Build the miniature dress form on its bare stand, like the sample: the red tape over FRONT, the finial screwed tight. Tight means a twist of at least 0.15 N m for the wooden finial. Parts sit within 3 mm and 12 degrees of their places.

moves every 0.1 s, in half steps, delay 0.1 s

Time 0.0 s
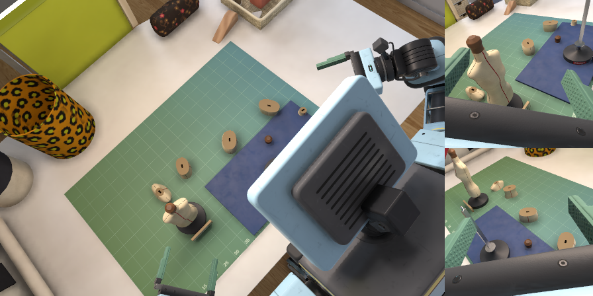C570 R547682352406532489487495599110e647723373 L460696249514526595589538476110e479742157

hold
R500496500 L500496500
R502486499e508480498 L502486499e501484497
R502472499e513464495 L502472499e503470496
R502460499501500502500e512452493 L502460499501500502500e503460496
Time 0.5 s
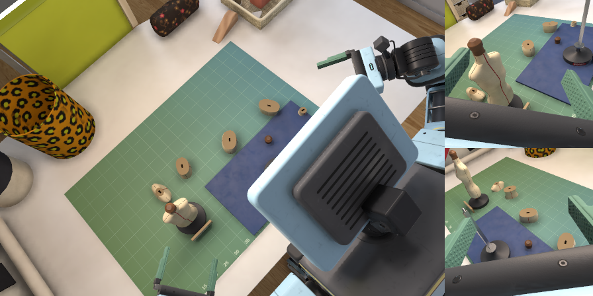C570 R547680352406532489487495599110e647722373 L461693249514526596589538476110e478741156

R501450497e510446497 L500450500e498452496
R501444497e504440500 L499444498e495446496
R500444500e504444498 L499446498e497448495
R500452500501500502500e506450494 L502454499e503452496
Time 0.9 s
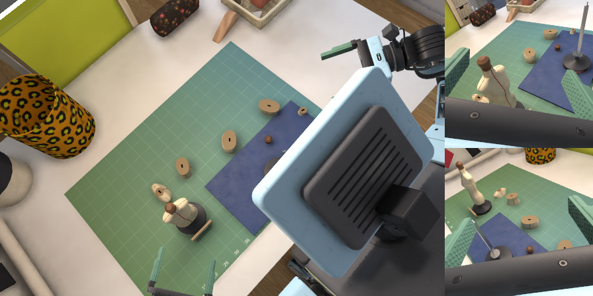C570 R547668351406531489487495599110e649710373 L461682248514526596589539477110e478730156

R502456499e507454492 L502456499501500502500e504456495
R502458499e505454493 L502456499e504456495
R502460499502500499500e507456492 L500458500e505458497
R502456499e508452489 L500456500e505454497
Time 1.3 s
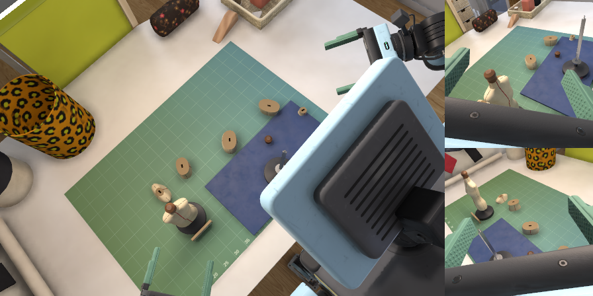C570 R548659351405531489487494599110e650699371 L461672248514525596589540477110e478720155

R502452499e508450489 L499454498e506452494
R502454499e509450486 L501454497e507450492
R499458498e509454486 L502458499500500500500e509452491
R500460500e509454484 L500458500e509452491
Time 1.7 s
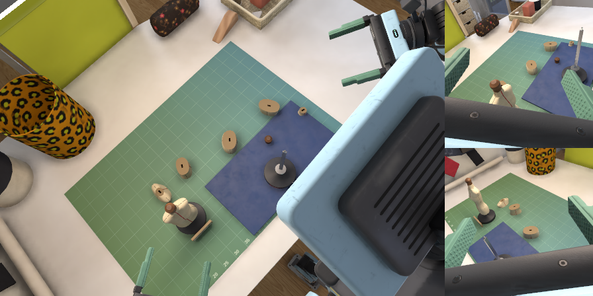C570 R548648351406531489487494599110e652689369 L461662248514525596589540477110e479709154

R498466501e510458481 L498466501e509454491
R497474504e511464478 L497472504499500498500e511456490
R496490505496500497500e509474482 L496488505e511466490
R495504507e503490489 L496502505496500497500
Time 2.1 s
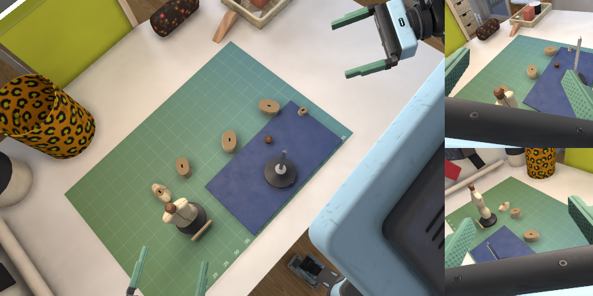C570 R548641351406531489487494599110e654679365 L461655248514525596589540477110e481699152

R496510505 L497508504
L498500501
hold
hold
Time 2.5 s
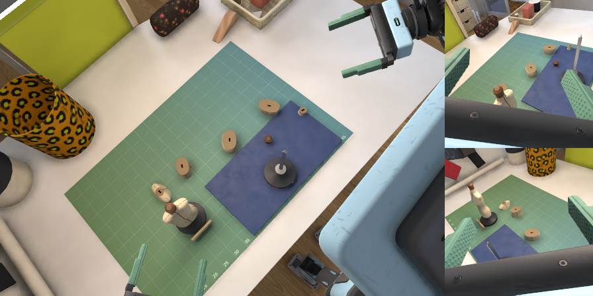C570 R547643352406532489487496599110e654679363 L460656249514527595589538476110e482697151

R493510499501500497500
R484528499500498496500
R472548499500494496500
R462566497500492496500
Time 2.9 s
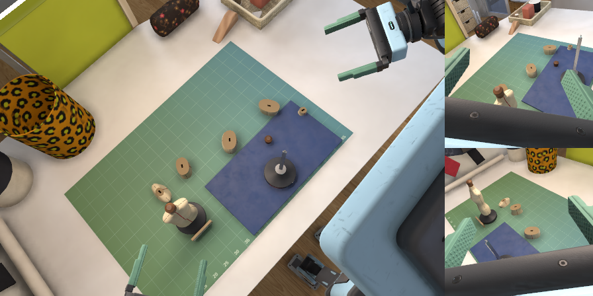C570 R544647352407534488485496599110e653680364 L460656249514526595589538476110e482696151

R453582497501492493500
R449590498501492493500
R447594499500490491500
R447594499502490490500
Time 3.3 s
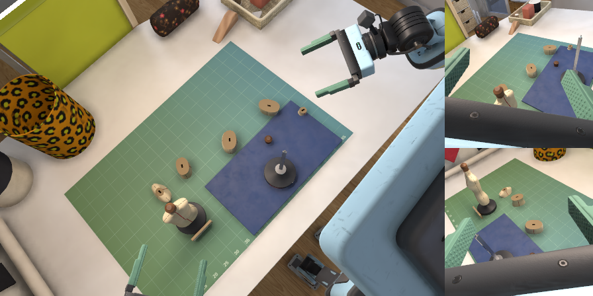C570 R534665351410539482479497598110e648688362 L460656249514526595589538476110e482696151

R447594499502490492500
R449592498502492492500
R447596499500492491500
R447594499502490490500
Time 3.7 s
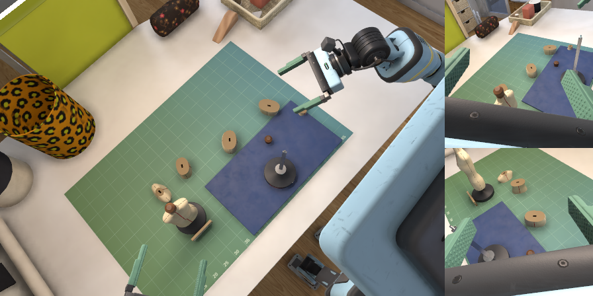C570 R522686351414545476471497596110e639697360 L460656249514526595589538476110e482696151

R447596499502490492500
R447592499502492492500
R449594498502492490500
R448594500502492492500
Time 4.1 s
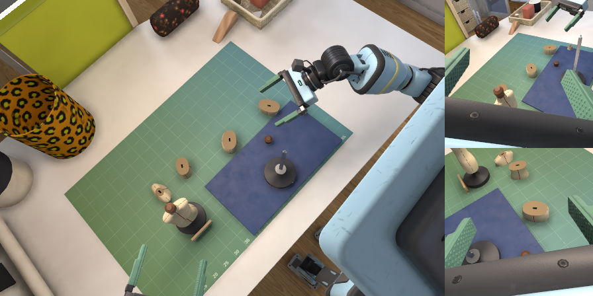C570 R510707350419551470464498593110e629704357 L460656249514526595589538476110e482696151

R448594500502492492500
R448594500502490492500
R448592500504490491500
R450594499504492491500
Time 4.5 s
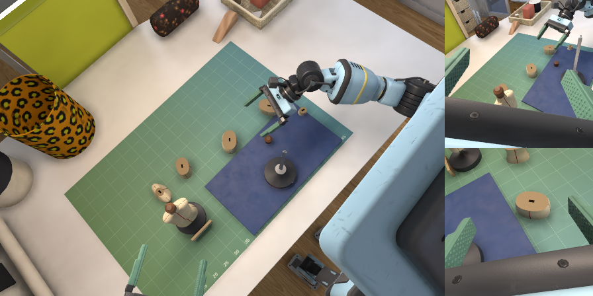C570 R499728350425556465457499590110e616708352 L460656249514526595589538476110e482696151

R453586500502492492500
R459574499503494494500
R469556501503496494500
R479538502503498496500
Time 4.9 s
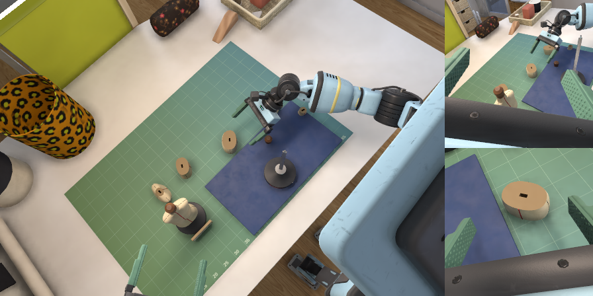C570 R489746350430561462452500588110e602710347 L460656249514526595589538476110e482696151

R489518501502498499500
hold
hold
hold
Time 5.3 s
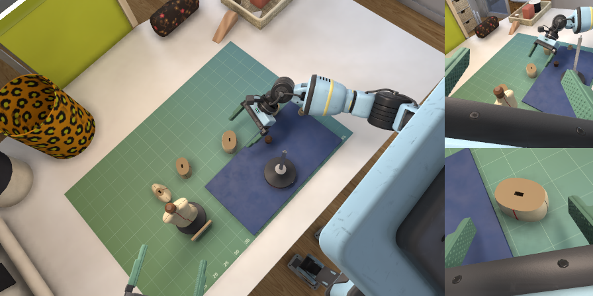C570 R487749350431562461451500587110e597710345 L460656249514526595589538476110e482696151

R495506498
R486512494
R475520486
R466528482
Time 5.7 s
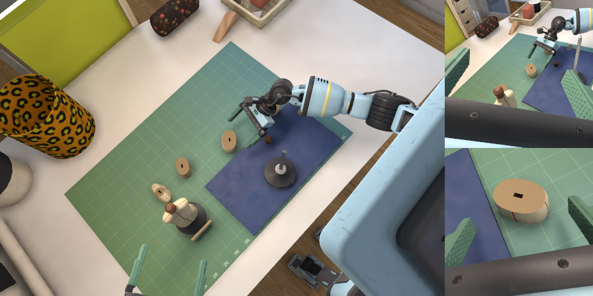C570 R485751349431562461451500587110e596710344 L460656249514526595589538476110e482696151

R463532481
R467528484500502500500
R475522486
R484514491
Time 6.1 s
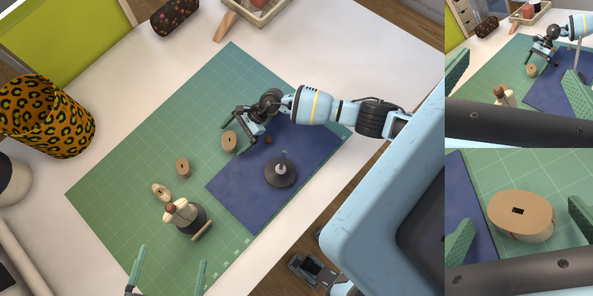C570 R478758345431562461451500587110e587709339 L460656249514526595589538476110e482696151

R494506497
R497502499
hold
R500500500500500500460
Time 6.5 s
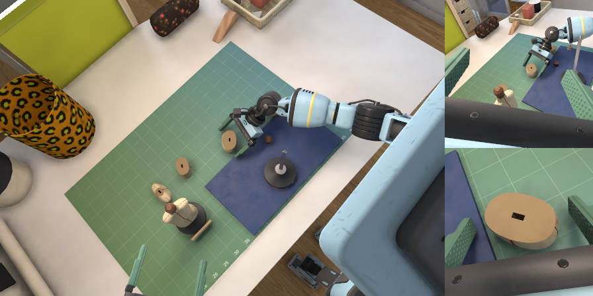C570 R476759344431562462451500587110e584709337 L460656249514526595589538476110e482696151

R500500500500500500460
R500500500500500500460
R500500500500500500460
R500500500500500500460
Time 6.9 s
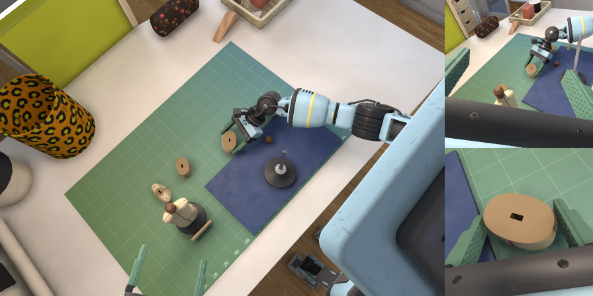C570 R476759344431562462451500587078e584709337 L460656249514526595589538476110e482696151

R500500500500500500490
R500500500500500500490
R500500500500500500490
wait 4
R500486500
R500470500
R498442501500502500500
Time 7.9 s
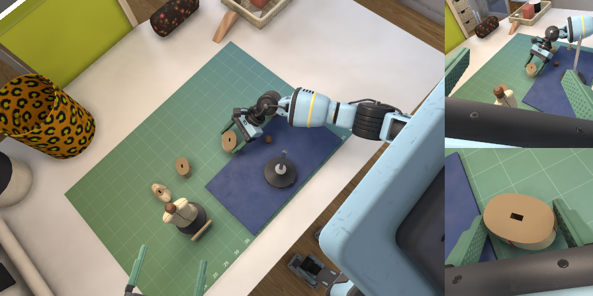C570 R476757344431562462452500587077e585709337 L460656249514526595589538476110e482696151

R499420498500506500500
R501412497500518500500e536496529
R502418495500530500500e540502524
R502426492499536503500
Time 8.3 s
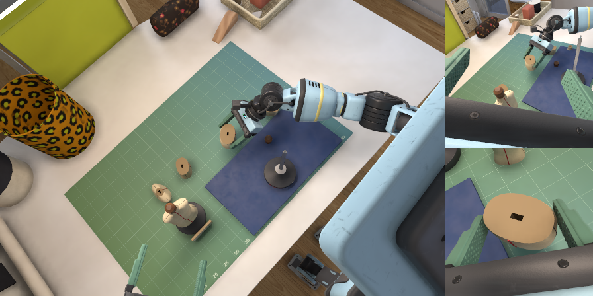C570 R476741344428562469460500592077e590707343 L460656249514526595589538476110e482696151

R502432492499536503500
R502440492498536501500
R502440492498536501500
R503440494500538500500
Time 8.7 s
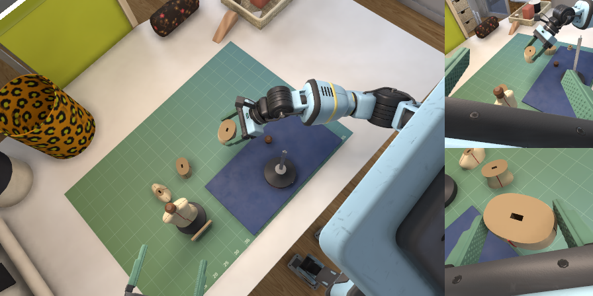C570 R477727342422562489486500599077e596708346 L460656249514526595589538476110e482696151

R505438493500538500500
R505438493498538501500
R505440493498538501500
R507442492500538500500
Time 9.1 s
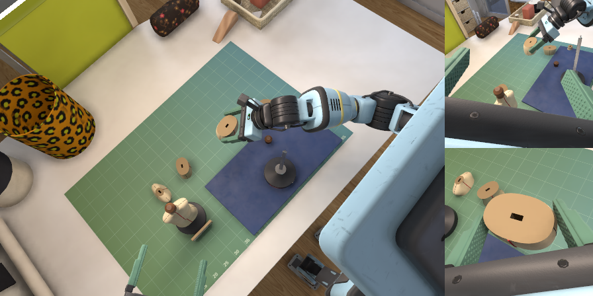C570 R478714340422562511514500599077e593708344 L460656249514526595589538476110e482696151

R508444489500538500500e464482492
R509450486500536500500e462470500
R511454483500536500500e461462503
R513460477500536500500e460446510
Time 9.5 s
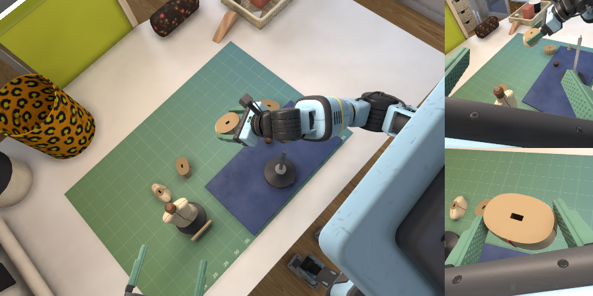C570 R480702338428562532541500591077e586705342 L460656249514526595589538476110e482696151

R514464475500536500500e460434514
R517468473499536498500e456434507
R518474470499536498500e454444495
R521478466500538500500e452454482
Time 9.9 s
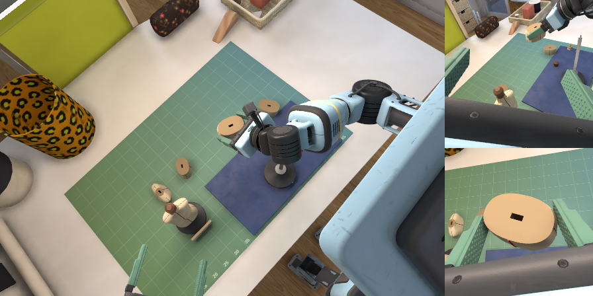C570 R484694332440562551564500577077e578692344 L460656249514526595589538476110e482696151

R521482462500538500500e452462473
R521486462498532501500e457470471
R517490459497528499500e461430487
R521496457499528498500e461374498
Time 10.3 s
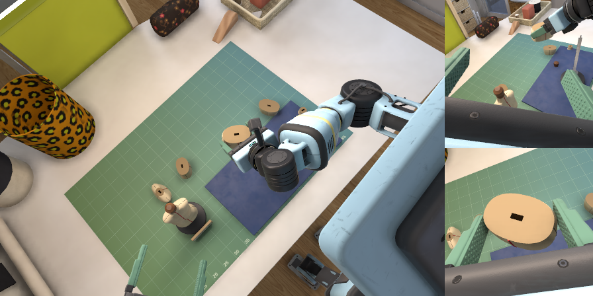C570 R489691324455562564582500557077e568684339 L460656249514526595589538476110e482696151

R527498456499534498500e459348486
R529502456497536499500e460368462
R528500454497536499500e465392446
R524500460497530499500e472426447
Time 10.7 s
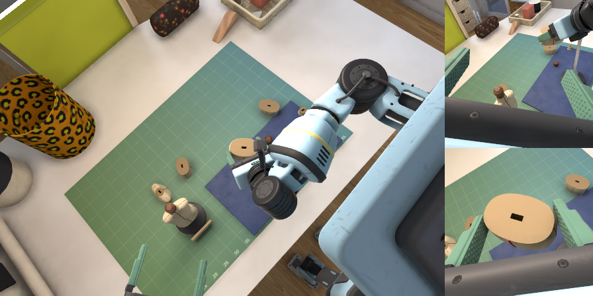C570 R494690315472561574594500535077e559656335 L460656249514526595589538476110e482696151

R516500471500520500500e482456462
R510502485500510500500e489480479
R504500495e496492493
hold
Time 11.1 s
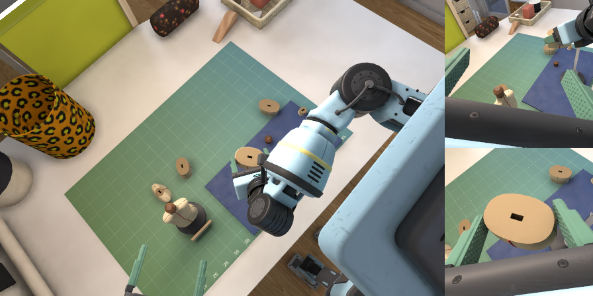C570 R497690309482561577597500523077e555645326 L460656249514526595589538476110e482697151

hold
hold
R508500502
R519500506499502498500e510488511
R538500512e517470516
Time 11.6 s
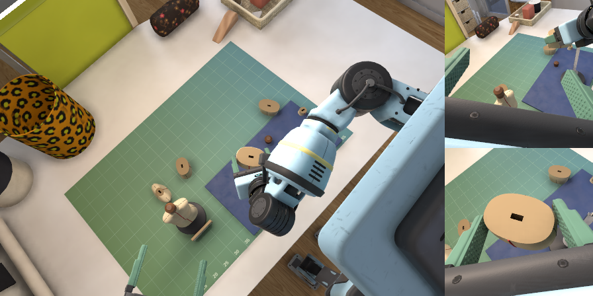C570 R499691310482561577597500523077e555645327 L460656249514526595589538476110e482696151

R553500515499504498500e525452521
R562502519e529446521
R565500520499504498500e531442520
R565500520499506498500e532438513
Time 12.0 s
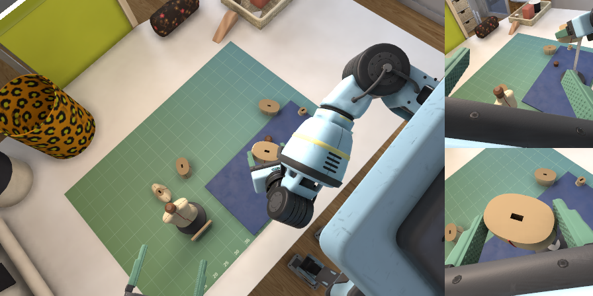C570 R510690313484561577598499521077e560636331 L460656249514526595589538476110e482696151

R559504518e528444506
R541504512499504498500e520460499
R522512507e508482498
R508510502e501494497
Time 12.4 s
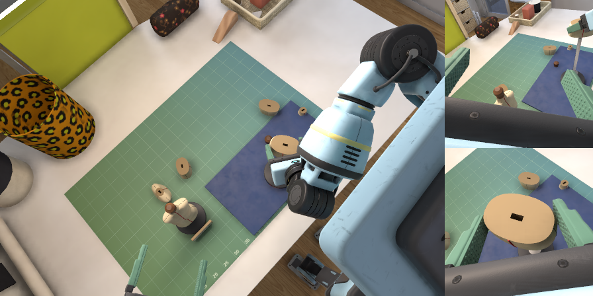C570 R521692317487562577598498518077e566625333 L461656249514526595589539476110e482696151

Re499498498
hold
hold
R500502500
R499506498e499496494
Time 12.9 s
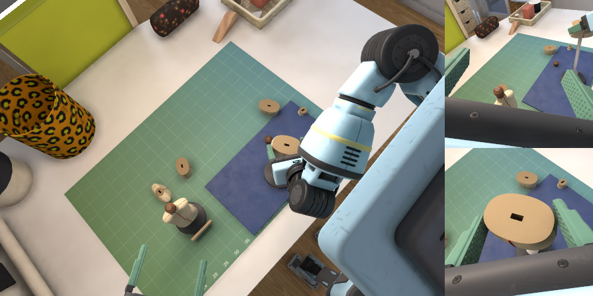C570 R521692317487562577598498518077e566624332 L460656249514526595589538476110e482697151

R497510499e497492490
R497510499e496492488
R500512500e497492490
R500508500e498492492
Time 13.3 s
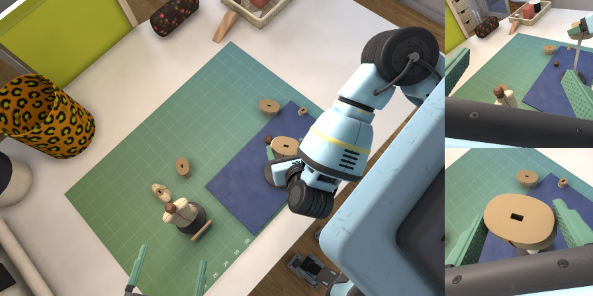C570 R521694317487562577598498518077e565623331 L460656249514526595589538476110e482696151

R502512499e498500496
R502512499
R500510500
R500514500
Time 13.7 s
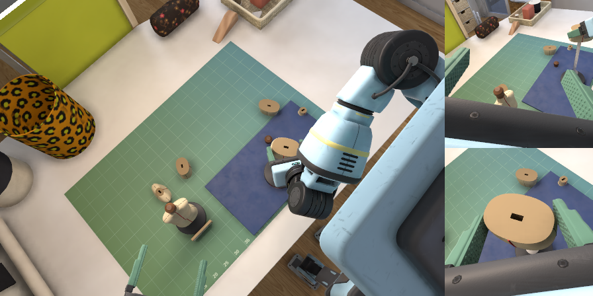C570 R521696317487562577598498518077e565622329 L460655249514526595589539476110e482696151

R500510500
R500506500
hold
hold
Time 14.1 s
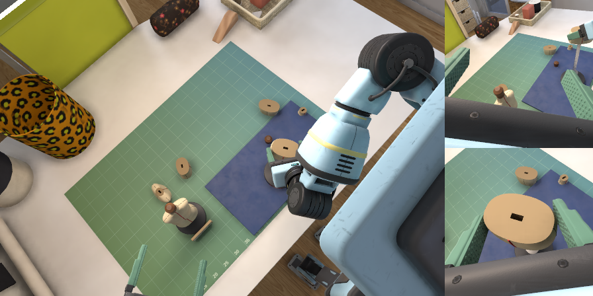C570 R521699317487562577598498518077e564624329 L460656249514526595589538476110e482696151

hold
R500512500
R501528497
R501548497
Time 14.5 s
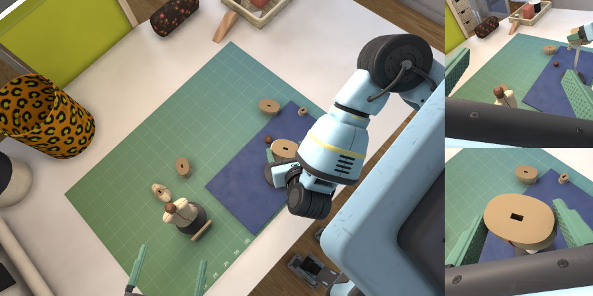C570 R521701317487562577598498518077e564624329 L460656249514526595589538476110e482696151

R501564497
R501572497
R501576497
R501574497
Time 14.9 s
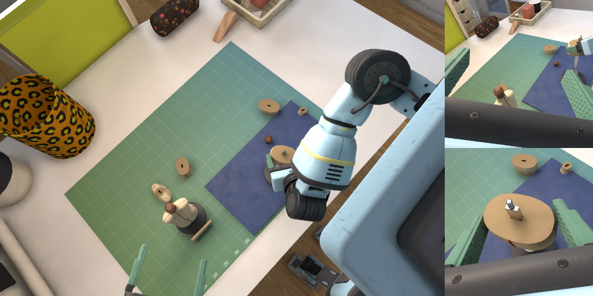C570 R521714317487562578598498518077e559633328 L460656249514526595589538476110e482696151

R502574495e484560499
R502576495e488572507
R502576495e495582512
R502570495497498499500e499580512
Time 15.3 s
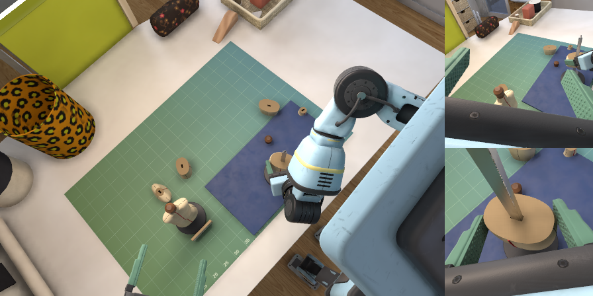C570 R521730317487561578598499517077e556646327 L460656249514527595589538476110e482696151

R502560495e503570510
R501546493e505558509
R502526492e506538506
R502510492
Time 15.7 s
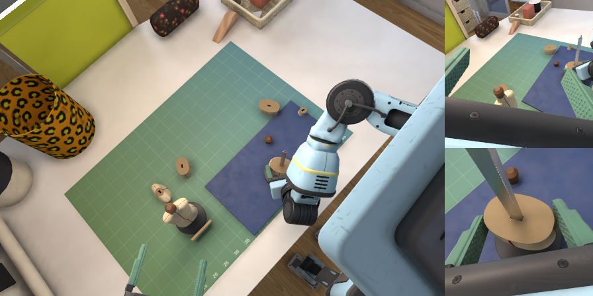C570 R521742317487562578598499518077e556661330 L460656249514526595589538476110e482696151

hold
R502506495497500499500
hold
R500500500500500500500
hold
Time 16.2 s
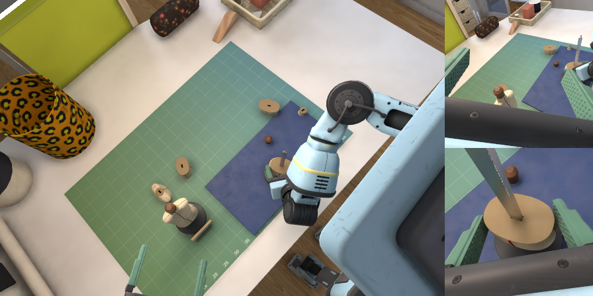C570 R521742317487561578598499518077e556663330 L460656249514526595589538476110e482696151

hold
hold
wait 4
R500500500500500500533
hold
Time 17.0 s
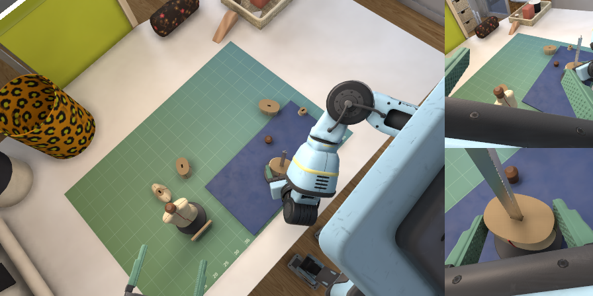C570 R521742317486561578598499518077e556663330 L460656249514526595589538476110e482696151

hold
hold
hold
R502498490
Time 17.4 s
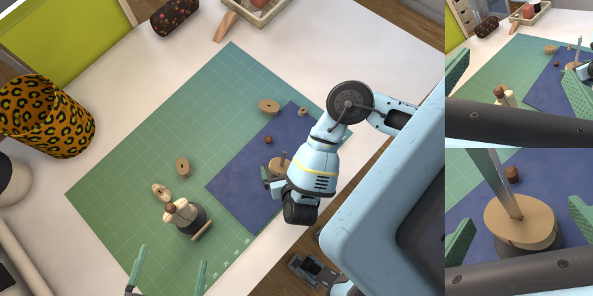C570 R521742317486561578598499518110e556663330 L460656249514526595589538476110e482696151

R506496477497500499500
R508484455
R511466435
R512442437499496498500
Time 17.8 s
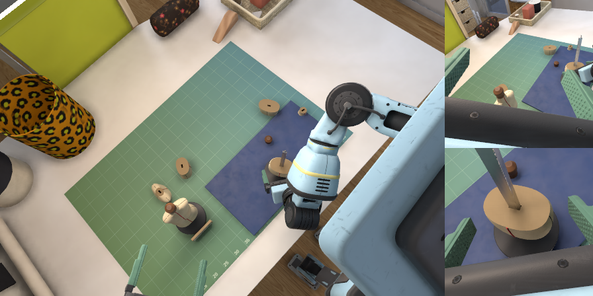C570 R522740312487562577598499518110e555663328 L460656249514526595589538476110e482696151

R512418459499492498500
R510400488500488500500e507424512
R508396511500486500500e517394516
R505394522500486500500e530374514
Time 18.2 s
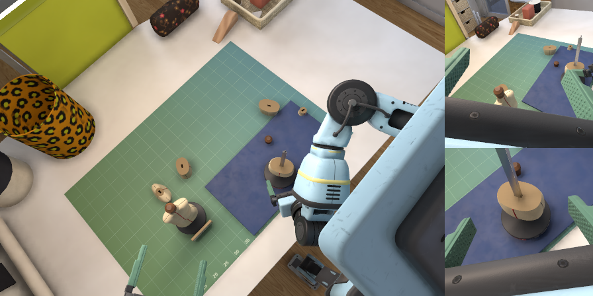C570 R525724303482563576597499524110e554653327 L460656249514526595589538476110e482696151

R506394524500486500500e542360503
R509398529500486500500e555372509
R512400536500484500500e570402531
R521414552500484500500
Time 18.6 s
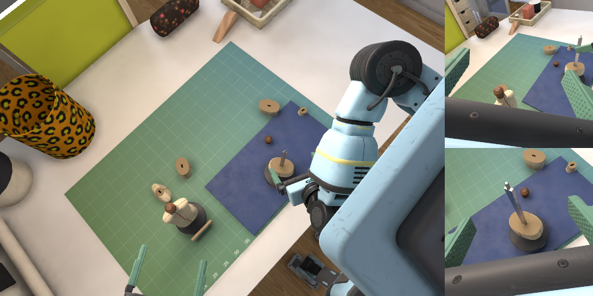C570 R526701308474563573594499535110e563625329 L460656249514526595589538476110e482696151

R528428571501484502500
R534454586500482500500
R538474593500482500500
R542490596500484500500
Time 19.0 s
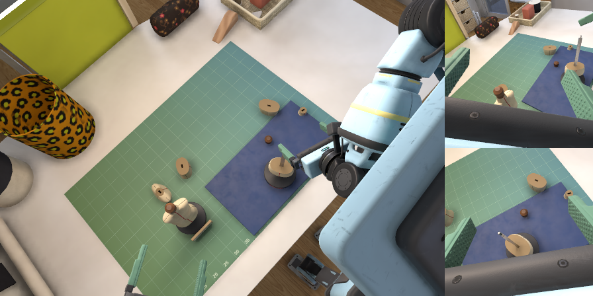C570 R532685322464563569588500547110e584614344 L460656249514526595589538476110e482697151

R543498595501486502500
R544500597503486501500
R542500597502486499500
R543500599500486500500
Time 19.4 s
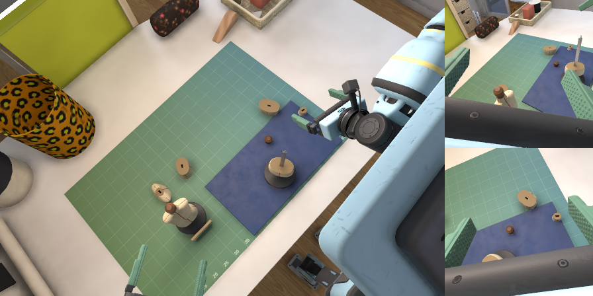C570 R541684344456562564582500557110e613618359 L460656249514526595589538476110e482697151

R544500597500486500500
R543502595501486502500e643572506
R542504597501486502500e633588495
R543512599500486500500e619586485
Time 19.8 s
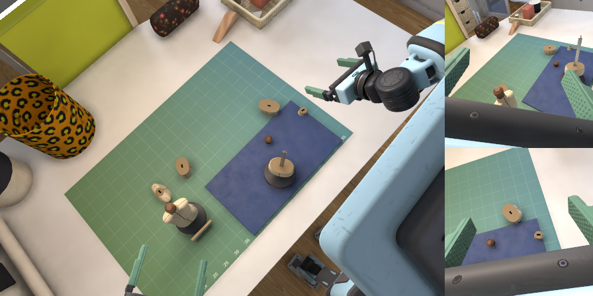C570 R550684365449562559575500566110e645631364 L460656249514526595589538476110e482696151

R542520597500484500500e598574475
R541534589500484500500
R539548583500484500500
R535560574502484499500
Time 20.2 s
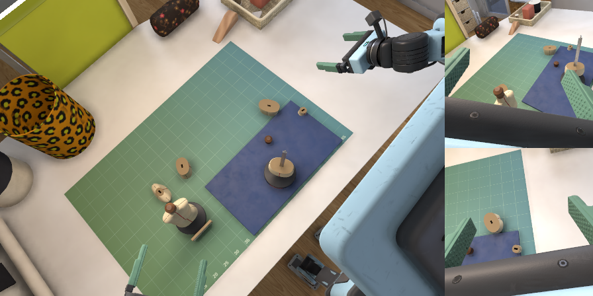C570 R558689386442563552567501574110e667647360 L461656249514526595589538476110e482696151

R529564564501486502500
R523554547501490502500
R514538531500494500500
R507520514500496500500
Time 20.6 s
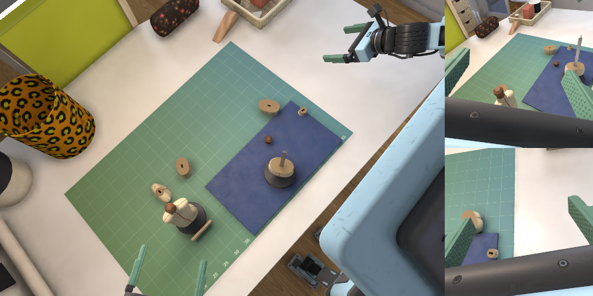C570 R565701400437562546559501580110e673653357 L460656249514526595589538476110e482696151

hold
R500502500
hold
hold
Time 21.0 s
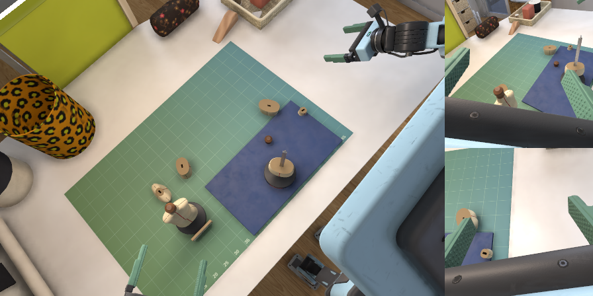C570 R565704402436562545558501582110e674654357 L460656249514526595589538476110e482696151

hold
L501500502501500502500
L500500504500500504500
L500502509502502508500
L501502511502504512500
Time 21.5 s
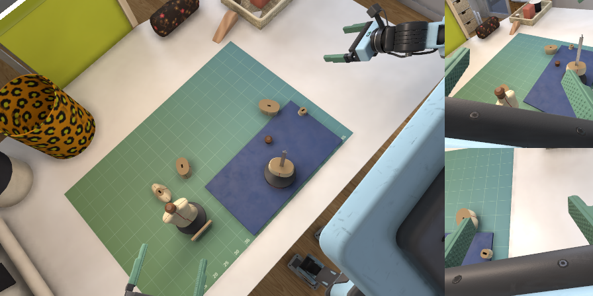C570 R565704402436562545558501581110e673654357 L460656250514527595588540476110e482696151

L501502515501506515500e490502512
L503502519502506517500e490502515
L503502523504506520500e490502515
L504502525504508525500e488500515
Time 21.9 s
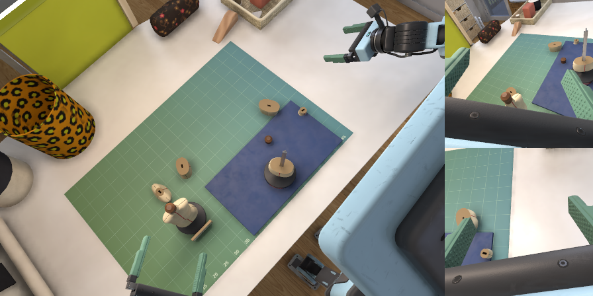C570 R565704402436562545558501581110e673654357 L461656253515526595582551473110e480697153

L505504527503510528500e487498518
L505502531505510531500e485498519
L507502535504510534500e484496522
L508506536504512537500
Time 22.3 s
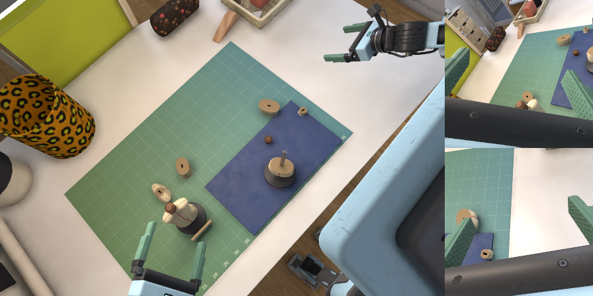C570 R565704402436562545558501581110e673654357 L462657260516527595566568470110e477696157

L511502537506514542500
L510506540507514544500
L513502543506516546500
L516502543507516551500
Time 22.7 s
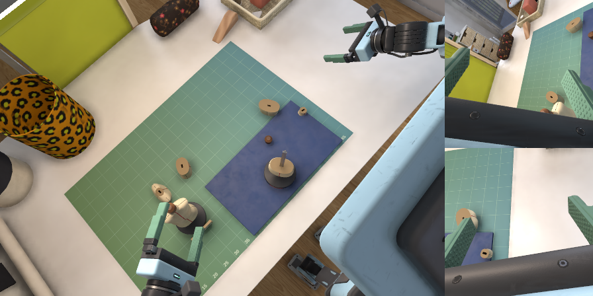C570 R565704402436562545558501581110e673654357 L464658268517529594538587467110e473695162

L517504545507516553500e478486527
L518504547507518555500e478484527
L520504546507520560500e477480530
L522502545508522562500e479478529
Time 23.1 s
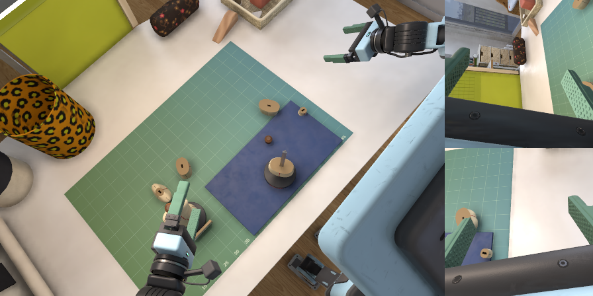C570 R565704402436562545558501581110e673654357 L468659278517532593495595469110e468692168

L522508545507522564500e481478528
L523504544508522566500e481474528
L525506543509524568500e480472526
L522510542508526570500e480470526
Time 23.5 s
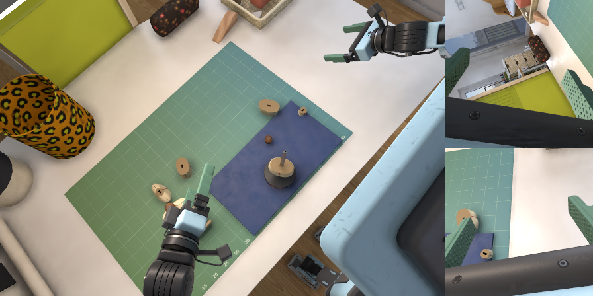C570 R565704402436562545558501581110e673654357 L473660288517535592446581478110e464687175

L522510541506526571500e482466525
L521508536507526573500e483464523
L520510534508526575500e486462521
L519514531506526576500e485462519
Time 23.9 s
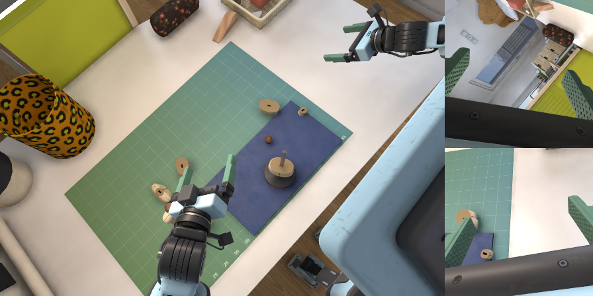C570 R565704402436562545558501581110e673654357 L477662297514540591409541496110e459680181

L518510529506528576500e487458518
L512518527503528575500e489460517
L509514525503530578500e491456516
L506516520503530578500e493456513
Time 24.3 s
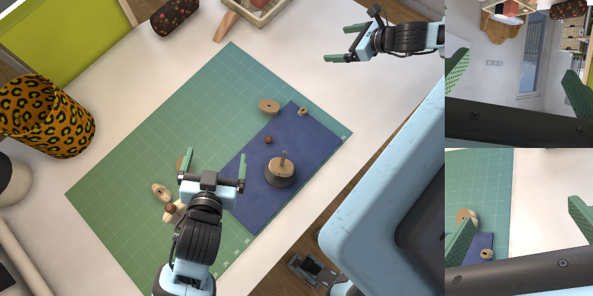C570 R565704402436562545558501581110e673654357 L480665303509544589403484518110e457671185

L504516516502528576500e495456507
L500516513502528576500e497456506
L497516511499528575500e498454508
L492520506496528574500e497456504
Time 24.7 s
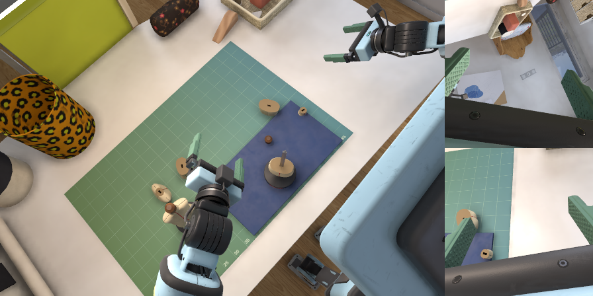C570 R565704402436562545558501581110e673654357 L481669307503547588433435536110e455661187

L488516504497528572500e500458500
L485514501497528572500e503458496
L482514500495526568500e504458498
R500500500 L480514497493526567500e504460495
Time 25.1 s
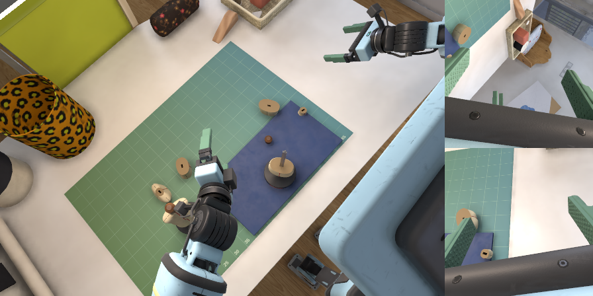C570 R565704402436562545558501581110e673654357 L478673308495549587486413548110e455652187

L479514495492526565500e504464495
L477510492492524563500e505464493
L475512491492522558500e507466492
L474508489491522557500e508466489
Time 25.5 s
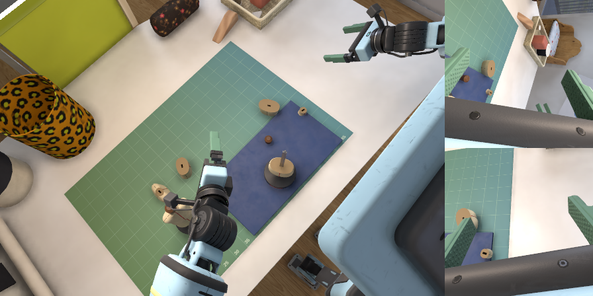C570 R565704402436562545558501581110e673654357 L473676306487550586536422551110e456644186

L475506486490520553500e509470491
L475510486489518549500e508472489
L475504486490518546500e510472488
L475506486491516543500e508478489
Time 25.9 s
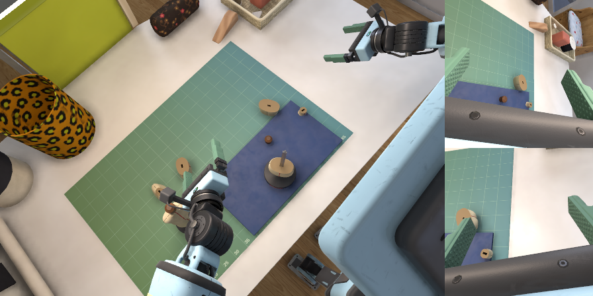C570 R565704402436562545558501581110e673654357 L467677303481550584570446548110e458637184

L475506486490516541500e508478489
L476504485490514537500e509480491
L479500486490512532500e509480491
L482502487493510529500e507484492
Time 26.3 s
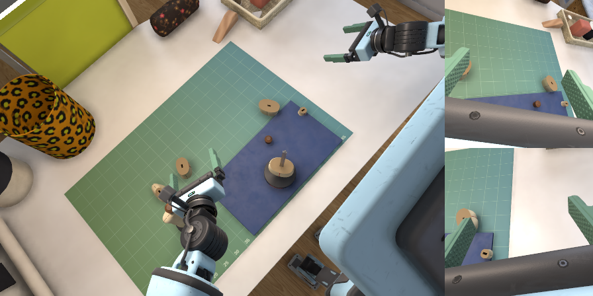C570 R565704402436562545558501581110e673654357 L462678300476550583587473541110e460633181

L483504489493510524500e505488493
L485502490493508522500e505490493
L488500490494506519500e505490493
L491500491497506515500e506488494
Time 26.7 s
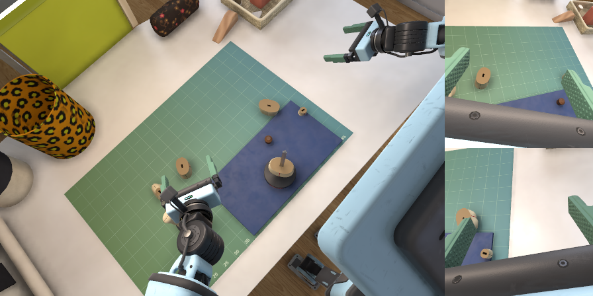C570 R565704402436562545558501581110e673654357 L459678298473550582593492536110e461630180

L493504495497504511500e503494496
L494502497497502506500
hold
L499502498498500501500
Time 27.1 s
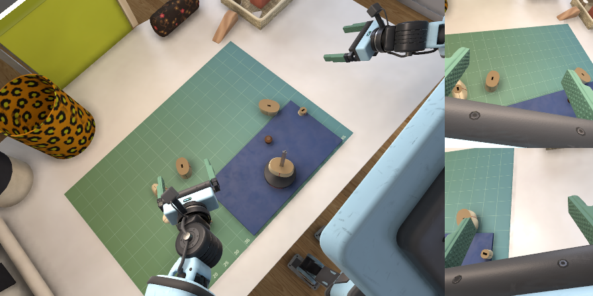C570 R565704402436562545558501581110e673654357 L457678296471550582594500534110e462628179

hold
hold
hold
L498500513500496500490
L493502526500492500500e490508532
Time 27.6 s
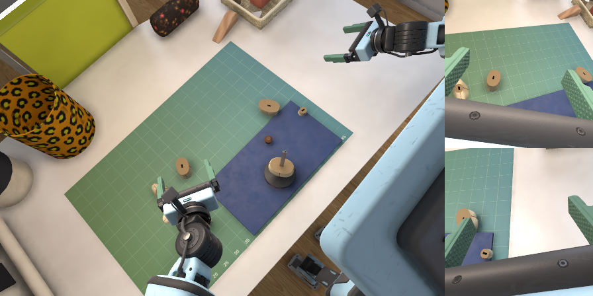C570 R565704402436562545558501581110e673654357 L457679296471550581594500533110e462628179

L487508548500482500500e482518559
L482514564502474499500e481524587
L480530574502466499500e486522611
L479548572502460499500
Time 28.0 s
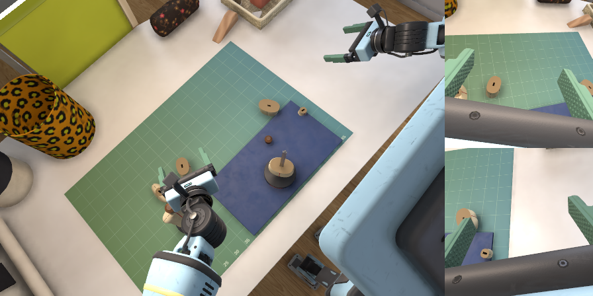C570 R565704402436562545558501581110e673654357 L454680306461550577589500545100e459631191

L483568559500458500500
L488586541500458500500
L490594523501462502500
L491596509501464502500
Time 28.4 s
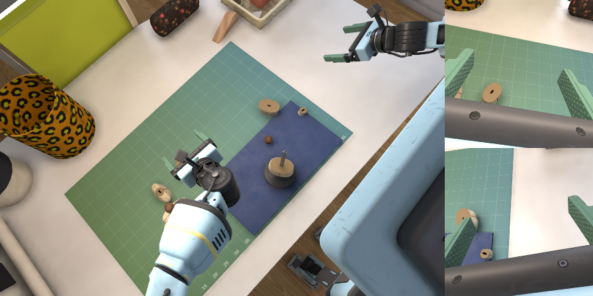C570 R565704402436562545558501581110e673654357 L450694318440551562572500570100e459638217

L493600504500466500500e516560573
L495602503500468500500e521564570
L495600503500468500500e526568566
L496598500500466500500
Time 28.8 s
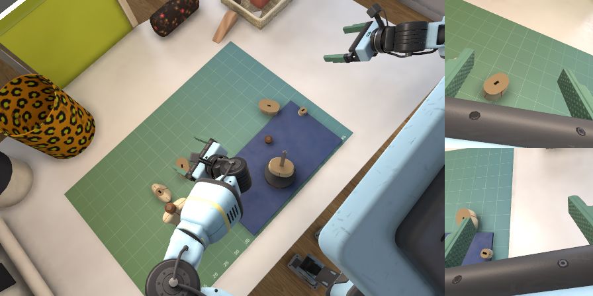C570 R565704402436562545558501581110e673654357 L449716320426550545552500586100e462652234

L497600499500468500500
L497598499500468500500
L498590501500470500500
L500580500500474500500
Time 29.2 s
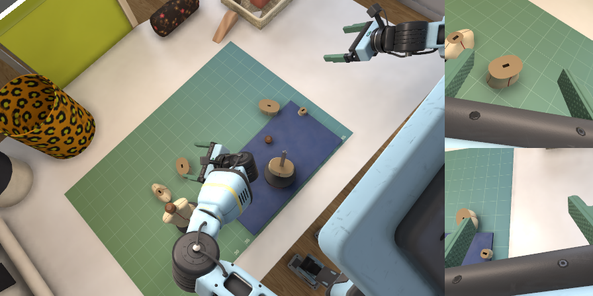C570 R565704402436562545558501581110e673654357 L448737320417550525529500596100e469668246

L500556500500482500500
L500536500500490500500
L500516500500496500500
hold
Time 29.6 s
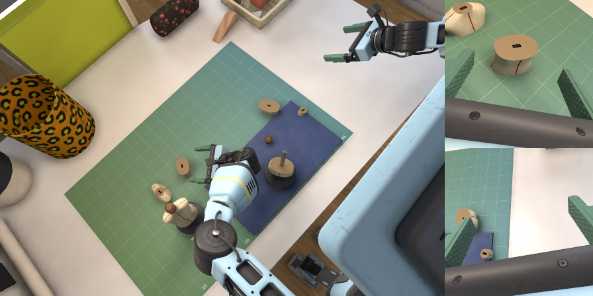C570 R565704402436562545558501581110e673654357 L448750320414550513515500599100e477680252

hold
L491506500
L482514500
L470528500
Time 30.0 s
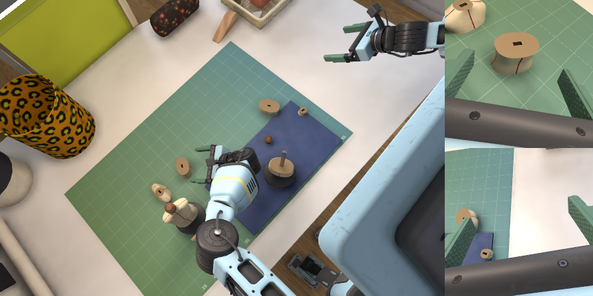C570 R565704402436562545558501581110e673654357 L447751320414550513514500599100e478680252

L461536503
L457536505
L460530505
L471520504
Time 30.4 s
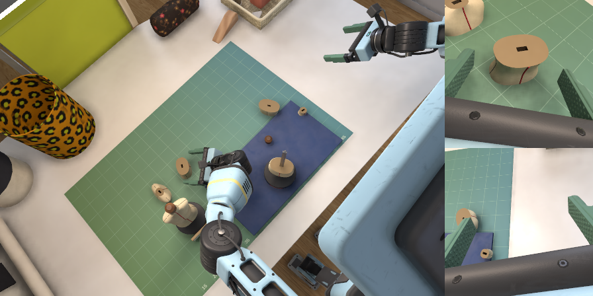C570 R565704402436562545558501581110e673654357 L439758321414550512514500599100e480685252

L479514502
hold
L497502499499500498500
hold
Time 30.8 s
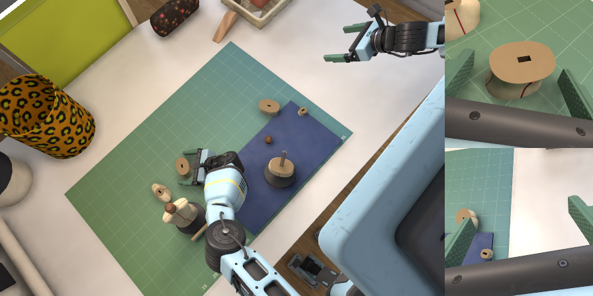C570 R565704402436562545558501581110e673654357 L434762321414550513514500599100e481688253

L500500500500500500460
L500502500500500500460
L500500500500500500460
L500500500500500500460
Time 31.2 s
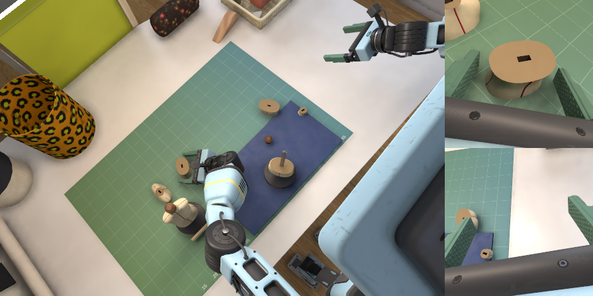C570 R565704402436562545558501581110e673654357 L434762321414550512514500599082e481688252

L500500500500500500460
L500500500500500500490
L500500500500500500490
L500500500500500500490
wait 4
L500486500e494484501
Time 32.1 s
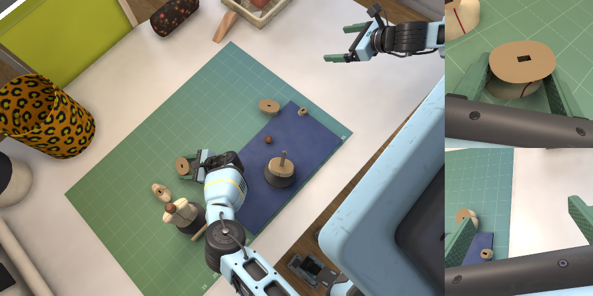C570 R565704402436562545558501581110e673654357 L434762321414550512514500599062e481688252

L501470502500502500500e482470496
L508444502500512500500e461448482
L522428502500524500500
L530422505501538502500
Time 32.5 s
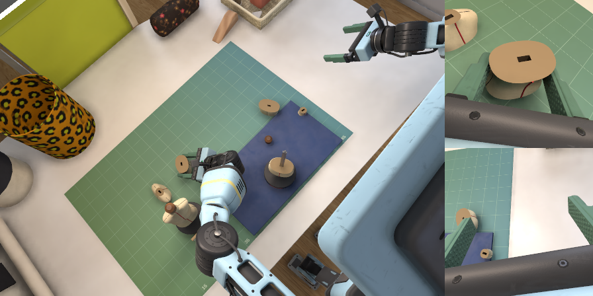C570 R565704402436562545558501581110e673654357 L436753322415550518520500598062e477682251

L541436505500548500500
L546444505500552500500
L548444504500554500500
L549446503500554500500e461462430
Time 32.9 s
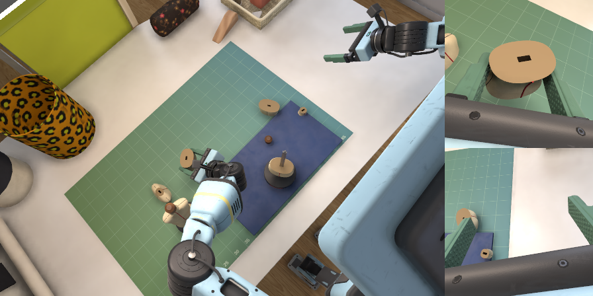C570 R565704402436562545558501581110e673654357 L445739323427550546553500585062e466667240

L551444502500554500500
L549444503501554502500
L552444504501556502500
L553448501500554500500
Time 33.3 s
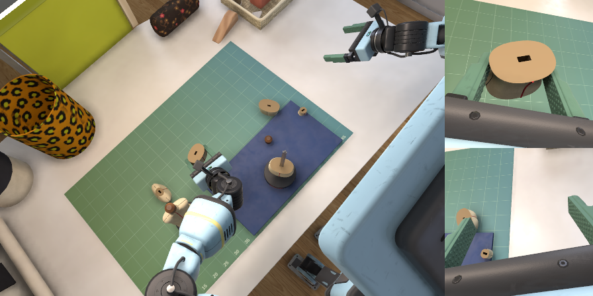C570 R565704402436562545558501581110e673654357 L455727323450550571582500558062e459658226

L554446499500554500500
L555446498500554500500
L554446496500554500500
L554446496500554500500
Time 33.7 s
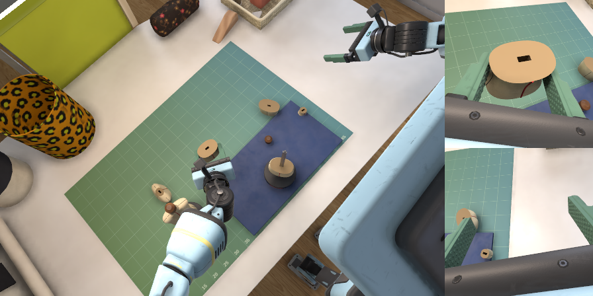C570 R565704402436562545558501581110e673654357 L467716323481550585598500522062e456649215

L554446496500554500500
L554446494500554500500
L553446493500554500500
L554450492500554500500
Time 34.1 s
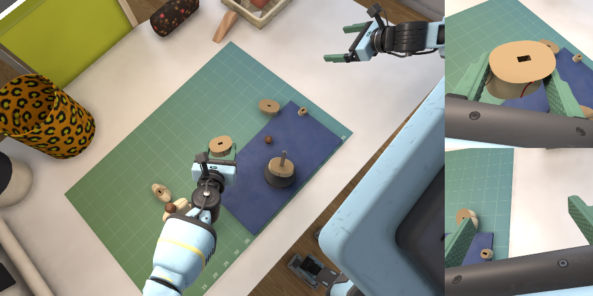C570 R565704402436562545558501581110e673654357 L479704322516550585598500482062e457640210

L558454490500554500500
L557460488500550500500
L553468488500544500500
L538480491500532500500
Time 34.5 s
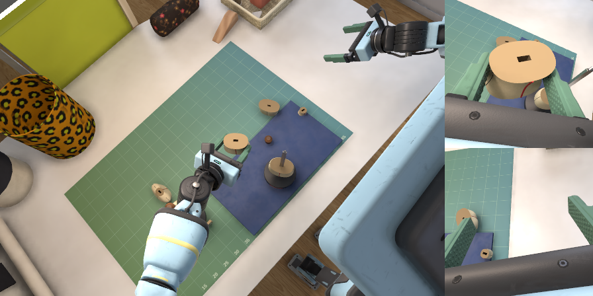C570 R565704402436562545558501581110e673654357 L491695320546550573584500447062e458634210

L524492494500520500500
L512498498500510500500
hold
hold
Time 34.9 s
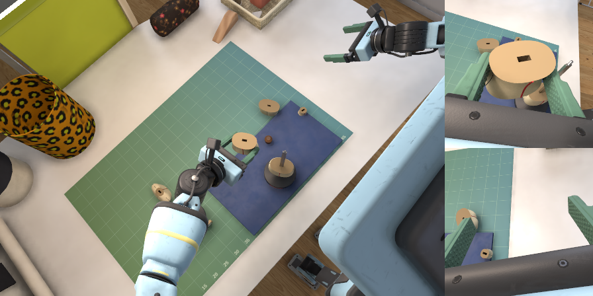C570 R565704402436562545558501581110e673654357 L496693319556550566576500435062e459634212

L500500500
L502500499
L511500499
L523500497
L545500495
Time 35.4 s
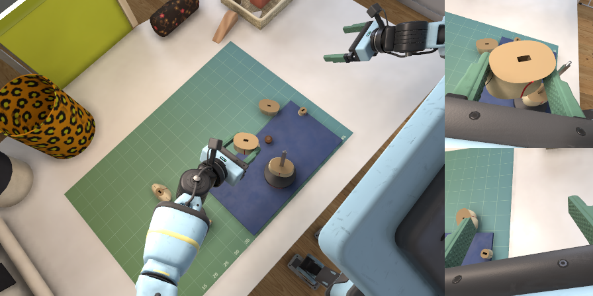C570 R565704402436562545558501581110e673654357 L497693318556550566577500436062e459634212

L561500491499502498500
L571500489
L573500488499504498500
L570500490
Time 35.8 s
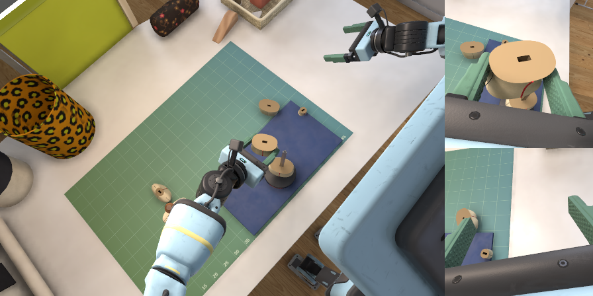C570 R565704402436562545558501581110e673654357 L511693317557550566576499435062e460632214

L563502491
L545508495500502500500
L525514496
L508512498
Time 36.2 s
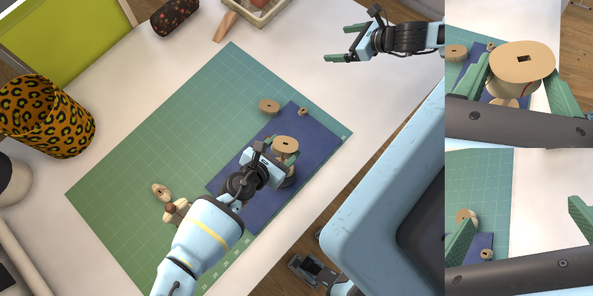C570 R565704402436562545558501581110e673654357 L522694315558550564575499434062e461631218

hold
hold
hold
hold
L498504501
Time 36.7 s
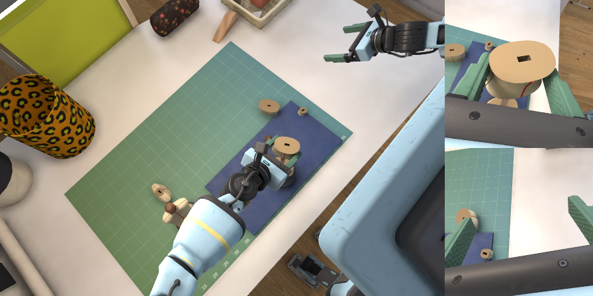C570 R565704402436562545558501581110e673654357 L523695315558550564575499433062e461632219

L498510501498500501500
L500512500
L500510500
L500510500
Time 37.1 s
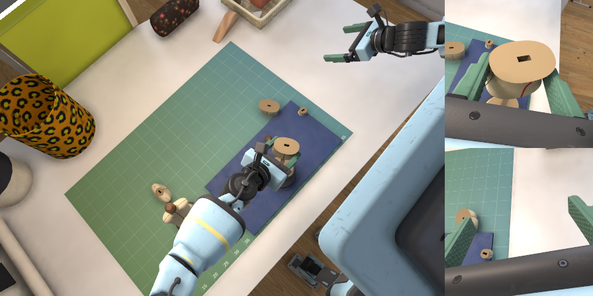C570 R565704402436562545558501581110e673654357 L523697315558551564575498433062e461632219

L500512500
L500512500
L500512500
L498510501
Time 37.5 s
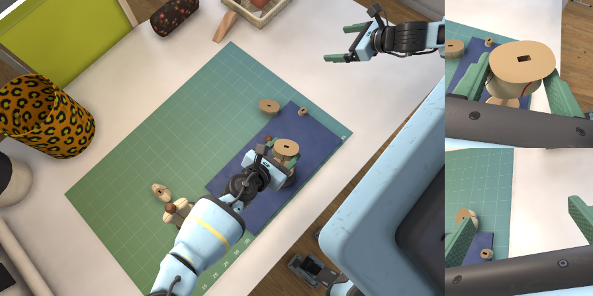C570 R565704402436562545558501581110e673654357 L523700315558551564575499433062e460634220

L498510501
L500506500
hold
hold
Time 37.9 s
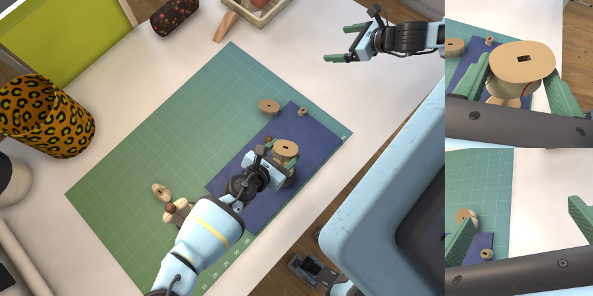C570 R565704402436562545558501581110e673654357 L523701315558551564575499433062e460636220

hold
L500512500
L500526500
L500544500
L500560500
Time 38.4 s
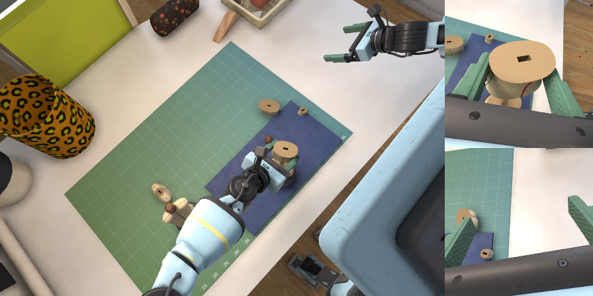C570 R565704402436562545558501581110e673654357 L523705315558551564575499433062e459638221

L500568500
L498568501
L500570500500498500500
L500572500
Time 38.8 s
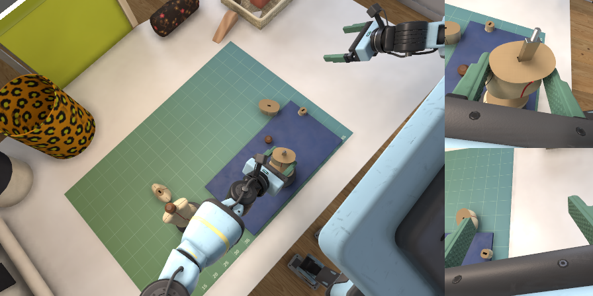C570 R565704402436562545558501581110e673654357 L523720315558550564574499433062e458650223

L500566500
L500554500
L500538500
L500522500
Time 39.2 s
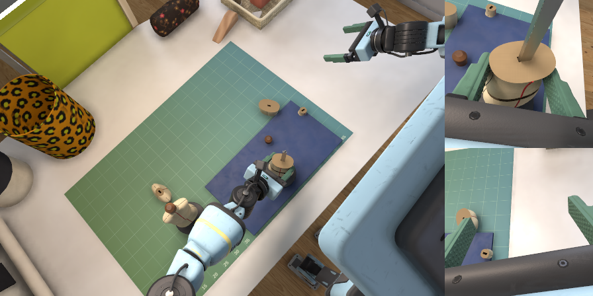C570 R565704402436562545558501581110e673654357 L523733315558551564575498434062e458663223

hold
L500506500
hold
hold
L500500500
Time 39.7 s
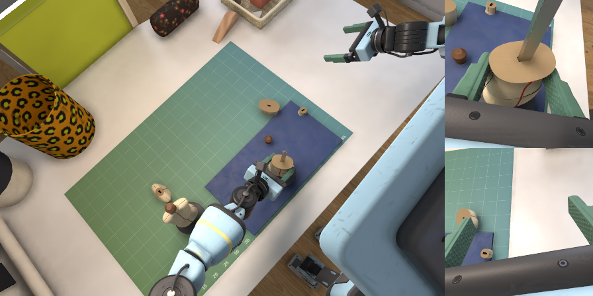C570 R565704402436562545558501581110e673654357 L523734315558550564575499434062e458666223

hold
hold
hold
hold
hold
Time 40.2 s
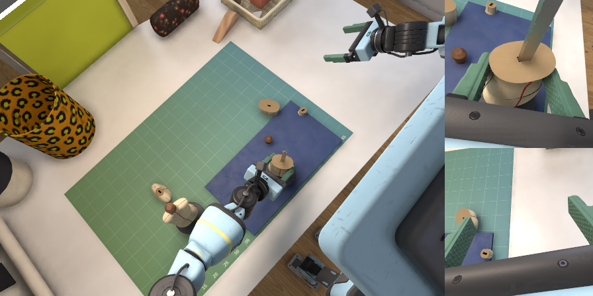C570 R565704402436562545558501581110e673654357 L523734315558550564575499434062e458665223

hold
hold
L500500500500500500538
hold
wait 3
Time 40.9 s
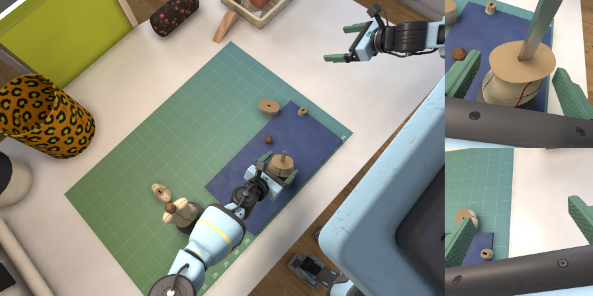C570 R565704402436562545558501581110e673654357 L523734315558550564575499434093e458665223

hold
L499500498
L494498494
L485496485
L474486473
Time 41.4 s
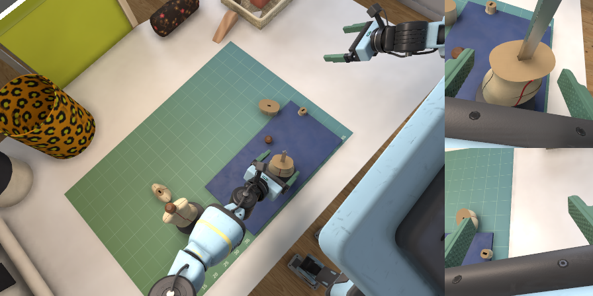C570 R565704402436562545558501581110e673654357 L522734315558550564575499434100e458665223

L467478463
L462474459
L463476461
L473480471
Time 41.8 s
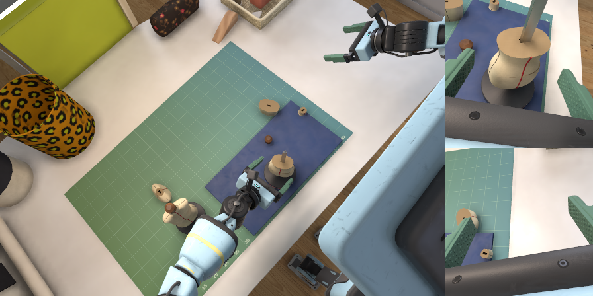C570 R565704402436562545558501581110e673654357 L516730307558550564575499434100e456661213

L486488482
L494496494
hold
hold
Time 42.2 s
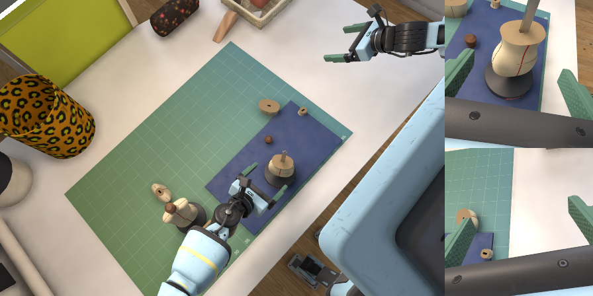C570 R565704402436562545558501581110e673654357 L512727303558550564575499434100e455658207

hold
R500514500499500498500e499520503 L500512500499500498500e496516500
R504546498497500495500e500550504 L501532497496500497500e487544498
R510580493493500490500e503570505 L501548497496500497500e478564498
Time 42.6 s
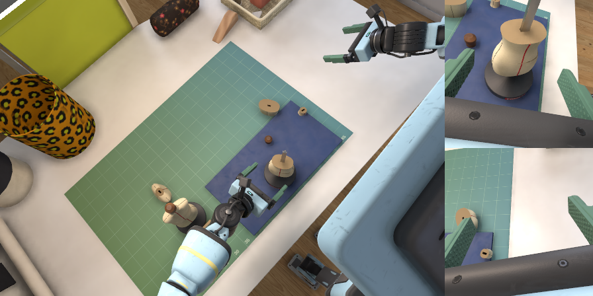C570 R565706402437563545558501581110e673655357 L512729303558550564575497434100e454660207

R510574488494500494500e507570501 L500540500e475560500
R507542492e510554497 L499522503503500501500e481544499
R493468508507500510500e509526495 L497498504505500504500e490522494
R488438515511500512500 L497488504e498508492
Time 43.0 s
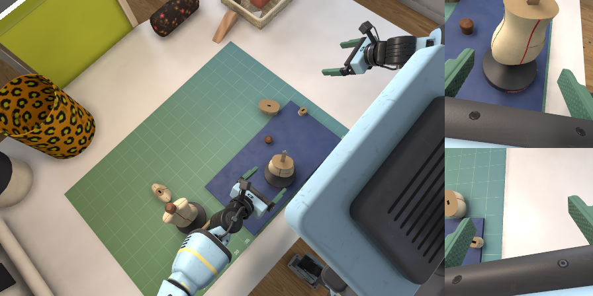C570 R567720400439567542558501582110e674669358 L512736303558550564575497434100e450672207

R490460512 Le502504495
hold
R498504501
hold
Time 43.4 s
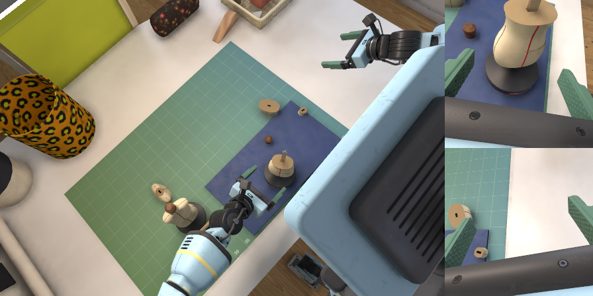C570 R565713402436562545558500582110e675670358 L512735303558551564575498434100e450673206

R494504497500504500500 L497500495
R485510492499510498500 L489498488
R469520485497522499500 L474496473
R454528477499534498500 L460492458e503510433
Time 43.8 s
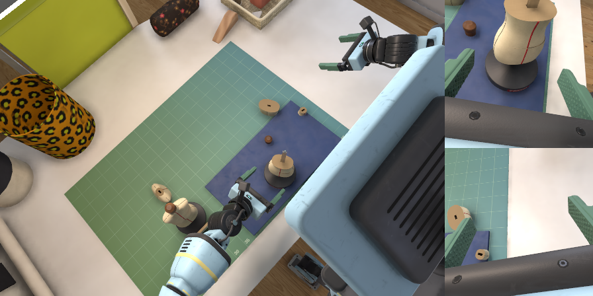C570 R563714401439563548562500578110e673671359 L510735301558551564575498434100e450674204

R440538473498542496500 L447490447503500501500e507508415
R434542469496548497500e379594541 L440488439
R432544466496550497500e362596530 L440486439
R433546463495552498500e352586515 L449488446
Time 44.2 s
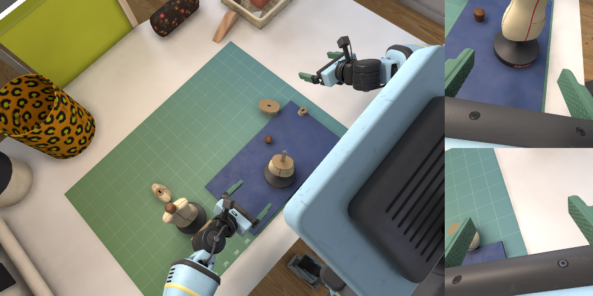C570 R550723394458565563584501555110e654686367 L499732289557550565575500434100e452675186

R432546461495552498500e346568504 L461492460
R431548460494550497500e346538500 L475496475
R431548460494550497500e350510494 L487498489
R431546460495550498500e354494485
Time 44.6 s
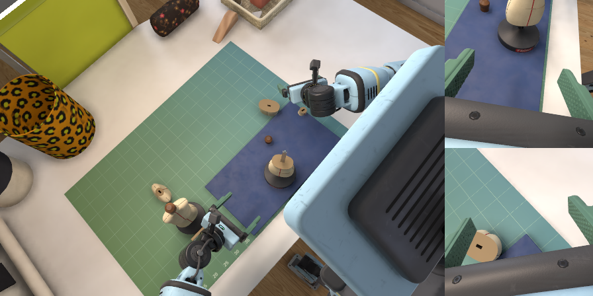C570 R536733386485569571598501520110e622700369 L492731281557550565575499434100e455675175

R433546459496550500500e360488475 L500500500
R433548459496550500500e366486465
R436540461496546500500e379484455
R442536463494542501500e394484450
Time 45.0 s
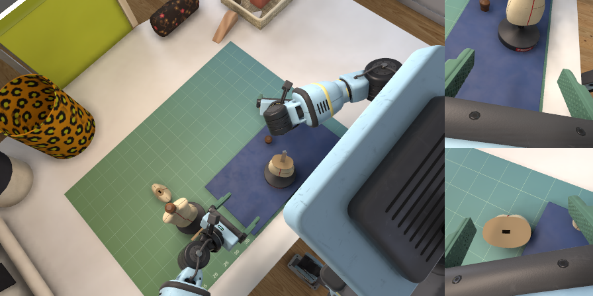C570 R521743377513571569598500482110e591698363 L492731281558550565575499434100e455675174

R457530471495532503500e422488455
R472520481496520502500e451492467
R486510491498510501500e475496484
hold
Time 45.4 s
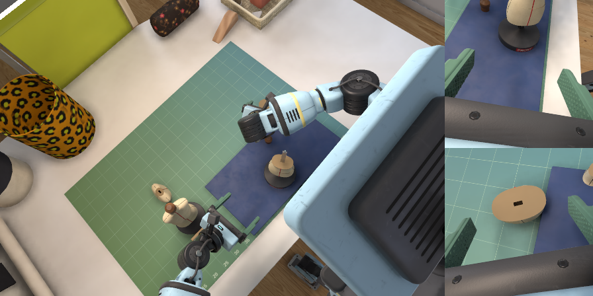C570 R513748371526573563592500461110e574696353 L491730281558550565575499434100e455674174

hold
hold
R501508506
R504516512e501496502
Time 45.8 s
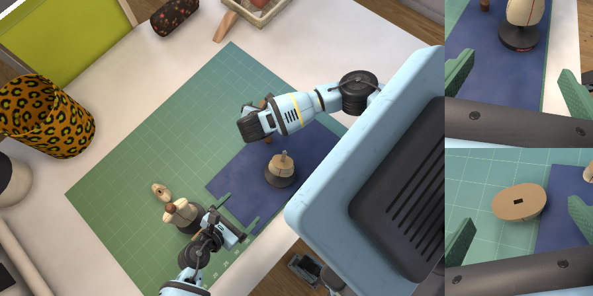C570 R513748371527573563592500461110e573695352 L492730281558550565575499434100e455674174

R509528520e503492505
R510536528e503490505
R512542532e503496505
R511534530e505500504
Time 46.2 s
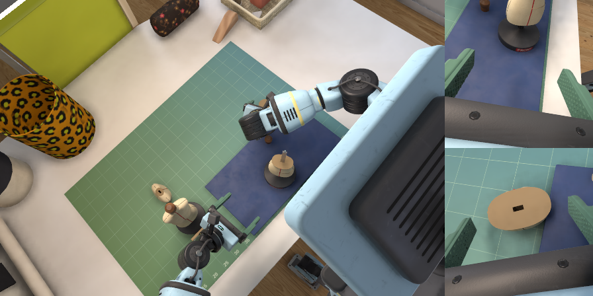C570 R515755376527573563592500461110e573694353 L492730281558550565575499434100e455674174

R509526520e504506503
R507516512500500500500
R504510507
hold
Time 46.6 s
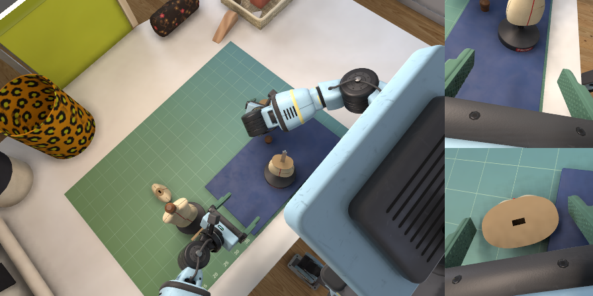C570 R516760380527573563592500460110e574695354 L492731281558550565575499434100e455674174

hold
R499500498500500500460
R499500498500500500460
R500500500500500500460
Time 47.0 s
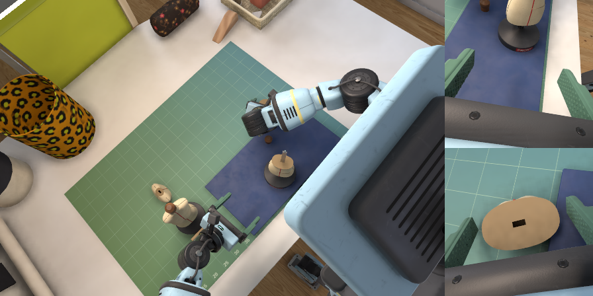C570 R516760380527573563592500460099e574695354 L492730281558550565575499434100e455674174

R500500500500500500460
R500500500500500500460
R500500500500500500490
R500500500500500500490
R500500500500500500490
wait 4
R500488500
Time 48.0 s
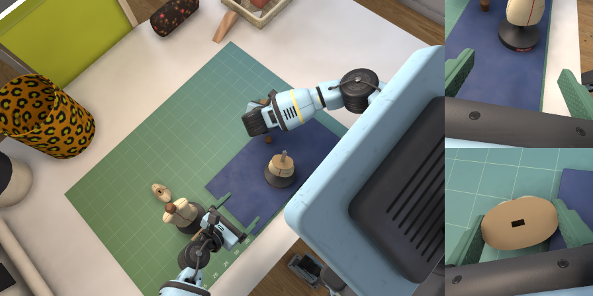C570 R516760380527573563592500460076e574695354 L492730281558550565575499434100e455674174

R500472500500498500500
R498448496500486500500e514458527
R496432493500474500500e522442538
R497434490500462500500e534444539
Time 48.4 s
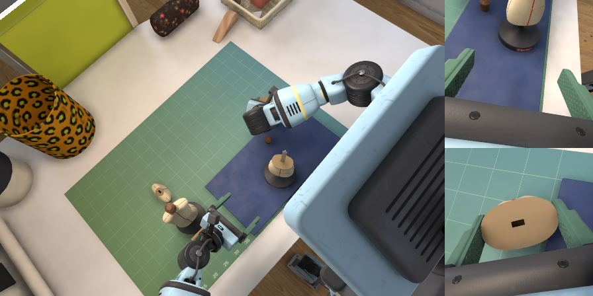C570 R516752380522573565595500467076e576691356 L491730281558550565575499434100e455674174

R495448487499454498500
R493454486499450498500 L500500500
R492460484499448498500
R492460484500448500500
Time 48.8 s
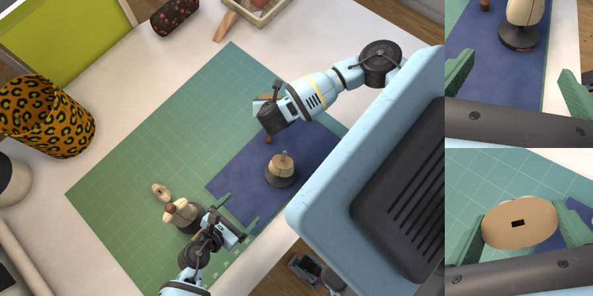C570 R515740377499573568600500502076e584680364 L492731281558550565575499434100e455674174

R493460483498450501500
R493460483498450501500
R492460481500448500500
R491460480500448500500
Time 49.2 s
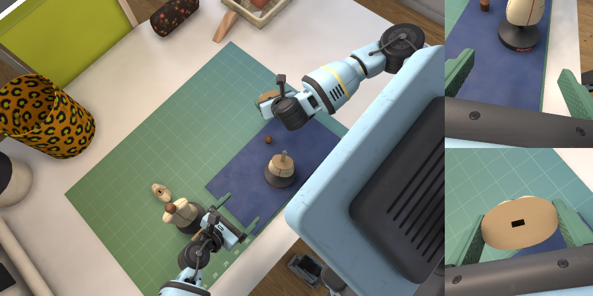C570 R513731373473573563592500540076e594674370 L492730281558550565575499434100e455674174

R493460479500450500500e551466516
R494460480500450500500e552466513
R496460480500448500500e556480511
R496460480498450501500
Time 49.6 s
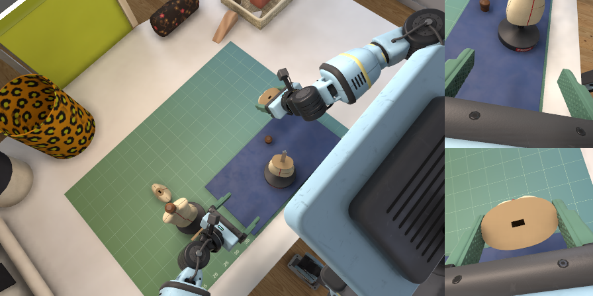C570 R512723369451573548570500571076e605667374 L492731281558550565575499434100e455674174

R497462477498450501500
R497460477500448500500
R497460477500448500500
R499462476500450500500
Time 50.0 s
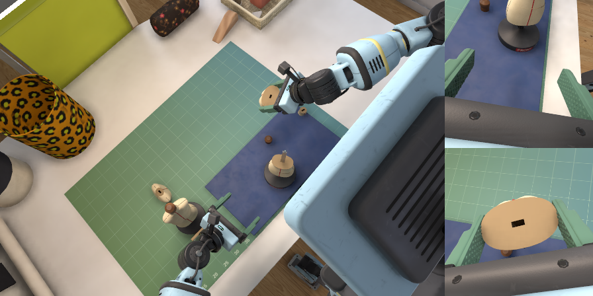C570 R511714364437573526538500593076e616663375 L492730281558550565575499434100e455674174

R499462478500450500500
R501462477499448498500
R500464475499448498500
R501466472500448500500
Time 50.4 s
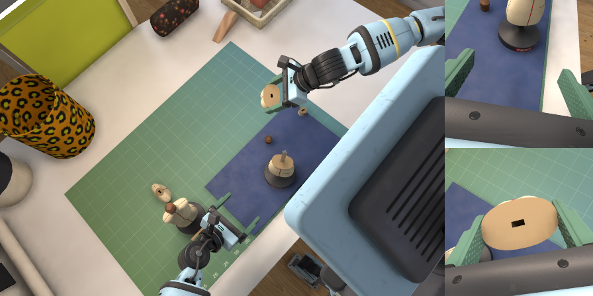C570 R511706358432574500500500600076e623658375 L492730281558550565575499434100e455674174

R504468473500448500500
R506472472500450500500
R504472469500448500500
R505474466500448500500e478506501
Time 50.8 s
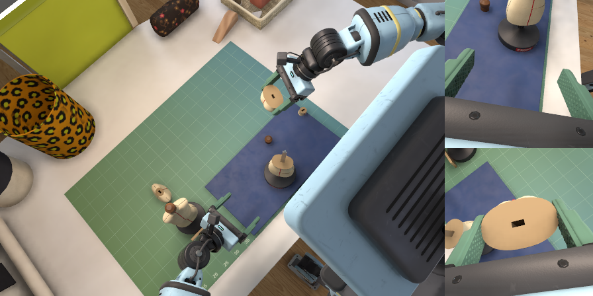C570 R512699352437573474463500593076e624658375 L492731281558550565575499434100e455674174

R505476466500448500500e473504501
R506480465500448500500
R509484466500448500500
R510484463500448500500
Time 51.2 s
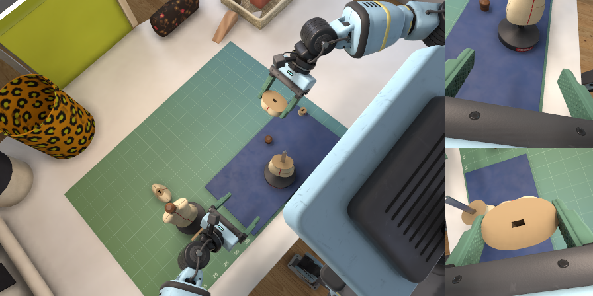C570 R514694344451573452430500572076e618660375 L492731281558550565575499434100e455675174

R509488461500450500500
R508492464500454500500
R508496469500460500500
R507498476500470500500
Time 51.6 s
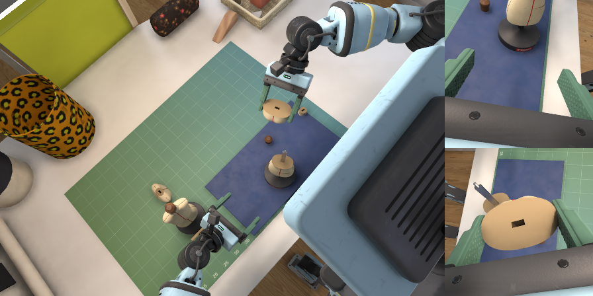C570 R516691337471573438409500542076e609661374 L492731281558550565575499434100e455675174

R505500484500480500500
R502500492500490500500
R501500497
hold
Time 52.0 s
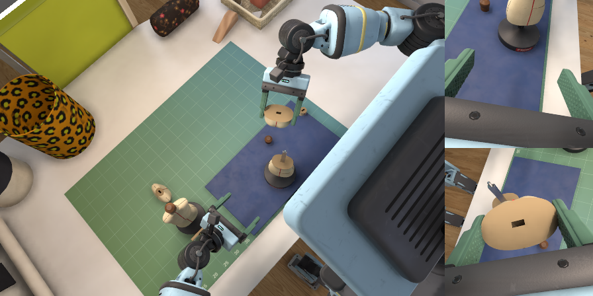C570 R517691334479573435405500530076e604662374 L492731281558550565575499434100e455675174

hold
R502500487
R503500471500502500500
R506498452500504500500e507488501
R510498434500506500500
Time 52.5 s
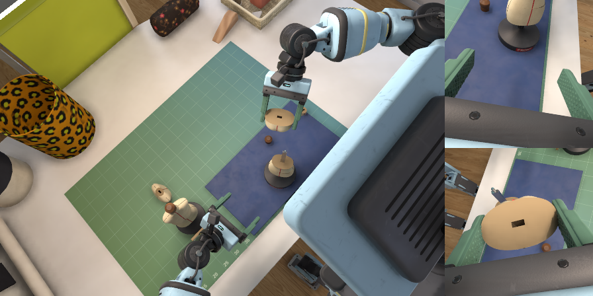C570 R517691329479573435405500531076e605662374 L492731281558550565575499434100e455675174

R512498424500508500500
R511500426500506500500
R508504446497504499500
R506508468497502499500
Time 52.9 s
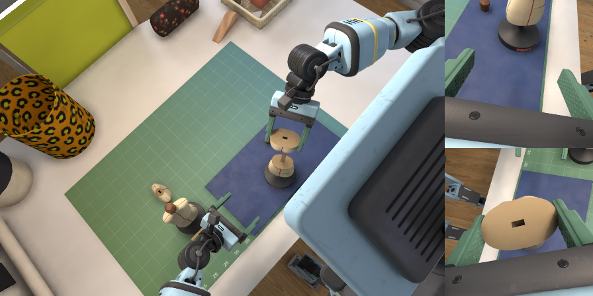C570 R520691314476573436406500535076e606660374 L492730281558550565575499434100e455675174

R503508485
hold
R500500500
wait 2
R500504500
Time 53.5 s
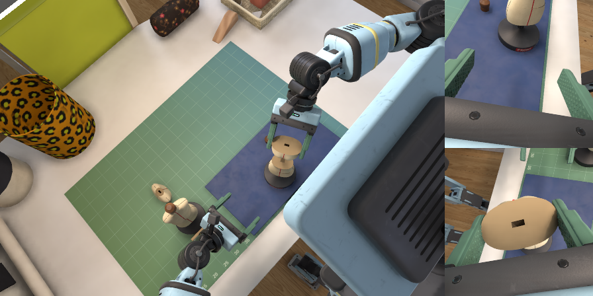C570 R520692311476573436407501536076e606660374 L492731281558550565575499434100e455675174

R498510501
R498512501
R500510500
R502510499
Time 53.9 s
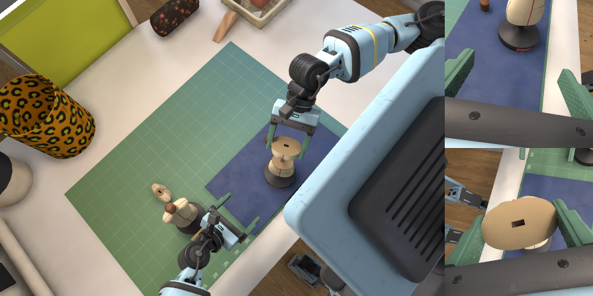C570 R520694311476573436407501536076e605661374 L492731281558550565575499434100e455675174

R500512500
R500512500
R500512500
R500510500
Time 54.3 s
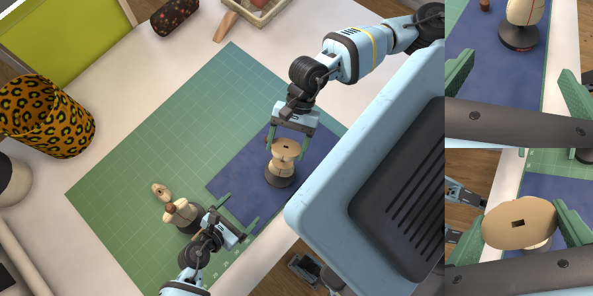C570 R520696311476573436407501536076e606662374 L492731281558550565575499434100e455675174

R500510500
hold
hold
R500500500
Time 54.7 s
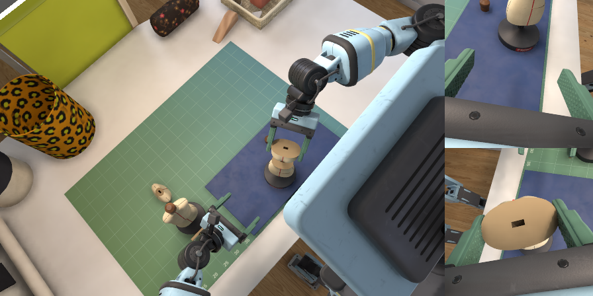C570 R520698311476573436407501536076e606663374 L492731281558550565575499434100e455675174

hold
R500502500
R500508500
R500520500
R500536500e503508501
R502550499e503516501
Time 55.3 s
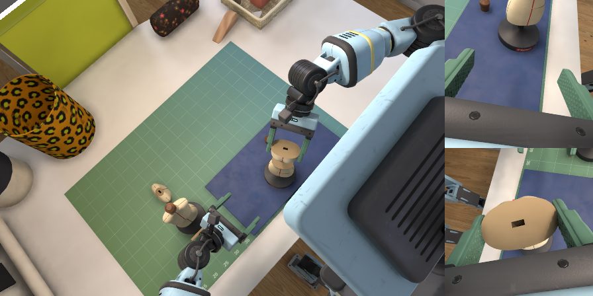C570 R520700311476573436407501536076e606664374 L492731281558550565575499434100e455675174

R500558500
R501562502
R500554500503500501500
R502542499
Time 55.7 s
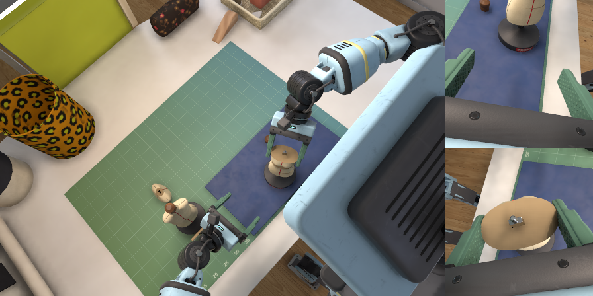C570 R520713311476573436407501536076e606670374 L492731281558550565575499434100e455675174

R502528499
R500518500
hold
hold
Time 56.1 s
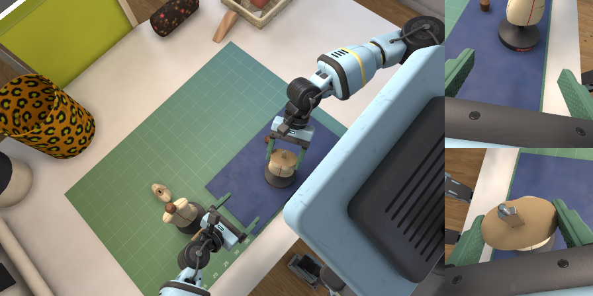C570 R520720311475573437407500536076e605673374 L491731281558550565575499434100e455674174

R500502500500500500534
hold
hold
hold
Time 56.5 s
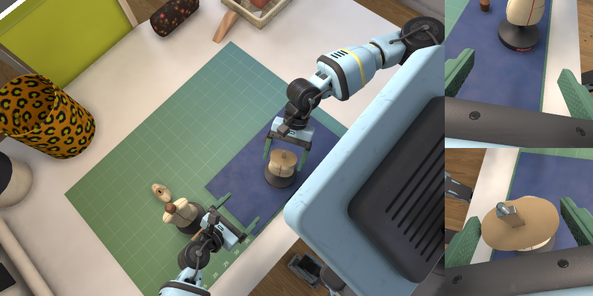C570 R520720311475573436407500536100e605673374 L492731281558550565575499434100e455675174

R501498502
R506494511
R510488524
R518476547
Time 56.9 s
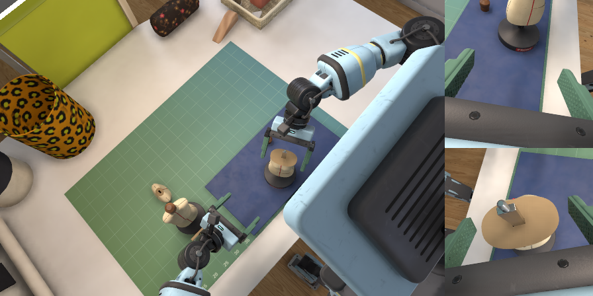C570 R521719312475573436407500536110e606673374 L492731281558550565575499434100e455675174

R527462567
R536446572e551472507
R541432564
R542420555
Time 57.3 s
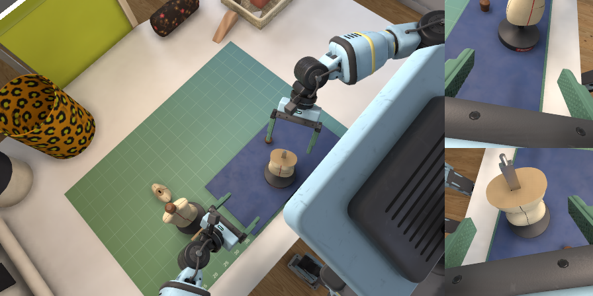C570 R526711325475573436407500536110e615670375 L492731281558550565575499434100e455675174

R542414546499500498500
R543410543
R542412541
R541416539e536466495
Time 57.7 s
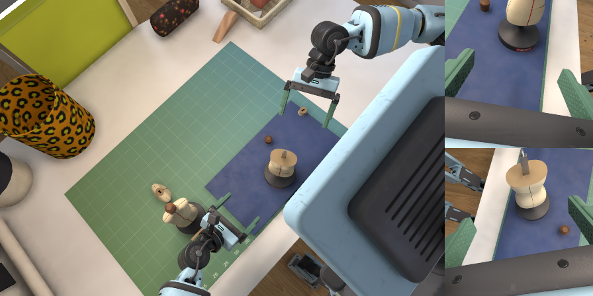C570 R535693336475573436407500536110e625663376 L492730281558550565575499434100e455675174

R537426535
R525446525
R516468517
R506486508
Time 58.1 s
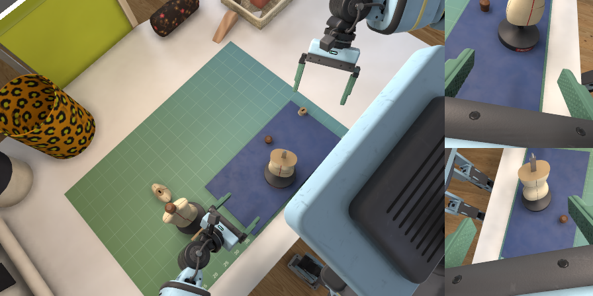C570 R543677343475573436407500536110e631657375 L492730281558550565575499434100e455674174

R501496502500502500500
hold
hold
R500500500
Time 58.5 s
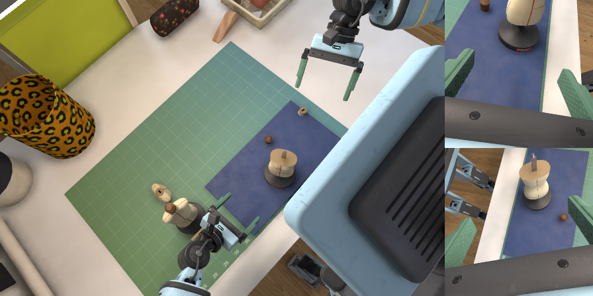C570 R544675344475573436407500537110e632656375 L492731281558550565575499434100e455674174

L500498500
L501494502498500501500
L502490504496502502500
L503486505496502500500e498500505
L502480508495500498500e499504507
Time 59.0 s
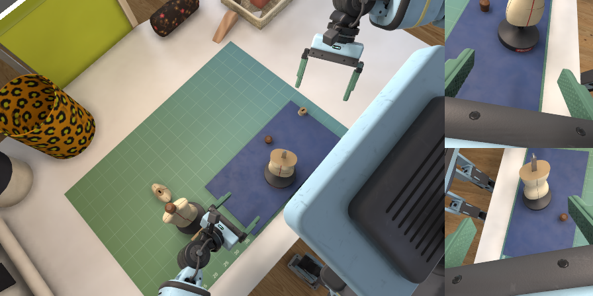C570 R544675344475573436407500537110e632656375 L492729281558551564575499433100e455674175

L500476509491500500500e497500504
L498472510489500501500e497498506
L497470511488498502500e496496509
L492466511487494505500e497494511
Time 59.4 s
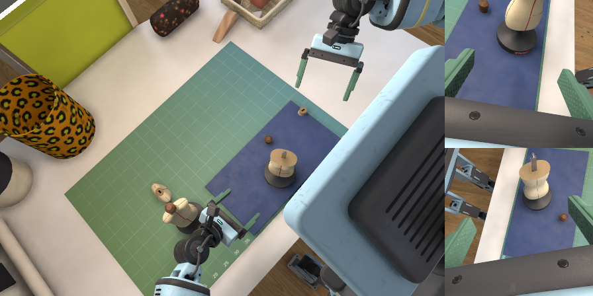C570 R544675344475573436407500537110e632657375 L492724283558555560574495433100e455674176

L489464513486492507500e496496509
L484462513486488507500e497496511
L480462513486484507500e497496511
L474456516488478511500e497494511
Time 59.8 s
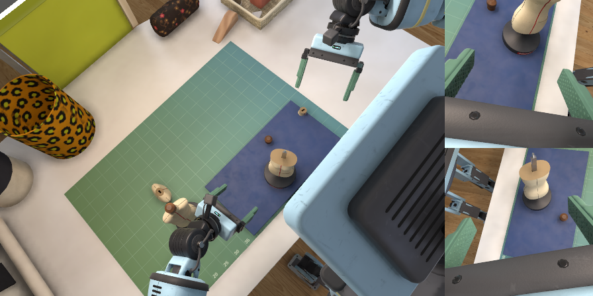C570 R544675344475573436407500537110e632657375 L489717286552564557579491439100e454673178

L468456517488474511500e497496511
L462450518490468512500e498496513
L457446518492464511500e497494511
L457444516496462509500e497494511
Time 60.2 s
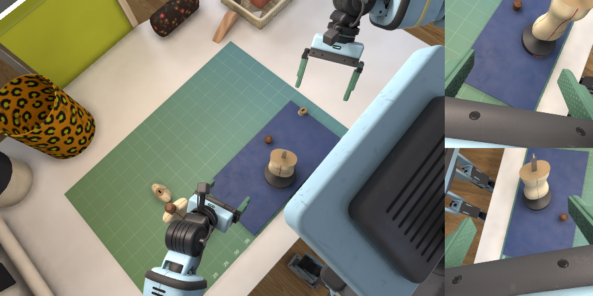C570 R544675344475573436407500537110e632656374 L482707289535573560590494456100e453672180

L454442515500460509500e496496509
L455440513504460507500e498496508
L456436512507460505500e498496508
L459436508511460503500e498494505
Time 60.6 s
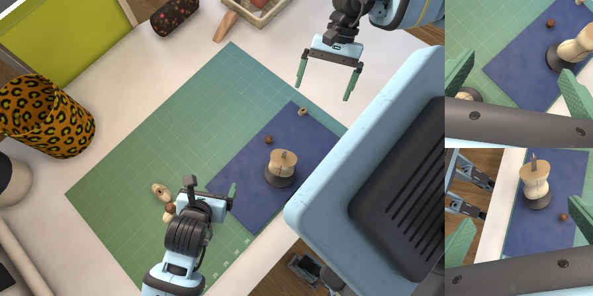C570 R544676344475573436407500537110e632657375 L472695292511575565599499484100e452671183

L463444506512464501500e498498505
L466446504512468501500e498498505
L471452502512472501500e499496503
L478464501511478499500e499500503
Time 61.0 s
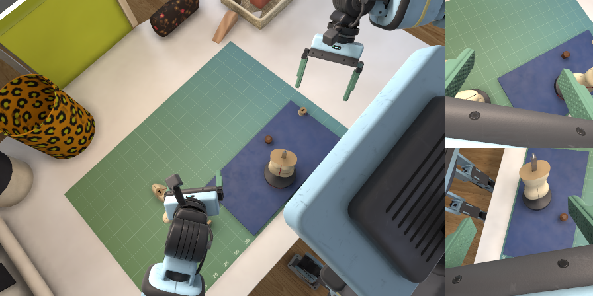C570 R544675344475573436407500537110e632656375 L464681294491569572599501511100e452670184

L484472499509484500500e499500503
L488480499504488500500e499500503
L496490500503494501500
L500498500
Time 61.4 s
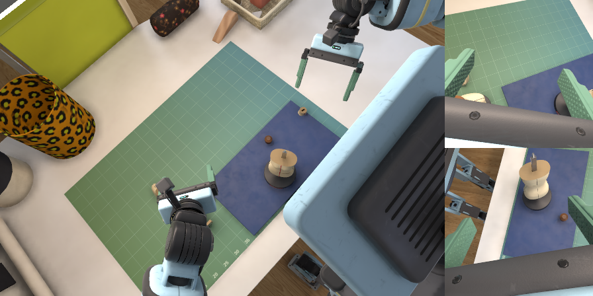C570 R544675344475573436407500537110e632657375 L460675294481565574597500525100e452670185

hold
hold
hold
L500500500 B500502500
B500507500
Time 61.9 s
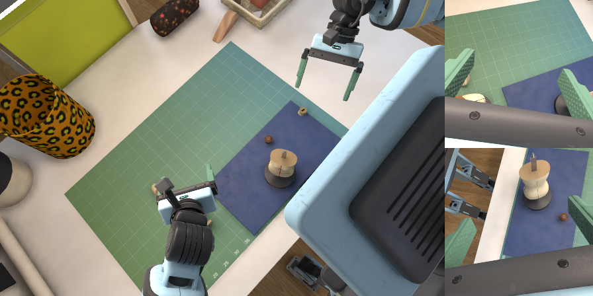C570 R544675344475573436407500537110e632656374 L460675294481564574597500525100e452670184

B500515500
B500522500
B500528499
B500531499
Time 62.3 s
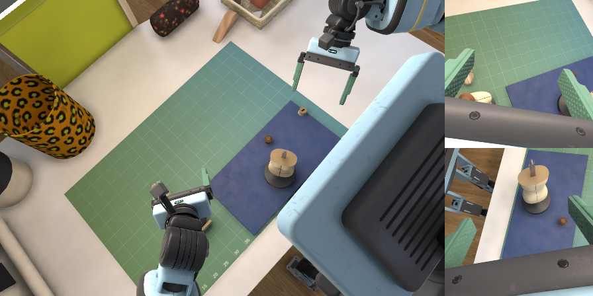C570 R540675340475573436407500537110e628656371 L456675290481564574597500525100e448670181

B500533499
B500532500
B500528500
B500523500
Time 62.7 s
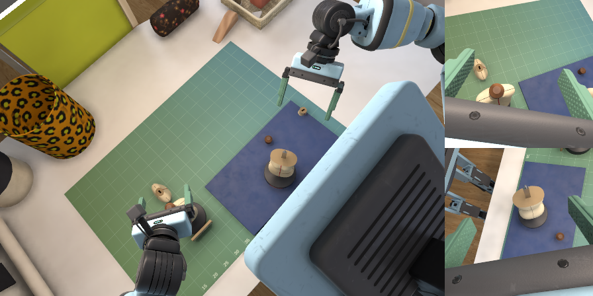C570 R530675330475573436407500537110e618656361 L446675280481564574597500525100e438670171

B500517500
B500510500
hold
hold
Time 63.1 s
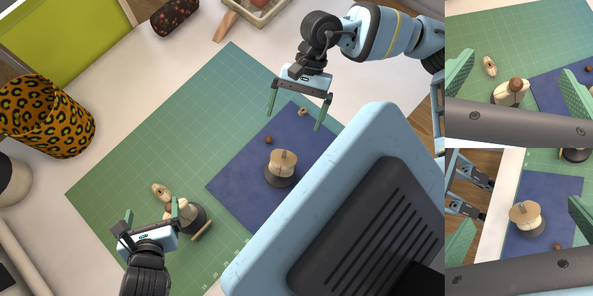C570 R524675325475573436407500537110e613656355 L440675274481564574597500525100e432670166

hold
hold
hold
R501508506 L490492503500502500510
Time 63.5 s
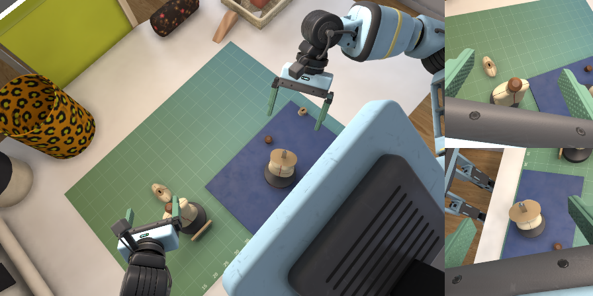C570 R525675325475573436407500537110e613656355 L441675275481564574597500525100e432670166

R505520518498502501500 L481482510500504500500
R511536533495502503500 L457482525500510500500
R514552547493502504500 L432486538500514500500
R517564559492504502500 L413494546500518500500
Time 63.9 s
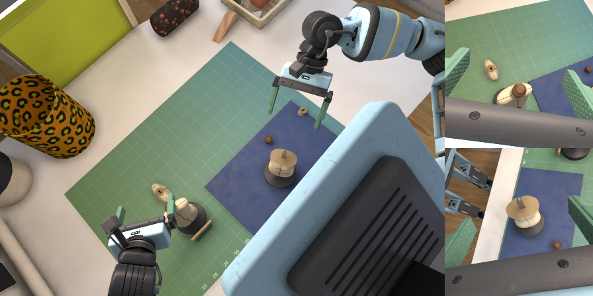C570 R526679329473571435407500538110e615659355 L436672277484564575598500521110e432669168

R518570563492504502500 L409502550503520501500
R518572565491504505500 L413522549503520501500
R518572565491504505500 L423546543501522502500
R517566559493504504500e502522499 L449576527501522502500
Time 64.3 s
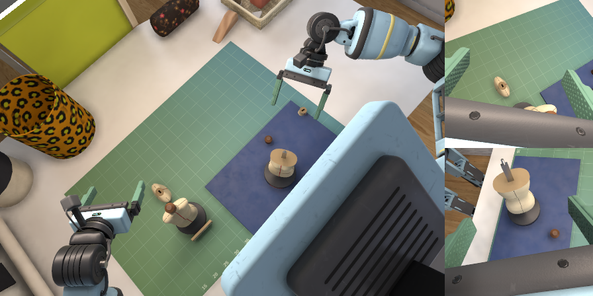C570 R529694342470566432409500541110e618666355 L417673287495564577600500507110e431672177

R515558551495504503500 L475598513501522502500
R510540536496502502500 L493608504500520500500
R507528521 L500612500500518500500
R503512510 L503610501503518501500
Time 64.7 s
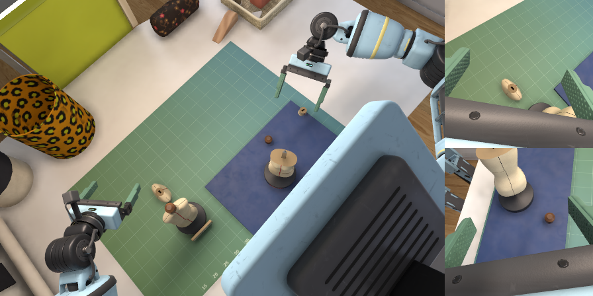C570 R532706353466562429410500543110e618671355 L410693291508564576599500490110e431680180

L504610500502518499500
R500500500500502500500 L504614498500518500500
L504610498500518500500
L504610500500518500500
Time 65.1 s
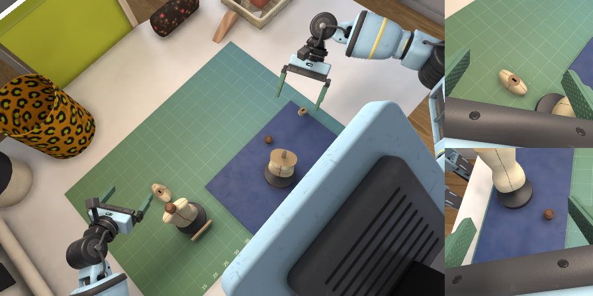C570 R532708354466562429410500543110e618672355 L411717291518563575597500476110e434691181

L503610501500518500500
L502604499500518500500
L504592498500516500500
L504568498500510500500
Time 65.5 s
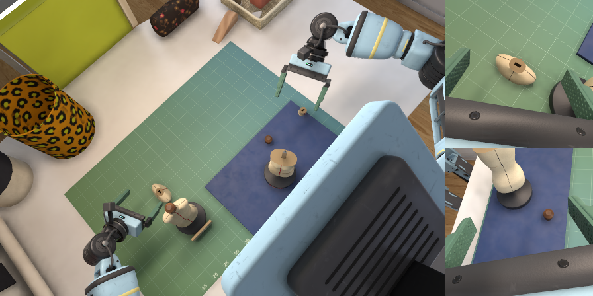C570 R532708354466562429410500543110e618672355 L412740291529563572593500463110e438701187

L502544499499506503500
L500520500
L500506500500502500500
L500500500
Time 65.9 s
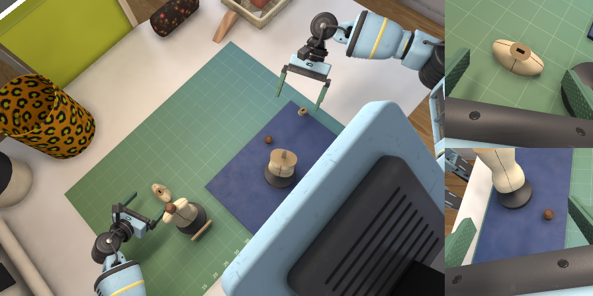C570 R532708354466562429410500543110e618672355 L412750291533563570591501457110e440705191

hold
hold
hold
L503508505
L507518512
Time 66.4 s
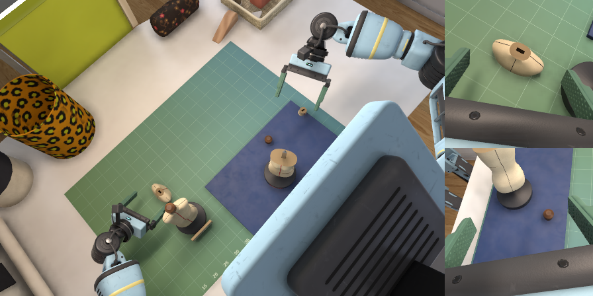C570 R532708354466562429410500543110e618672355 L412751291533563570590500457110e440705191

L513532520
L517542527500502500500
L520544533
L517538532
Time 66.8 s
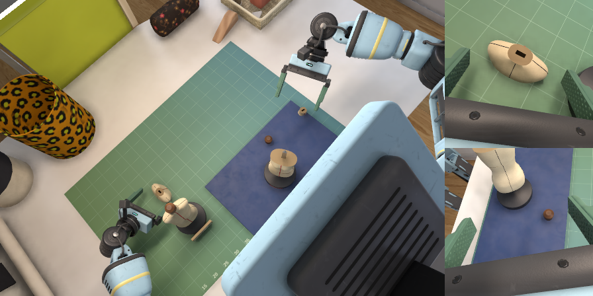C570 R532708354466562429410500543110e618672355 L415758296534563570590500456110e442707196

L513526525
L509516518
L505508509
L502504504
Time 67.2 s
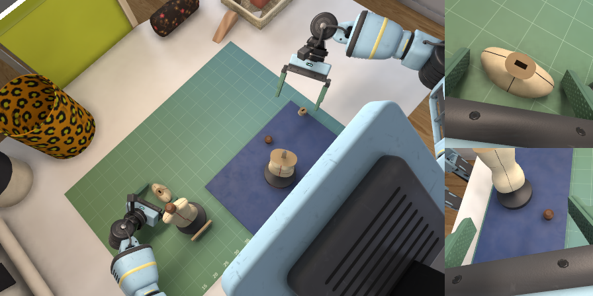C570 R532708354466562429410500543110e618672355 L418763301534563570590500456110e444709203

hold
L500500500498500501460
L499500498498500501460
L497498499500500500460
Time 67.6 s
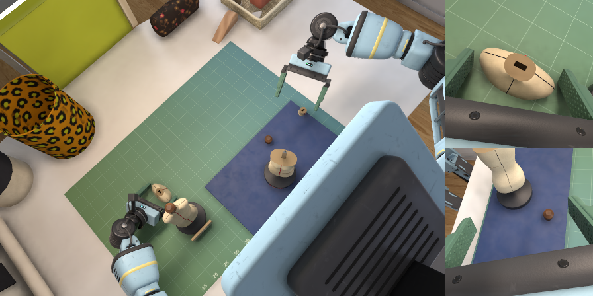C570 R532708354466562429410500543110e618672355 L418763301534563570590500456094e445709203

L500500500500500500460
L501500502500500500490
L500500500500500500490
L500500500500500500490
hold
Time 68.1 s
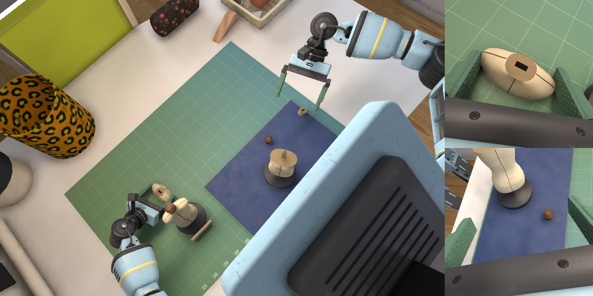C570 R532708354466562429410500543110e618672355 L418763301534563570590500456085e445709203

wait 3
L500486500
L500468500
L498440501502498499500
L500416500502496499500
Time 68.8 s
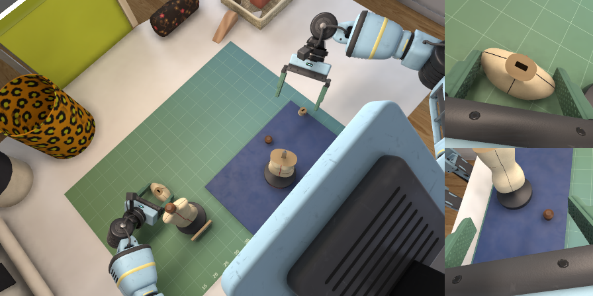C570 R532708354466562429410500543110e618672355 L418759301534563570590500456085e444708202

L499400498500494500500
L500392500500492500500e471452466
L498390501499490498500
L498388501499490498500
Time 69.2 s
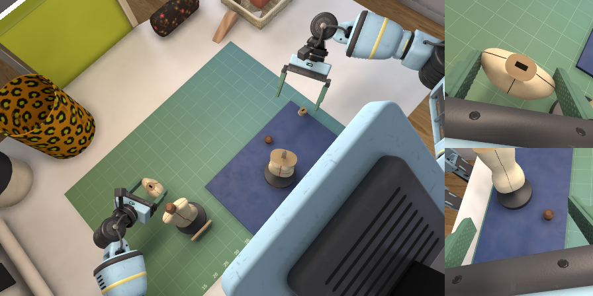C570 R532708354466562429410500543110e618672355 L417737301530563572592500462085e438701194

L498388501502490499500
L500390500502488499500
L504388500500488500500
L513394500500486500500
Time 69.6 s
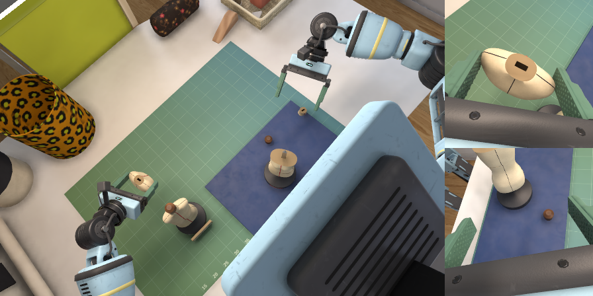C570 R532708354466562429410500543110e618672355 L417713301523563574595500470085e434690190

L538410498500482500500
L566426497500478500500
L588456496500478500500
L601478494502478499500
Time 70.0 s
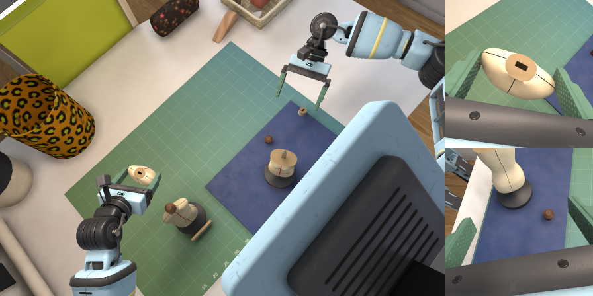C570 R532708354466562429410500543110e618672355 L427695301512563577599501484085e432682186

L605496494501478497500
L604502495499476498500
L606514496499476498500
R501500502 L601526494499474498500
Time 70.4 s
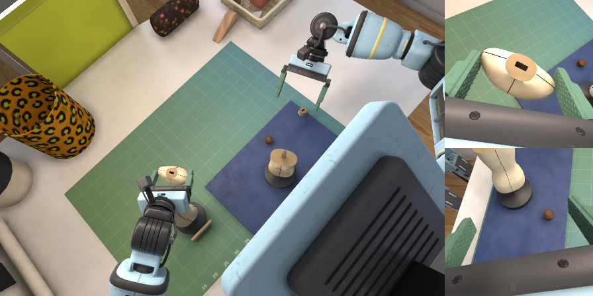C570 R532708354466562429410500543110e618672355 L450694300498563578600501502085e431680185

L592548494499472498500
L579562495500472500500
L563582496500472500500
L546592498502472499500e529564541
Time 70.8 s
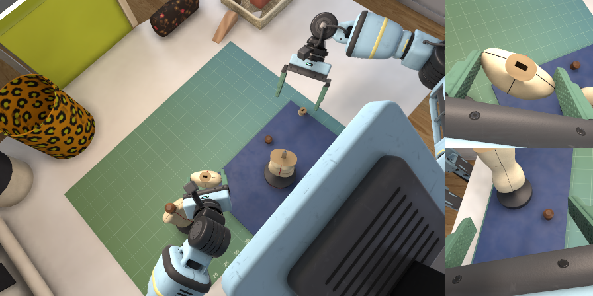C570 R532708355466562429410500543110e618672355 L469705299483563576598500522085e434688195

L535604497501474497500e532568531
L525602496500478500500e532562522
L517580498500484500500e514516522
L514552501500488500500e488448538
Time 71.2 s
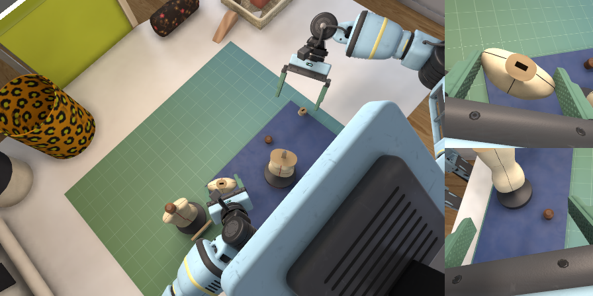C570 R532708355466562429410500543110e618672355 L476726298470563572592500539085e440702202

L512540501499492498500e477398555
L508542498497492499500e487386566
L505544497497490499500e504394572
L510556497499488498500e526404592
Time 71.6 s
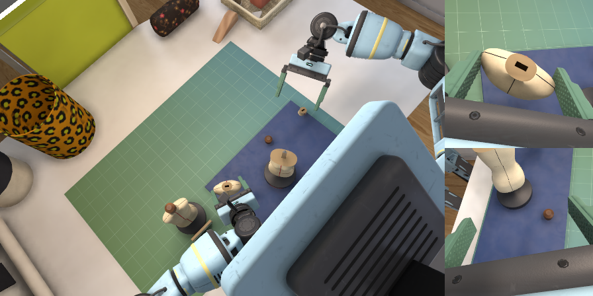C570 R532708355466562429410500543110e618672355 L478736298465562570589500545085e437686213

L512576496497484499500e546434600
L512582496498484501500e557472594
L512578498500488500500e557492578
L509576495499492498500e552504563
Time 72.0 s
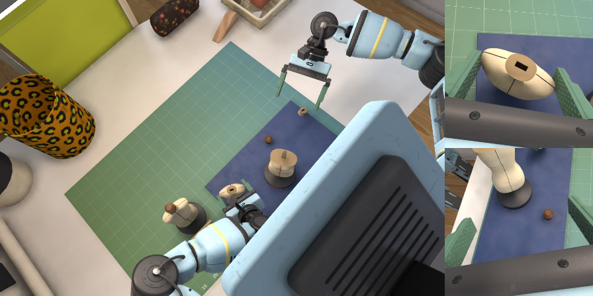C570 R532708355466562429410500543110e618672355 L480751298457562566584500554085e445672233

L504550498e541500544
L502530499497498499500e525498525
Le513498511
L502504499
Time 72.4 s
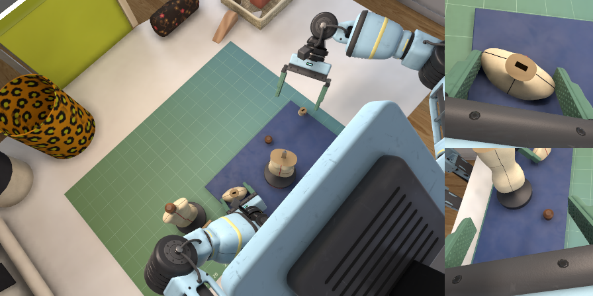C570 R532708355466562429410500543110e618672355 L481761297456563564582500557085e454672243

hold
hold
L499502498500500500526
hold
hold
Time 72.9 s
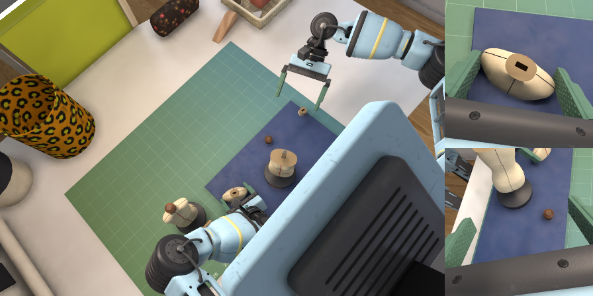C570 R532708355466562429410500543110e618672355 L481761297455563564582501557092e454672243

hold
L502498499
L507490492
L511478483499498498500
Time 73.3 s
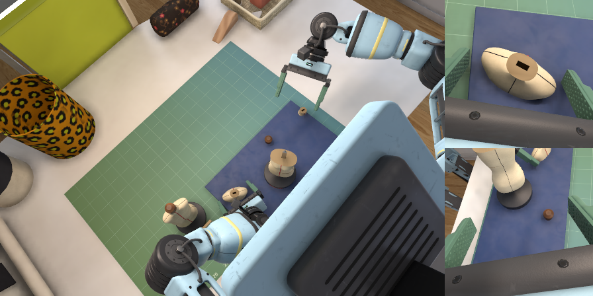C570 R532708355466562429410500543110e618672355 L481761297456563564582500557110e454672243

L520462469498494496500
L522454465495486496470e505476504
L516460475492470493500e510482511
L506472490488458490500e510496511
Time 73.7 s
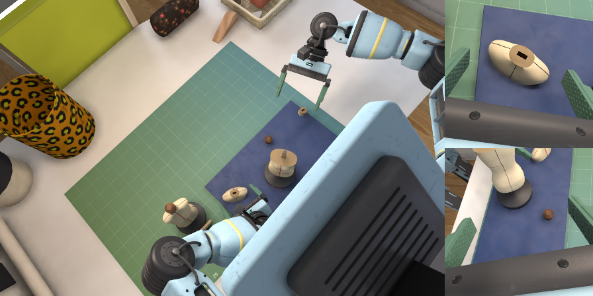C570 R532708355466562429410500543110e618672355 L484754291454565561579499561107e453668243

L502482499486454487500e509504509
L497488504487454484500e506506508
L497490506489454483500
L497492506492454484500
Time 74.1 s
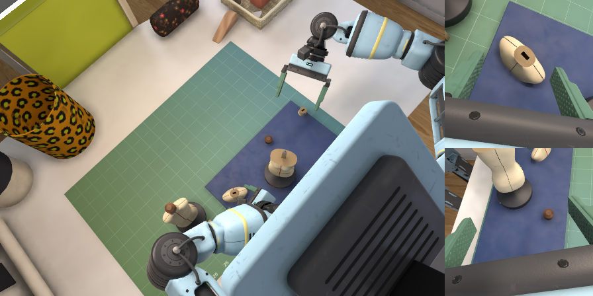C570 R532708355466562429410500543110e618672355 L485749291444574537555500583080e455668245

L497490511493454483500
L497494511493454483500
L498494513495454482500
L498494513497456481500
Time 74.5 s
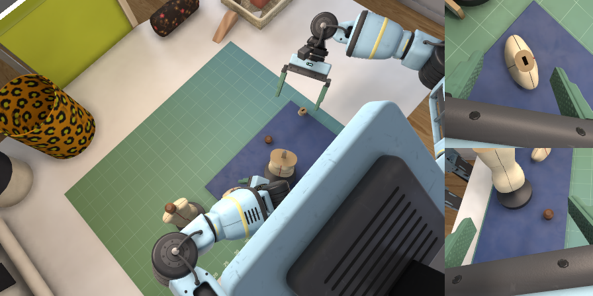C570 R532708355466562429410500543110e618672355 L484747292445583513523500597080e456671245

L498494513500454482500e503508501
L498494513500456482500
L500494513501460484500
L499494512501466486500
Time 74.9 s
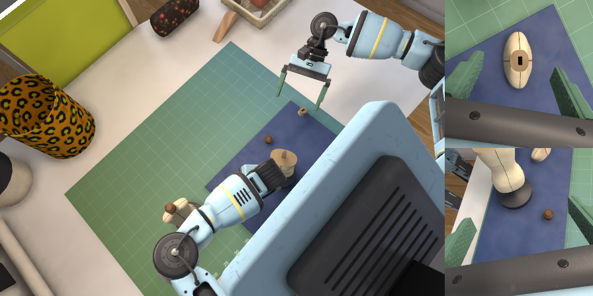C570 R532708355466562429410500543110e618672355 L484746295456589495489500599080e457674246

L500496509503476489500
L500498504502486495500
L501500502502494499500
hold
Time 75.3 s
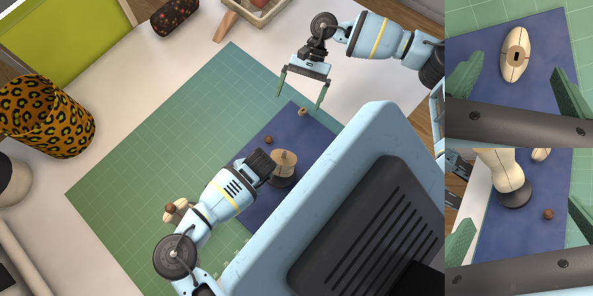C570 R532708355466562429410500543110e618672355 L484745297464593488470500595080e457676245

L500500500500500500500
hold
L499502498
L496512497
L494526497
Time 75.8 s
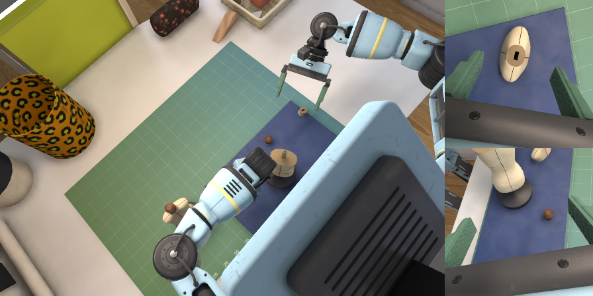C570 R532708355466562429410500543110e618672355 L484745297464593489469500595080e457676245

L488542495500502500500
L486554494
L483556493
L484548495
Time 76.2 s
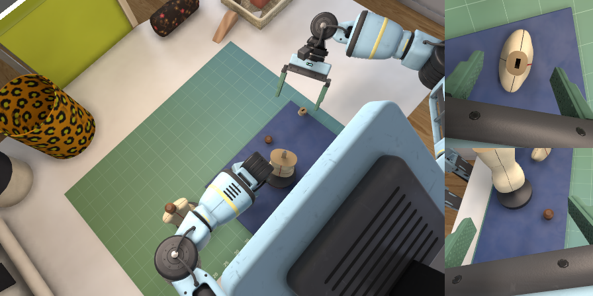C570 R532708355466562429410500543110e618672355 L482753296464593489470500595080e456680244

L489534497
L492522498
L497510499
hold
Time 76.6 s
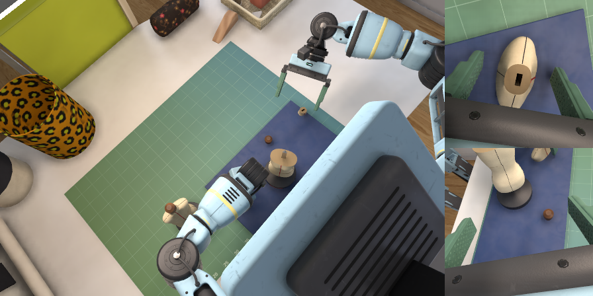C570 R532708355466562429410500543110e618672355 L479761295464593489470500595080e456684243

L500500500500502500460
L500500500500502500460
L500500500500500500460
L500500500500498500460
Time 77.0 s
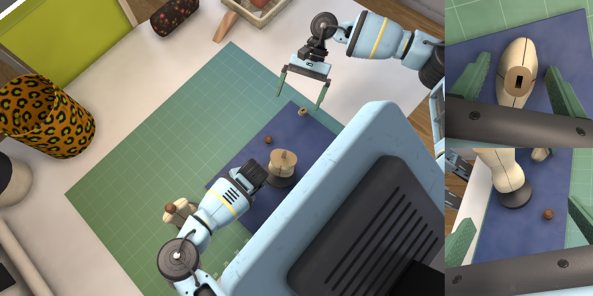C570 R532708355466562429410500543110e618672355 L479762295464593489471500596059e456685242

L500500500500500500490
L500500500500500500490
L500500500500500500490
L500500500500500500490
hold
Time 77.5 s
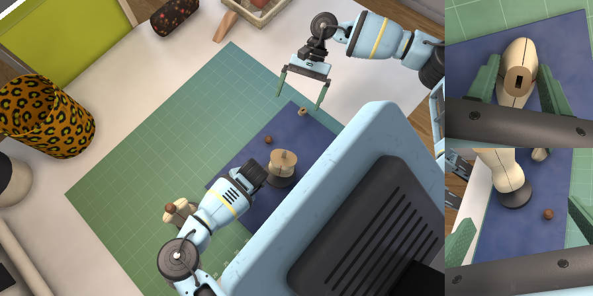C570 R532708355466562429410500543110e618672355 L479762295464593489471500596044e456685242

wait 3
L500486500
L501470502500502500500
L502450504500516500500
L505438504500530500500
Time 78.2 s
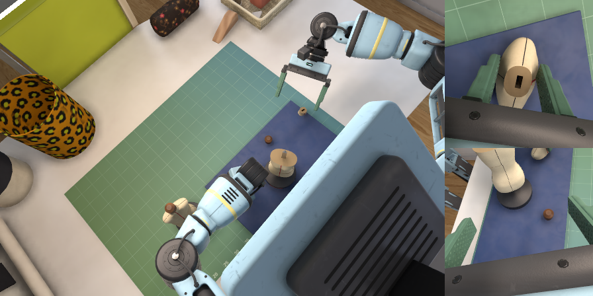C570 R532708355466562429410500543110e618672355 L479759295464593489471500596044e455683242

L508438507500542500500
L509450509500548500500e488454495
L510460511500552500500
L512464510500552500500
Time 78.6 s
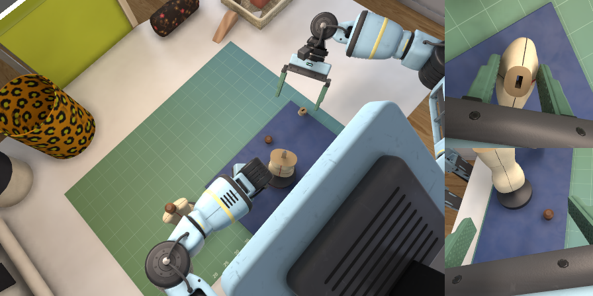C570 R532708355466562429410500543110e618672355 L481747297463593500500500600044e452674241

L512468510500552500500
L512466510501552502500
L512466510501550502500
L514466509500552500500
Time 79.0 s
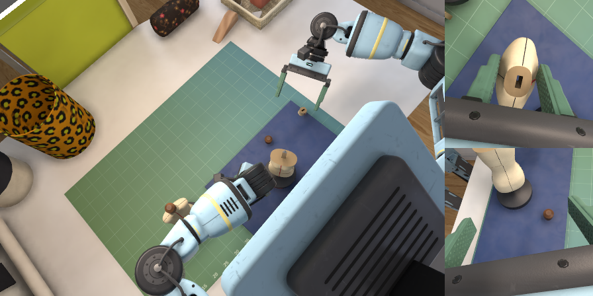C570 R532708355466562429410500543110e618672355 L483739299465593514538500592044e450667239

L515466510500552500500
L514466509500552500500e488470481
L514466509500552500500e487470480
L515468508500552500500e486476478
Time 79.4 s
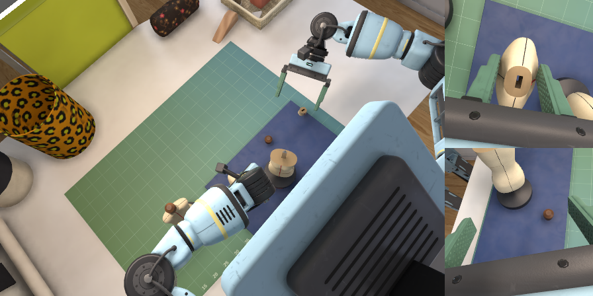C570 R532708355466562429410500543110e618672355 L486732301473593527571500571044e447661235

L515468508500550500500e486482478
L514466506500552500500e486480478
L514466506500552500500
L514466506500552500500
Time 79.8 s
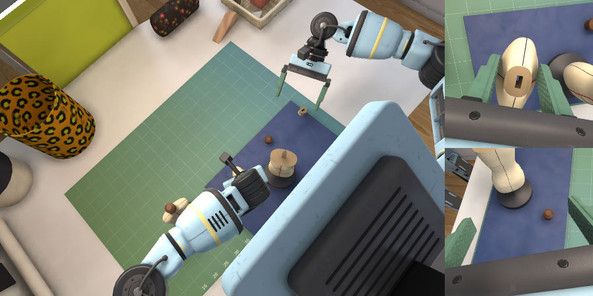C570 R532708355466562429410500543110e618672355 L489724303485593535592500538044e444656230

L514464506500552500500
L514468506500552500500
L516468505500550500500
L516466505500552500500
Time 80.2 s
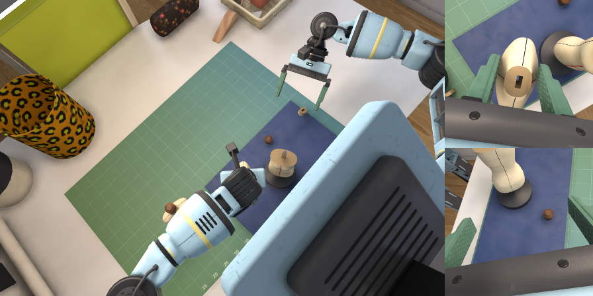C570 R532708355466562429410500543110e618672355 L493717304500593537600500500044e442654226

L516468505500552500500e499490494
L515470503500552500500
L518470504502552499500
L518472504500552500500
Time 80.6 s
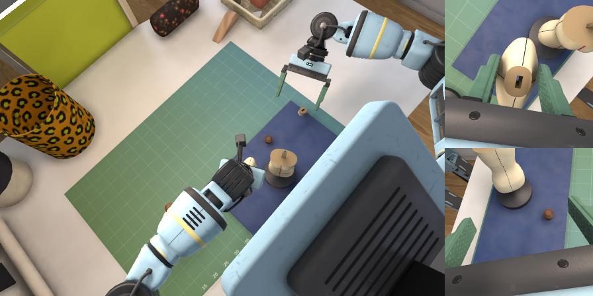C570 R532708355466562429410500543110e618672355 L496710305514593534593500462044e442652225

L517472502500552500500
L517474502500552500500
L520476503500552500500
L521476505501554502500
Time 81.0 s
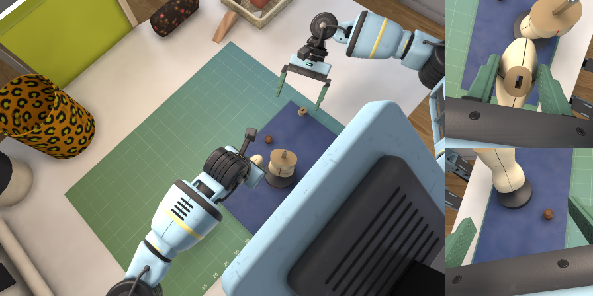C570 R532708355466562429410500543110e618672355 L500704305527593526571499430044e442654227

L521478505501554502500
L521480505500552500500
L522482504500552500500
L522484504500552500500
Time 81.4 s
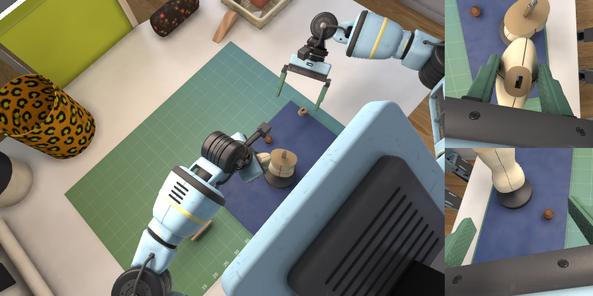C570 R532708355466562429410500543110e618672355 L504699307535593514538500407044e446655233

L522486504500552500500
L523490506500550500500
L523494506501546502500
L523496506501542502500
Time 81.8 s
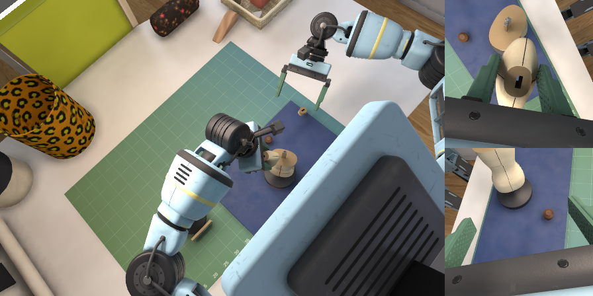C570 R532708355466562429410500543110e618672355 L509696308538593500500500400044e452656241

L518498504500532500500
L511500503500520500500
L505500502500510500500
hold
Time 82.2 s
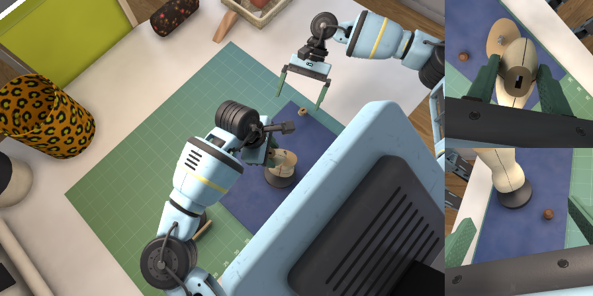C570 R532708355466562429410500543110e618672355 L513695309536593491476500403044e458657246

L500500500
hold
L501500502
L509500504
L523500508503502501500
L541502517503504501500e527490522
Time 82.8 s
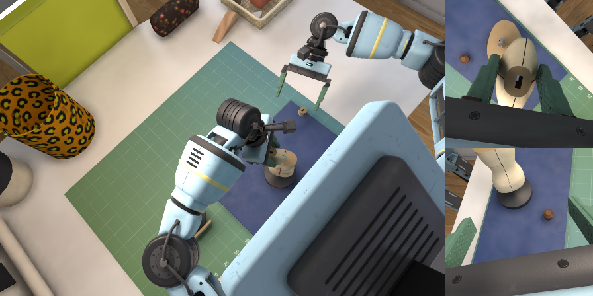C570 R532708355466562429410500543110e618672355 L514695309536593490474500403044e459657247

L552504522501504502500
L542510516
L524514507
L508512502502500499500
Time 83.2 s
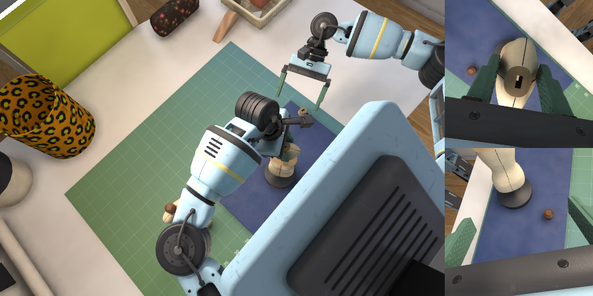C570 R533708355466562429410500543110e618672355 L523696313535593490472500404044e466656252

hold
hold
hold
hold
hold
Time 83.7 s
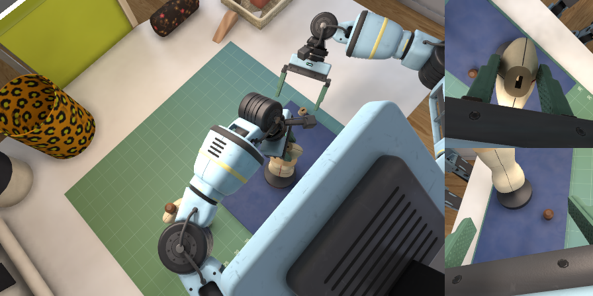C570 R532708355466562429410500543110e618672355 L524698313535593491472501404044e466656253

L498502501
L498506501
L500510500
L500512500
L500512500
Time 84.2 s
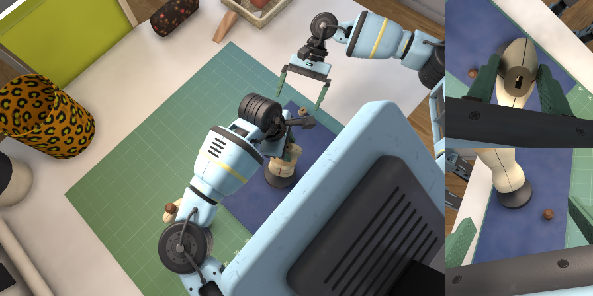C570 R532708355466562429410500543110e618672355 L524699313535593491472501404044e466657253

L500512500
L500512500
L499512498
L499510498
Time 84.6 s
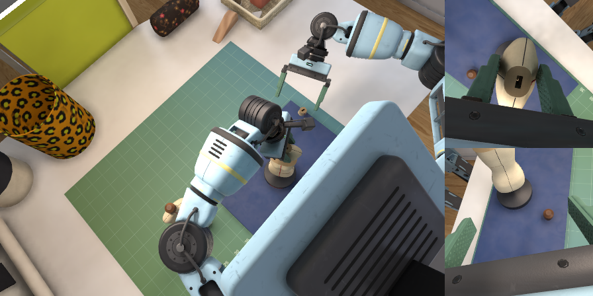C570 R532708355466562429410500543110e618672355 L524702314535593491472501404044e466659253

L500510500
L500510500
hold
hold
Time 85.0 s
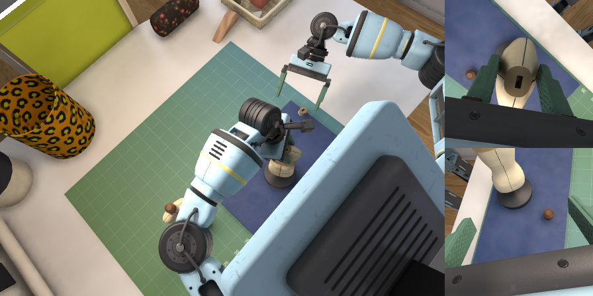C570 R532708355466562429410500543110e618672355 L524704313535593491472501404044e465660253

hold
L500512500
L500524500
L500540500
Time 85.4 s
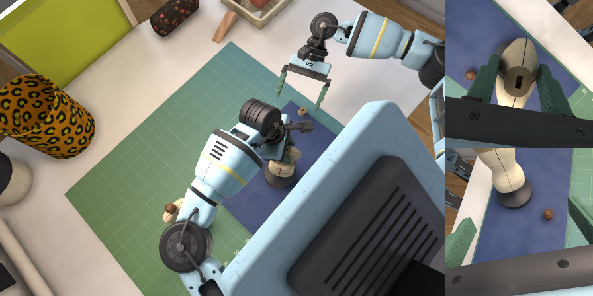C570 R532708355466562429410500543110e618672355 L524706313535593491472501404044e465660253

L500546500
L500538500
L499522498
L500508500
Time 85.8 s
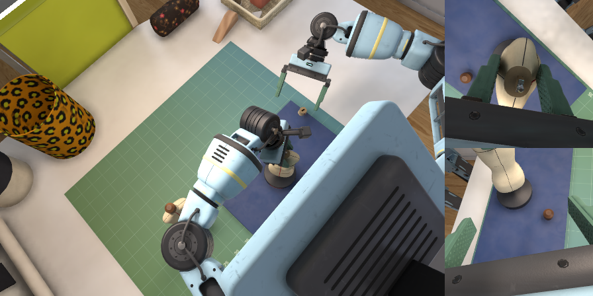C570 R532708355466562429410500543110e618672355 L524714313535593491472501404044e465665253

L500506500
hold
hold
L500500500
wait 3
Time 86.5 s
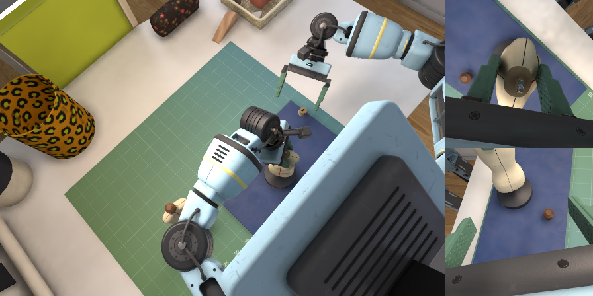C570 R532708355466562429410500543110e618672355 L524714313535593491472501404044e465665253

R503504501500506500460 L500500500500500500536
R504510503500512500460 L498500501
R505516504502518499460 L493496504
R506518506502524499472 L485490506
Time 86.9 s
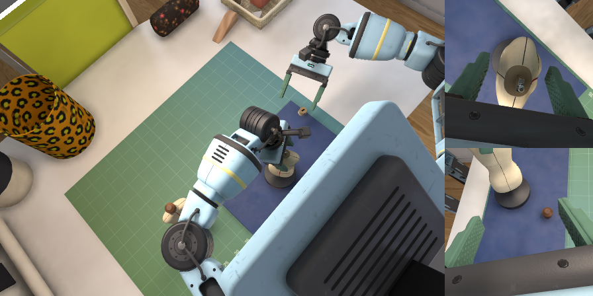C570 R533709355462562431413500549081e620672355 L524714313535593490472501404074e465665253

R506522508502528499500 L469474510
R509526509504534498500 L452458512
R509528509504536498500 L437450504498500496500
R509528509504536498500 L426450489497500490500
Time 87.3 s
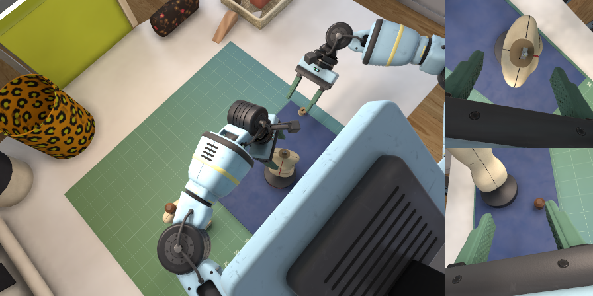C570 R534714357448564443426500567060e629673352 L516707315536593490472501404080e464663252

R509528509503536496500 L425458469494500485500
R509528509501536497500 L427464452494500480500
R509528509502534499500 L432470443492502477500
R512528510504536498500 L430470440491502475500
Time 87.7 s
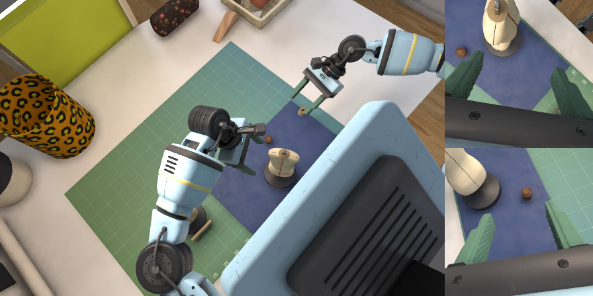C570 R536721359436566460447501585060e639673348 L500698308547587487472501404080e454662243

R513528511503536496500 L432472441491500478500
R513528511501536497500 L433472442491500478500
R513528511501536497500 L438474447491502480500e468506452
R512528510501536497500 L446478454492502481500e474502459
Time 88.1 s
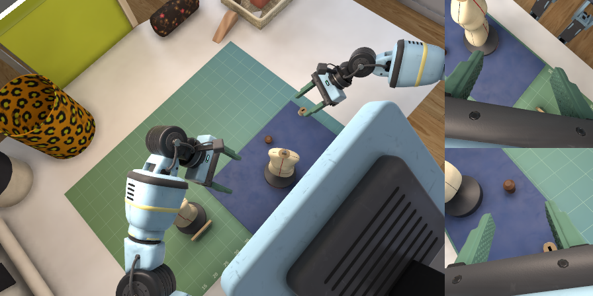C570 R539727361430568479472500596060e646672344 L485692295561577482472500404080e444665231

R514528509501536497500 L463482468495500487500
R515528510500536496500 L476490481498500492500
R515528510500536496500 L491494491498500496500
R515528510501536497500 L496500497
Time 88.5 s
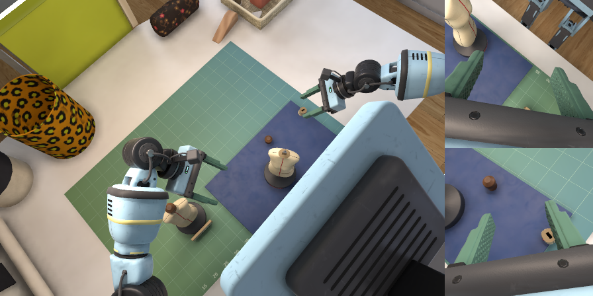C570 R542733364429570499498500600060e651672342 L478689288568571480472501404080e440666224

R516528509501536497500
R516528509498536496500
R515528508498536496500
R515528510498536496500
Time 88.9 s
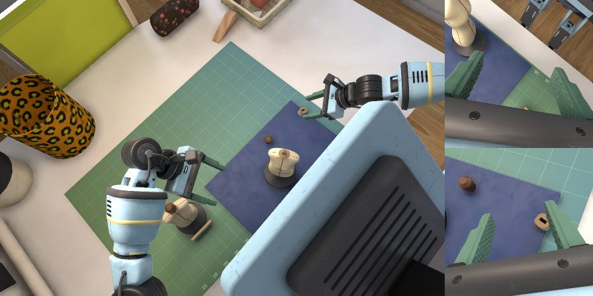C570 R545740366433572517525500597060e652672340 L478689288568571480472500404080e440666224

R515528510499536498500
R516528509499536498500
R515524508499532498500
R514518509499528498500e486504507
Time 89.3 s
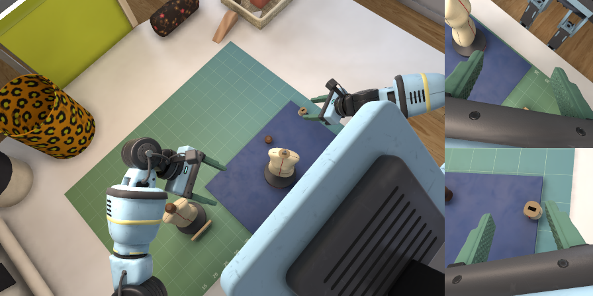C570 R549746368441573533549500587060e652674341 L478689288568571480472500404080e440666224

R510514506499522498500
R507510505499516498500
R505510502499508498500
hold
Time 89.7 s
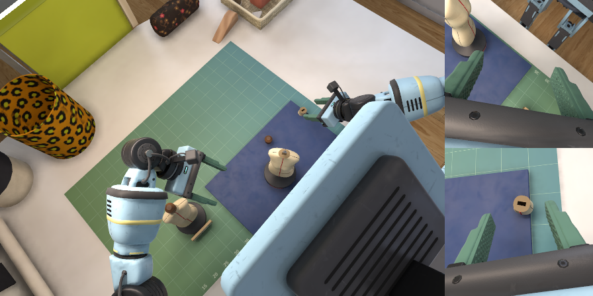C570 R551749369447574541561500579060e650675342 L478689288568571480472500404080e440666224

hold
hold
R494510506
R484522513
R475536518
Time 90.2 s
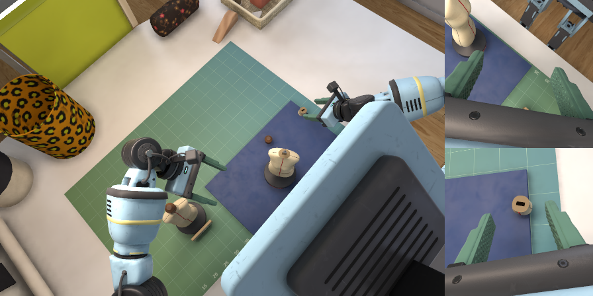C570 R550749370447574541562500579060e649676342 L478689288568571480472500404080e440666224

R471542522
R475536520
R482526514500498500500
R492514506
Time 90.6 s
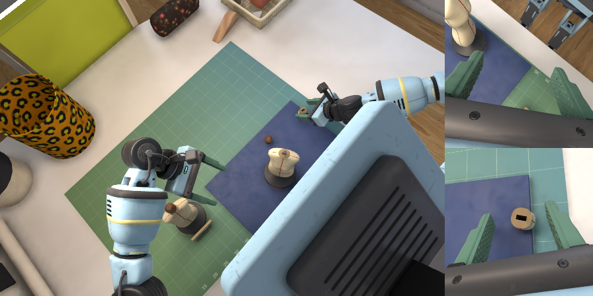C570 R544757374447574541562500579060e642680346 L478689288568571480472500404080e440666224

hold
hold
R500500500500500500460
R501500502500500500460
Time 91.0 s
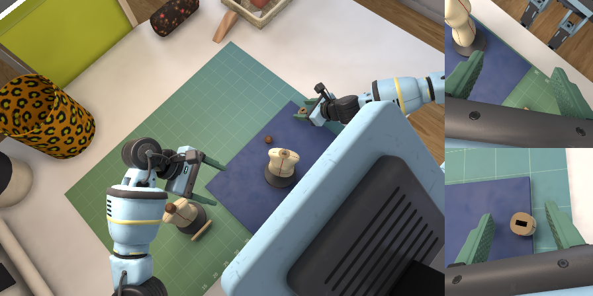C570 R543759375447574541561500579060e640682346 L478689288568571480472500404080e440666224

R500500500500500500460
R500500500500500500460
R500500500500500500471
hold
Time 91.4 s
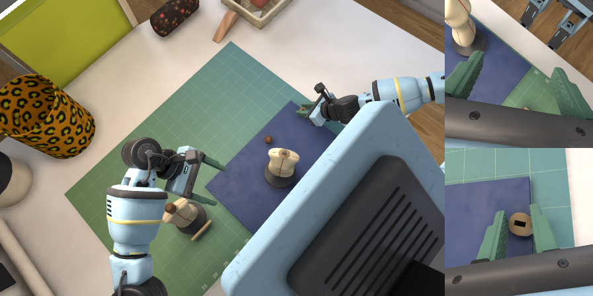C570 R543759375447574541561500579027e640682346 L478689288568571480472500404080e440666224

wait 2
R500488500
R500470500
R499444498500502500500
R498424496500504500500
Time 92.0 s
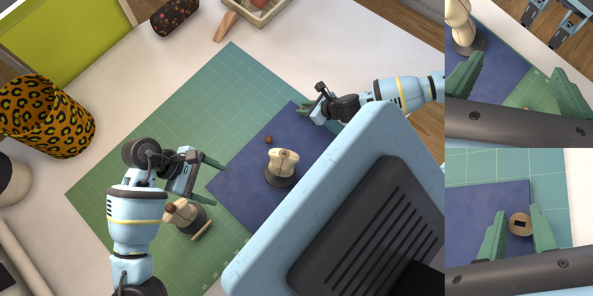C570 R543756375447574541561500579027e641680346 L478689288568571480472500404080e440666224

R494408489500508500500
R491404480500514500500
R488402473500518500500e494476506
R488404468500522500500e483476511
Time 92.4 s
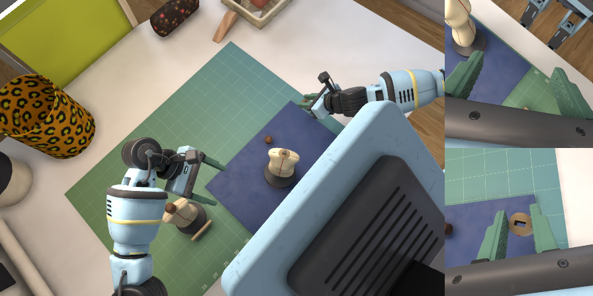C570 R543737372449574544566500575027e644675345 L478689288568571480472500404080e440666224

R487404466500522500500
R486402465500522500500
R487406462499524498500
R484408457499524498500
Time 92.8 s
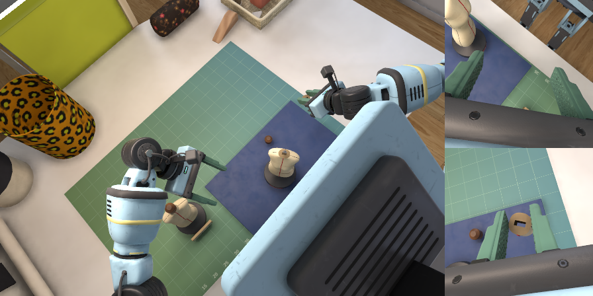C570 R540716364457574551577500564027e640671348 L478689288568571480472500404080e440666224

R478416446500526500500e418472532
R474428434500526500500e400466533
R471444423500526500500
R468462413500526500500e361460519
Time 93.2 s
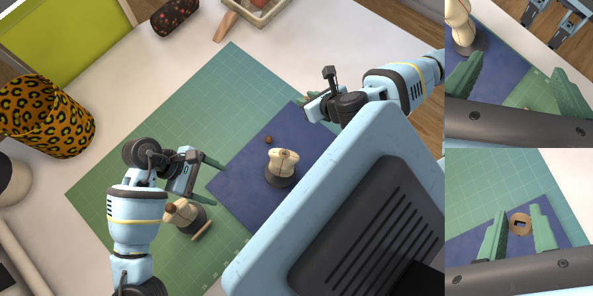C570 R537698352467574558587500549027e624665354 L478689288568571480472500404080e440666224

R464480406500526500500e354440507
R465490403500524500500e352422485
R464498402499524498500e354416468
R466504402497522499500e361416447
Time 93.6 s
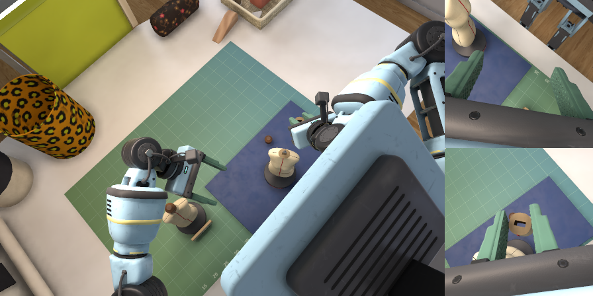C570 R530692333478574564595500532027e594653355 L478689288568571480472500404080e440666224

R468502410498520501500e381416434
R471500420498518501500e402418425
R481502442499514498500e435432437
R488502465499508498500e463456456
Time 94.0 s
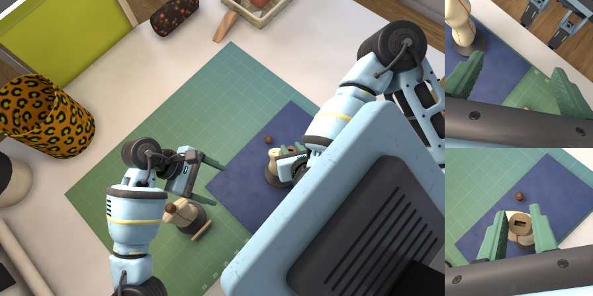C570 R523693313489574566599500517027e568634341 L478689288568571480472500404080e440666224

R494500485498504501500e487478480
hold
R500500500
hold
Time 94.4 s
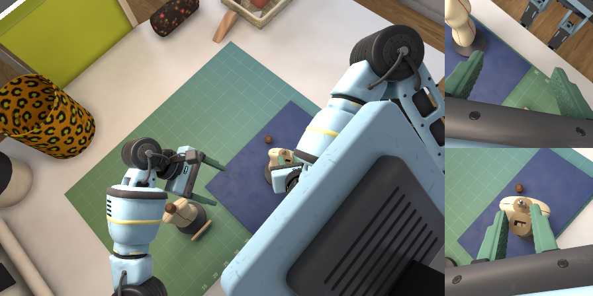C570 R522693308492574567599500513027e563628335 L478689288568571480472500404080e440666224

R501500502 L500500500
R500500509e508490498
R500500521500502500500e516486501
R498500535500504500500e526480502
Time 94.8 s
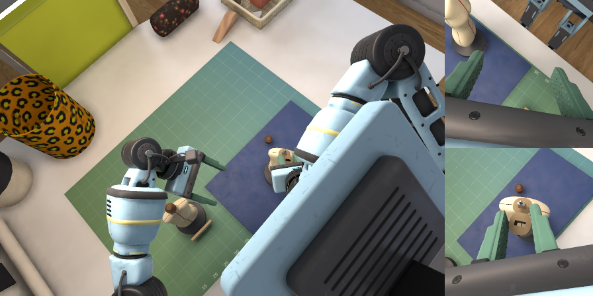C570 R522693309492574567599500513027e564628335 L478689288568571480472500404080e440666224

R498502544501504502500e530478500
R498508535e522482499
R500512518500502500500e507490496
R499506507
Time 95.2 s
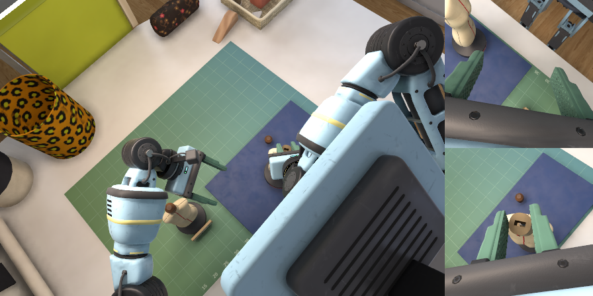C570 R521694317493574567599500510027e569624336 L478689288568571480472500404080e440666224

hold
R500502500
hold
hold
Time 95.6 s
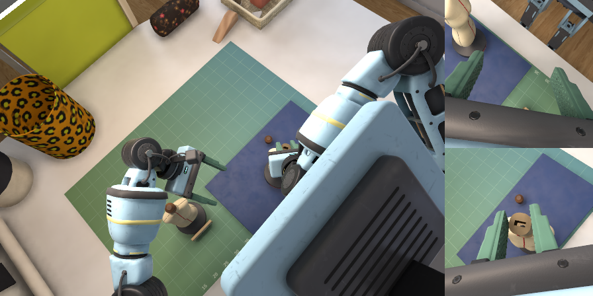C570 R521695318493574567600500509027e569623335 L478689288568571480472500404080e440666224

hold
R499502498
R499506498
R499508498
R500510500
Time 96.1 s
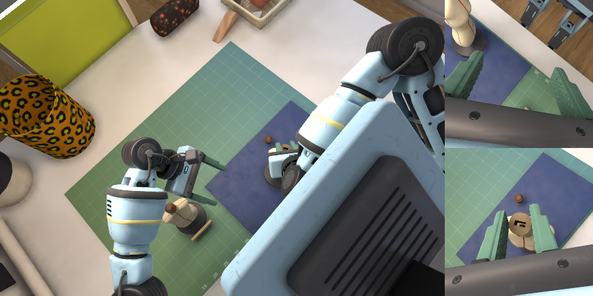C570 R521696317493574567600500509027e569623335 L478689288568571480472500404080e440666224

R500510500
R500510500
R500510500
R500510500
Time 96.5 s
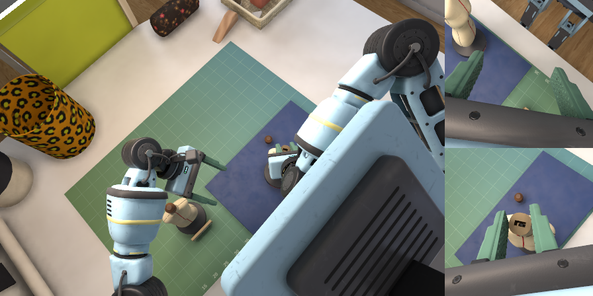C570 R521698317493574567600500509027e568625336 L478689288568571480472500404080e440666224

R500510500
R500510500
R500512500
R500512500
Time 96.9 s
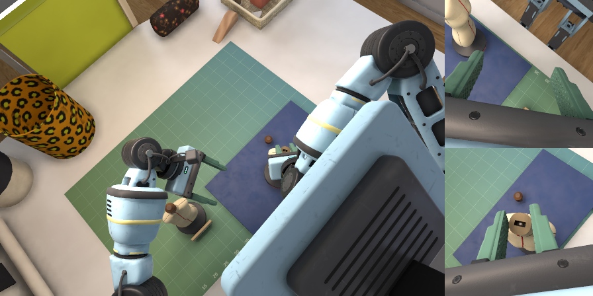C570 R521700317493574567600500509027e567626336 L478689288568571480472500404080e440666224

R500510500
R500510500
R500510500
R500510500
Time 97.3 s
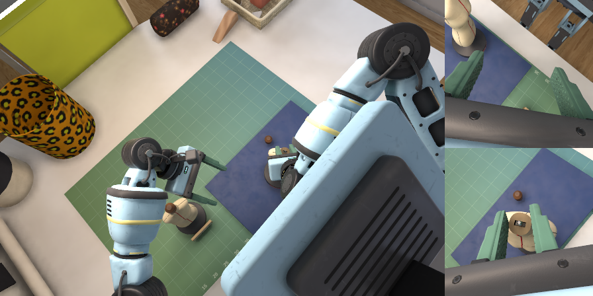C570 R521702317493574567600500509027e566627336 L478689288568571480472500404080e440666224

R500508500
R500508500
R500500500
hold
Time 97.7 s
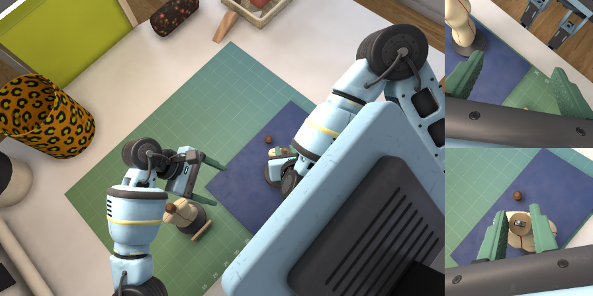C570 R521703317494573568600500509027e565628336 L478689288568571480472500404080e440666224

L500498500
hold
hold
hold
R500500500500500500533
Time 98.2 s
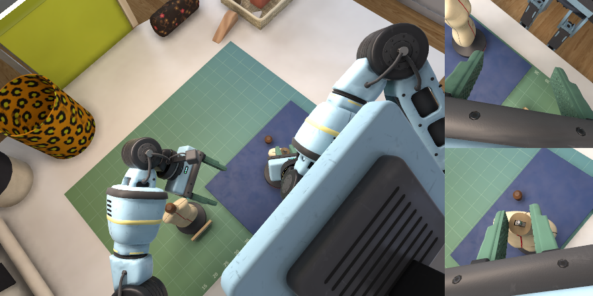C570 R521703317493574567600500509027e565628336 L478689288568571480472500404080e440666224

hold
hold
hold
hold
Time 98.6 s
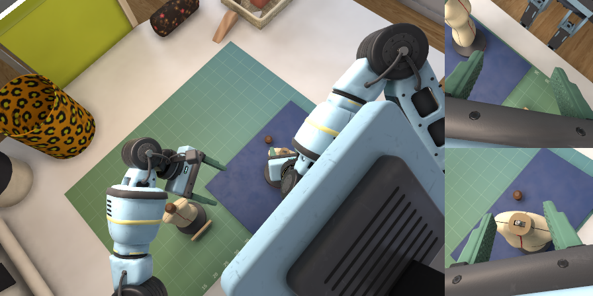C570 R521703317493574567600500509060e565628336 L478689288568571480472500404080e440666224

hold
R500496496
R501488488
R501470477498498501500
R501450468496496500500
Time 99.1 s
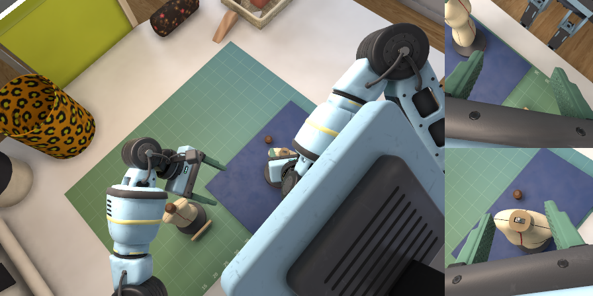C570 R521701316493574567600500510060e565627336 L478689288568571480472500404080e440666224

R495450491490494498500
R485470544483490498500
R479494584476486497500
R481514596473484496500
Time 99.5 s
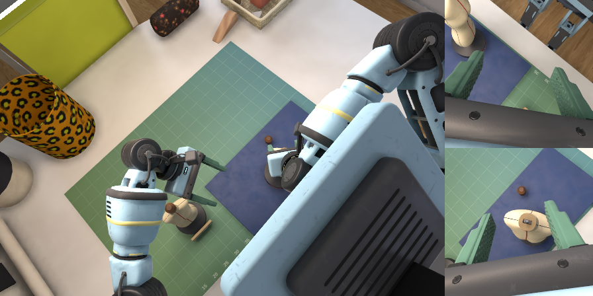C570 R519692318490580559599500516060e573624338 L478689288568571480472500404080e440666224

R481532589472484494500
R482552577471482493500e553552535
R485572562471482493500
R490588546473482492500
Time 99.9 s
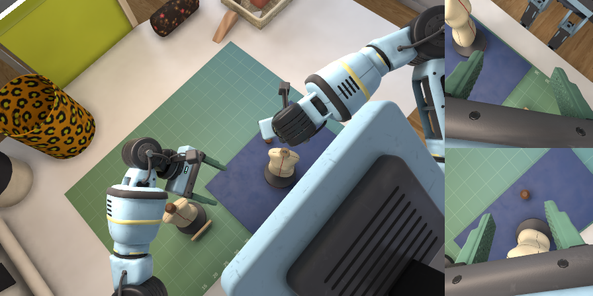C570 R515701337488592539596500528060e588635349 L478689288568571480472500404080e440666224

R495596530475484491500
R498600517477486490500
R499602512477486492500e494554510
R498602510477486492500
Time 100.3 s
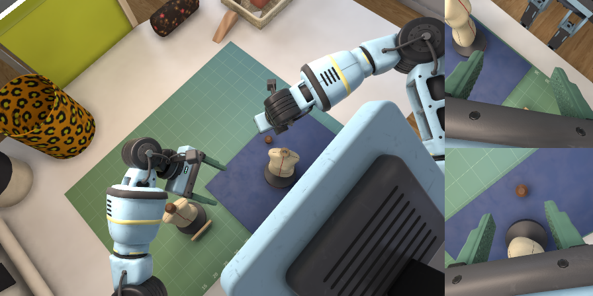C570 R514722343492598519592500539060e590649353 L478689288568571480472500404080e439666224

R498598510479486491500
R499594507481488490500
R499568507486490494500
R502546504491494496500
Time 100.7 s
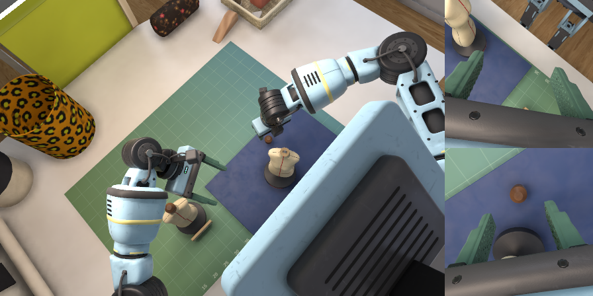C570 R513742345499600503588500548060e586661354 L478689288568571480472500404080e440666224

R501524502495498498500
R500510500
hold
hold
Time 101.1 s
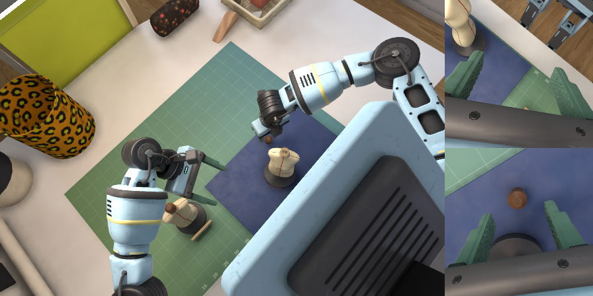C570 R513747345500600500587500549060e585665354 L478689288568571480472500404080e440666224

hold
R498512501
R496526500
R494542501
R494552501
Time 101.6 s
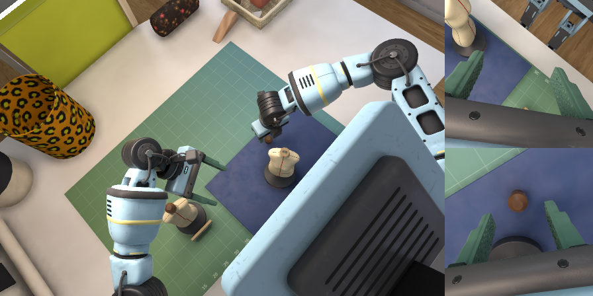C570 R513750345500600500587500549060e584667354 L478689288568571480472500404080e440666224

R496548502500498500500e484520495
R498534501
R498516501500500500500
R502506499
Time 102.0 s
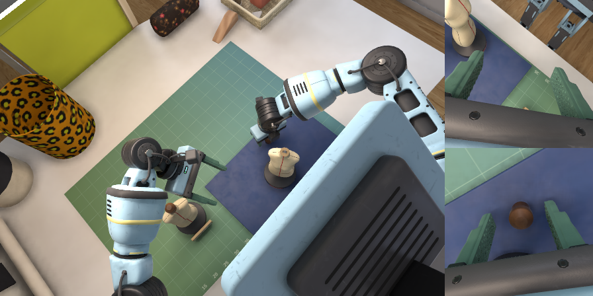C570 R512759346500600500587500550060e581671353 L478689288568571480472500404080e440666224

hold
R500498500500500500460
R500500500500500500460
R500500500500500500460
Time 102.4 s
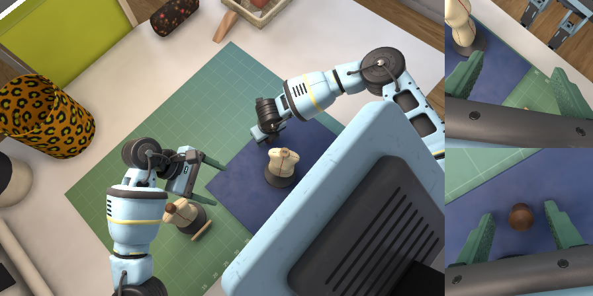C570 R512760346500600500587500550059e581671353 L478689288568571480472500404080e440666224

R500500500500500500460
R500500500500500500471
hold
hold
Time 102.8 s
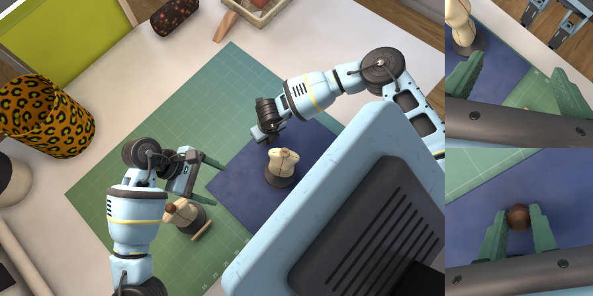C570 R512760346500600500587500550025e581671353 L478689288568571480472500404080e440666224

hold
R500486500
R500470500
R500442500
R502418499500496500500
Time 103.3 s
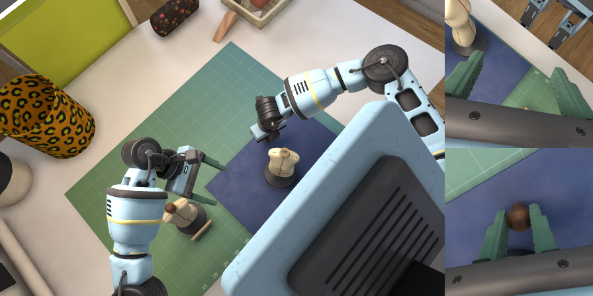C570 R512755346500600500587500550025e582670353 L478689288568571480472500404080e440666224

R502398495500488500500
R503394489500480500500
R503392485500472500500e515442499
R503392485499470498500
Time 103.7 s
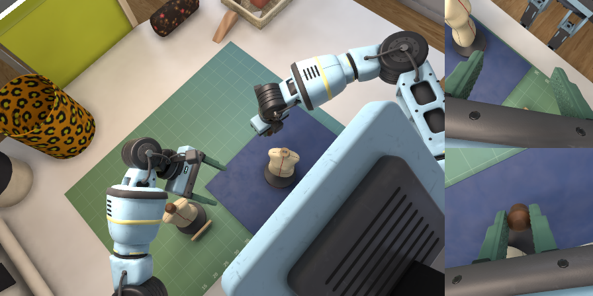C570 R513733344499600500581501559025e586660354 L478689288568571480472500404080e440666224

R504392482501470497500
R504392482499468498500
R505396475499468498500
R507398467500466500500
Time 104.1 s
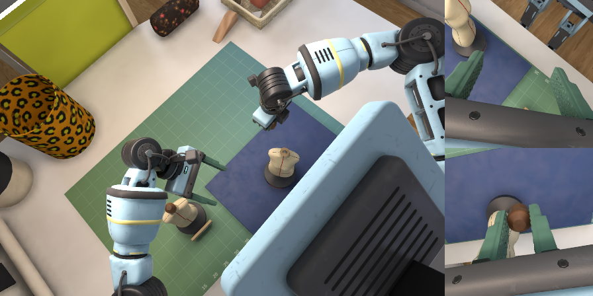C570 R514710340500600500564500577025e589649353 L478689288568571480472500404080e440666224

R513410448500462500500e507452487
R517426430499462498500e502458487
R519450420499464498500e497472490
R520470417500468500500e494482492
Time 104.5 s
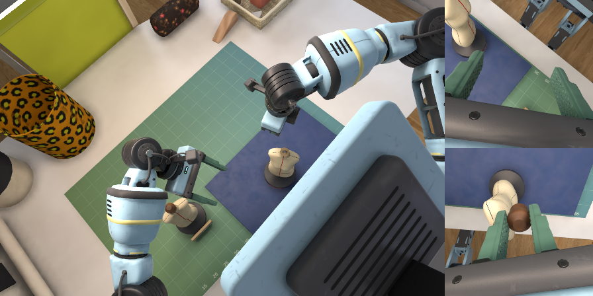C570 R517692327500600500541500591025e591639351 L478689288568571480472500404080e440666224

R516488435500478500500e494486494
R511496460498488501500
R506502481497494499500
R502500495
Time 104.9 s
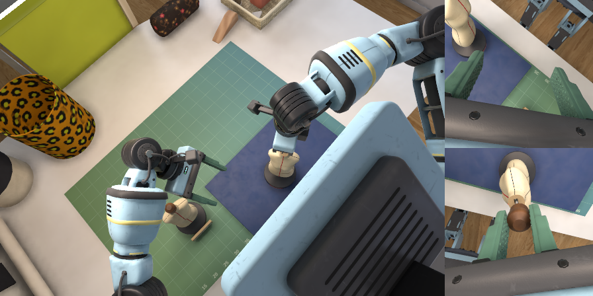C570 R521689315500600500527500596025e590636349 L478689288568571480472500404080e440666224

hold
hold
R503510496
R503518494
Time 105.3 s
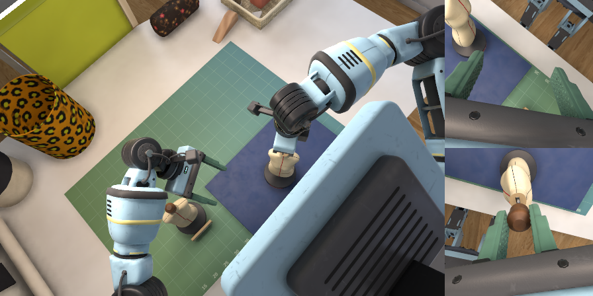C570 R521689315500600500526500597025e590636349 L478689288568571480472500404080e440666224

R503522496
R502522499
R500520500
R500518500
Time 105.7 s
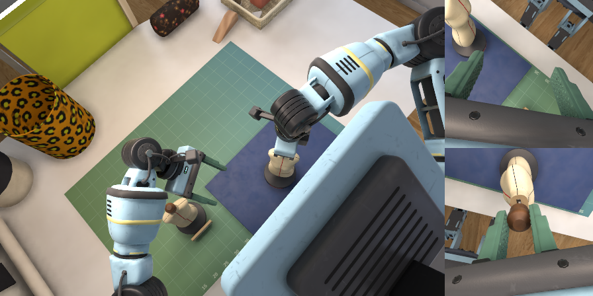C570 R521694314500600500526500596025e589638350 L478689288568571480472500404080e440666224

hold
hold
hold
R500502500
R500506500
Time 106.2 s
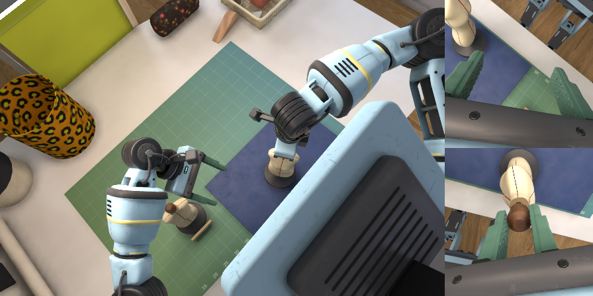C570 R521696314500600500526500596025e589639350 L478689288568571480472500404080e440666224

R501508502
R501508502
R500510500
R500500500
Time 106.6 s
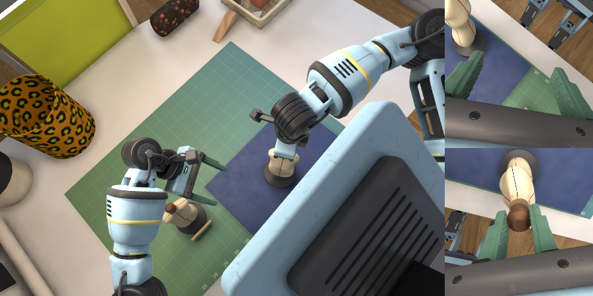C570 R521697314500600500526500596025e589639351 L478689288568571480472500404080e440666224

hold
hold
hold
hold
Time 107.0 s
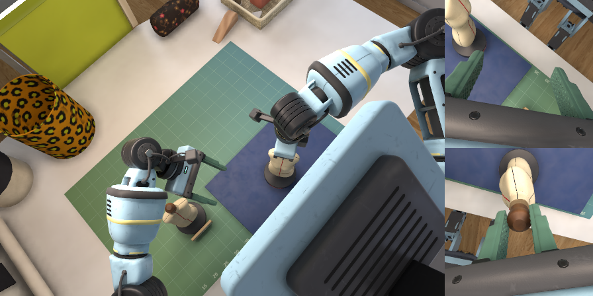C570 R521697314500600500526500596025e589640351 L478689288568571480472500404080e440666224

hold
R500494500
R498486501
R497474504
R497466504
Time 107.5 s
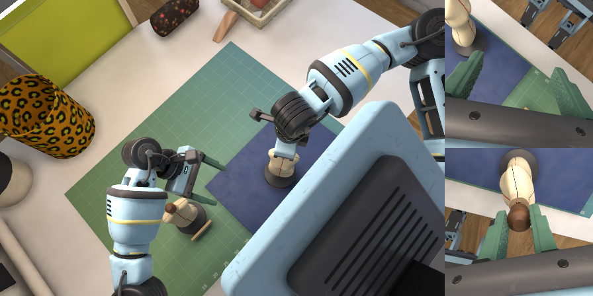C570 R521695314500600500526500596025e589639350 L478689288568571480472500404080e440666224

R497470504
R497482504
R498492501
hold
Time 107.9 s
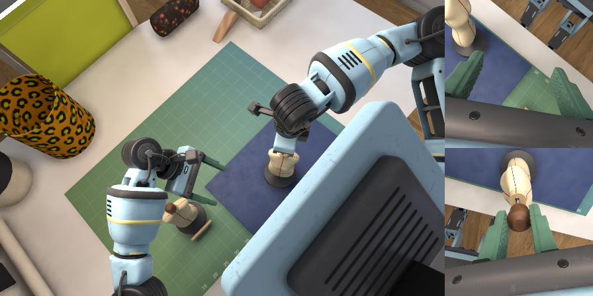C570 R521689315500600500526500596025e589637350 L478689288568571480472500404080e440666224

R500500500
hold
hold
R504508498
R508516494499500498500
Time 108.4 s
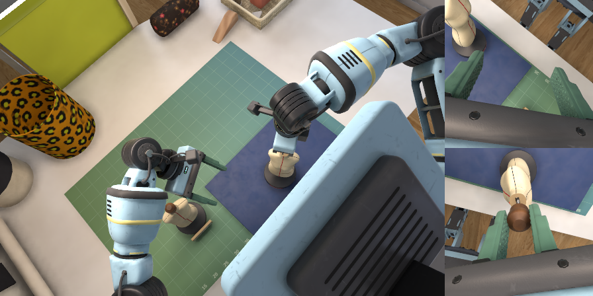C570 R521689315500600500526500597025e589637350 L478689288568571480472500404080e440666224

R506522494
R501524497
R500522500
R502518499
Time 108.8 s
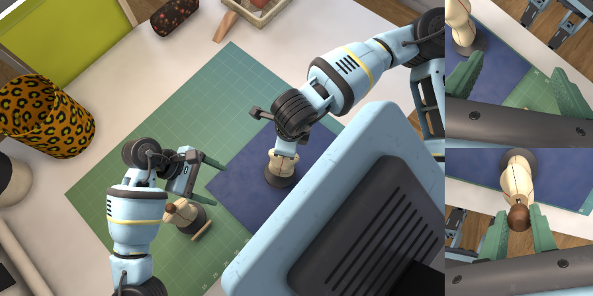C570 R521694314501600500526500596025e589639350 L478689288568571480472500404080e440666224

R502510499
hold
R498500501
hold
hold
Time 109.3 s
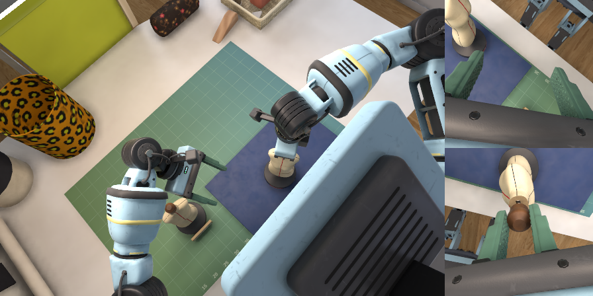C570 R522696314501600500526500596025e589640351 L478689288568571480472500404080e440666224

hold
R500502500
R500506500
R502510499
R502512499
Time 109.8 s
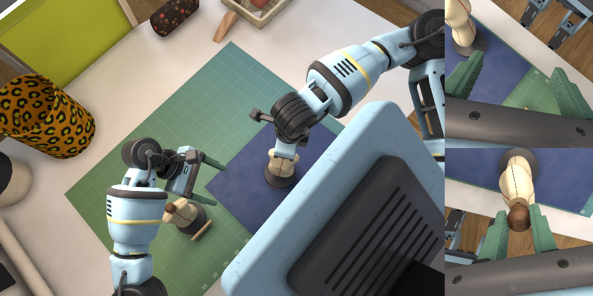C570 R521697314501600500526500596025e589640351 L478689288568571480472500404080e440666224

R502516499498500501500
R500500500500500500500
hold
hold
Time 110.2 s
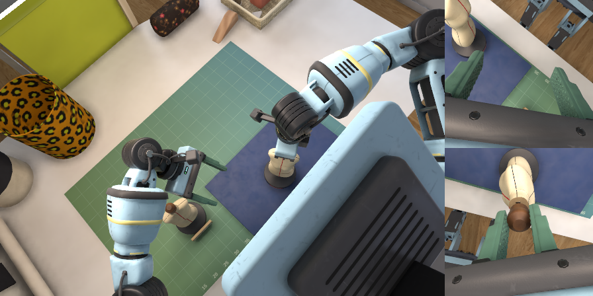C570 R522697314500600500526500596025e589640351 L478689288568571480472500404080e440666224

hold
hold
hold
R498496501498500501500
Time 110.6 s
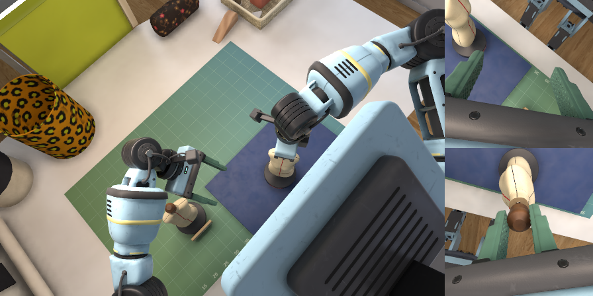C570 R522697314500600500526500596025e589640351 L478689288568571480472500404080e440666224

R496494500
hold
R498498501
hold
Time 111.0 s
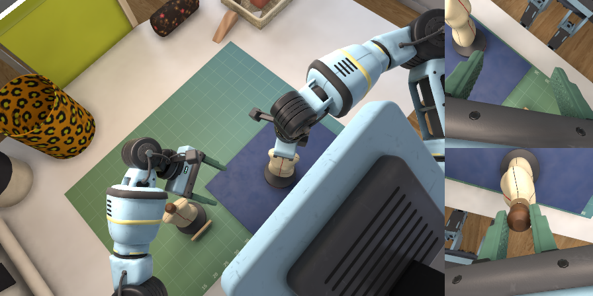C570 R521696314500600499526501596025e589640351 L478689288568571480472500404080e440666224

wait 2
R500506500
R500510500499500498500
R500512500
R500512500
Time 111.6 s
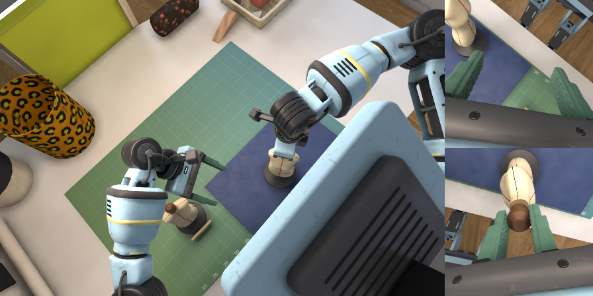C570 R521697314500600499526501596025e589641351 L478689288568571480472500404080e440666224

R502512499
R501510497
R500500500
hold
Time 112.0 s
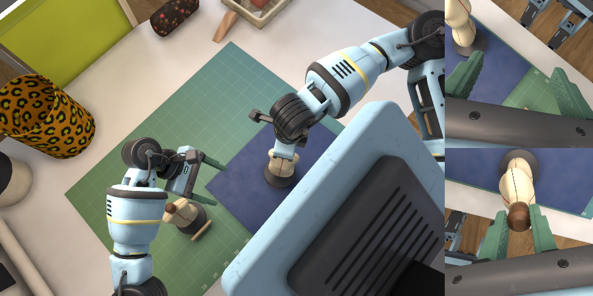C570 R521698314500600499526500596025e589641351 L478689288568571480472500404080e440666224

hold
hold
hold
hold
R501500497500546500500
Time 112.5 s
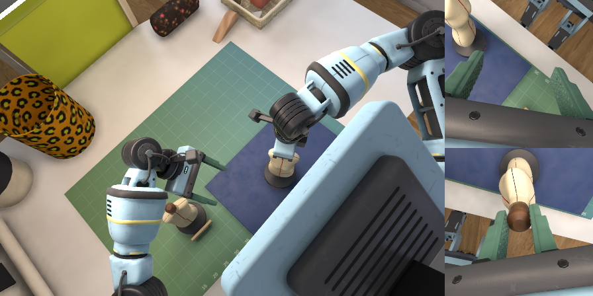C570 R521698315501600499526501596025e589641351 L478689288568571480472500404080e440666224

R501500497500592500500
R501500497500608500500e501480493
R500500496500608500500
R500500496500610500500
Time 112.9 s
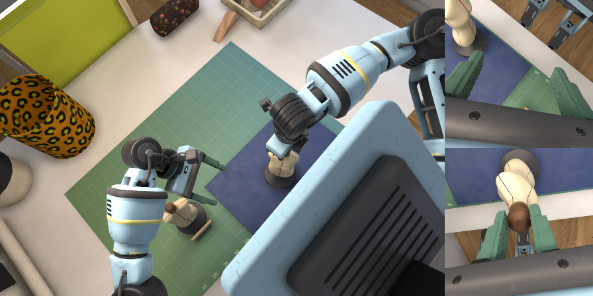C570 R521698315500600499572500570026e589639350 L478689288568571480472500404080e440666224

R500500496499610498500e500476491
R498502496497610499500
R498502496500610500500
R498502496500610500500e499474489
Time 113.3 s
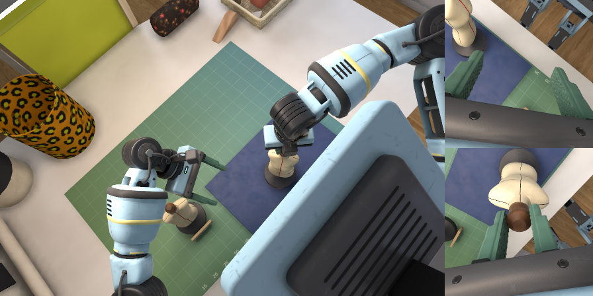C570 R521698314500600499600500495026e589634349 L478689288568571480472500404080e440666224

R498502496500604500514
R498502496500566500513
hold
hold
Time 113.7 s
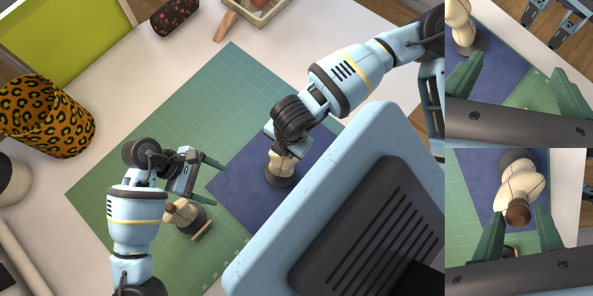C570 R521698314500600500574500433039e589630347 L478689288568571480472500404080e440666224

R501500502498492501500
R501500502498454501500
R501500502500414500500
R500500500500394500500
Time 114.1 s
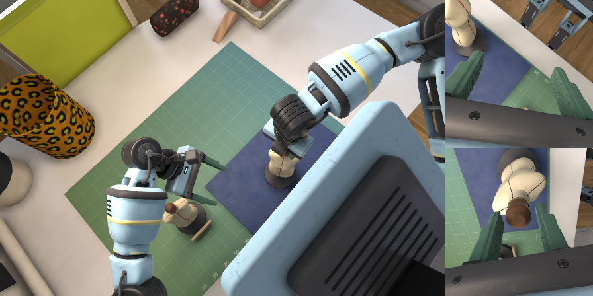C570 R521698314500600499583499444039e589631347 L478689288568571480472500404080e440666224

R500500500500390500500e499516507
R501500502500390500500
R501500502500390500500
R500500500500390500500
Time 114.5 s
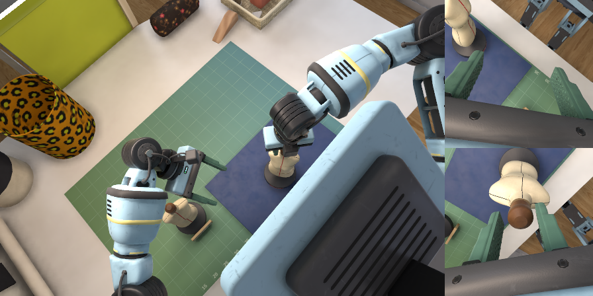C570 R521698314501600499598500520039e589636349 L478689288568571480472500404080e440666224

R498500501500390500500
R498500501498390501500e501516506
R499502503498390501500
R501500502501390502500
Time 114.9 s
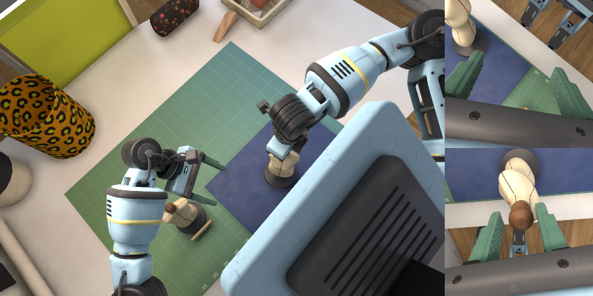C570 R521698314501600499551500586039e588640351 L478689288568571480472500404080e440666224

R500500500500390500500
R497500499500388500500e496518505
R497502499498390501500
R498500501498390501500e499514503
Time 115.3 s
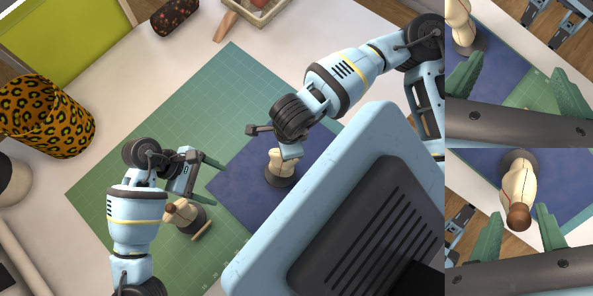C570 R521698314501600500471501596039e588645352 L478689288568571480472500404080e440666224

R500502500500390500500
R499500498501388502500
R499502498500390500500
R498498501500392500500e496510502
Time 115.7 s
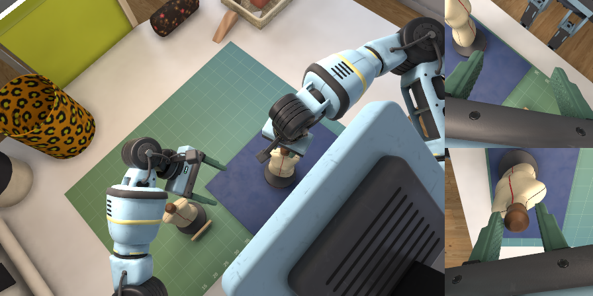C570 R521698314500600499410500543039e587648353 L478689288568571480472500404080e440666224

R497500499500390500500
R499500498500390500500
R502500499500390500500
R502500499500390500500e498510501
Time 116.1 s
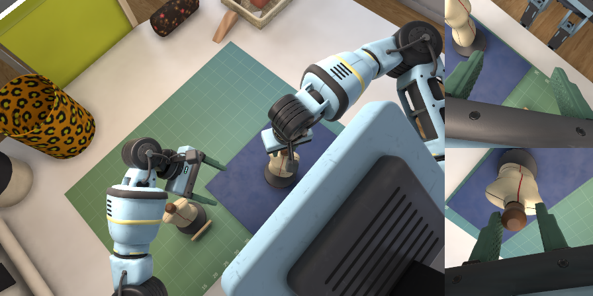C570 R520698314500600499407500463039e586652353 L478689288568571480472500404080e440666224

R501502497500390500500
R499500498500390500500
R500500500500388500500
R500500500500390500500e499512503
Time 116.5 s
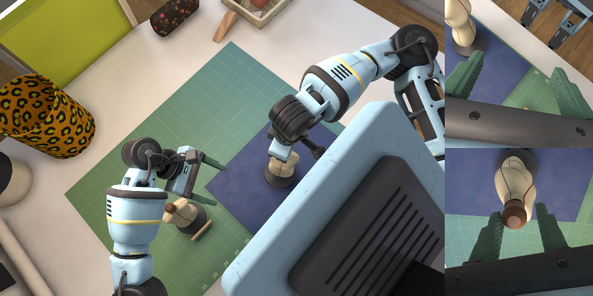C570 R520698314500600499464500407039e586655354 L478689288568571480472500404080e440666224

R502500499500398500500
R502500499500434500500
hold
R500500500
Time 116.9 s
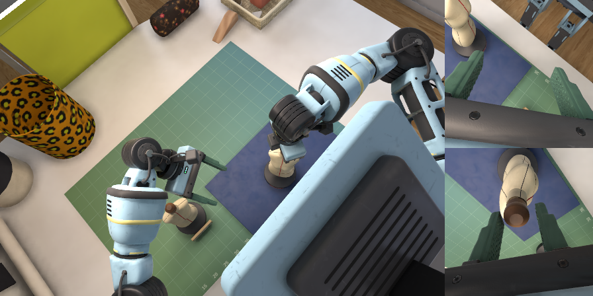C570 R521698314500600499532499405039e585657354 L478689288568571480472500404080e440666224

hold
hold
R505500504
R511500508500500500461
R510500506
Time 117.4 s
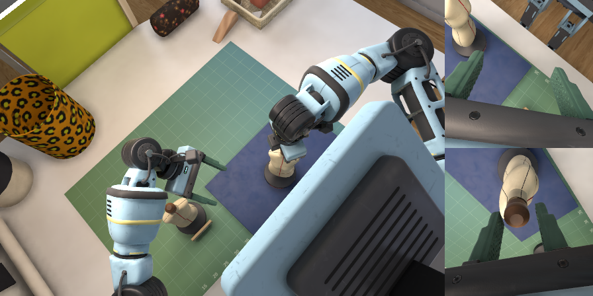C570 R521698314500600500533499405039e586657354 L478689288568571480472500404080e440666224

R504500503
R501500502
R501500502500508500500
R501500502500548500500e504490500
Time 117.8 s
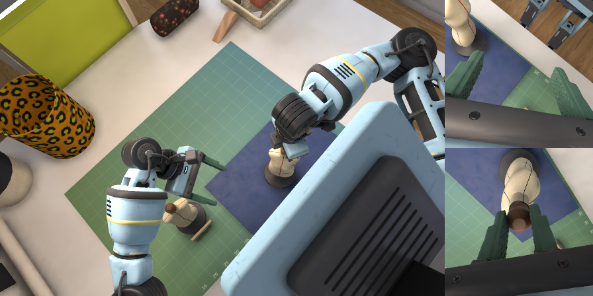C570 R522698315500600499533499405026e587657354 L478689288568571480472500404080e440666224

R501500502500592500500
R501500502499614498500
R501500502499618498500e504482498
R501500502502618499500
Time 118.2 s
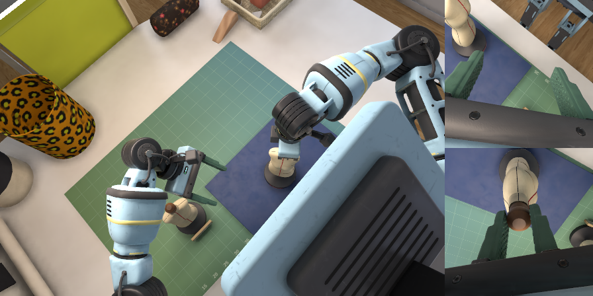C570 R522698315500600499477499403026e588656354 L478689288568571480472500404080e440666224

R501502502502620499500
R501502502502620499500e504484498
R502502504502614499500
R502502504500586500500
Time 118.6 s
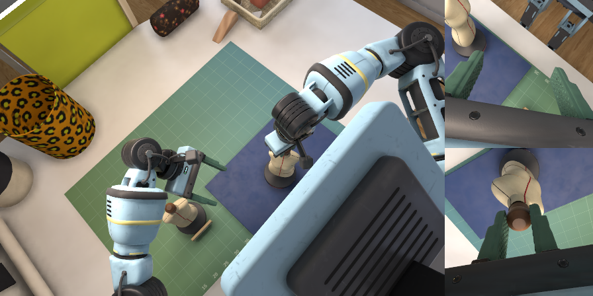C570 R522698314500600499410500456026e588652354 L478689288568571480472500404080e440666224

R502502504501558497500
R502502504501542497500
R502502504502540499500e504486498
R504502503502540499500
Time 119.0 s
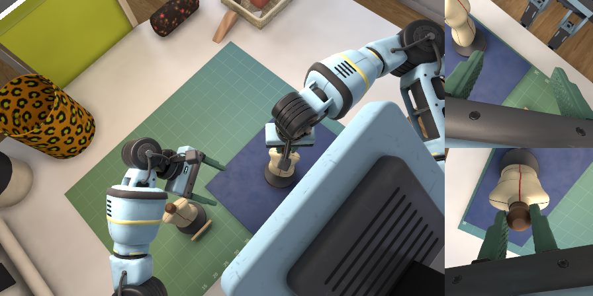C570 R522698315500600499400500504026e589651354 L478689288568571480472500404080e440666224

R503502501501546497500
R501502502501572497500
R502502504501602497500
R504502503499616498500e504480495
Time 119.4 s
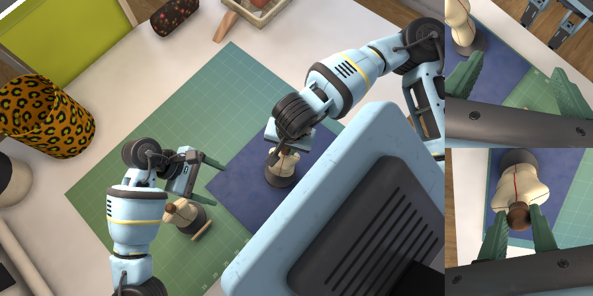C570 R522698315500600499410500543026e589648353 L478689288568571480472500404080e440666224

R504502503499618498500
R503502501501618497500
R503502501501620497500
R503502501501618497500e502478495
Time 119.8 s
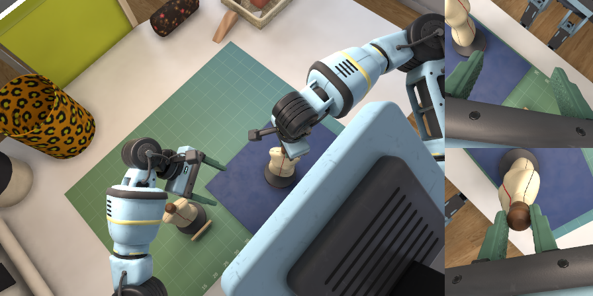C570 R522698315500600499474501597026e590645352 L478689288568571480472500404080e440666224

R503502501501618497500
R503502501501620497500
R503502501501620497500e503478494
R503502501501618497500
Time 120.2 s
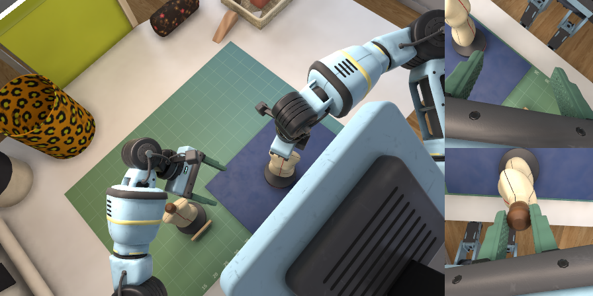C570 R522698315500600499558501582026e590641351 L478689288568571480472500404080e440666224

R503502501501618497500
R503502501501618497500e499472489
R503502501501618497500
R504502500501620497500
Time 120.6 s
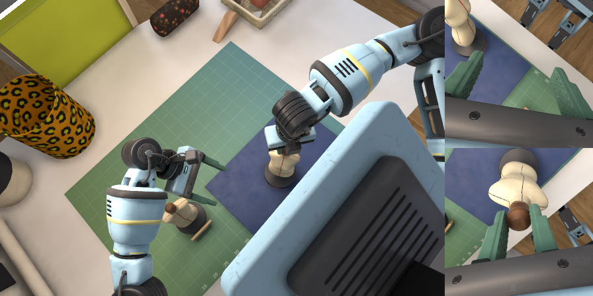C570 R522698315500600499600501508026e591636350 L478689288568571480472500404080e440666224

R505502502501612497515
R504502503501572497513
hold
hold
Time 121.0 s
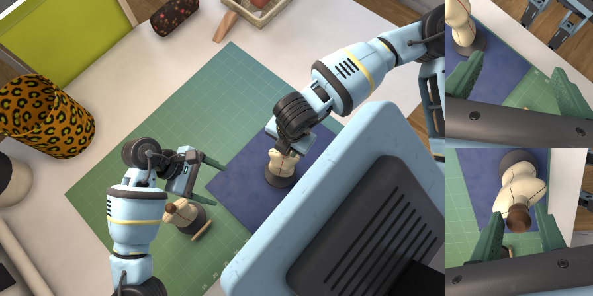C570 R522699315500600499579500439039e591632348 L478689288568571480472500404080e440666224

R499500498500492500500
R499500498500454500500
R500500500500414500500e496514505
R501500502500394500500
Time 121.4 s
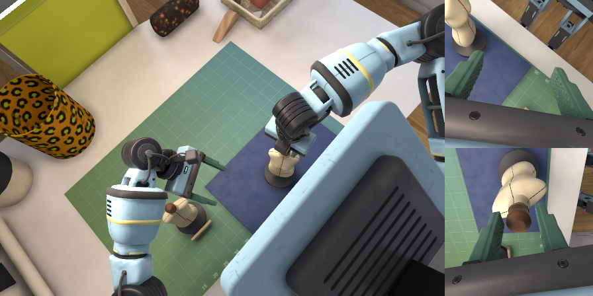C570 R522698315500600499586500449039e591633348 L478689288568571480472500404080e440666224

R500500500500390500500
R500502500500390500500
R500500500498390501500e498518505
R500500500498390501500
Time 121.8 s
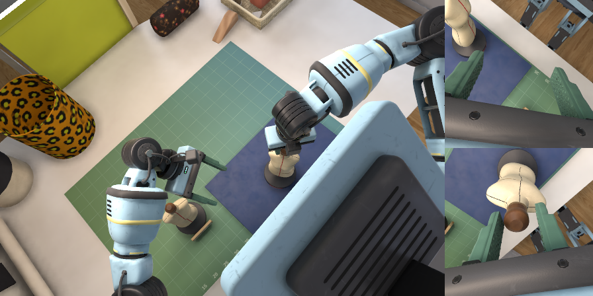C570 R522699315501600499596500527039e590638350 L478689288568571480472500404080e440666224

R500500500501390502500
R500502500500390500500
R500500500500388500500e497512504
R500500500500390500500
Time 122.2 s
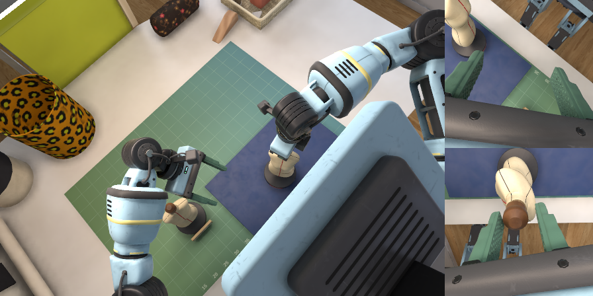C570 R522698315500600499545501589039e590642352 L478689288568571480472500404080e440666224

R500500500500390500500
R500500500498390501500
R500500500498390501500
R500500500500388500500e499510503
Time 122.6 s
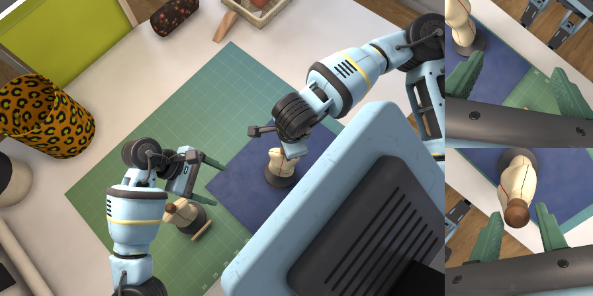C570 R522698315501600499465501594039e589646353 L478689288568571480472500404080e440666224

R500500500501390502500
R499500498500390500500
R500502500500392500500
R500500500498390501500
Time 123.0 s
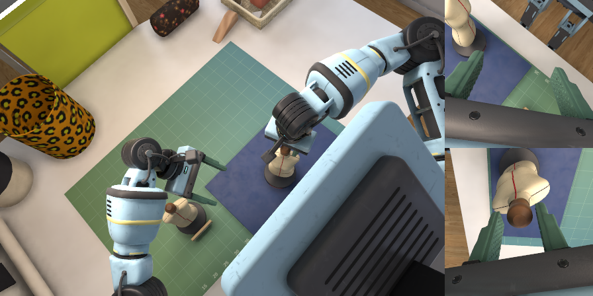C570 R522698315500600500407501537039e589649353 L478689288568571480472500404080e440666224

R500500500500388500500e499512503
R500500500500390500500
R499500498500390500500
R500500500500390500500e496508500
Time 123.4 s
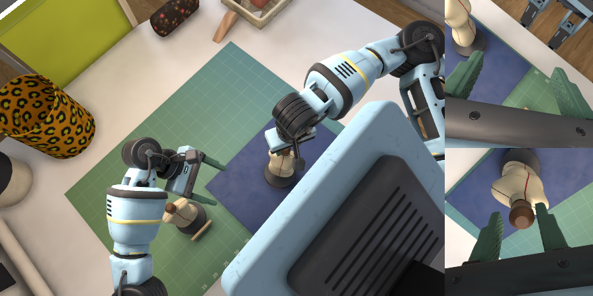C570 R522698315500600499410500457039e588652354 L478689288568571480472500404080e440666224

R500500500500390500500
R500500500500390500500
R500500500500390500500
R500500500500390500500
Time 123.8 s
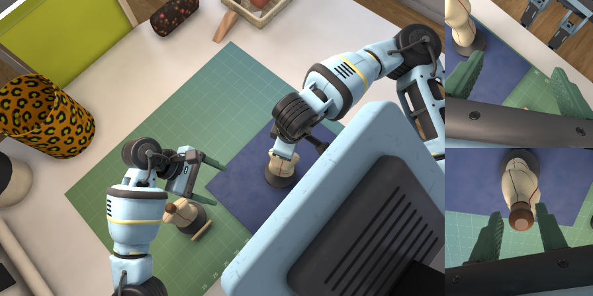C570 R522698315500600499470499404039e588655354 L478689288568571480472500404080e440666224

R500500500500398500500e498508501
R500500500500436500500
R500500500500476500500
hold
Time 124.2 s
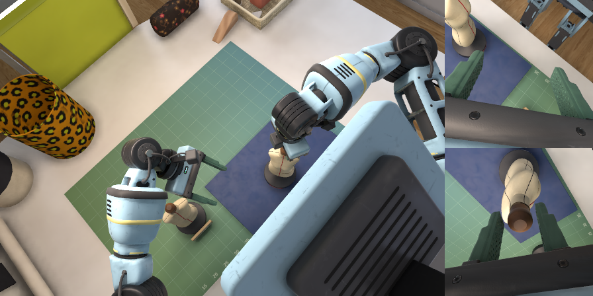C570 R522698315500600499538499407039e587657354 L478689288568571480472500404080e440666224

hold
hold
R498500501500500500461
hold
hold
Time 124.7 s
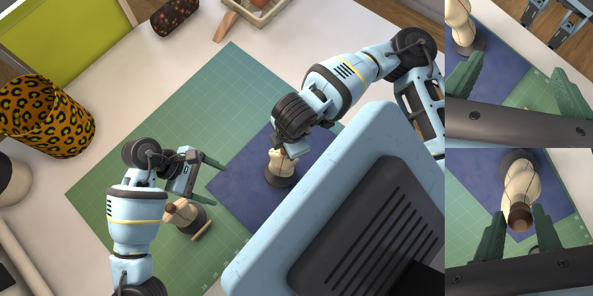C570 R522698315501600499539499408027e587657354 L478689288568571480472500404080e440666224

R501500502
R501500502500508500500
R499500503500546500500
R499500503500588500500
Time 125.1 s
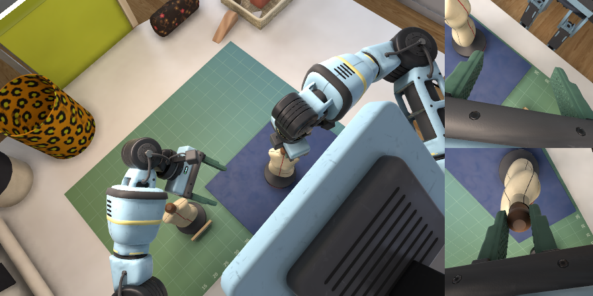C570 R522698315500600499534499406025e587657354 L478689288568571480472500404080e440666224

R499500503500608500500e504484498
R501500502500612500500
R499500503502614499500
R499500503502612499500e504486500
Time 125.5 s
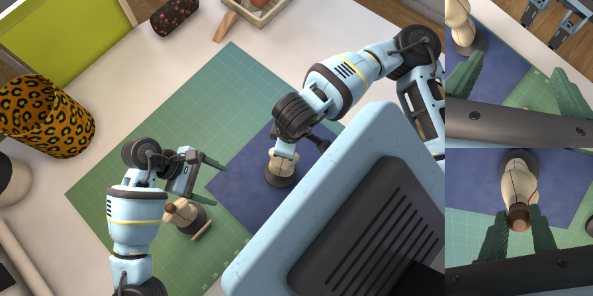C570 R522698315500600499458499409025e588655354 L478689288568571480472500404080e440666224

R500500504502614499500
R502502504502612499500e506484499
R502502504502612499500
R502502504501612497500e504484498
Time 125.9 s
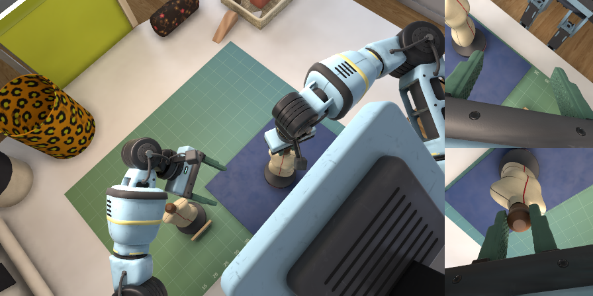C570 R522698315500600499404499471025e589652354 L478689288568571480472500404080e440666224

R502502504501612497500
R502502504501612497500e503480496
R504502503501612497500
R504502503501612497500
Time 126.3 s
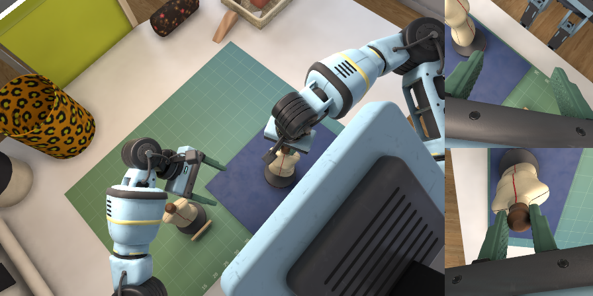C570 R522698315500600499414500551025e589649353 L478689288568571480472500404080e440666224

R503502501499612498500e503484496
R503502501499610498500
R503502501502612499500
R503502501502614499500e502480495
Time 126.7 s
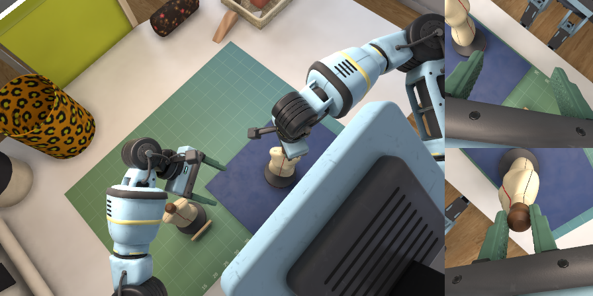C570 R522698315500600499479501598025e590645352 L478689288568571480472500404080e440666224

R503502501501612497500
R504502503501612497500
R503502501502612499500e501478493
R503502501502612499500
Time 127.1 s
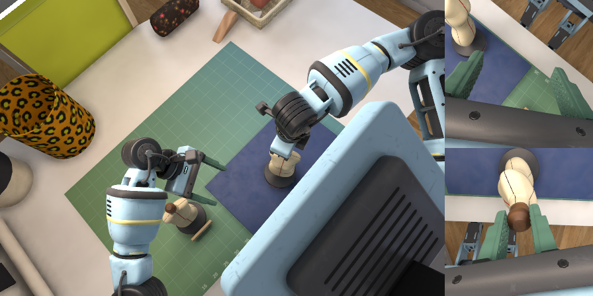C570 R522698315500600499558501581025e590642352 L478689288568571480472500404080e440666224

R503502501501612497500
R503502501501612497500e501478493
R503502501501610497500
R504502500501610497500
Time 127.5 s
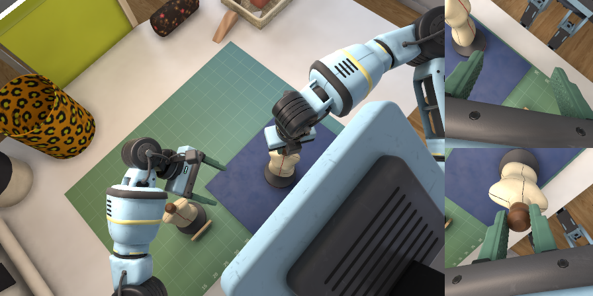C570 R522699315500600499599501512025e591638350 L478689288568571480472500404080e440666224

R504502500499612498500e499476489
R504502500499604498514
R502502499501566497513
R502500499501526497500
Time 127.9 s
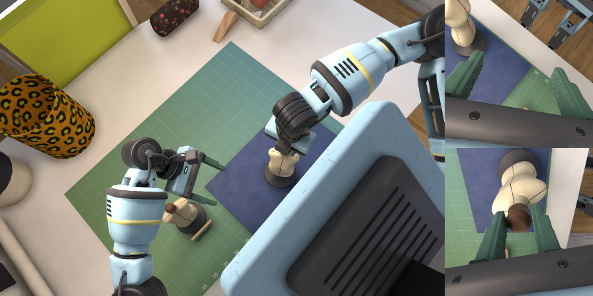C570 R522699315500600499580500440037e591633348 L478689288568571480472500404080e440666224

R500500500
hold
hold
R500500500500492500500
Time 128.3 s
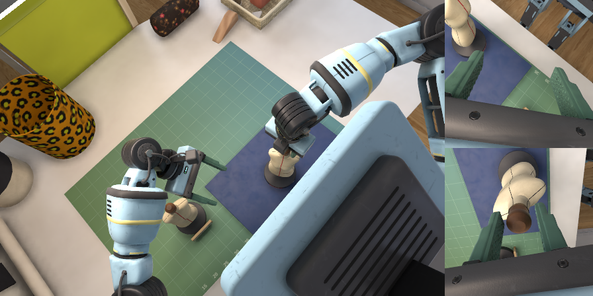C570 R522699315501600499577499436038e591632348 L478689288568571480472500404080e440666224

R500500500498454501500
R500500500498414501500
R500500500500394500500
R500500500501390502500e498516505
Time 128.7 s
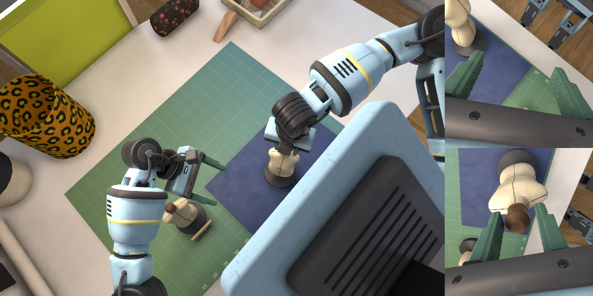C570 R522699315501600499597499474038e591635349 L478689288568571480472500404080e440666224

R500500500499388503500
R500500500500390500500
R500502500500390500500
R500500500500388500500e498516505
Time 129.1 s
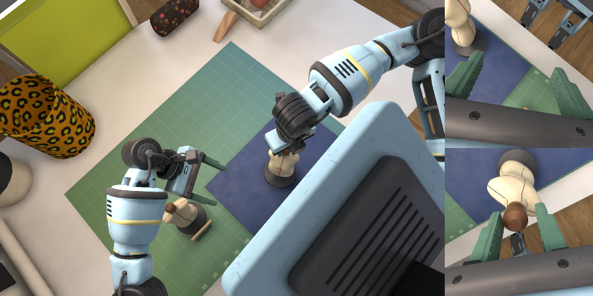C570 R522699315501600499584500554038e590639351 L478689288568571480472500404080e440666224

R500500500500390500500
R500500500500390500500
R500500500498390501500
R500500500498390501500e500516504
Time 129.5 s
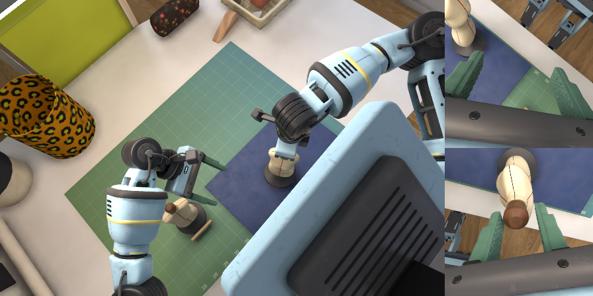C570 R522699315501600500517500599038e590643352 L478689288568571480472500404080e440666224

R500500500500390500500
R500500500500390500500
R500502500500390500500e500516504
R498500501498390501500
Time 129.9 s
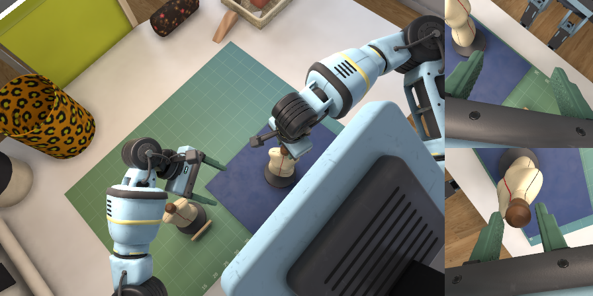C570 R522699315501600499439501579038e589647353 L478689288568571480472500404080e440666224

R500500500498390501500
R500502500500390500500e499512503
R500500500501388502500
R500498500500388500500
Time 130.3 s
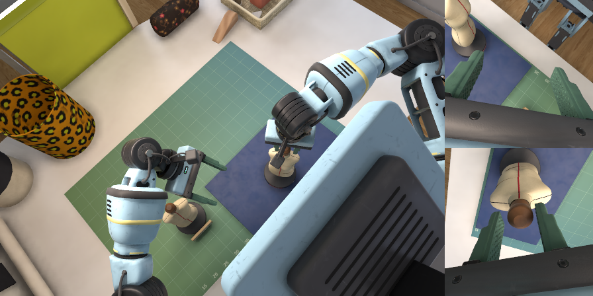C570 R522699315500600499400500509038e589650353 L478689288568571480472500404080e440666224

R500502500500390500500
R498500501500390500500e496510502
R500500500500392500500
R499500498500390500500
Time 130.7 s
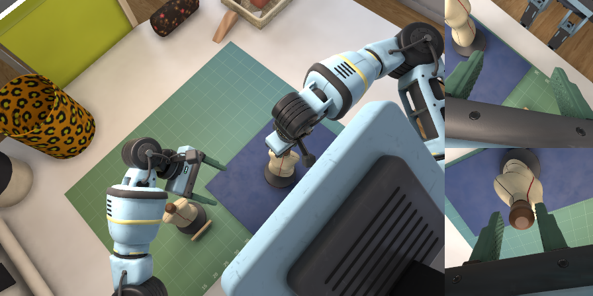C570 R522699315500600499426500432038e588653354 L478689288568571480472500404080e440666224

R499500498500390500500e498510501
R500500500500390500500
R500500500500390500500
R500502500500396500500
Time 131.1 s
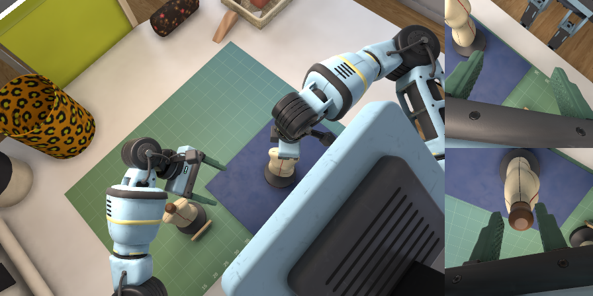C570 R522699315500600499499499400038e588656354 L478689288568571480472500404080e440666224

R500500500500436500500
R500500500500476500500
hold
hold
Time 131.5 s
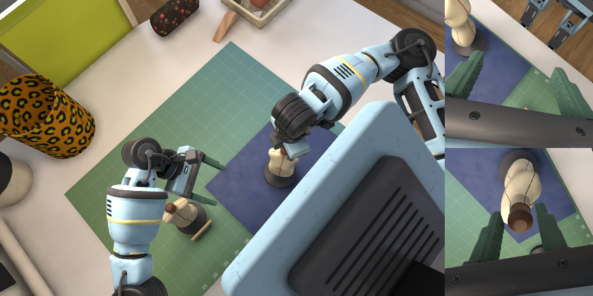C570 R522699315500600499538499408038e587658354 L478689288568571480472500404080e440666224

R500500500500502500462
hold
R500500500500500500500
hold
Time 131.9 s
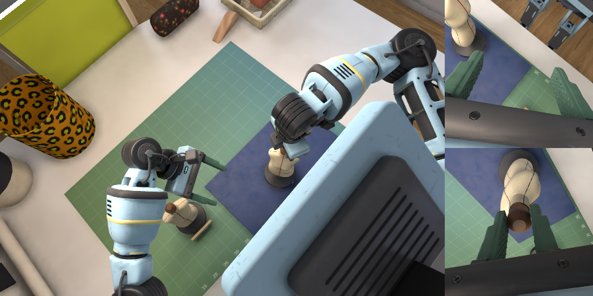C570 R522699315500600499538499407026e587658354 L478689288568571480472500404080e440666224

R501500502500508500500
R501500502500546500500e502488499
R499500503500586500500
R499500503500606500500
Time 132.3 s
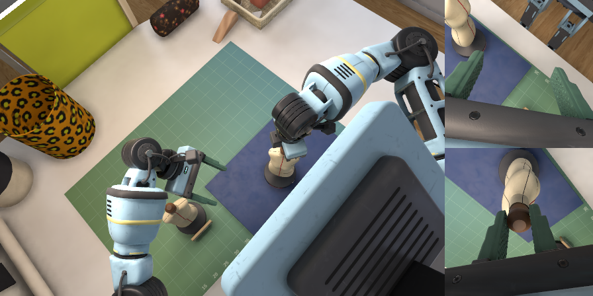C570 R522699315500600499516499401025e587657354 L478689288568571480472500404080e440666224

R499500503500612500500e504484498
R499500503502612499500
R502500504502612499500
R502502504502612499500e504484498
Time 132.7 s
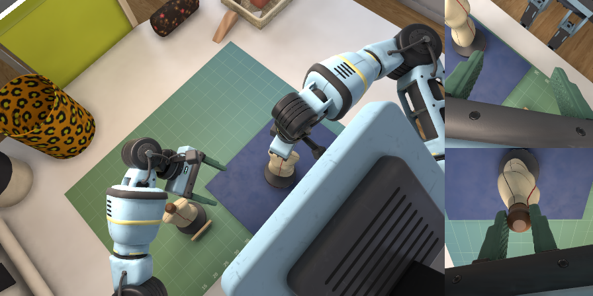C570 R522699315500600499439499421025e588654354 L478689288568571480472500404080e440666224

R502502504502614499500
R502502504501614497500
R502502504501614497500e504484498
R504502503501612497500
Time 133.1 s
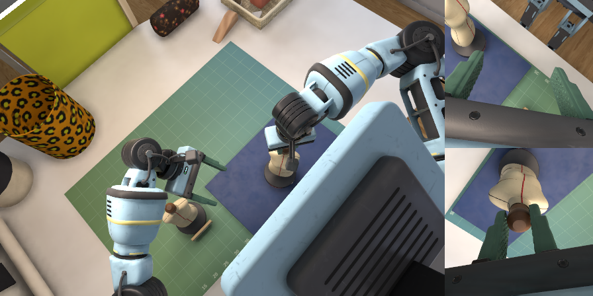C570 R522699315500600499400500492025e589652354 L478689288568571480472500404080e440666224

R504502503501612497500
R504502503501612497500e503480496
R504502503499612498500
R504502503499612498500
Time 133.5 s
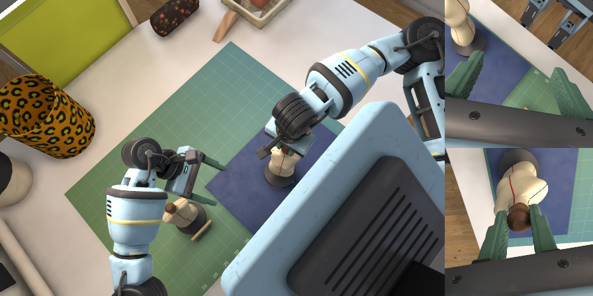C570 R522699315500600499427500568025e589648353 L478689288568571480472500404080e440666224

R503502501499612498500
R503502501501612497500e500482496
R503502501501608497500
R503502501499582498500
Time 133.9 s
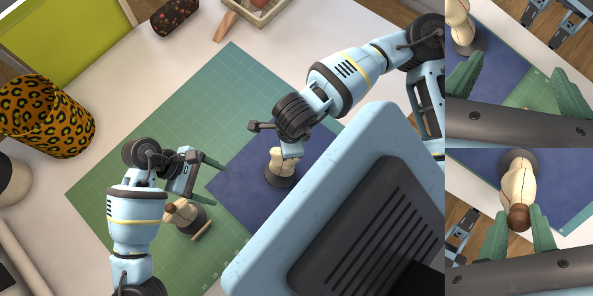C570 R522699315500600499500501600025e590645352 L478689288568571480472500404080e440666224

R504502500500554500500
R504502500502540499500e501490497
R503502501501536497500
R503502501501538497500
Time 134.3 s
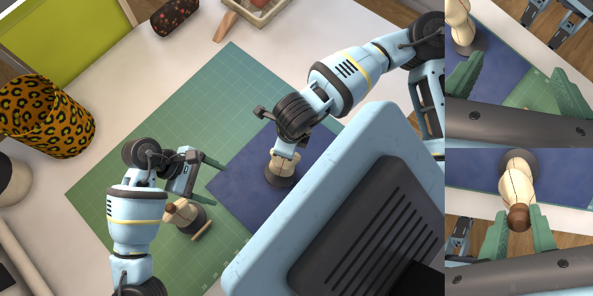C570 R522699315500600499540501592025e590643352 L478689288568571480472500404080e440666224

R503502501501544497500
R504502500502568499500e502482495
R504502500502596499500
R504502500501608497500
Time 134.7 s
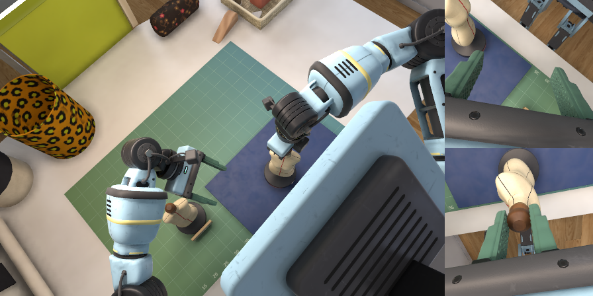C570 R522699315500600499575501566025e590641351 L478689288568571480472500404080e440666224

R503502501499610498500e501480493
R502502499499610498500
R502502499501612497500
R502502499501612497500e497476490
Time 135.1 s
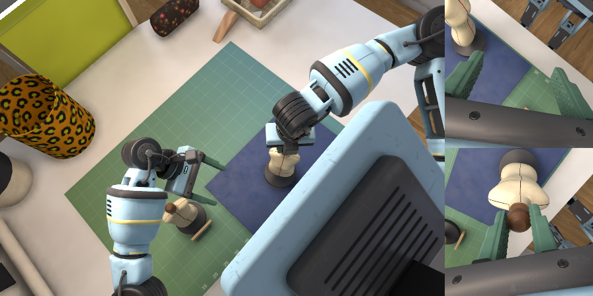C570 R522699315500600499600500491025e591637350 L478689288568571480472500404080e440666224

R504502498499604498514
R504502498499566498513
R500500500500524500500
hold
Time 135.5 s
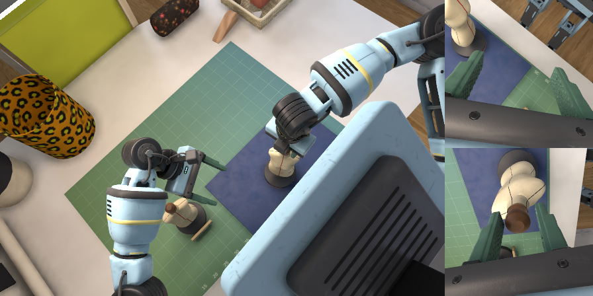C570 R522699315500600499577499436038e591633348 L478689288568571480472500404080e440666224

R500500500500492500500
R502500499500454500500
R502500499500412500500
R500500500500392500500e497518506
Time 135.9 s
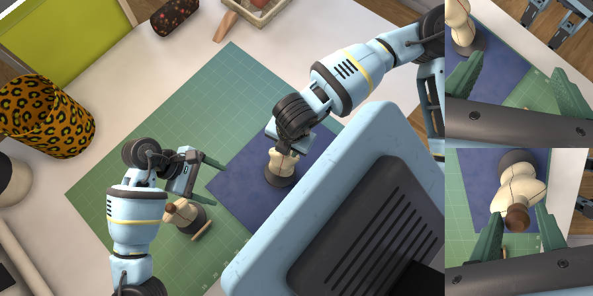C570 R522699315500600499589499455038e591634349 L478689288568571480472500404080e440666224

R501500502500390500500
R500500500500390500500
R500502500500390500500
R500500500498390501500e498518505
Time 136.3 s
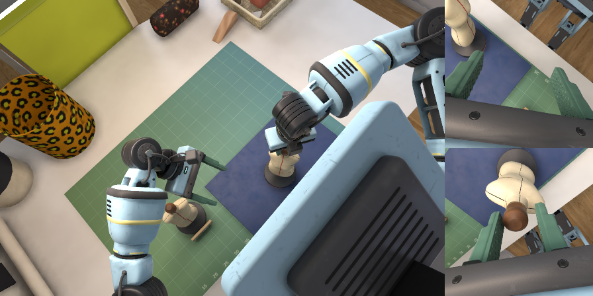C570 R522699315501600499594500535038e590638350 L478689288568571480472500404080e440666224

R500500500498390501500
R500500500501390502500
R500502500501388502500e500514504
R500500500500390500500
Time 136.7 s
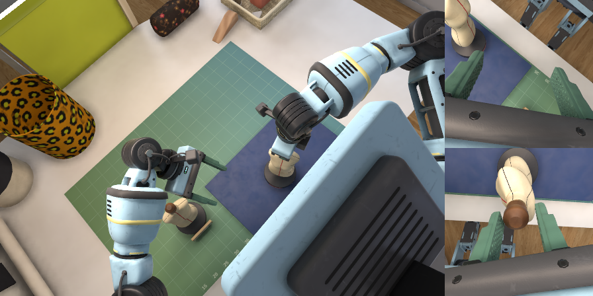C570 R522699315500600500538500593038e590643352 L478689288568571480472500404080e440666224

R500500500500390500500
R500500500500390500500
R501500502500390500500e499512503
R499500503500390500500
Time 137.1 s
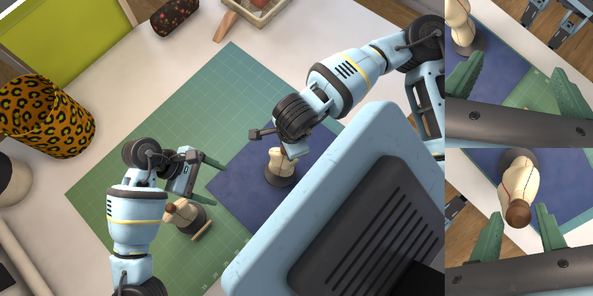C570 R522699315500600500457501590038e590646353 L478689288568571480472500404080e440666224

R498500501498390501500
R499502498498388501500
R500500500500388500500e496512502
R500500500500390500500
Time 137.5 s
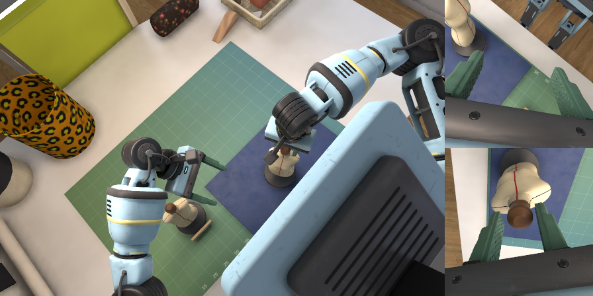C570 R522699315500600499405500530038e589650353 L478689288568571480472500404080e440666224

R498500501500390500500
R500500500500390500500
R500500500500390500500e496508500
R500500500500390500500
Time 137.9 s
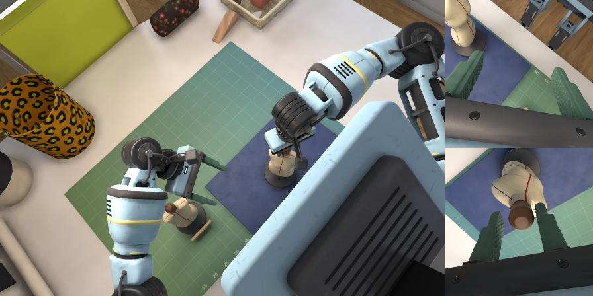C570 R522699315500600499414500450038e588653354 L478689288568571480472500404080e440666224

R499500498500388500500
R499500498500390500500
R500500500500390500500e498510501
R500500500500390500500
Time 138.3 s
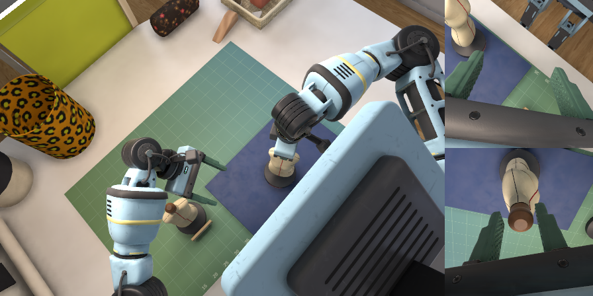C570 R522699315501600499478500402038e588656354 L478689288568571480472500404080e440666224

R500502500498396501500
R499502498498436501500
R500500500500478500500
hold
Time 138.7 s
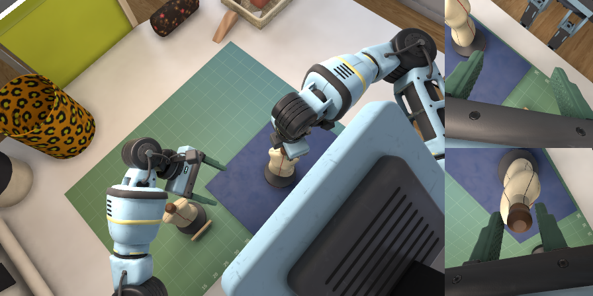C570 R522699315500600499537499407038e587658354 L478689288568571480472500404080e440666224

hold
R498498501
R499496503500500500462
hold
hold
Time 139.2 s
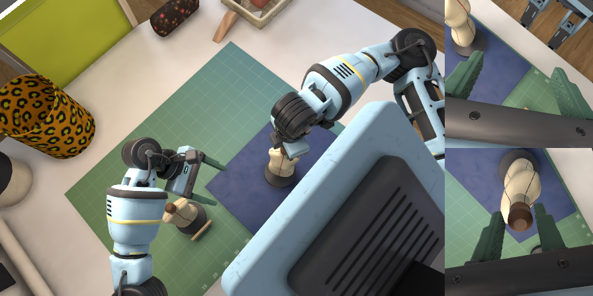C570 R522699315501600499537499407029e587658354 L478689288568571480472500404080e440666224

hold
R500500500500508500500
R498500501500546500500e503492501
R499500503500588500500
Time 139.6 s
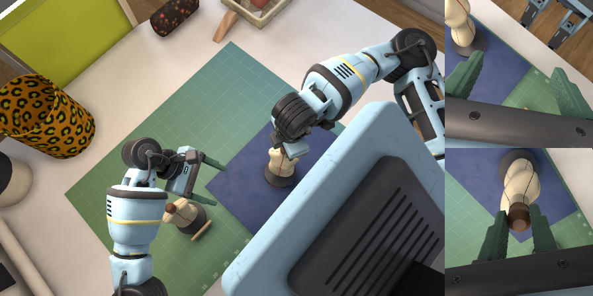C570 R522699315500600499531499405025e587658354 L478689288568571480472500404080e440666224

R499500503500608500500e504482498
R499500503502612499500
R500500504502612499500
R500502504502612499500
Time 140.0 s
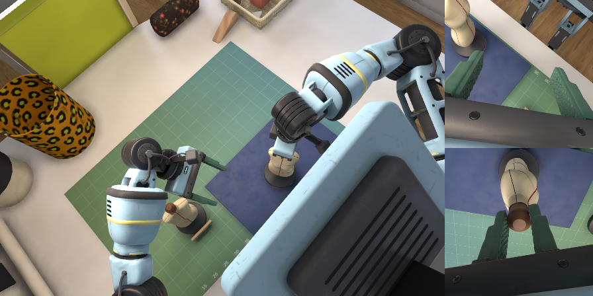C570 R522699315500600499455499410025e588655354 L478689288568571480472500404080e440666224

R502502504502614499500e504482498
R502502504502612499500
R503502505502612499500
R503502505501612497500e503484496
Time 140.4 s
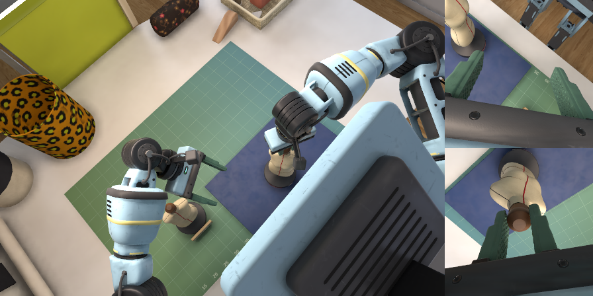C570 R522699315500600499404499472025e589652354 L478689288568571480472500404080e440666224

R502502504501614497500
R504502503501614497500
R504502503501612497500e500480496
R504502503501612497500
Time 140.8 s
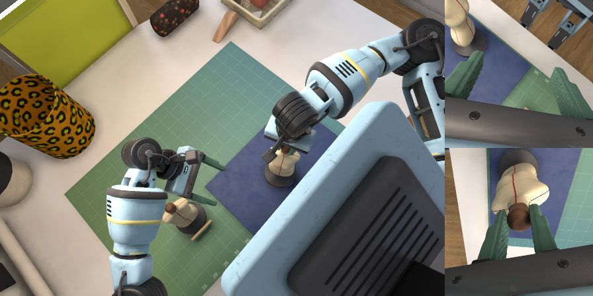C570 R522699315499600499415500553025e589650353 L478689288568571480472500404080e440666224

R503502501499612498500
R503502501499612498500
R503502501499610498500e503484496
R504502500499610498500
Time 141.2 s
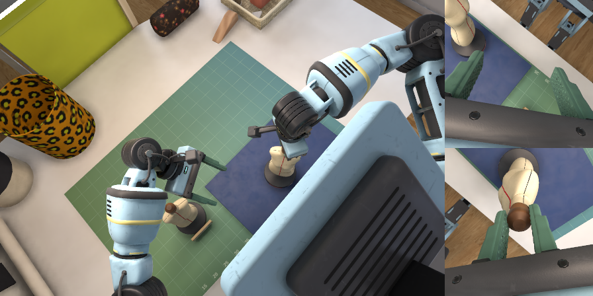C570 R522699315500600499481501598025e590646353 L478689288568571480472500404080e440666224

R504502500501614497500e502480495
R503502501501612497500
R503504501499610498500e503478494
R503502501502612499500
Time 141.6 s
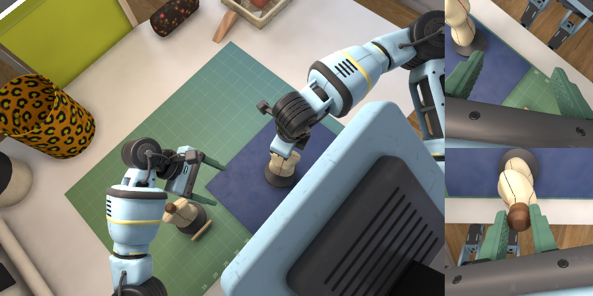C570 R522699315500600499560501580025e590642352 L478689288568571480472500404080e440666224

R502502499502614499500
R502502499501612497500
R502502499499612498500e500476491
R502502499499604498514
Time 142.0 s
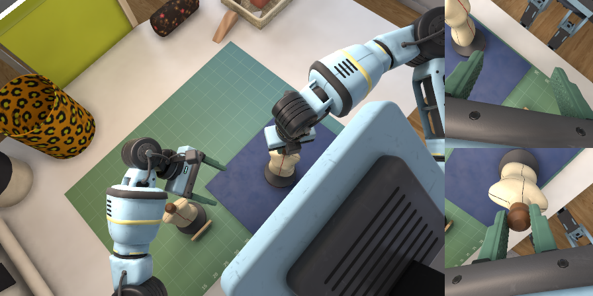C570 R522699315500600499600500510025e591638350 L478689288568571480472500404080e440666224

R504502498499566498513
R503502501500524500500
R501500502
R500500500500494500500
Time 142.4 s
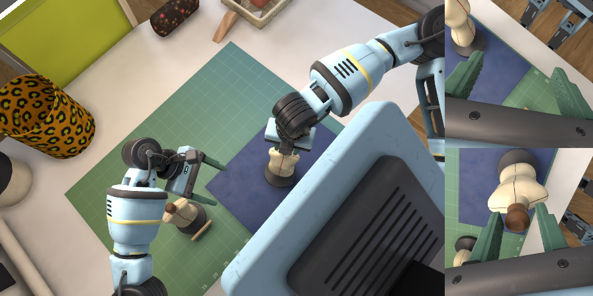C570 R522699315500600499595500470039e591635349 L478689288568571480472500404080e440666224

R500500500500456500500
R500500500500418500500
R500500500500400500500
R500500500500398500500e501514506
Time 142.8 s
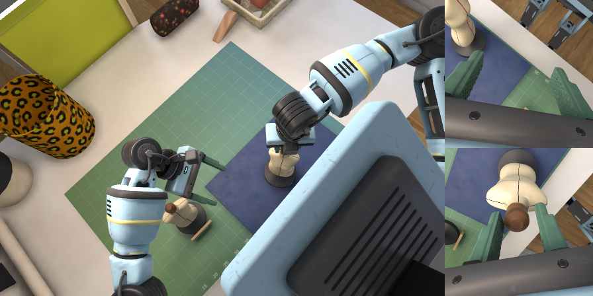C570 R522699315500600499599500510038e591637350 L478689288568571480472500404080e440666224

R500500500500398500500
R500500500500396500500
R502502499500396500500
R500500500498398501500e500514504
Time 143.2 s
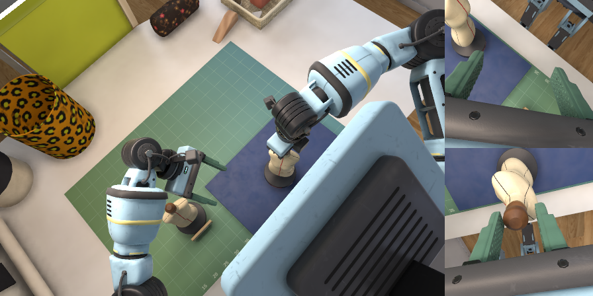C570 R522699315501600499564500577038e590641351 L478689288568571480472500404080e440666224

R501500502498398501500
R501500502501396502500
R500500500501396502500
R500500500500406500500e496512502
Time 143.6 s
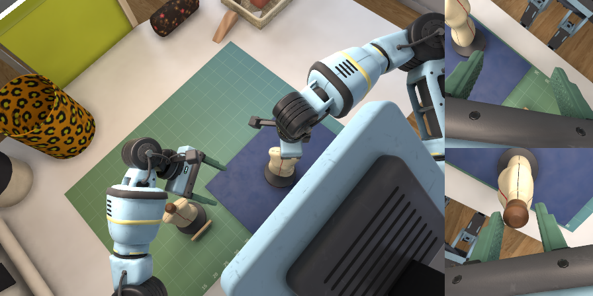C570 R523699315500600500492500600038e590645352 L478689288568571480472500404080e440666224

R498500501500442500500
R500500500500478500500
hold
hold
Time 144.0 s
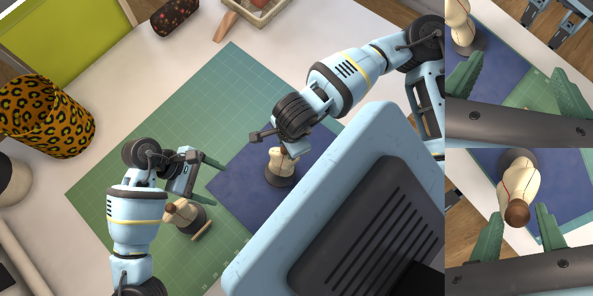C570 R522699315500600499457501590038e590647353 L478689288568571480472500404080e440666224

R494500497
R489500492500500500462
hold
R496500497
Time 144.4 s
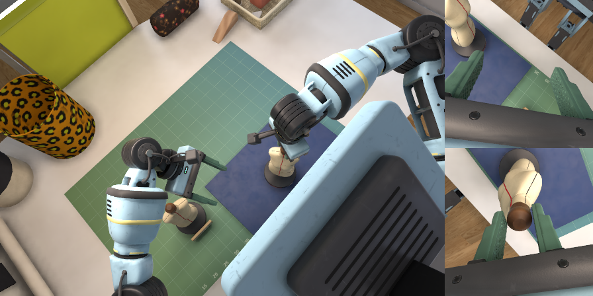C570 R521699315500600500457501590027e588646353 L478689288568571480472500404080e440666224

hold
R499500498500506500500
R499502498500538500500
R499504498500572500500e501488497
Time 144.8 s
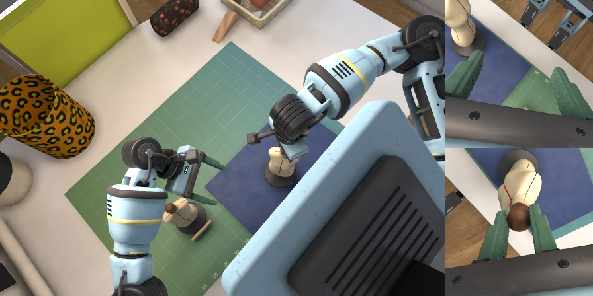C570 R521699315500600500462501593025e588646352 L478689288568571480472500404080e440666224

R499508498500586500500
R499510498500590500500
R499512498500592500500
R499514498500590500500e501490497
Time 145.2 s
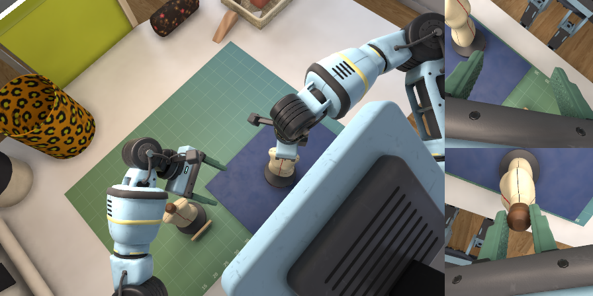C570 R521699315500600500525500597025e588644352 L478689288568571480472500404080e440666224

R501516497499578498500e501490497
R501516497499568498500e501490497
R498516496499564498500
R498516496499562498500
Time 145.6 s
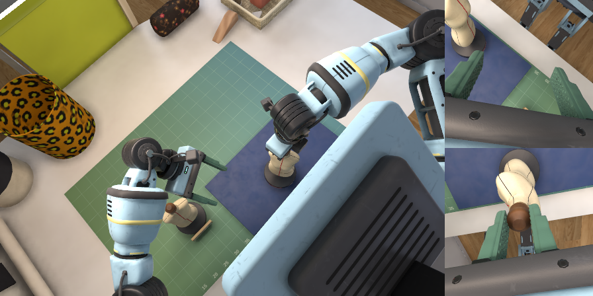C570 R521699315500600500572500570025e589641351 L478689288568571480472500404080e440666224

R500516496499562498500
R501516497498560501500
R499516498498546501500
R499516498497532499500
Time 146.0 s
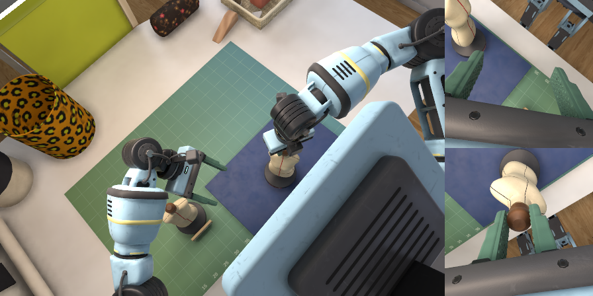C570 R521699315500600500594500533025e589639350 L478689288568571480472500404080e440666224

R497516499499524498500
R496514502500522500500
R496514502500522500500
R496514502500522500500e500498500
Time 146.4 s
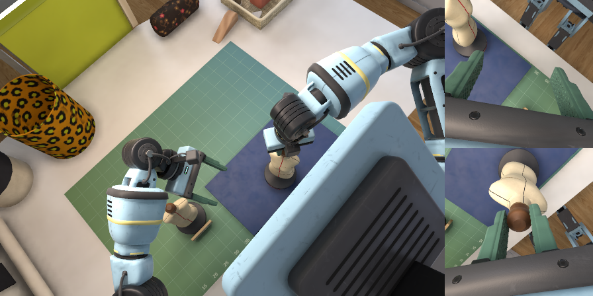C570 R521699314501600499598499518026e589639350 L478689288568571480472500404080e440666224

R496514502500516500500e496496497
R498500501500496500500e501504502
Re501504502
hold
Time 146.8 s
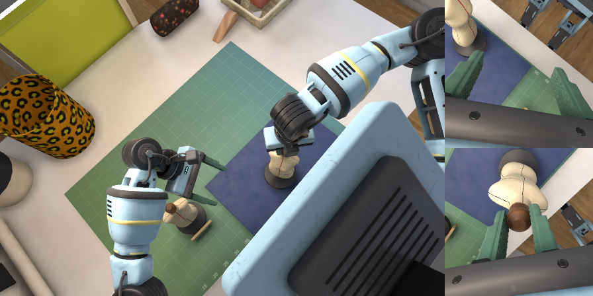C570 R521699314501600499599500514026e589638350 L478689288568571480472500404080e440666224

hold
hold
R500508500
R500514500500502500500
R500516500500512500500
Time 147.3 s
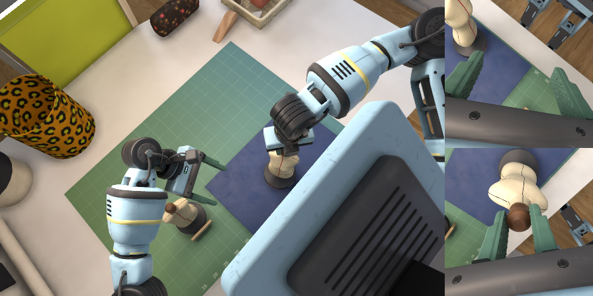C570 R521699314501600499599500514026e589638350 L478689288568571480472500404080e440666224

R500516500500524500500
R500516500499530498500
R500516500499528498500
R500516500500520500500
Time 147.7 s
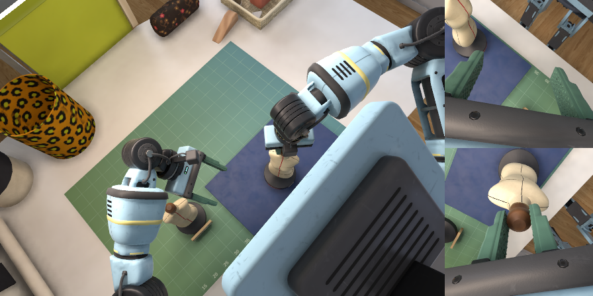C570 R521699314500600499600500502026e589638350 L478689288568571480472500404080e440666224

hold
hold
R500508500499504498500
R500502500499504498530
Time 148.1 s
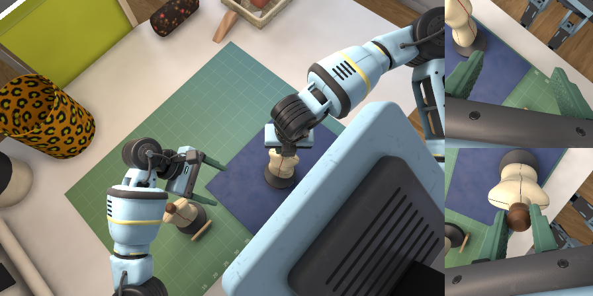C570 R521699314500600500600500494026e589637350 L478689288568571480472500404080e440666224

hold
R500500500
hold
R500498500
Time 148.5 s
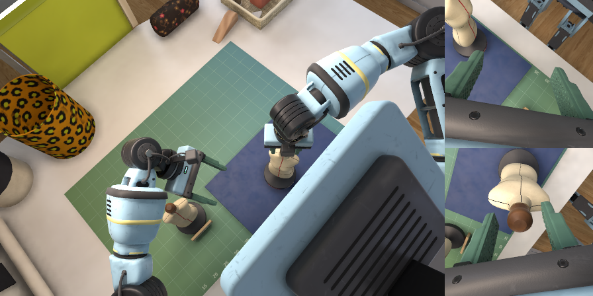C570 R521699314501600499600499493056e589637350 L478689288568571480472500404080e440666224

R500488500
R501474502
R509454513 L500502500
R523442526
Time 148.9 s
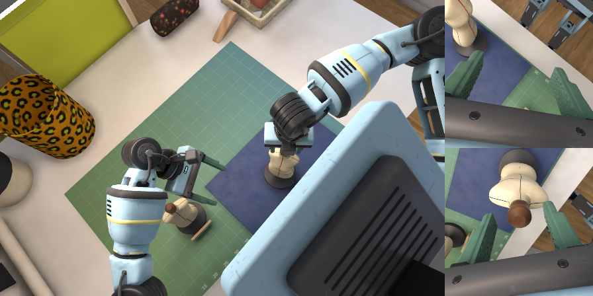C570 R521696314501600499600499493056e590636350 L478689288568571480472500404080e440666224

R543450547
R560470566
R564484570e581514507
R558488562e571512501
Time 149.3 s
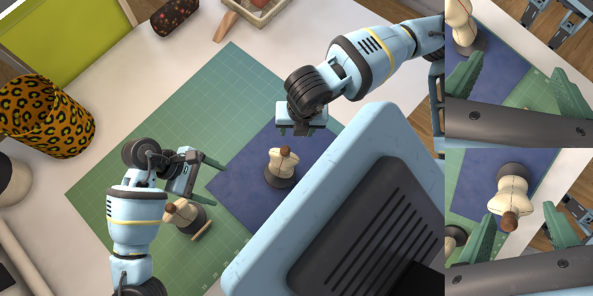C570 R530686324501600499600499493056e602636351 L478689288568571480472500404080e440666224

R541492544
R525498525
R511500512
hold
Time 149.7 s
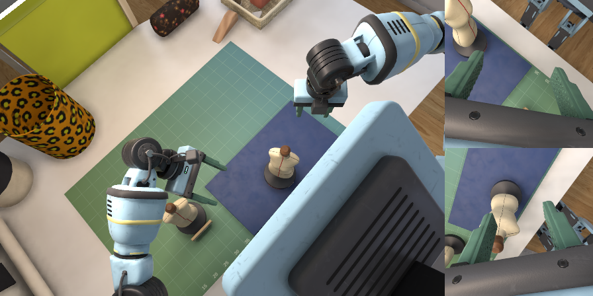C570 R539684334500600499600499493056e614638351 L478689288568571480472500404080e440666224

hold
R500500500
hold
hold
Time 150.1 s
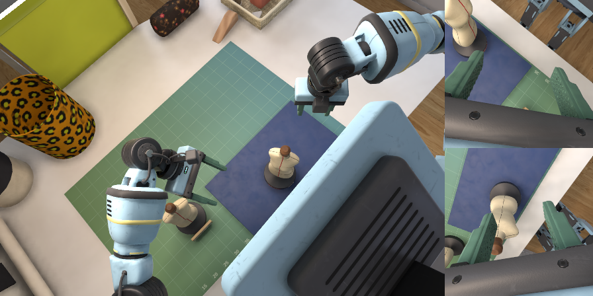C570 R540684335501600499600499493056e614638351 L478689288568571480472500404080e440666224

hold
hold
hold
hold
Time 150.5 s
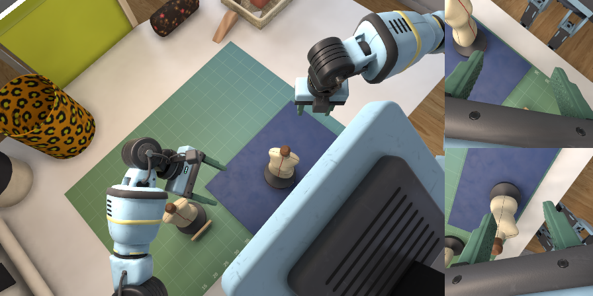C570 R540684335501600499600499493056e614638351 L478689288568571480472500404080e440666224

done
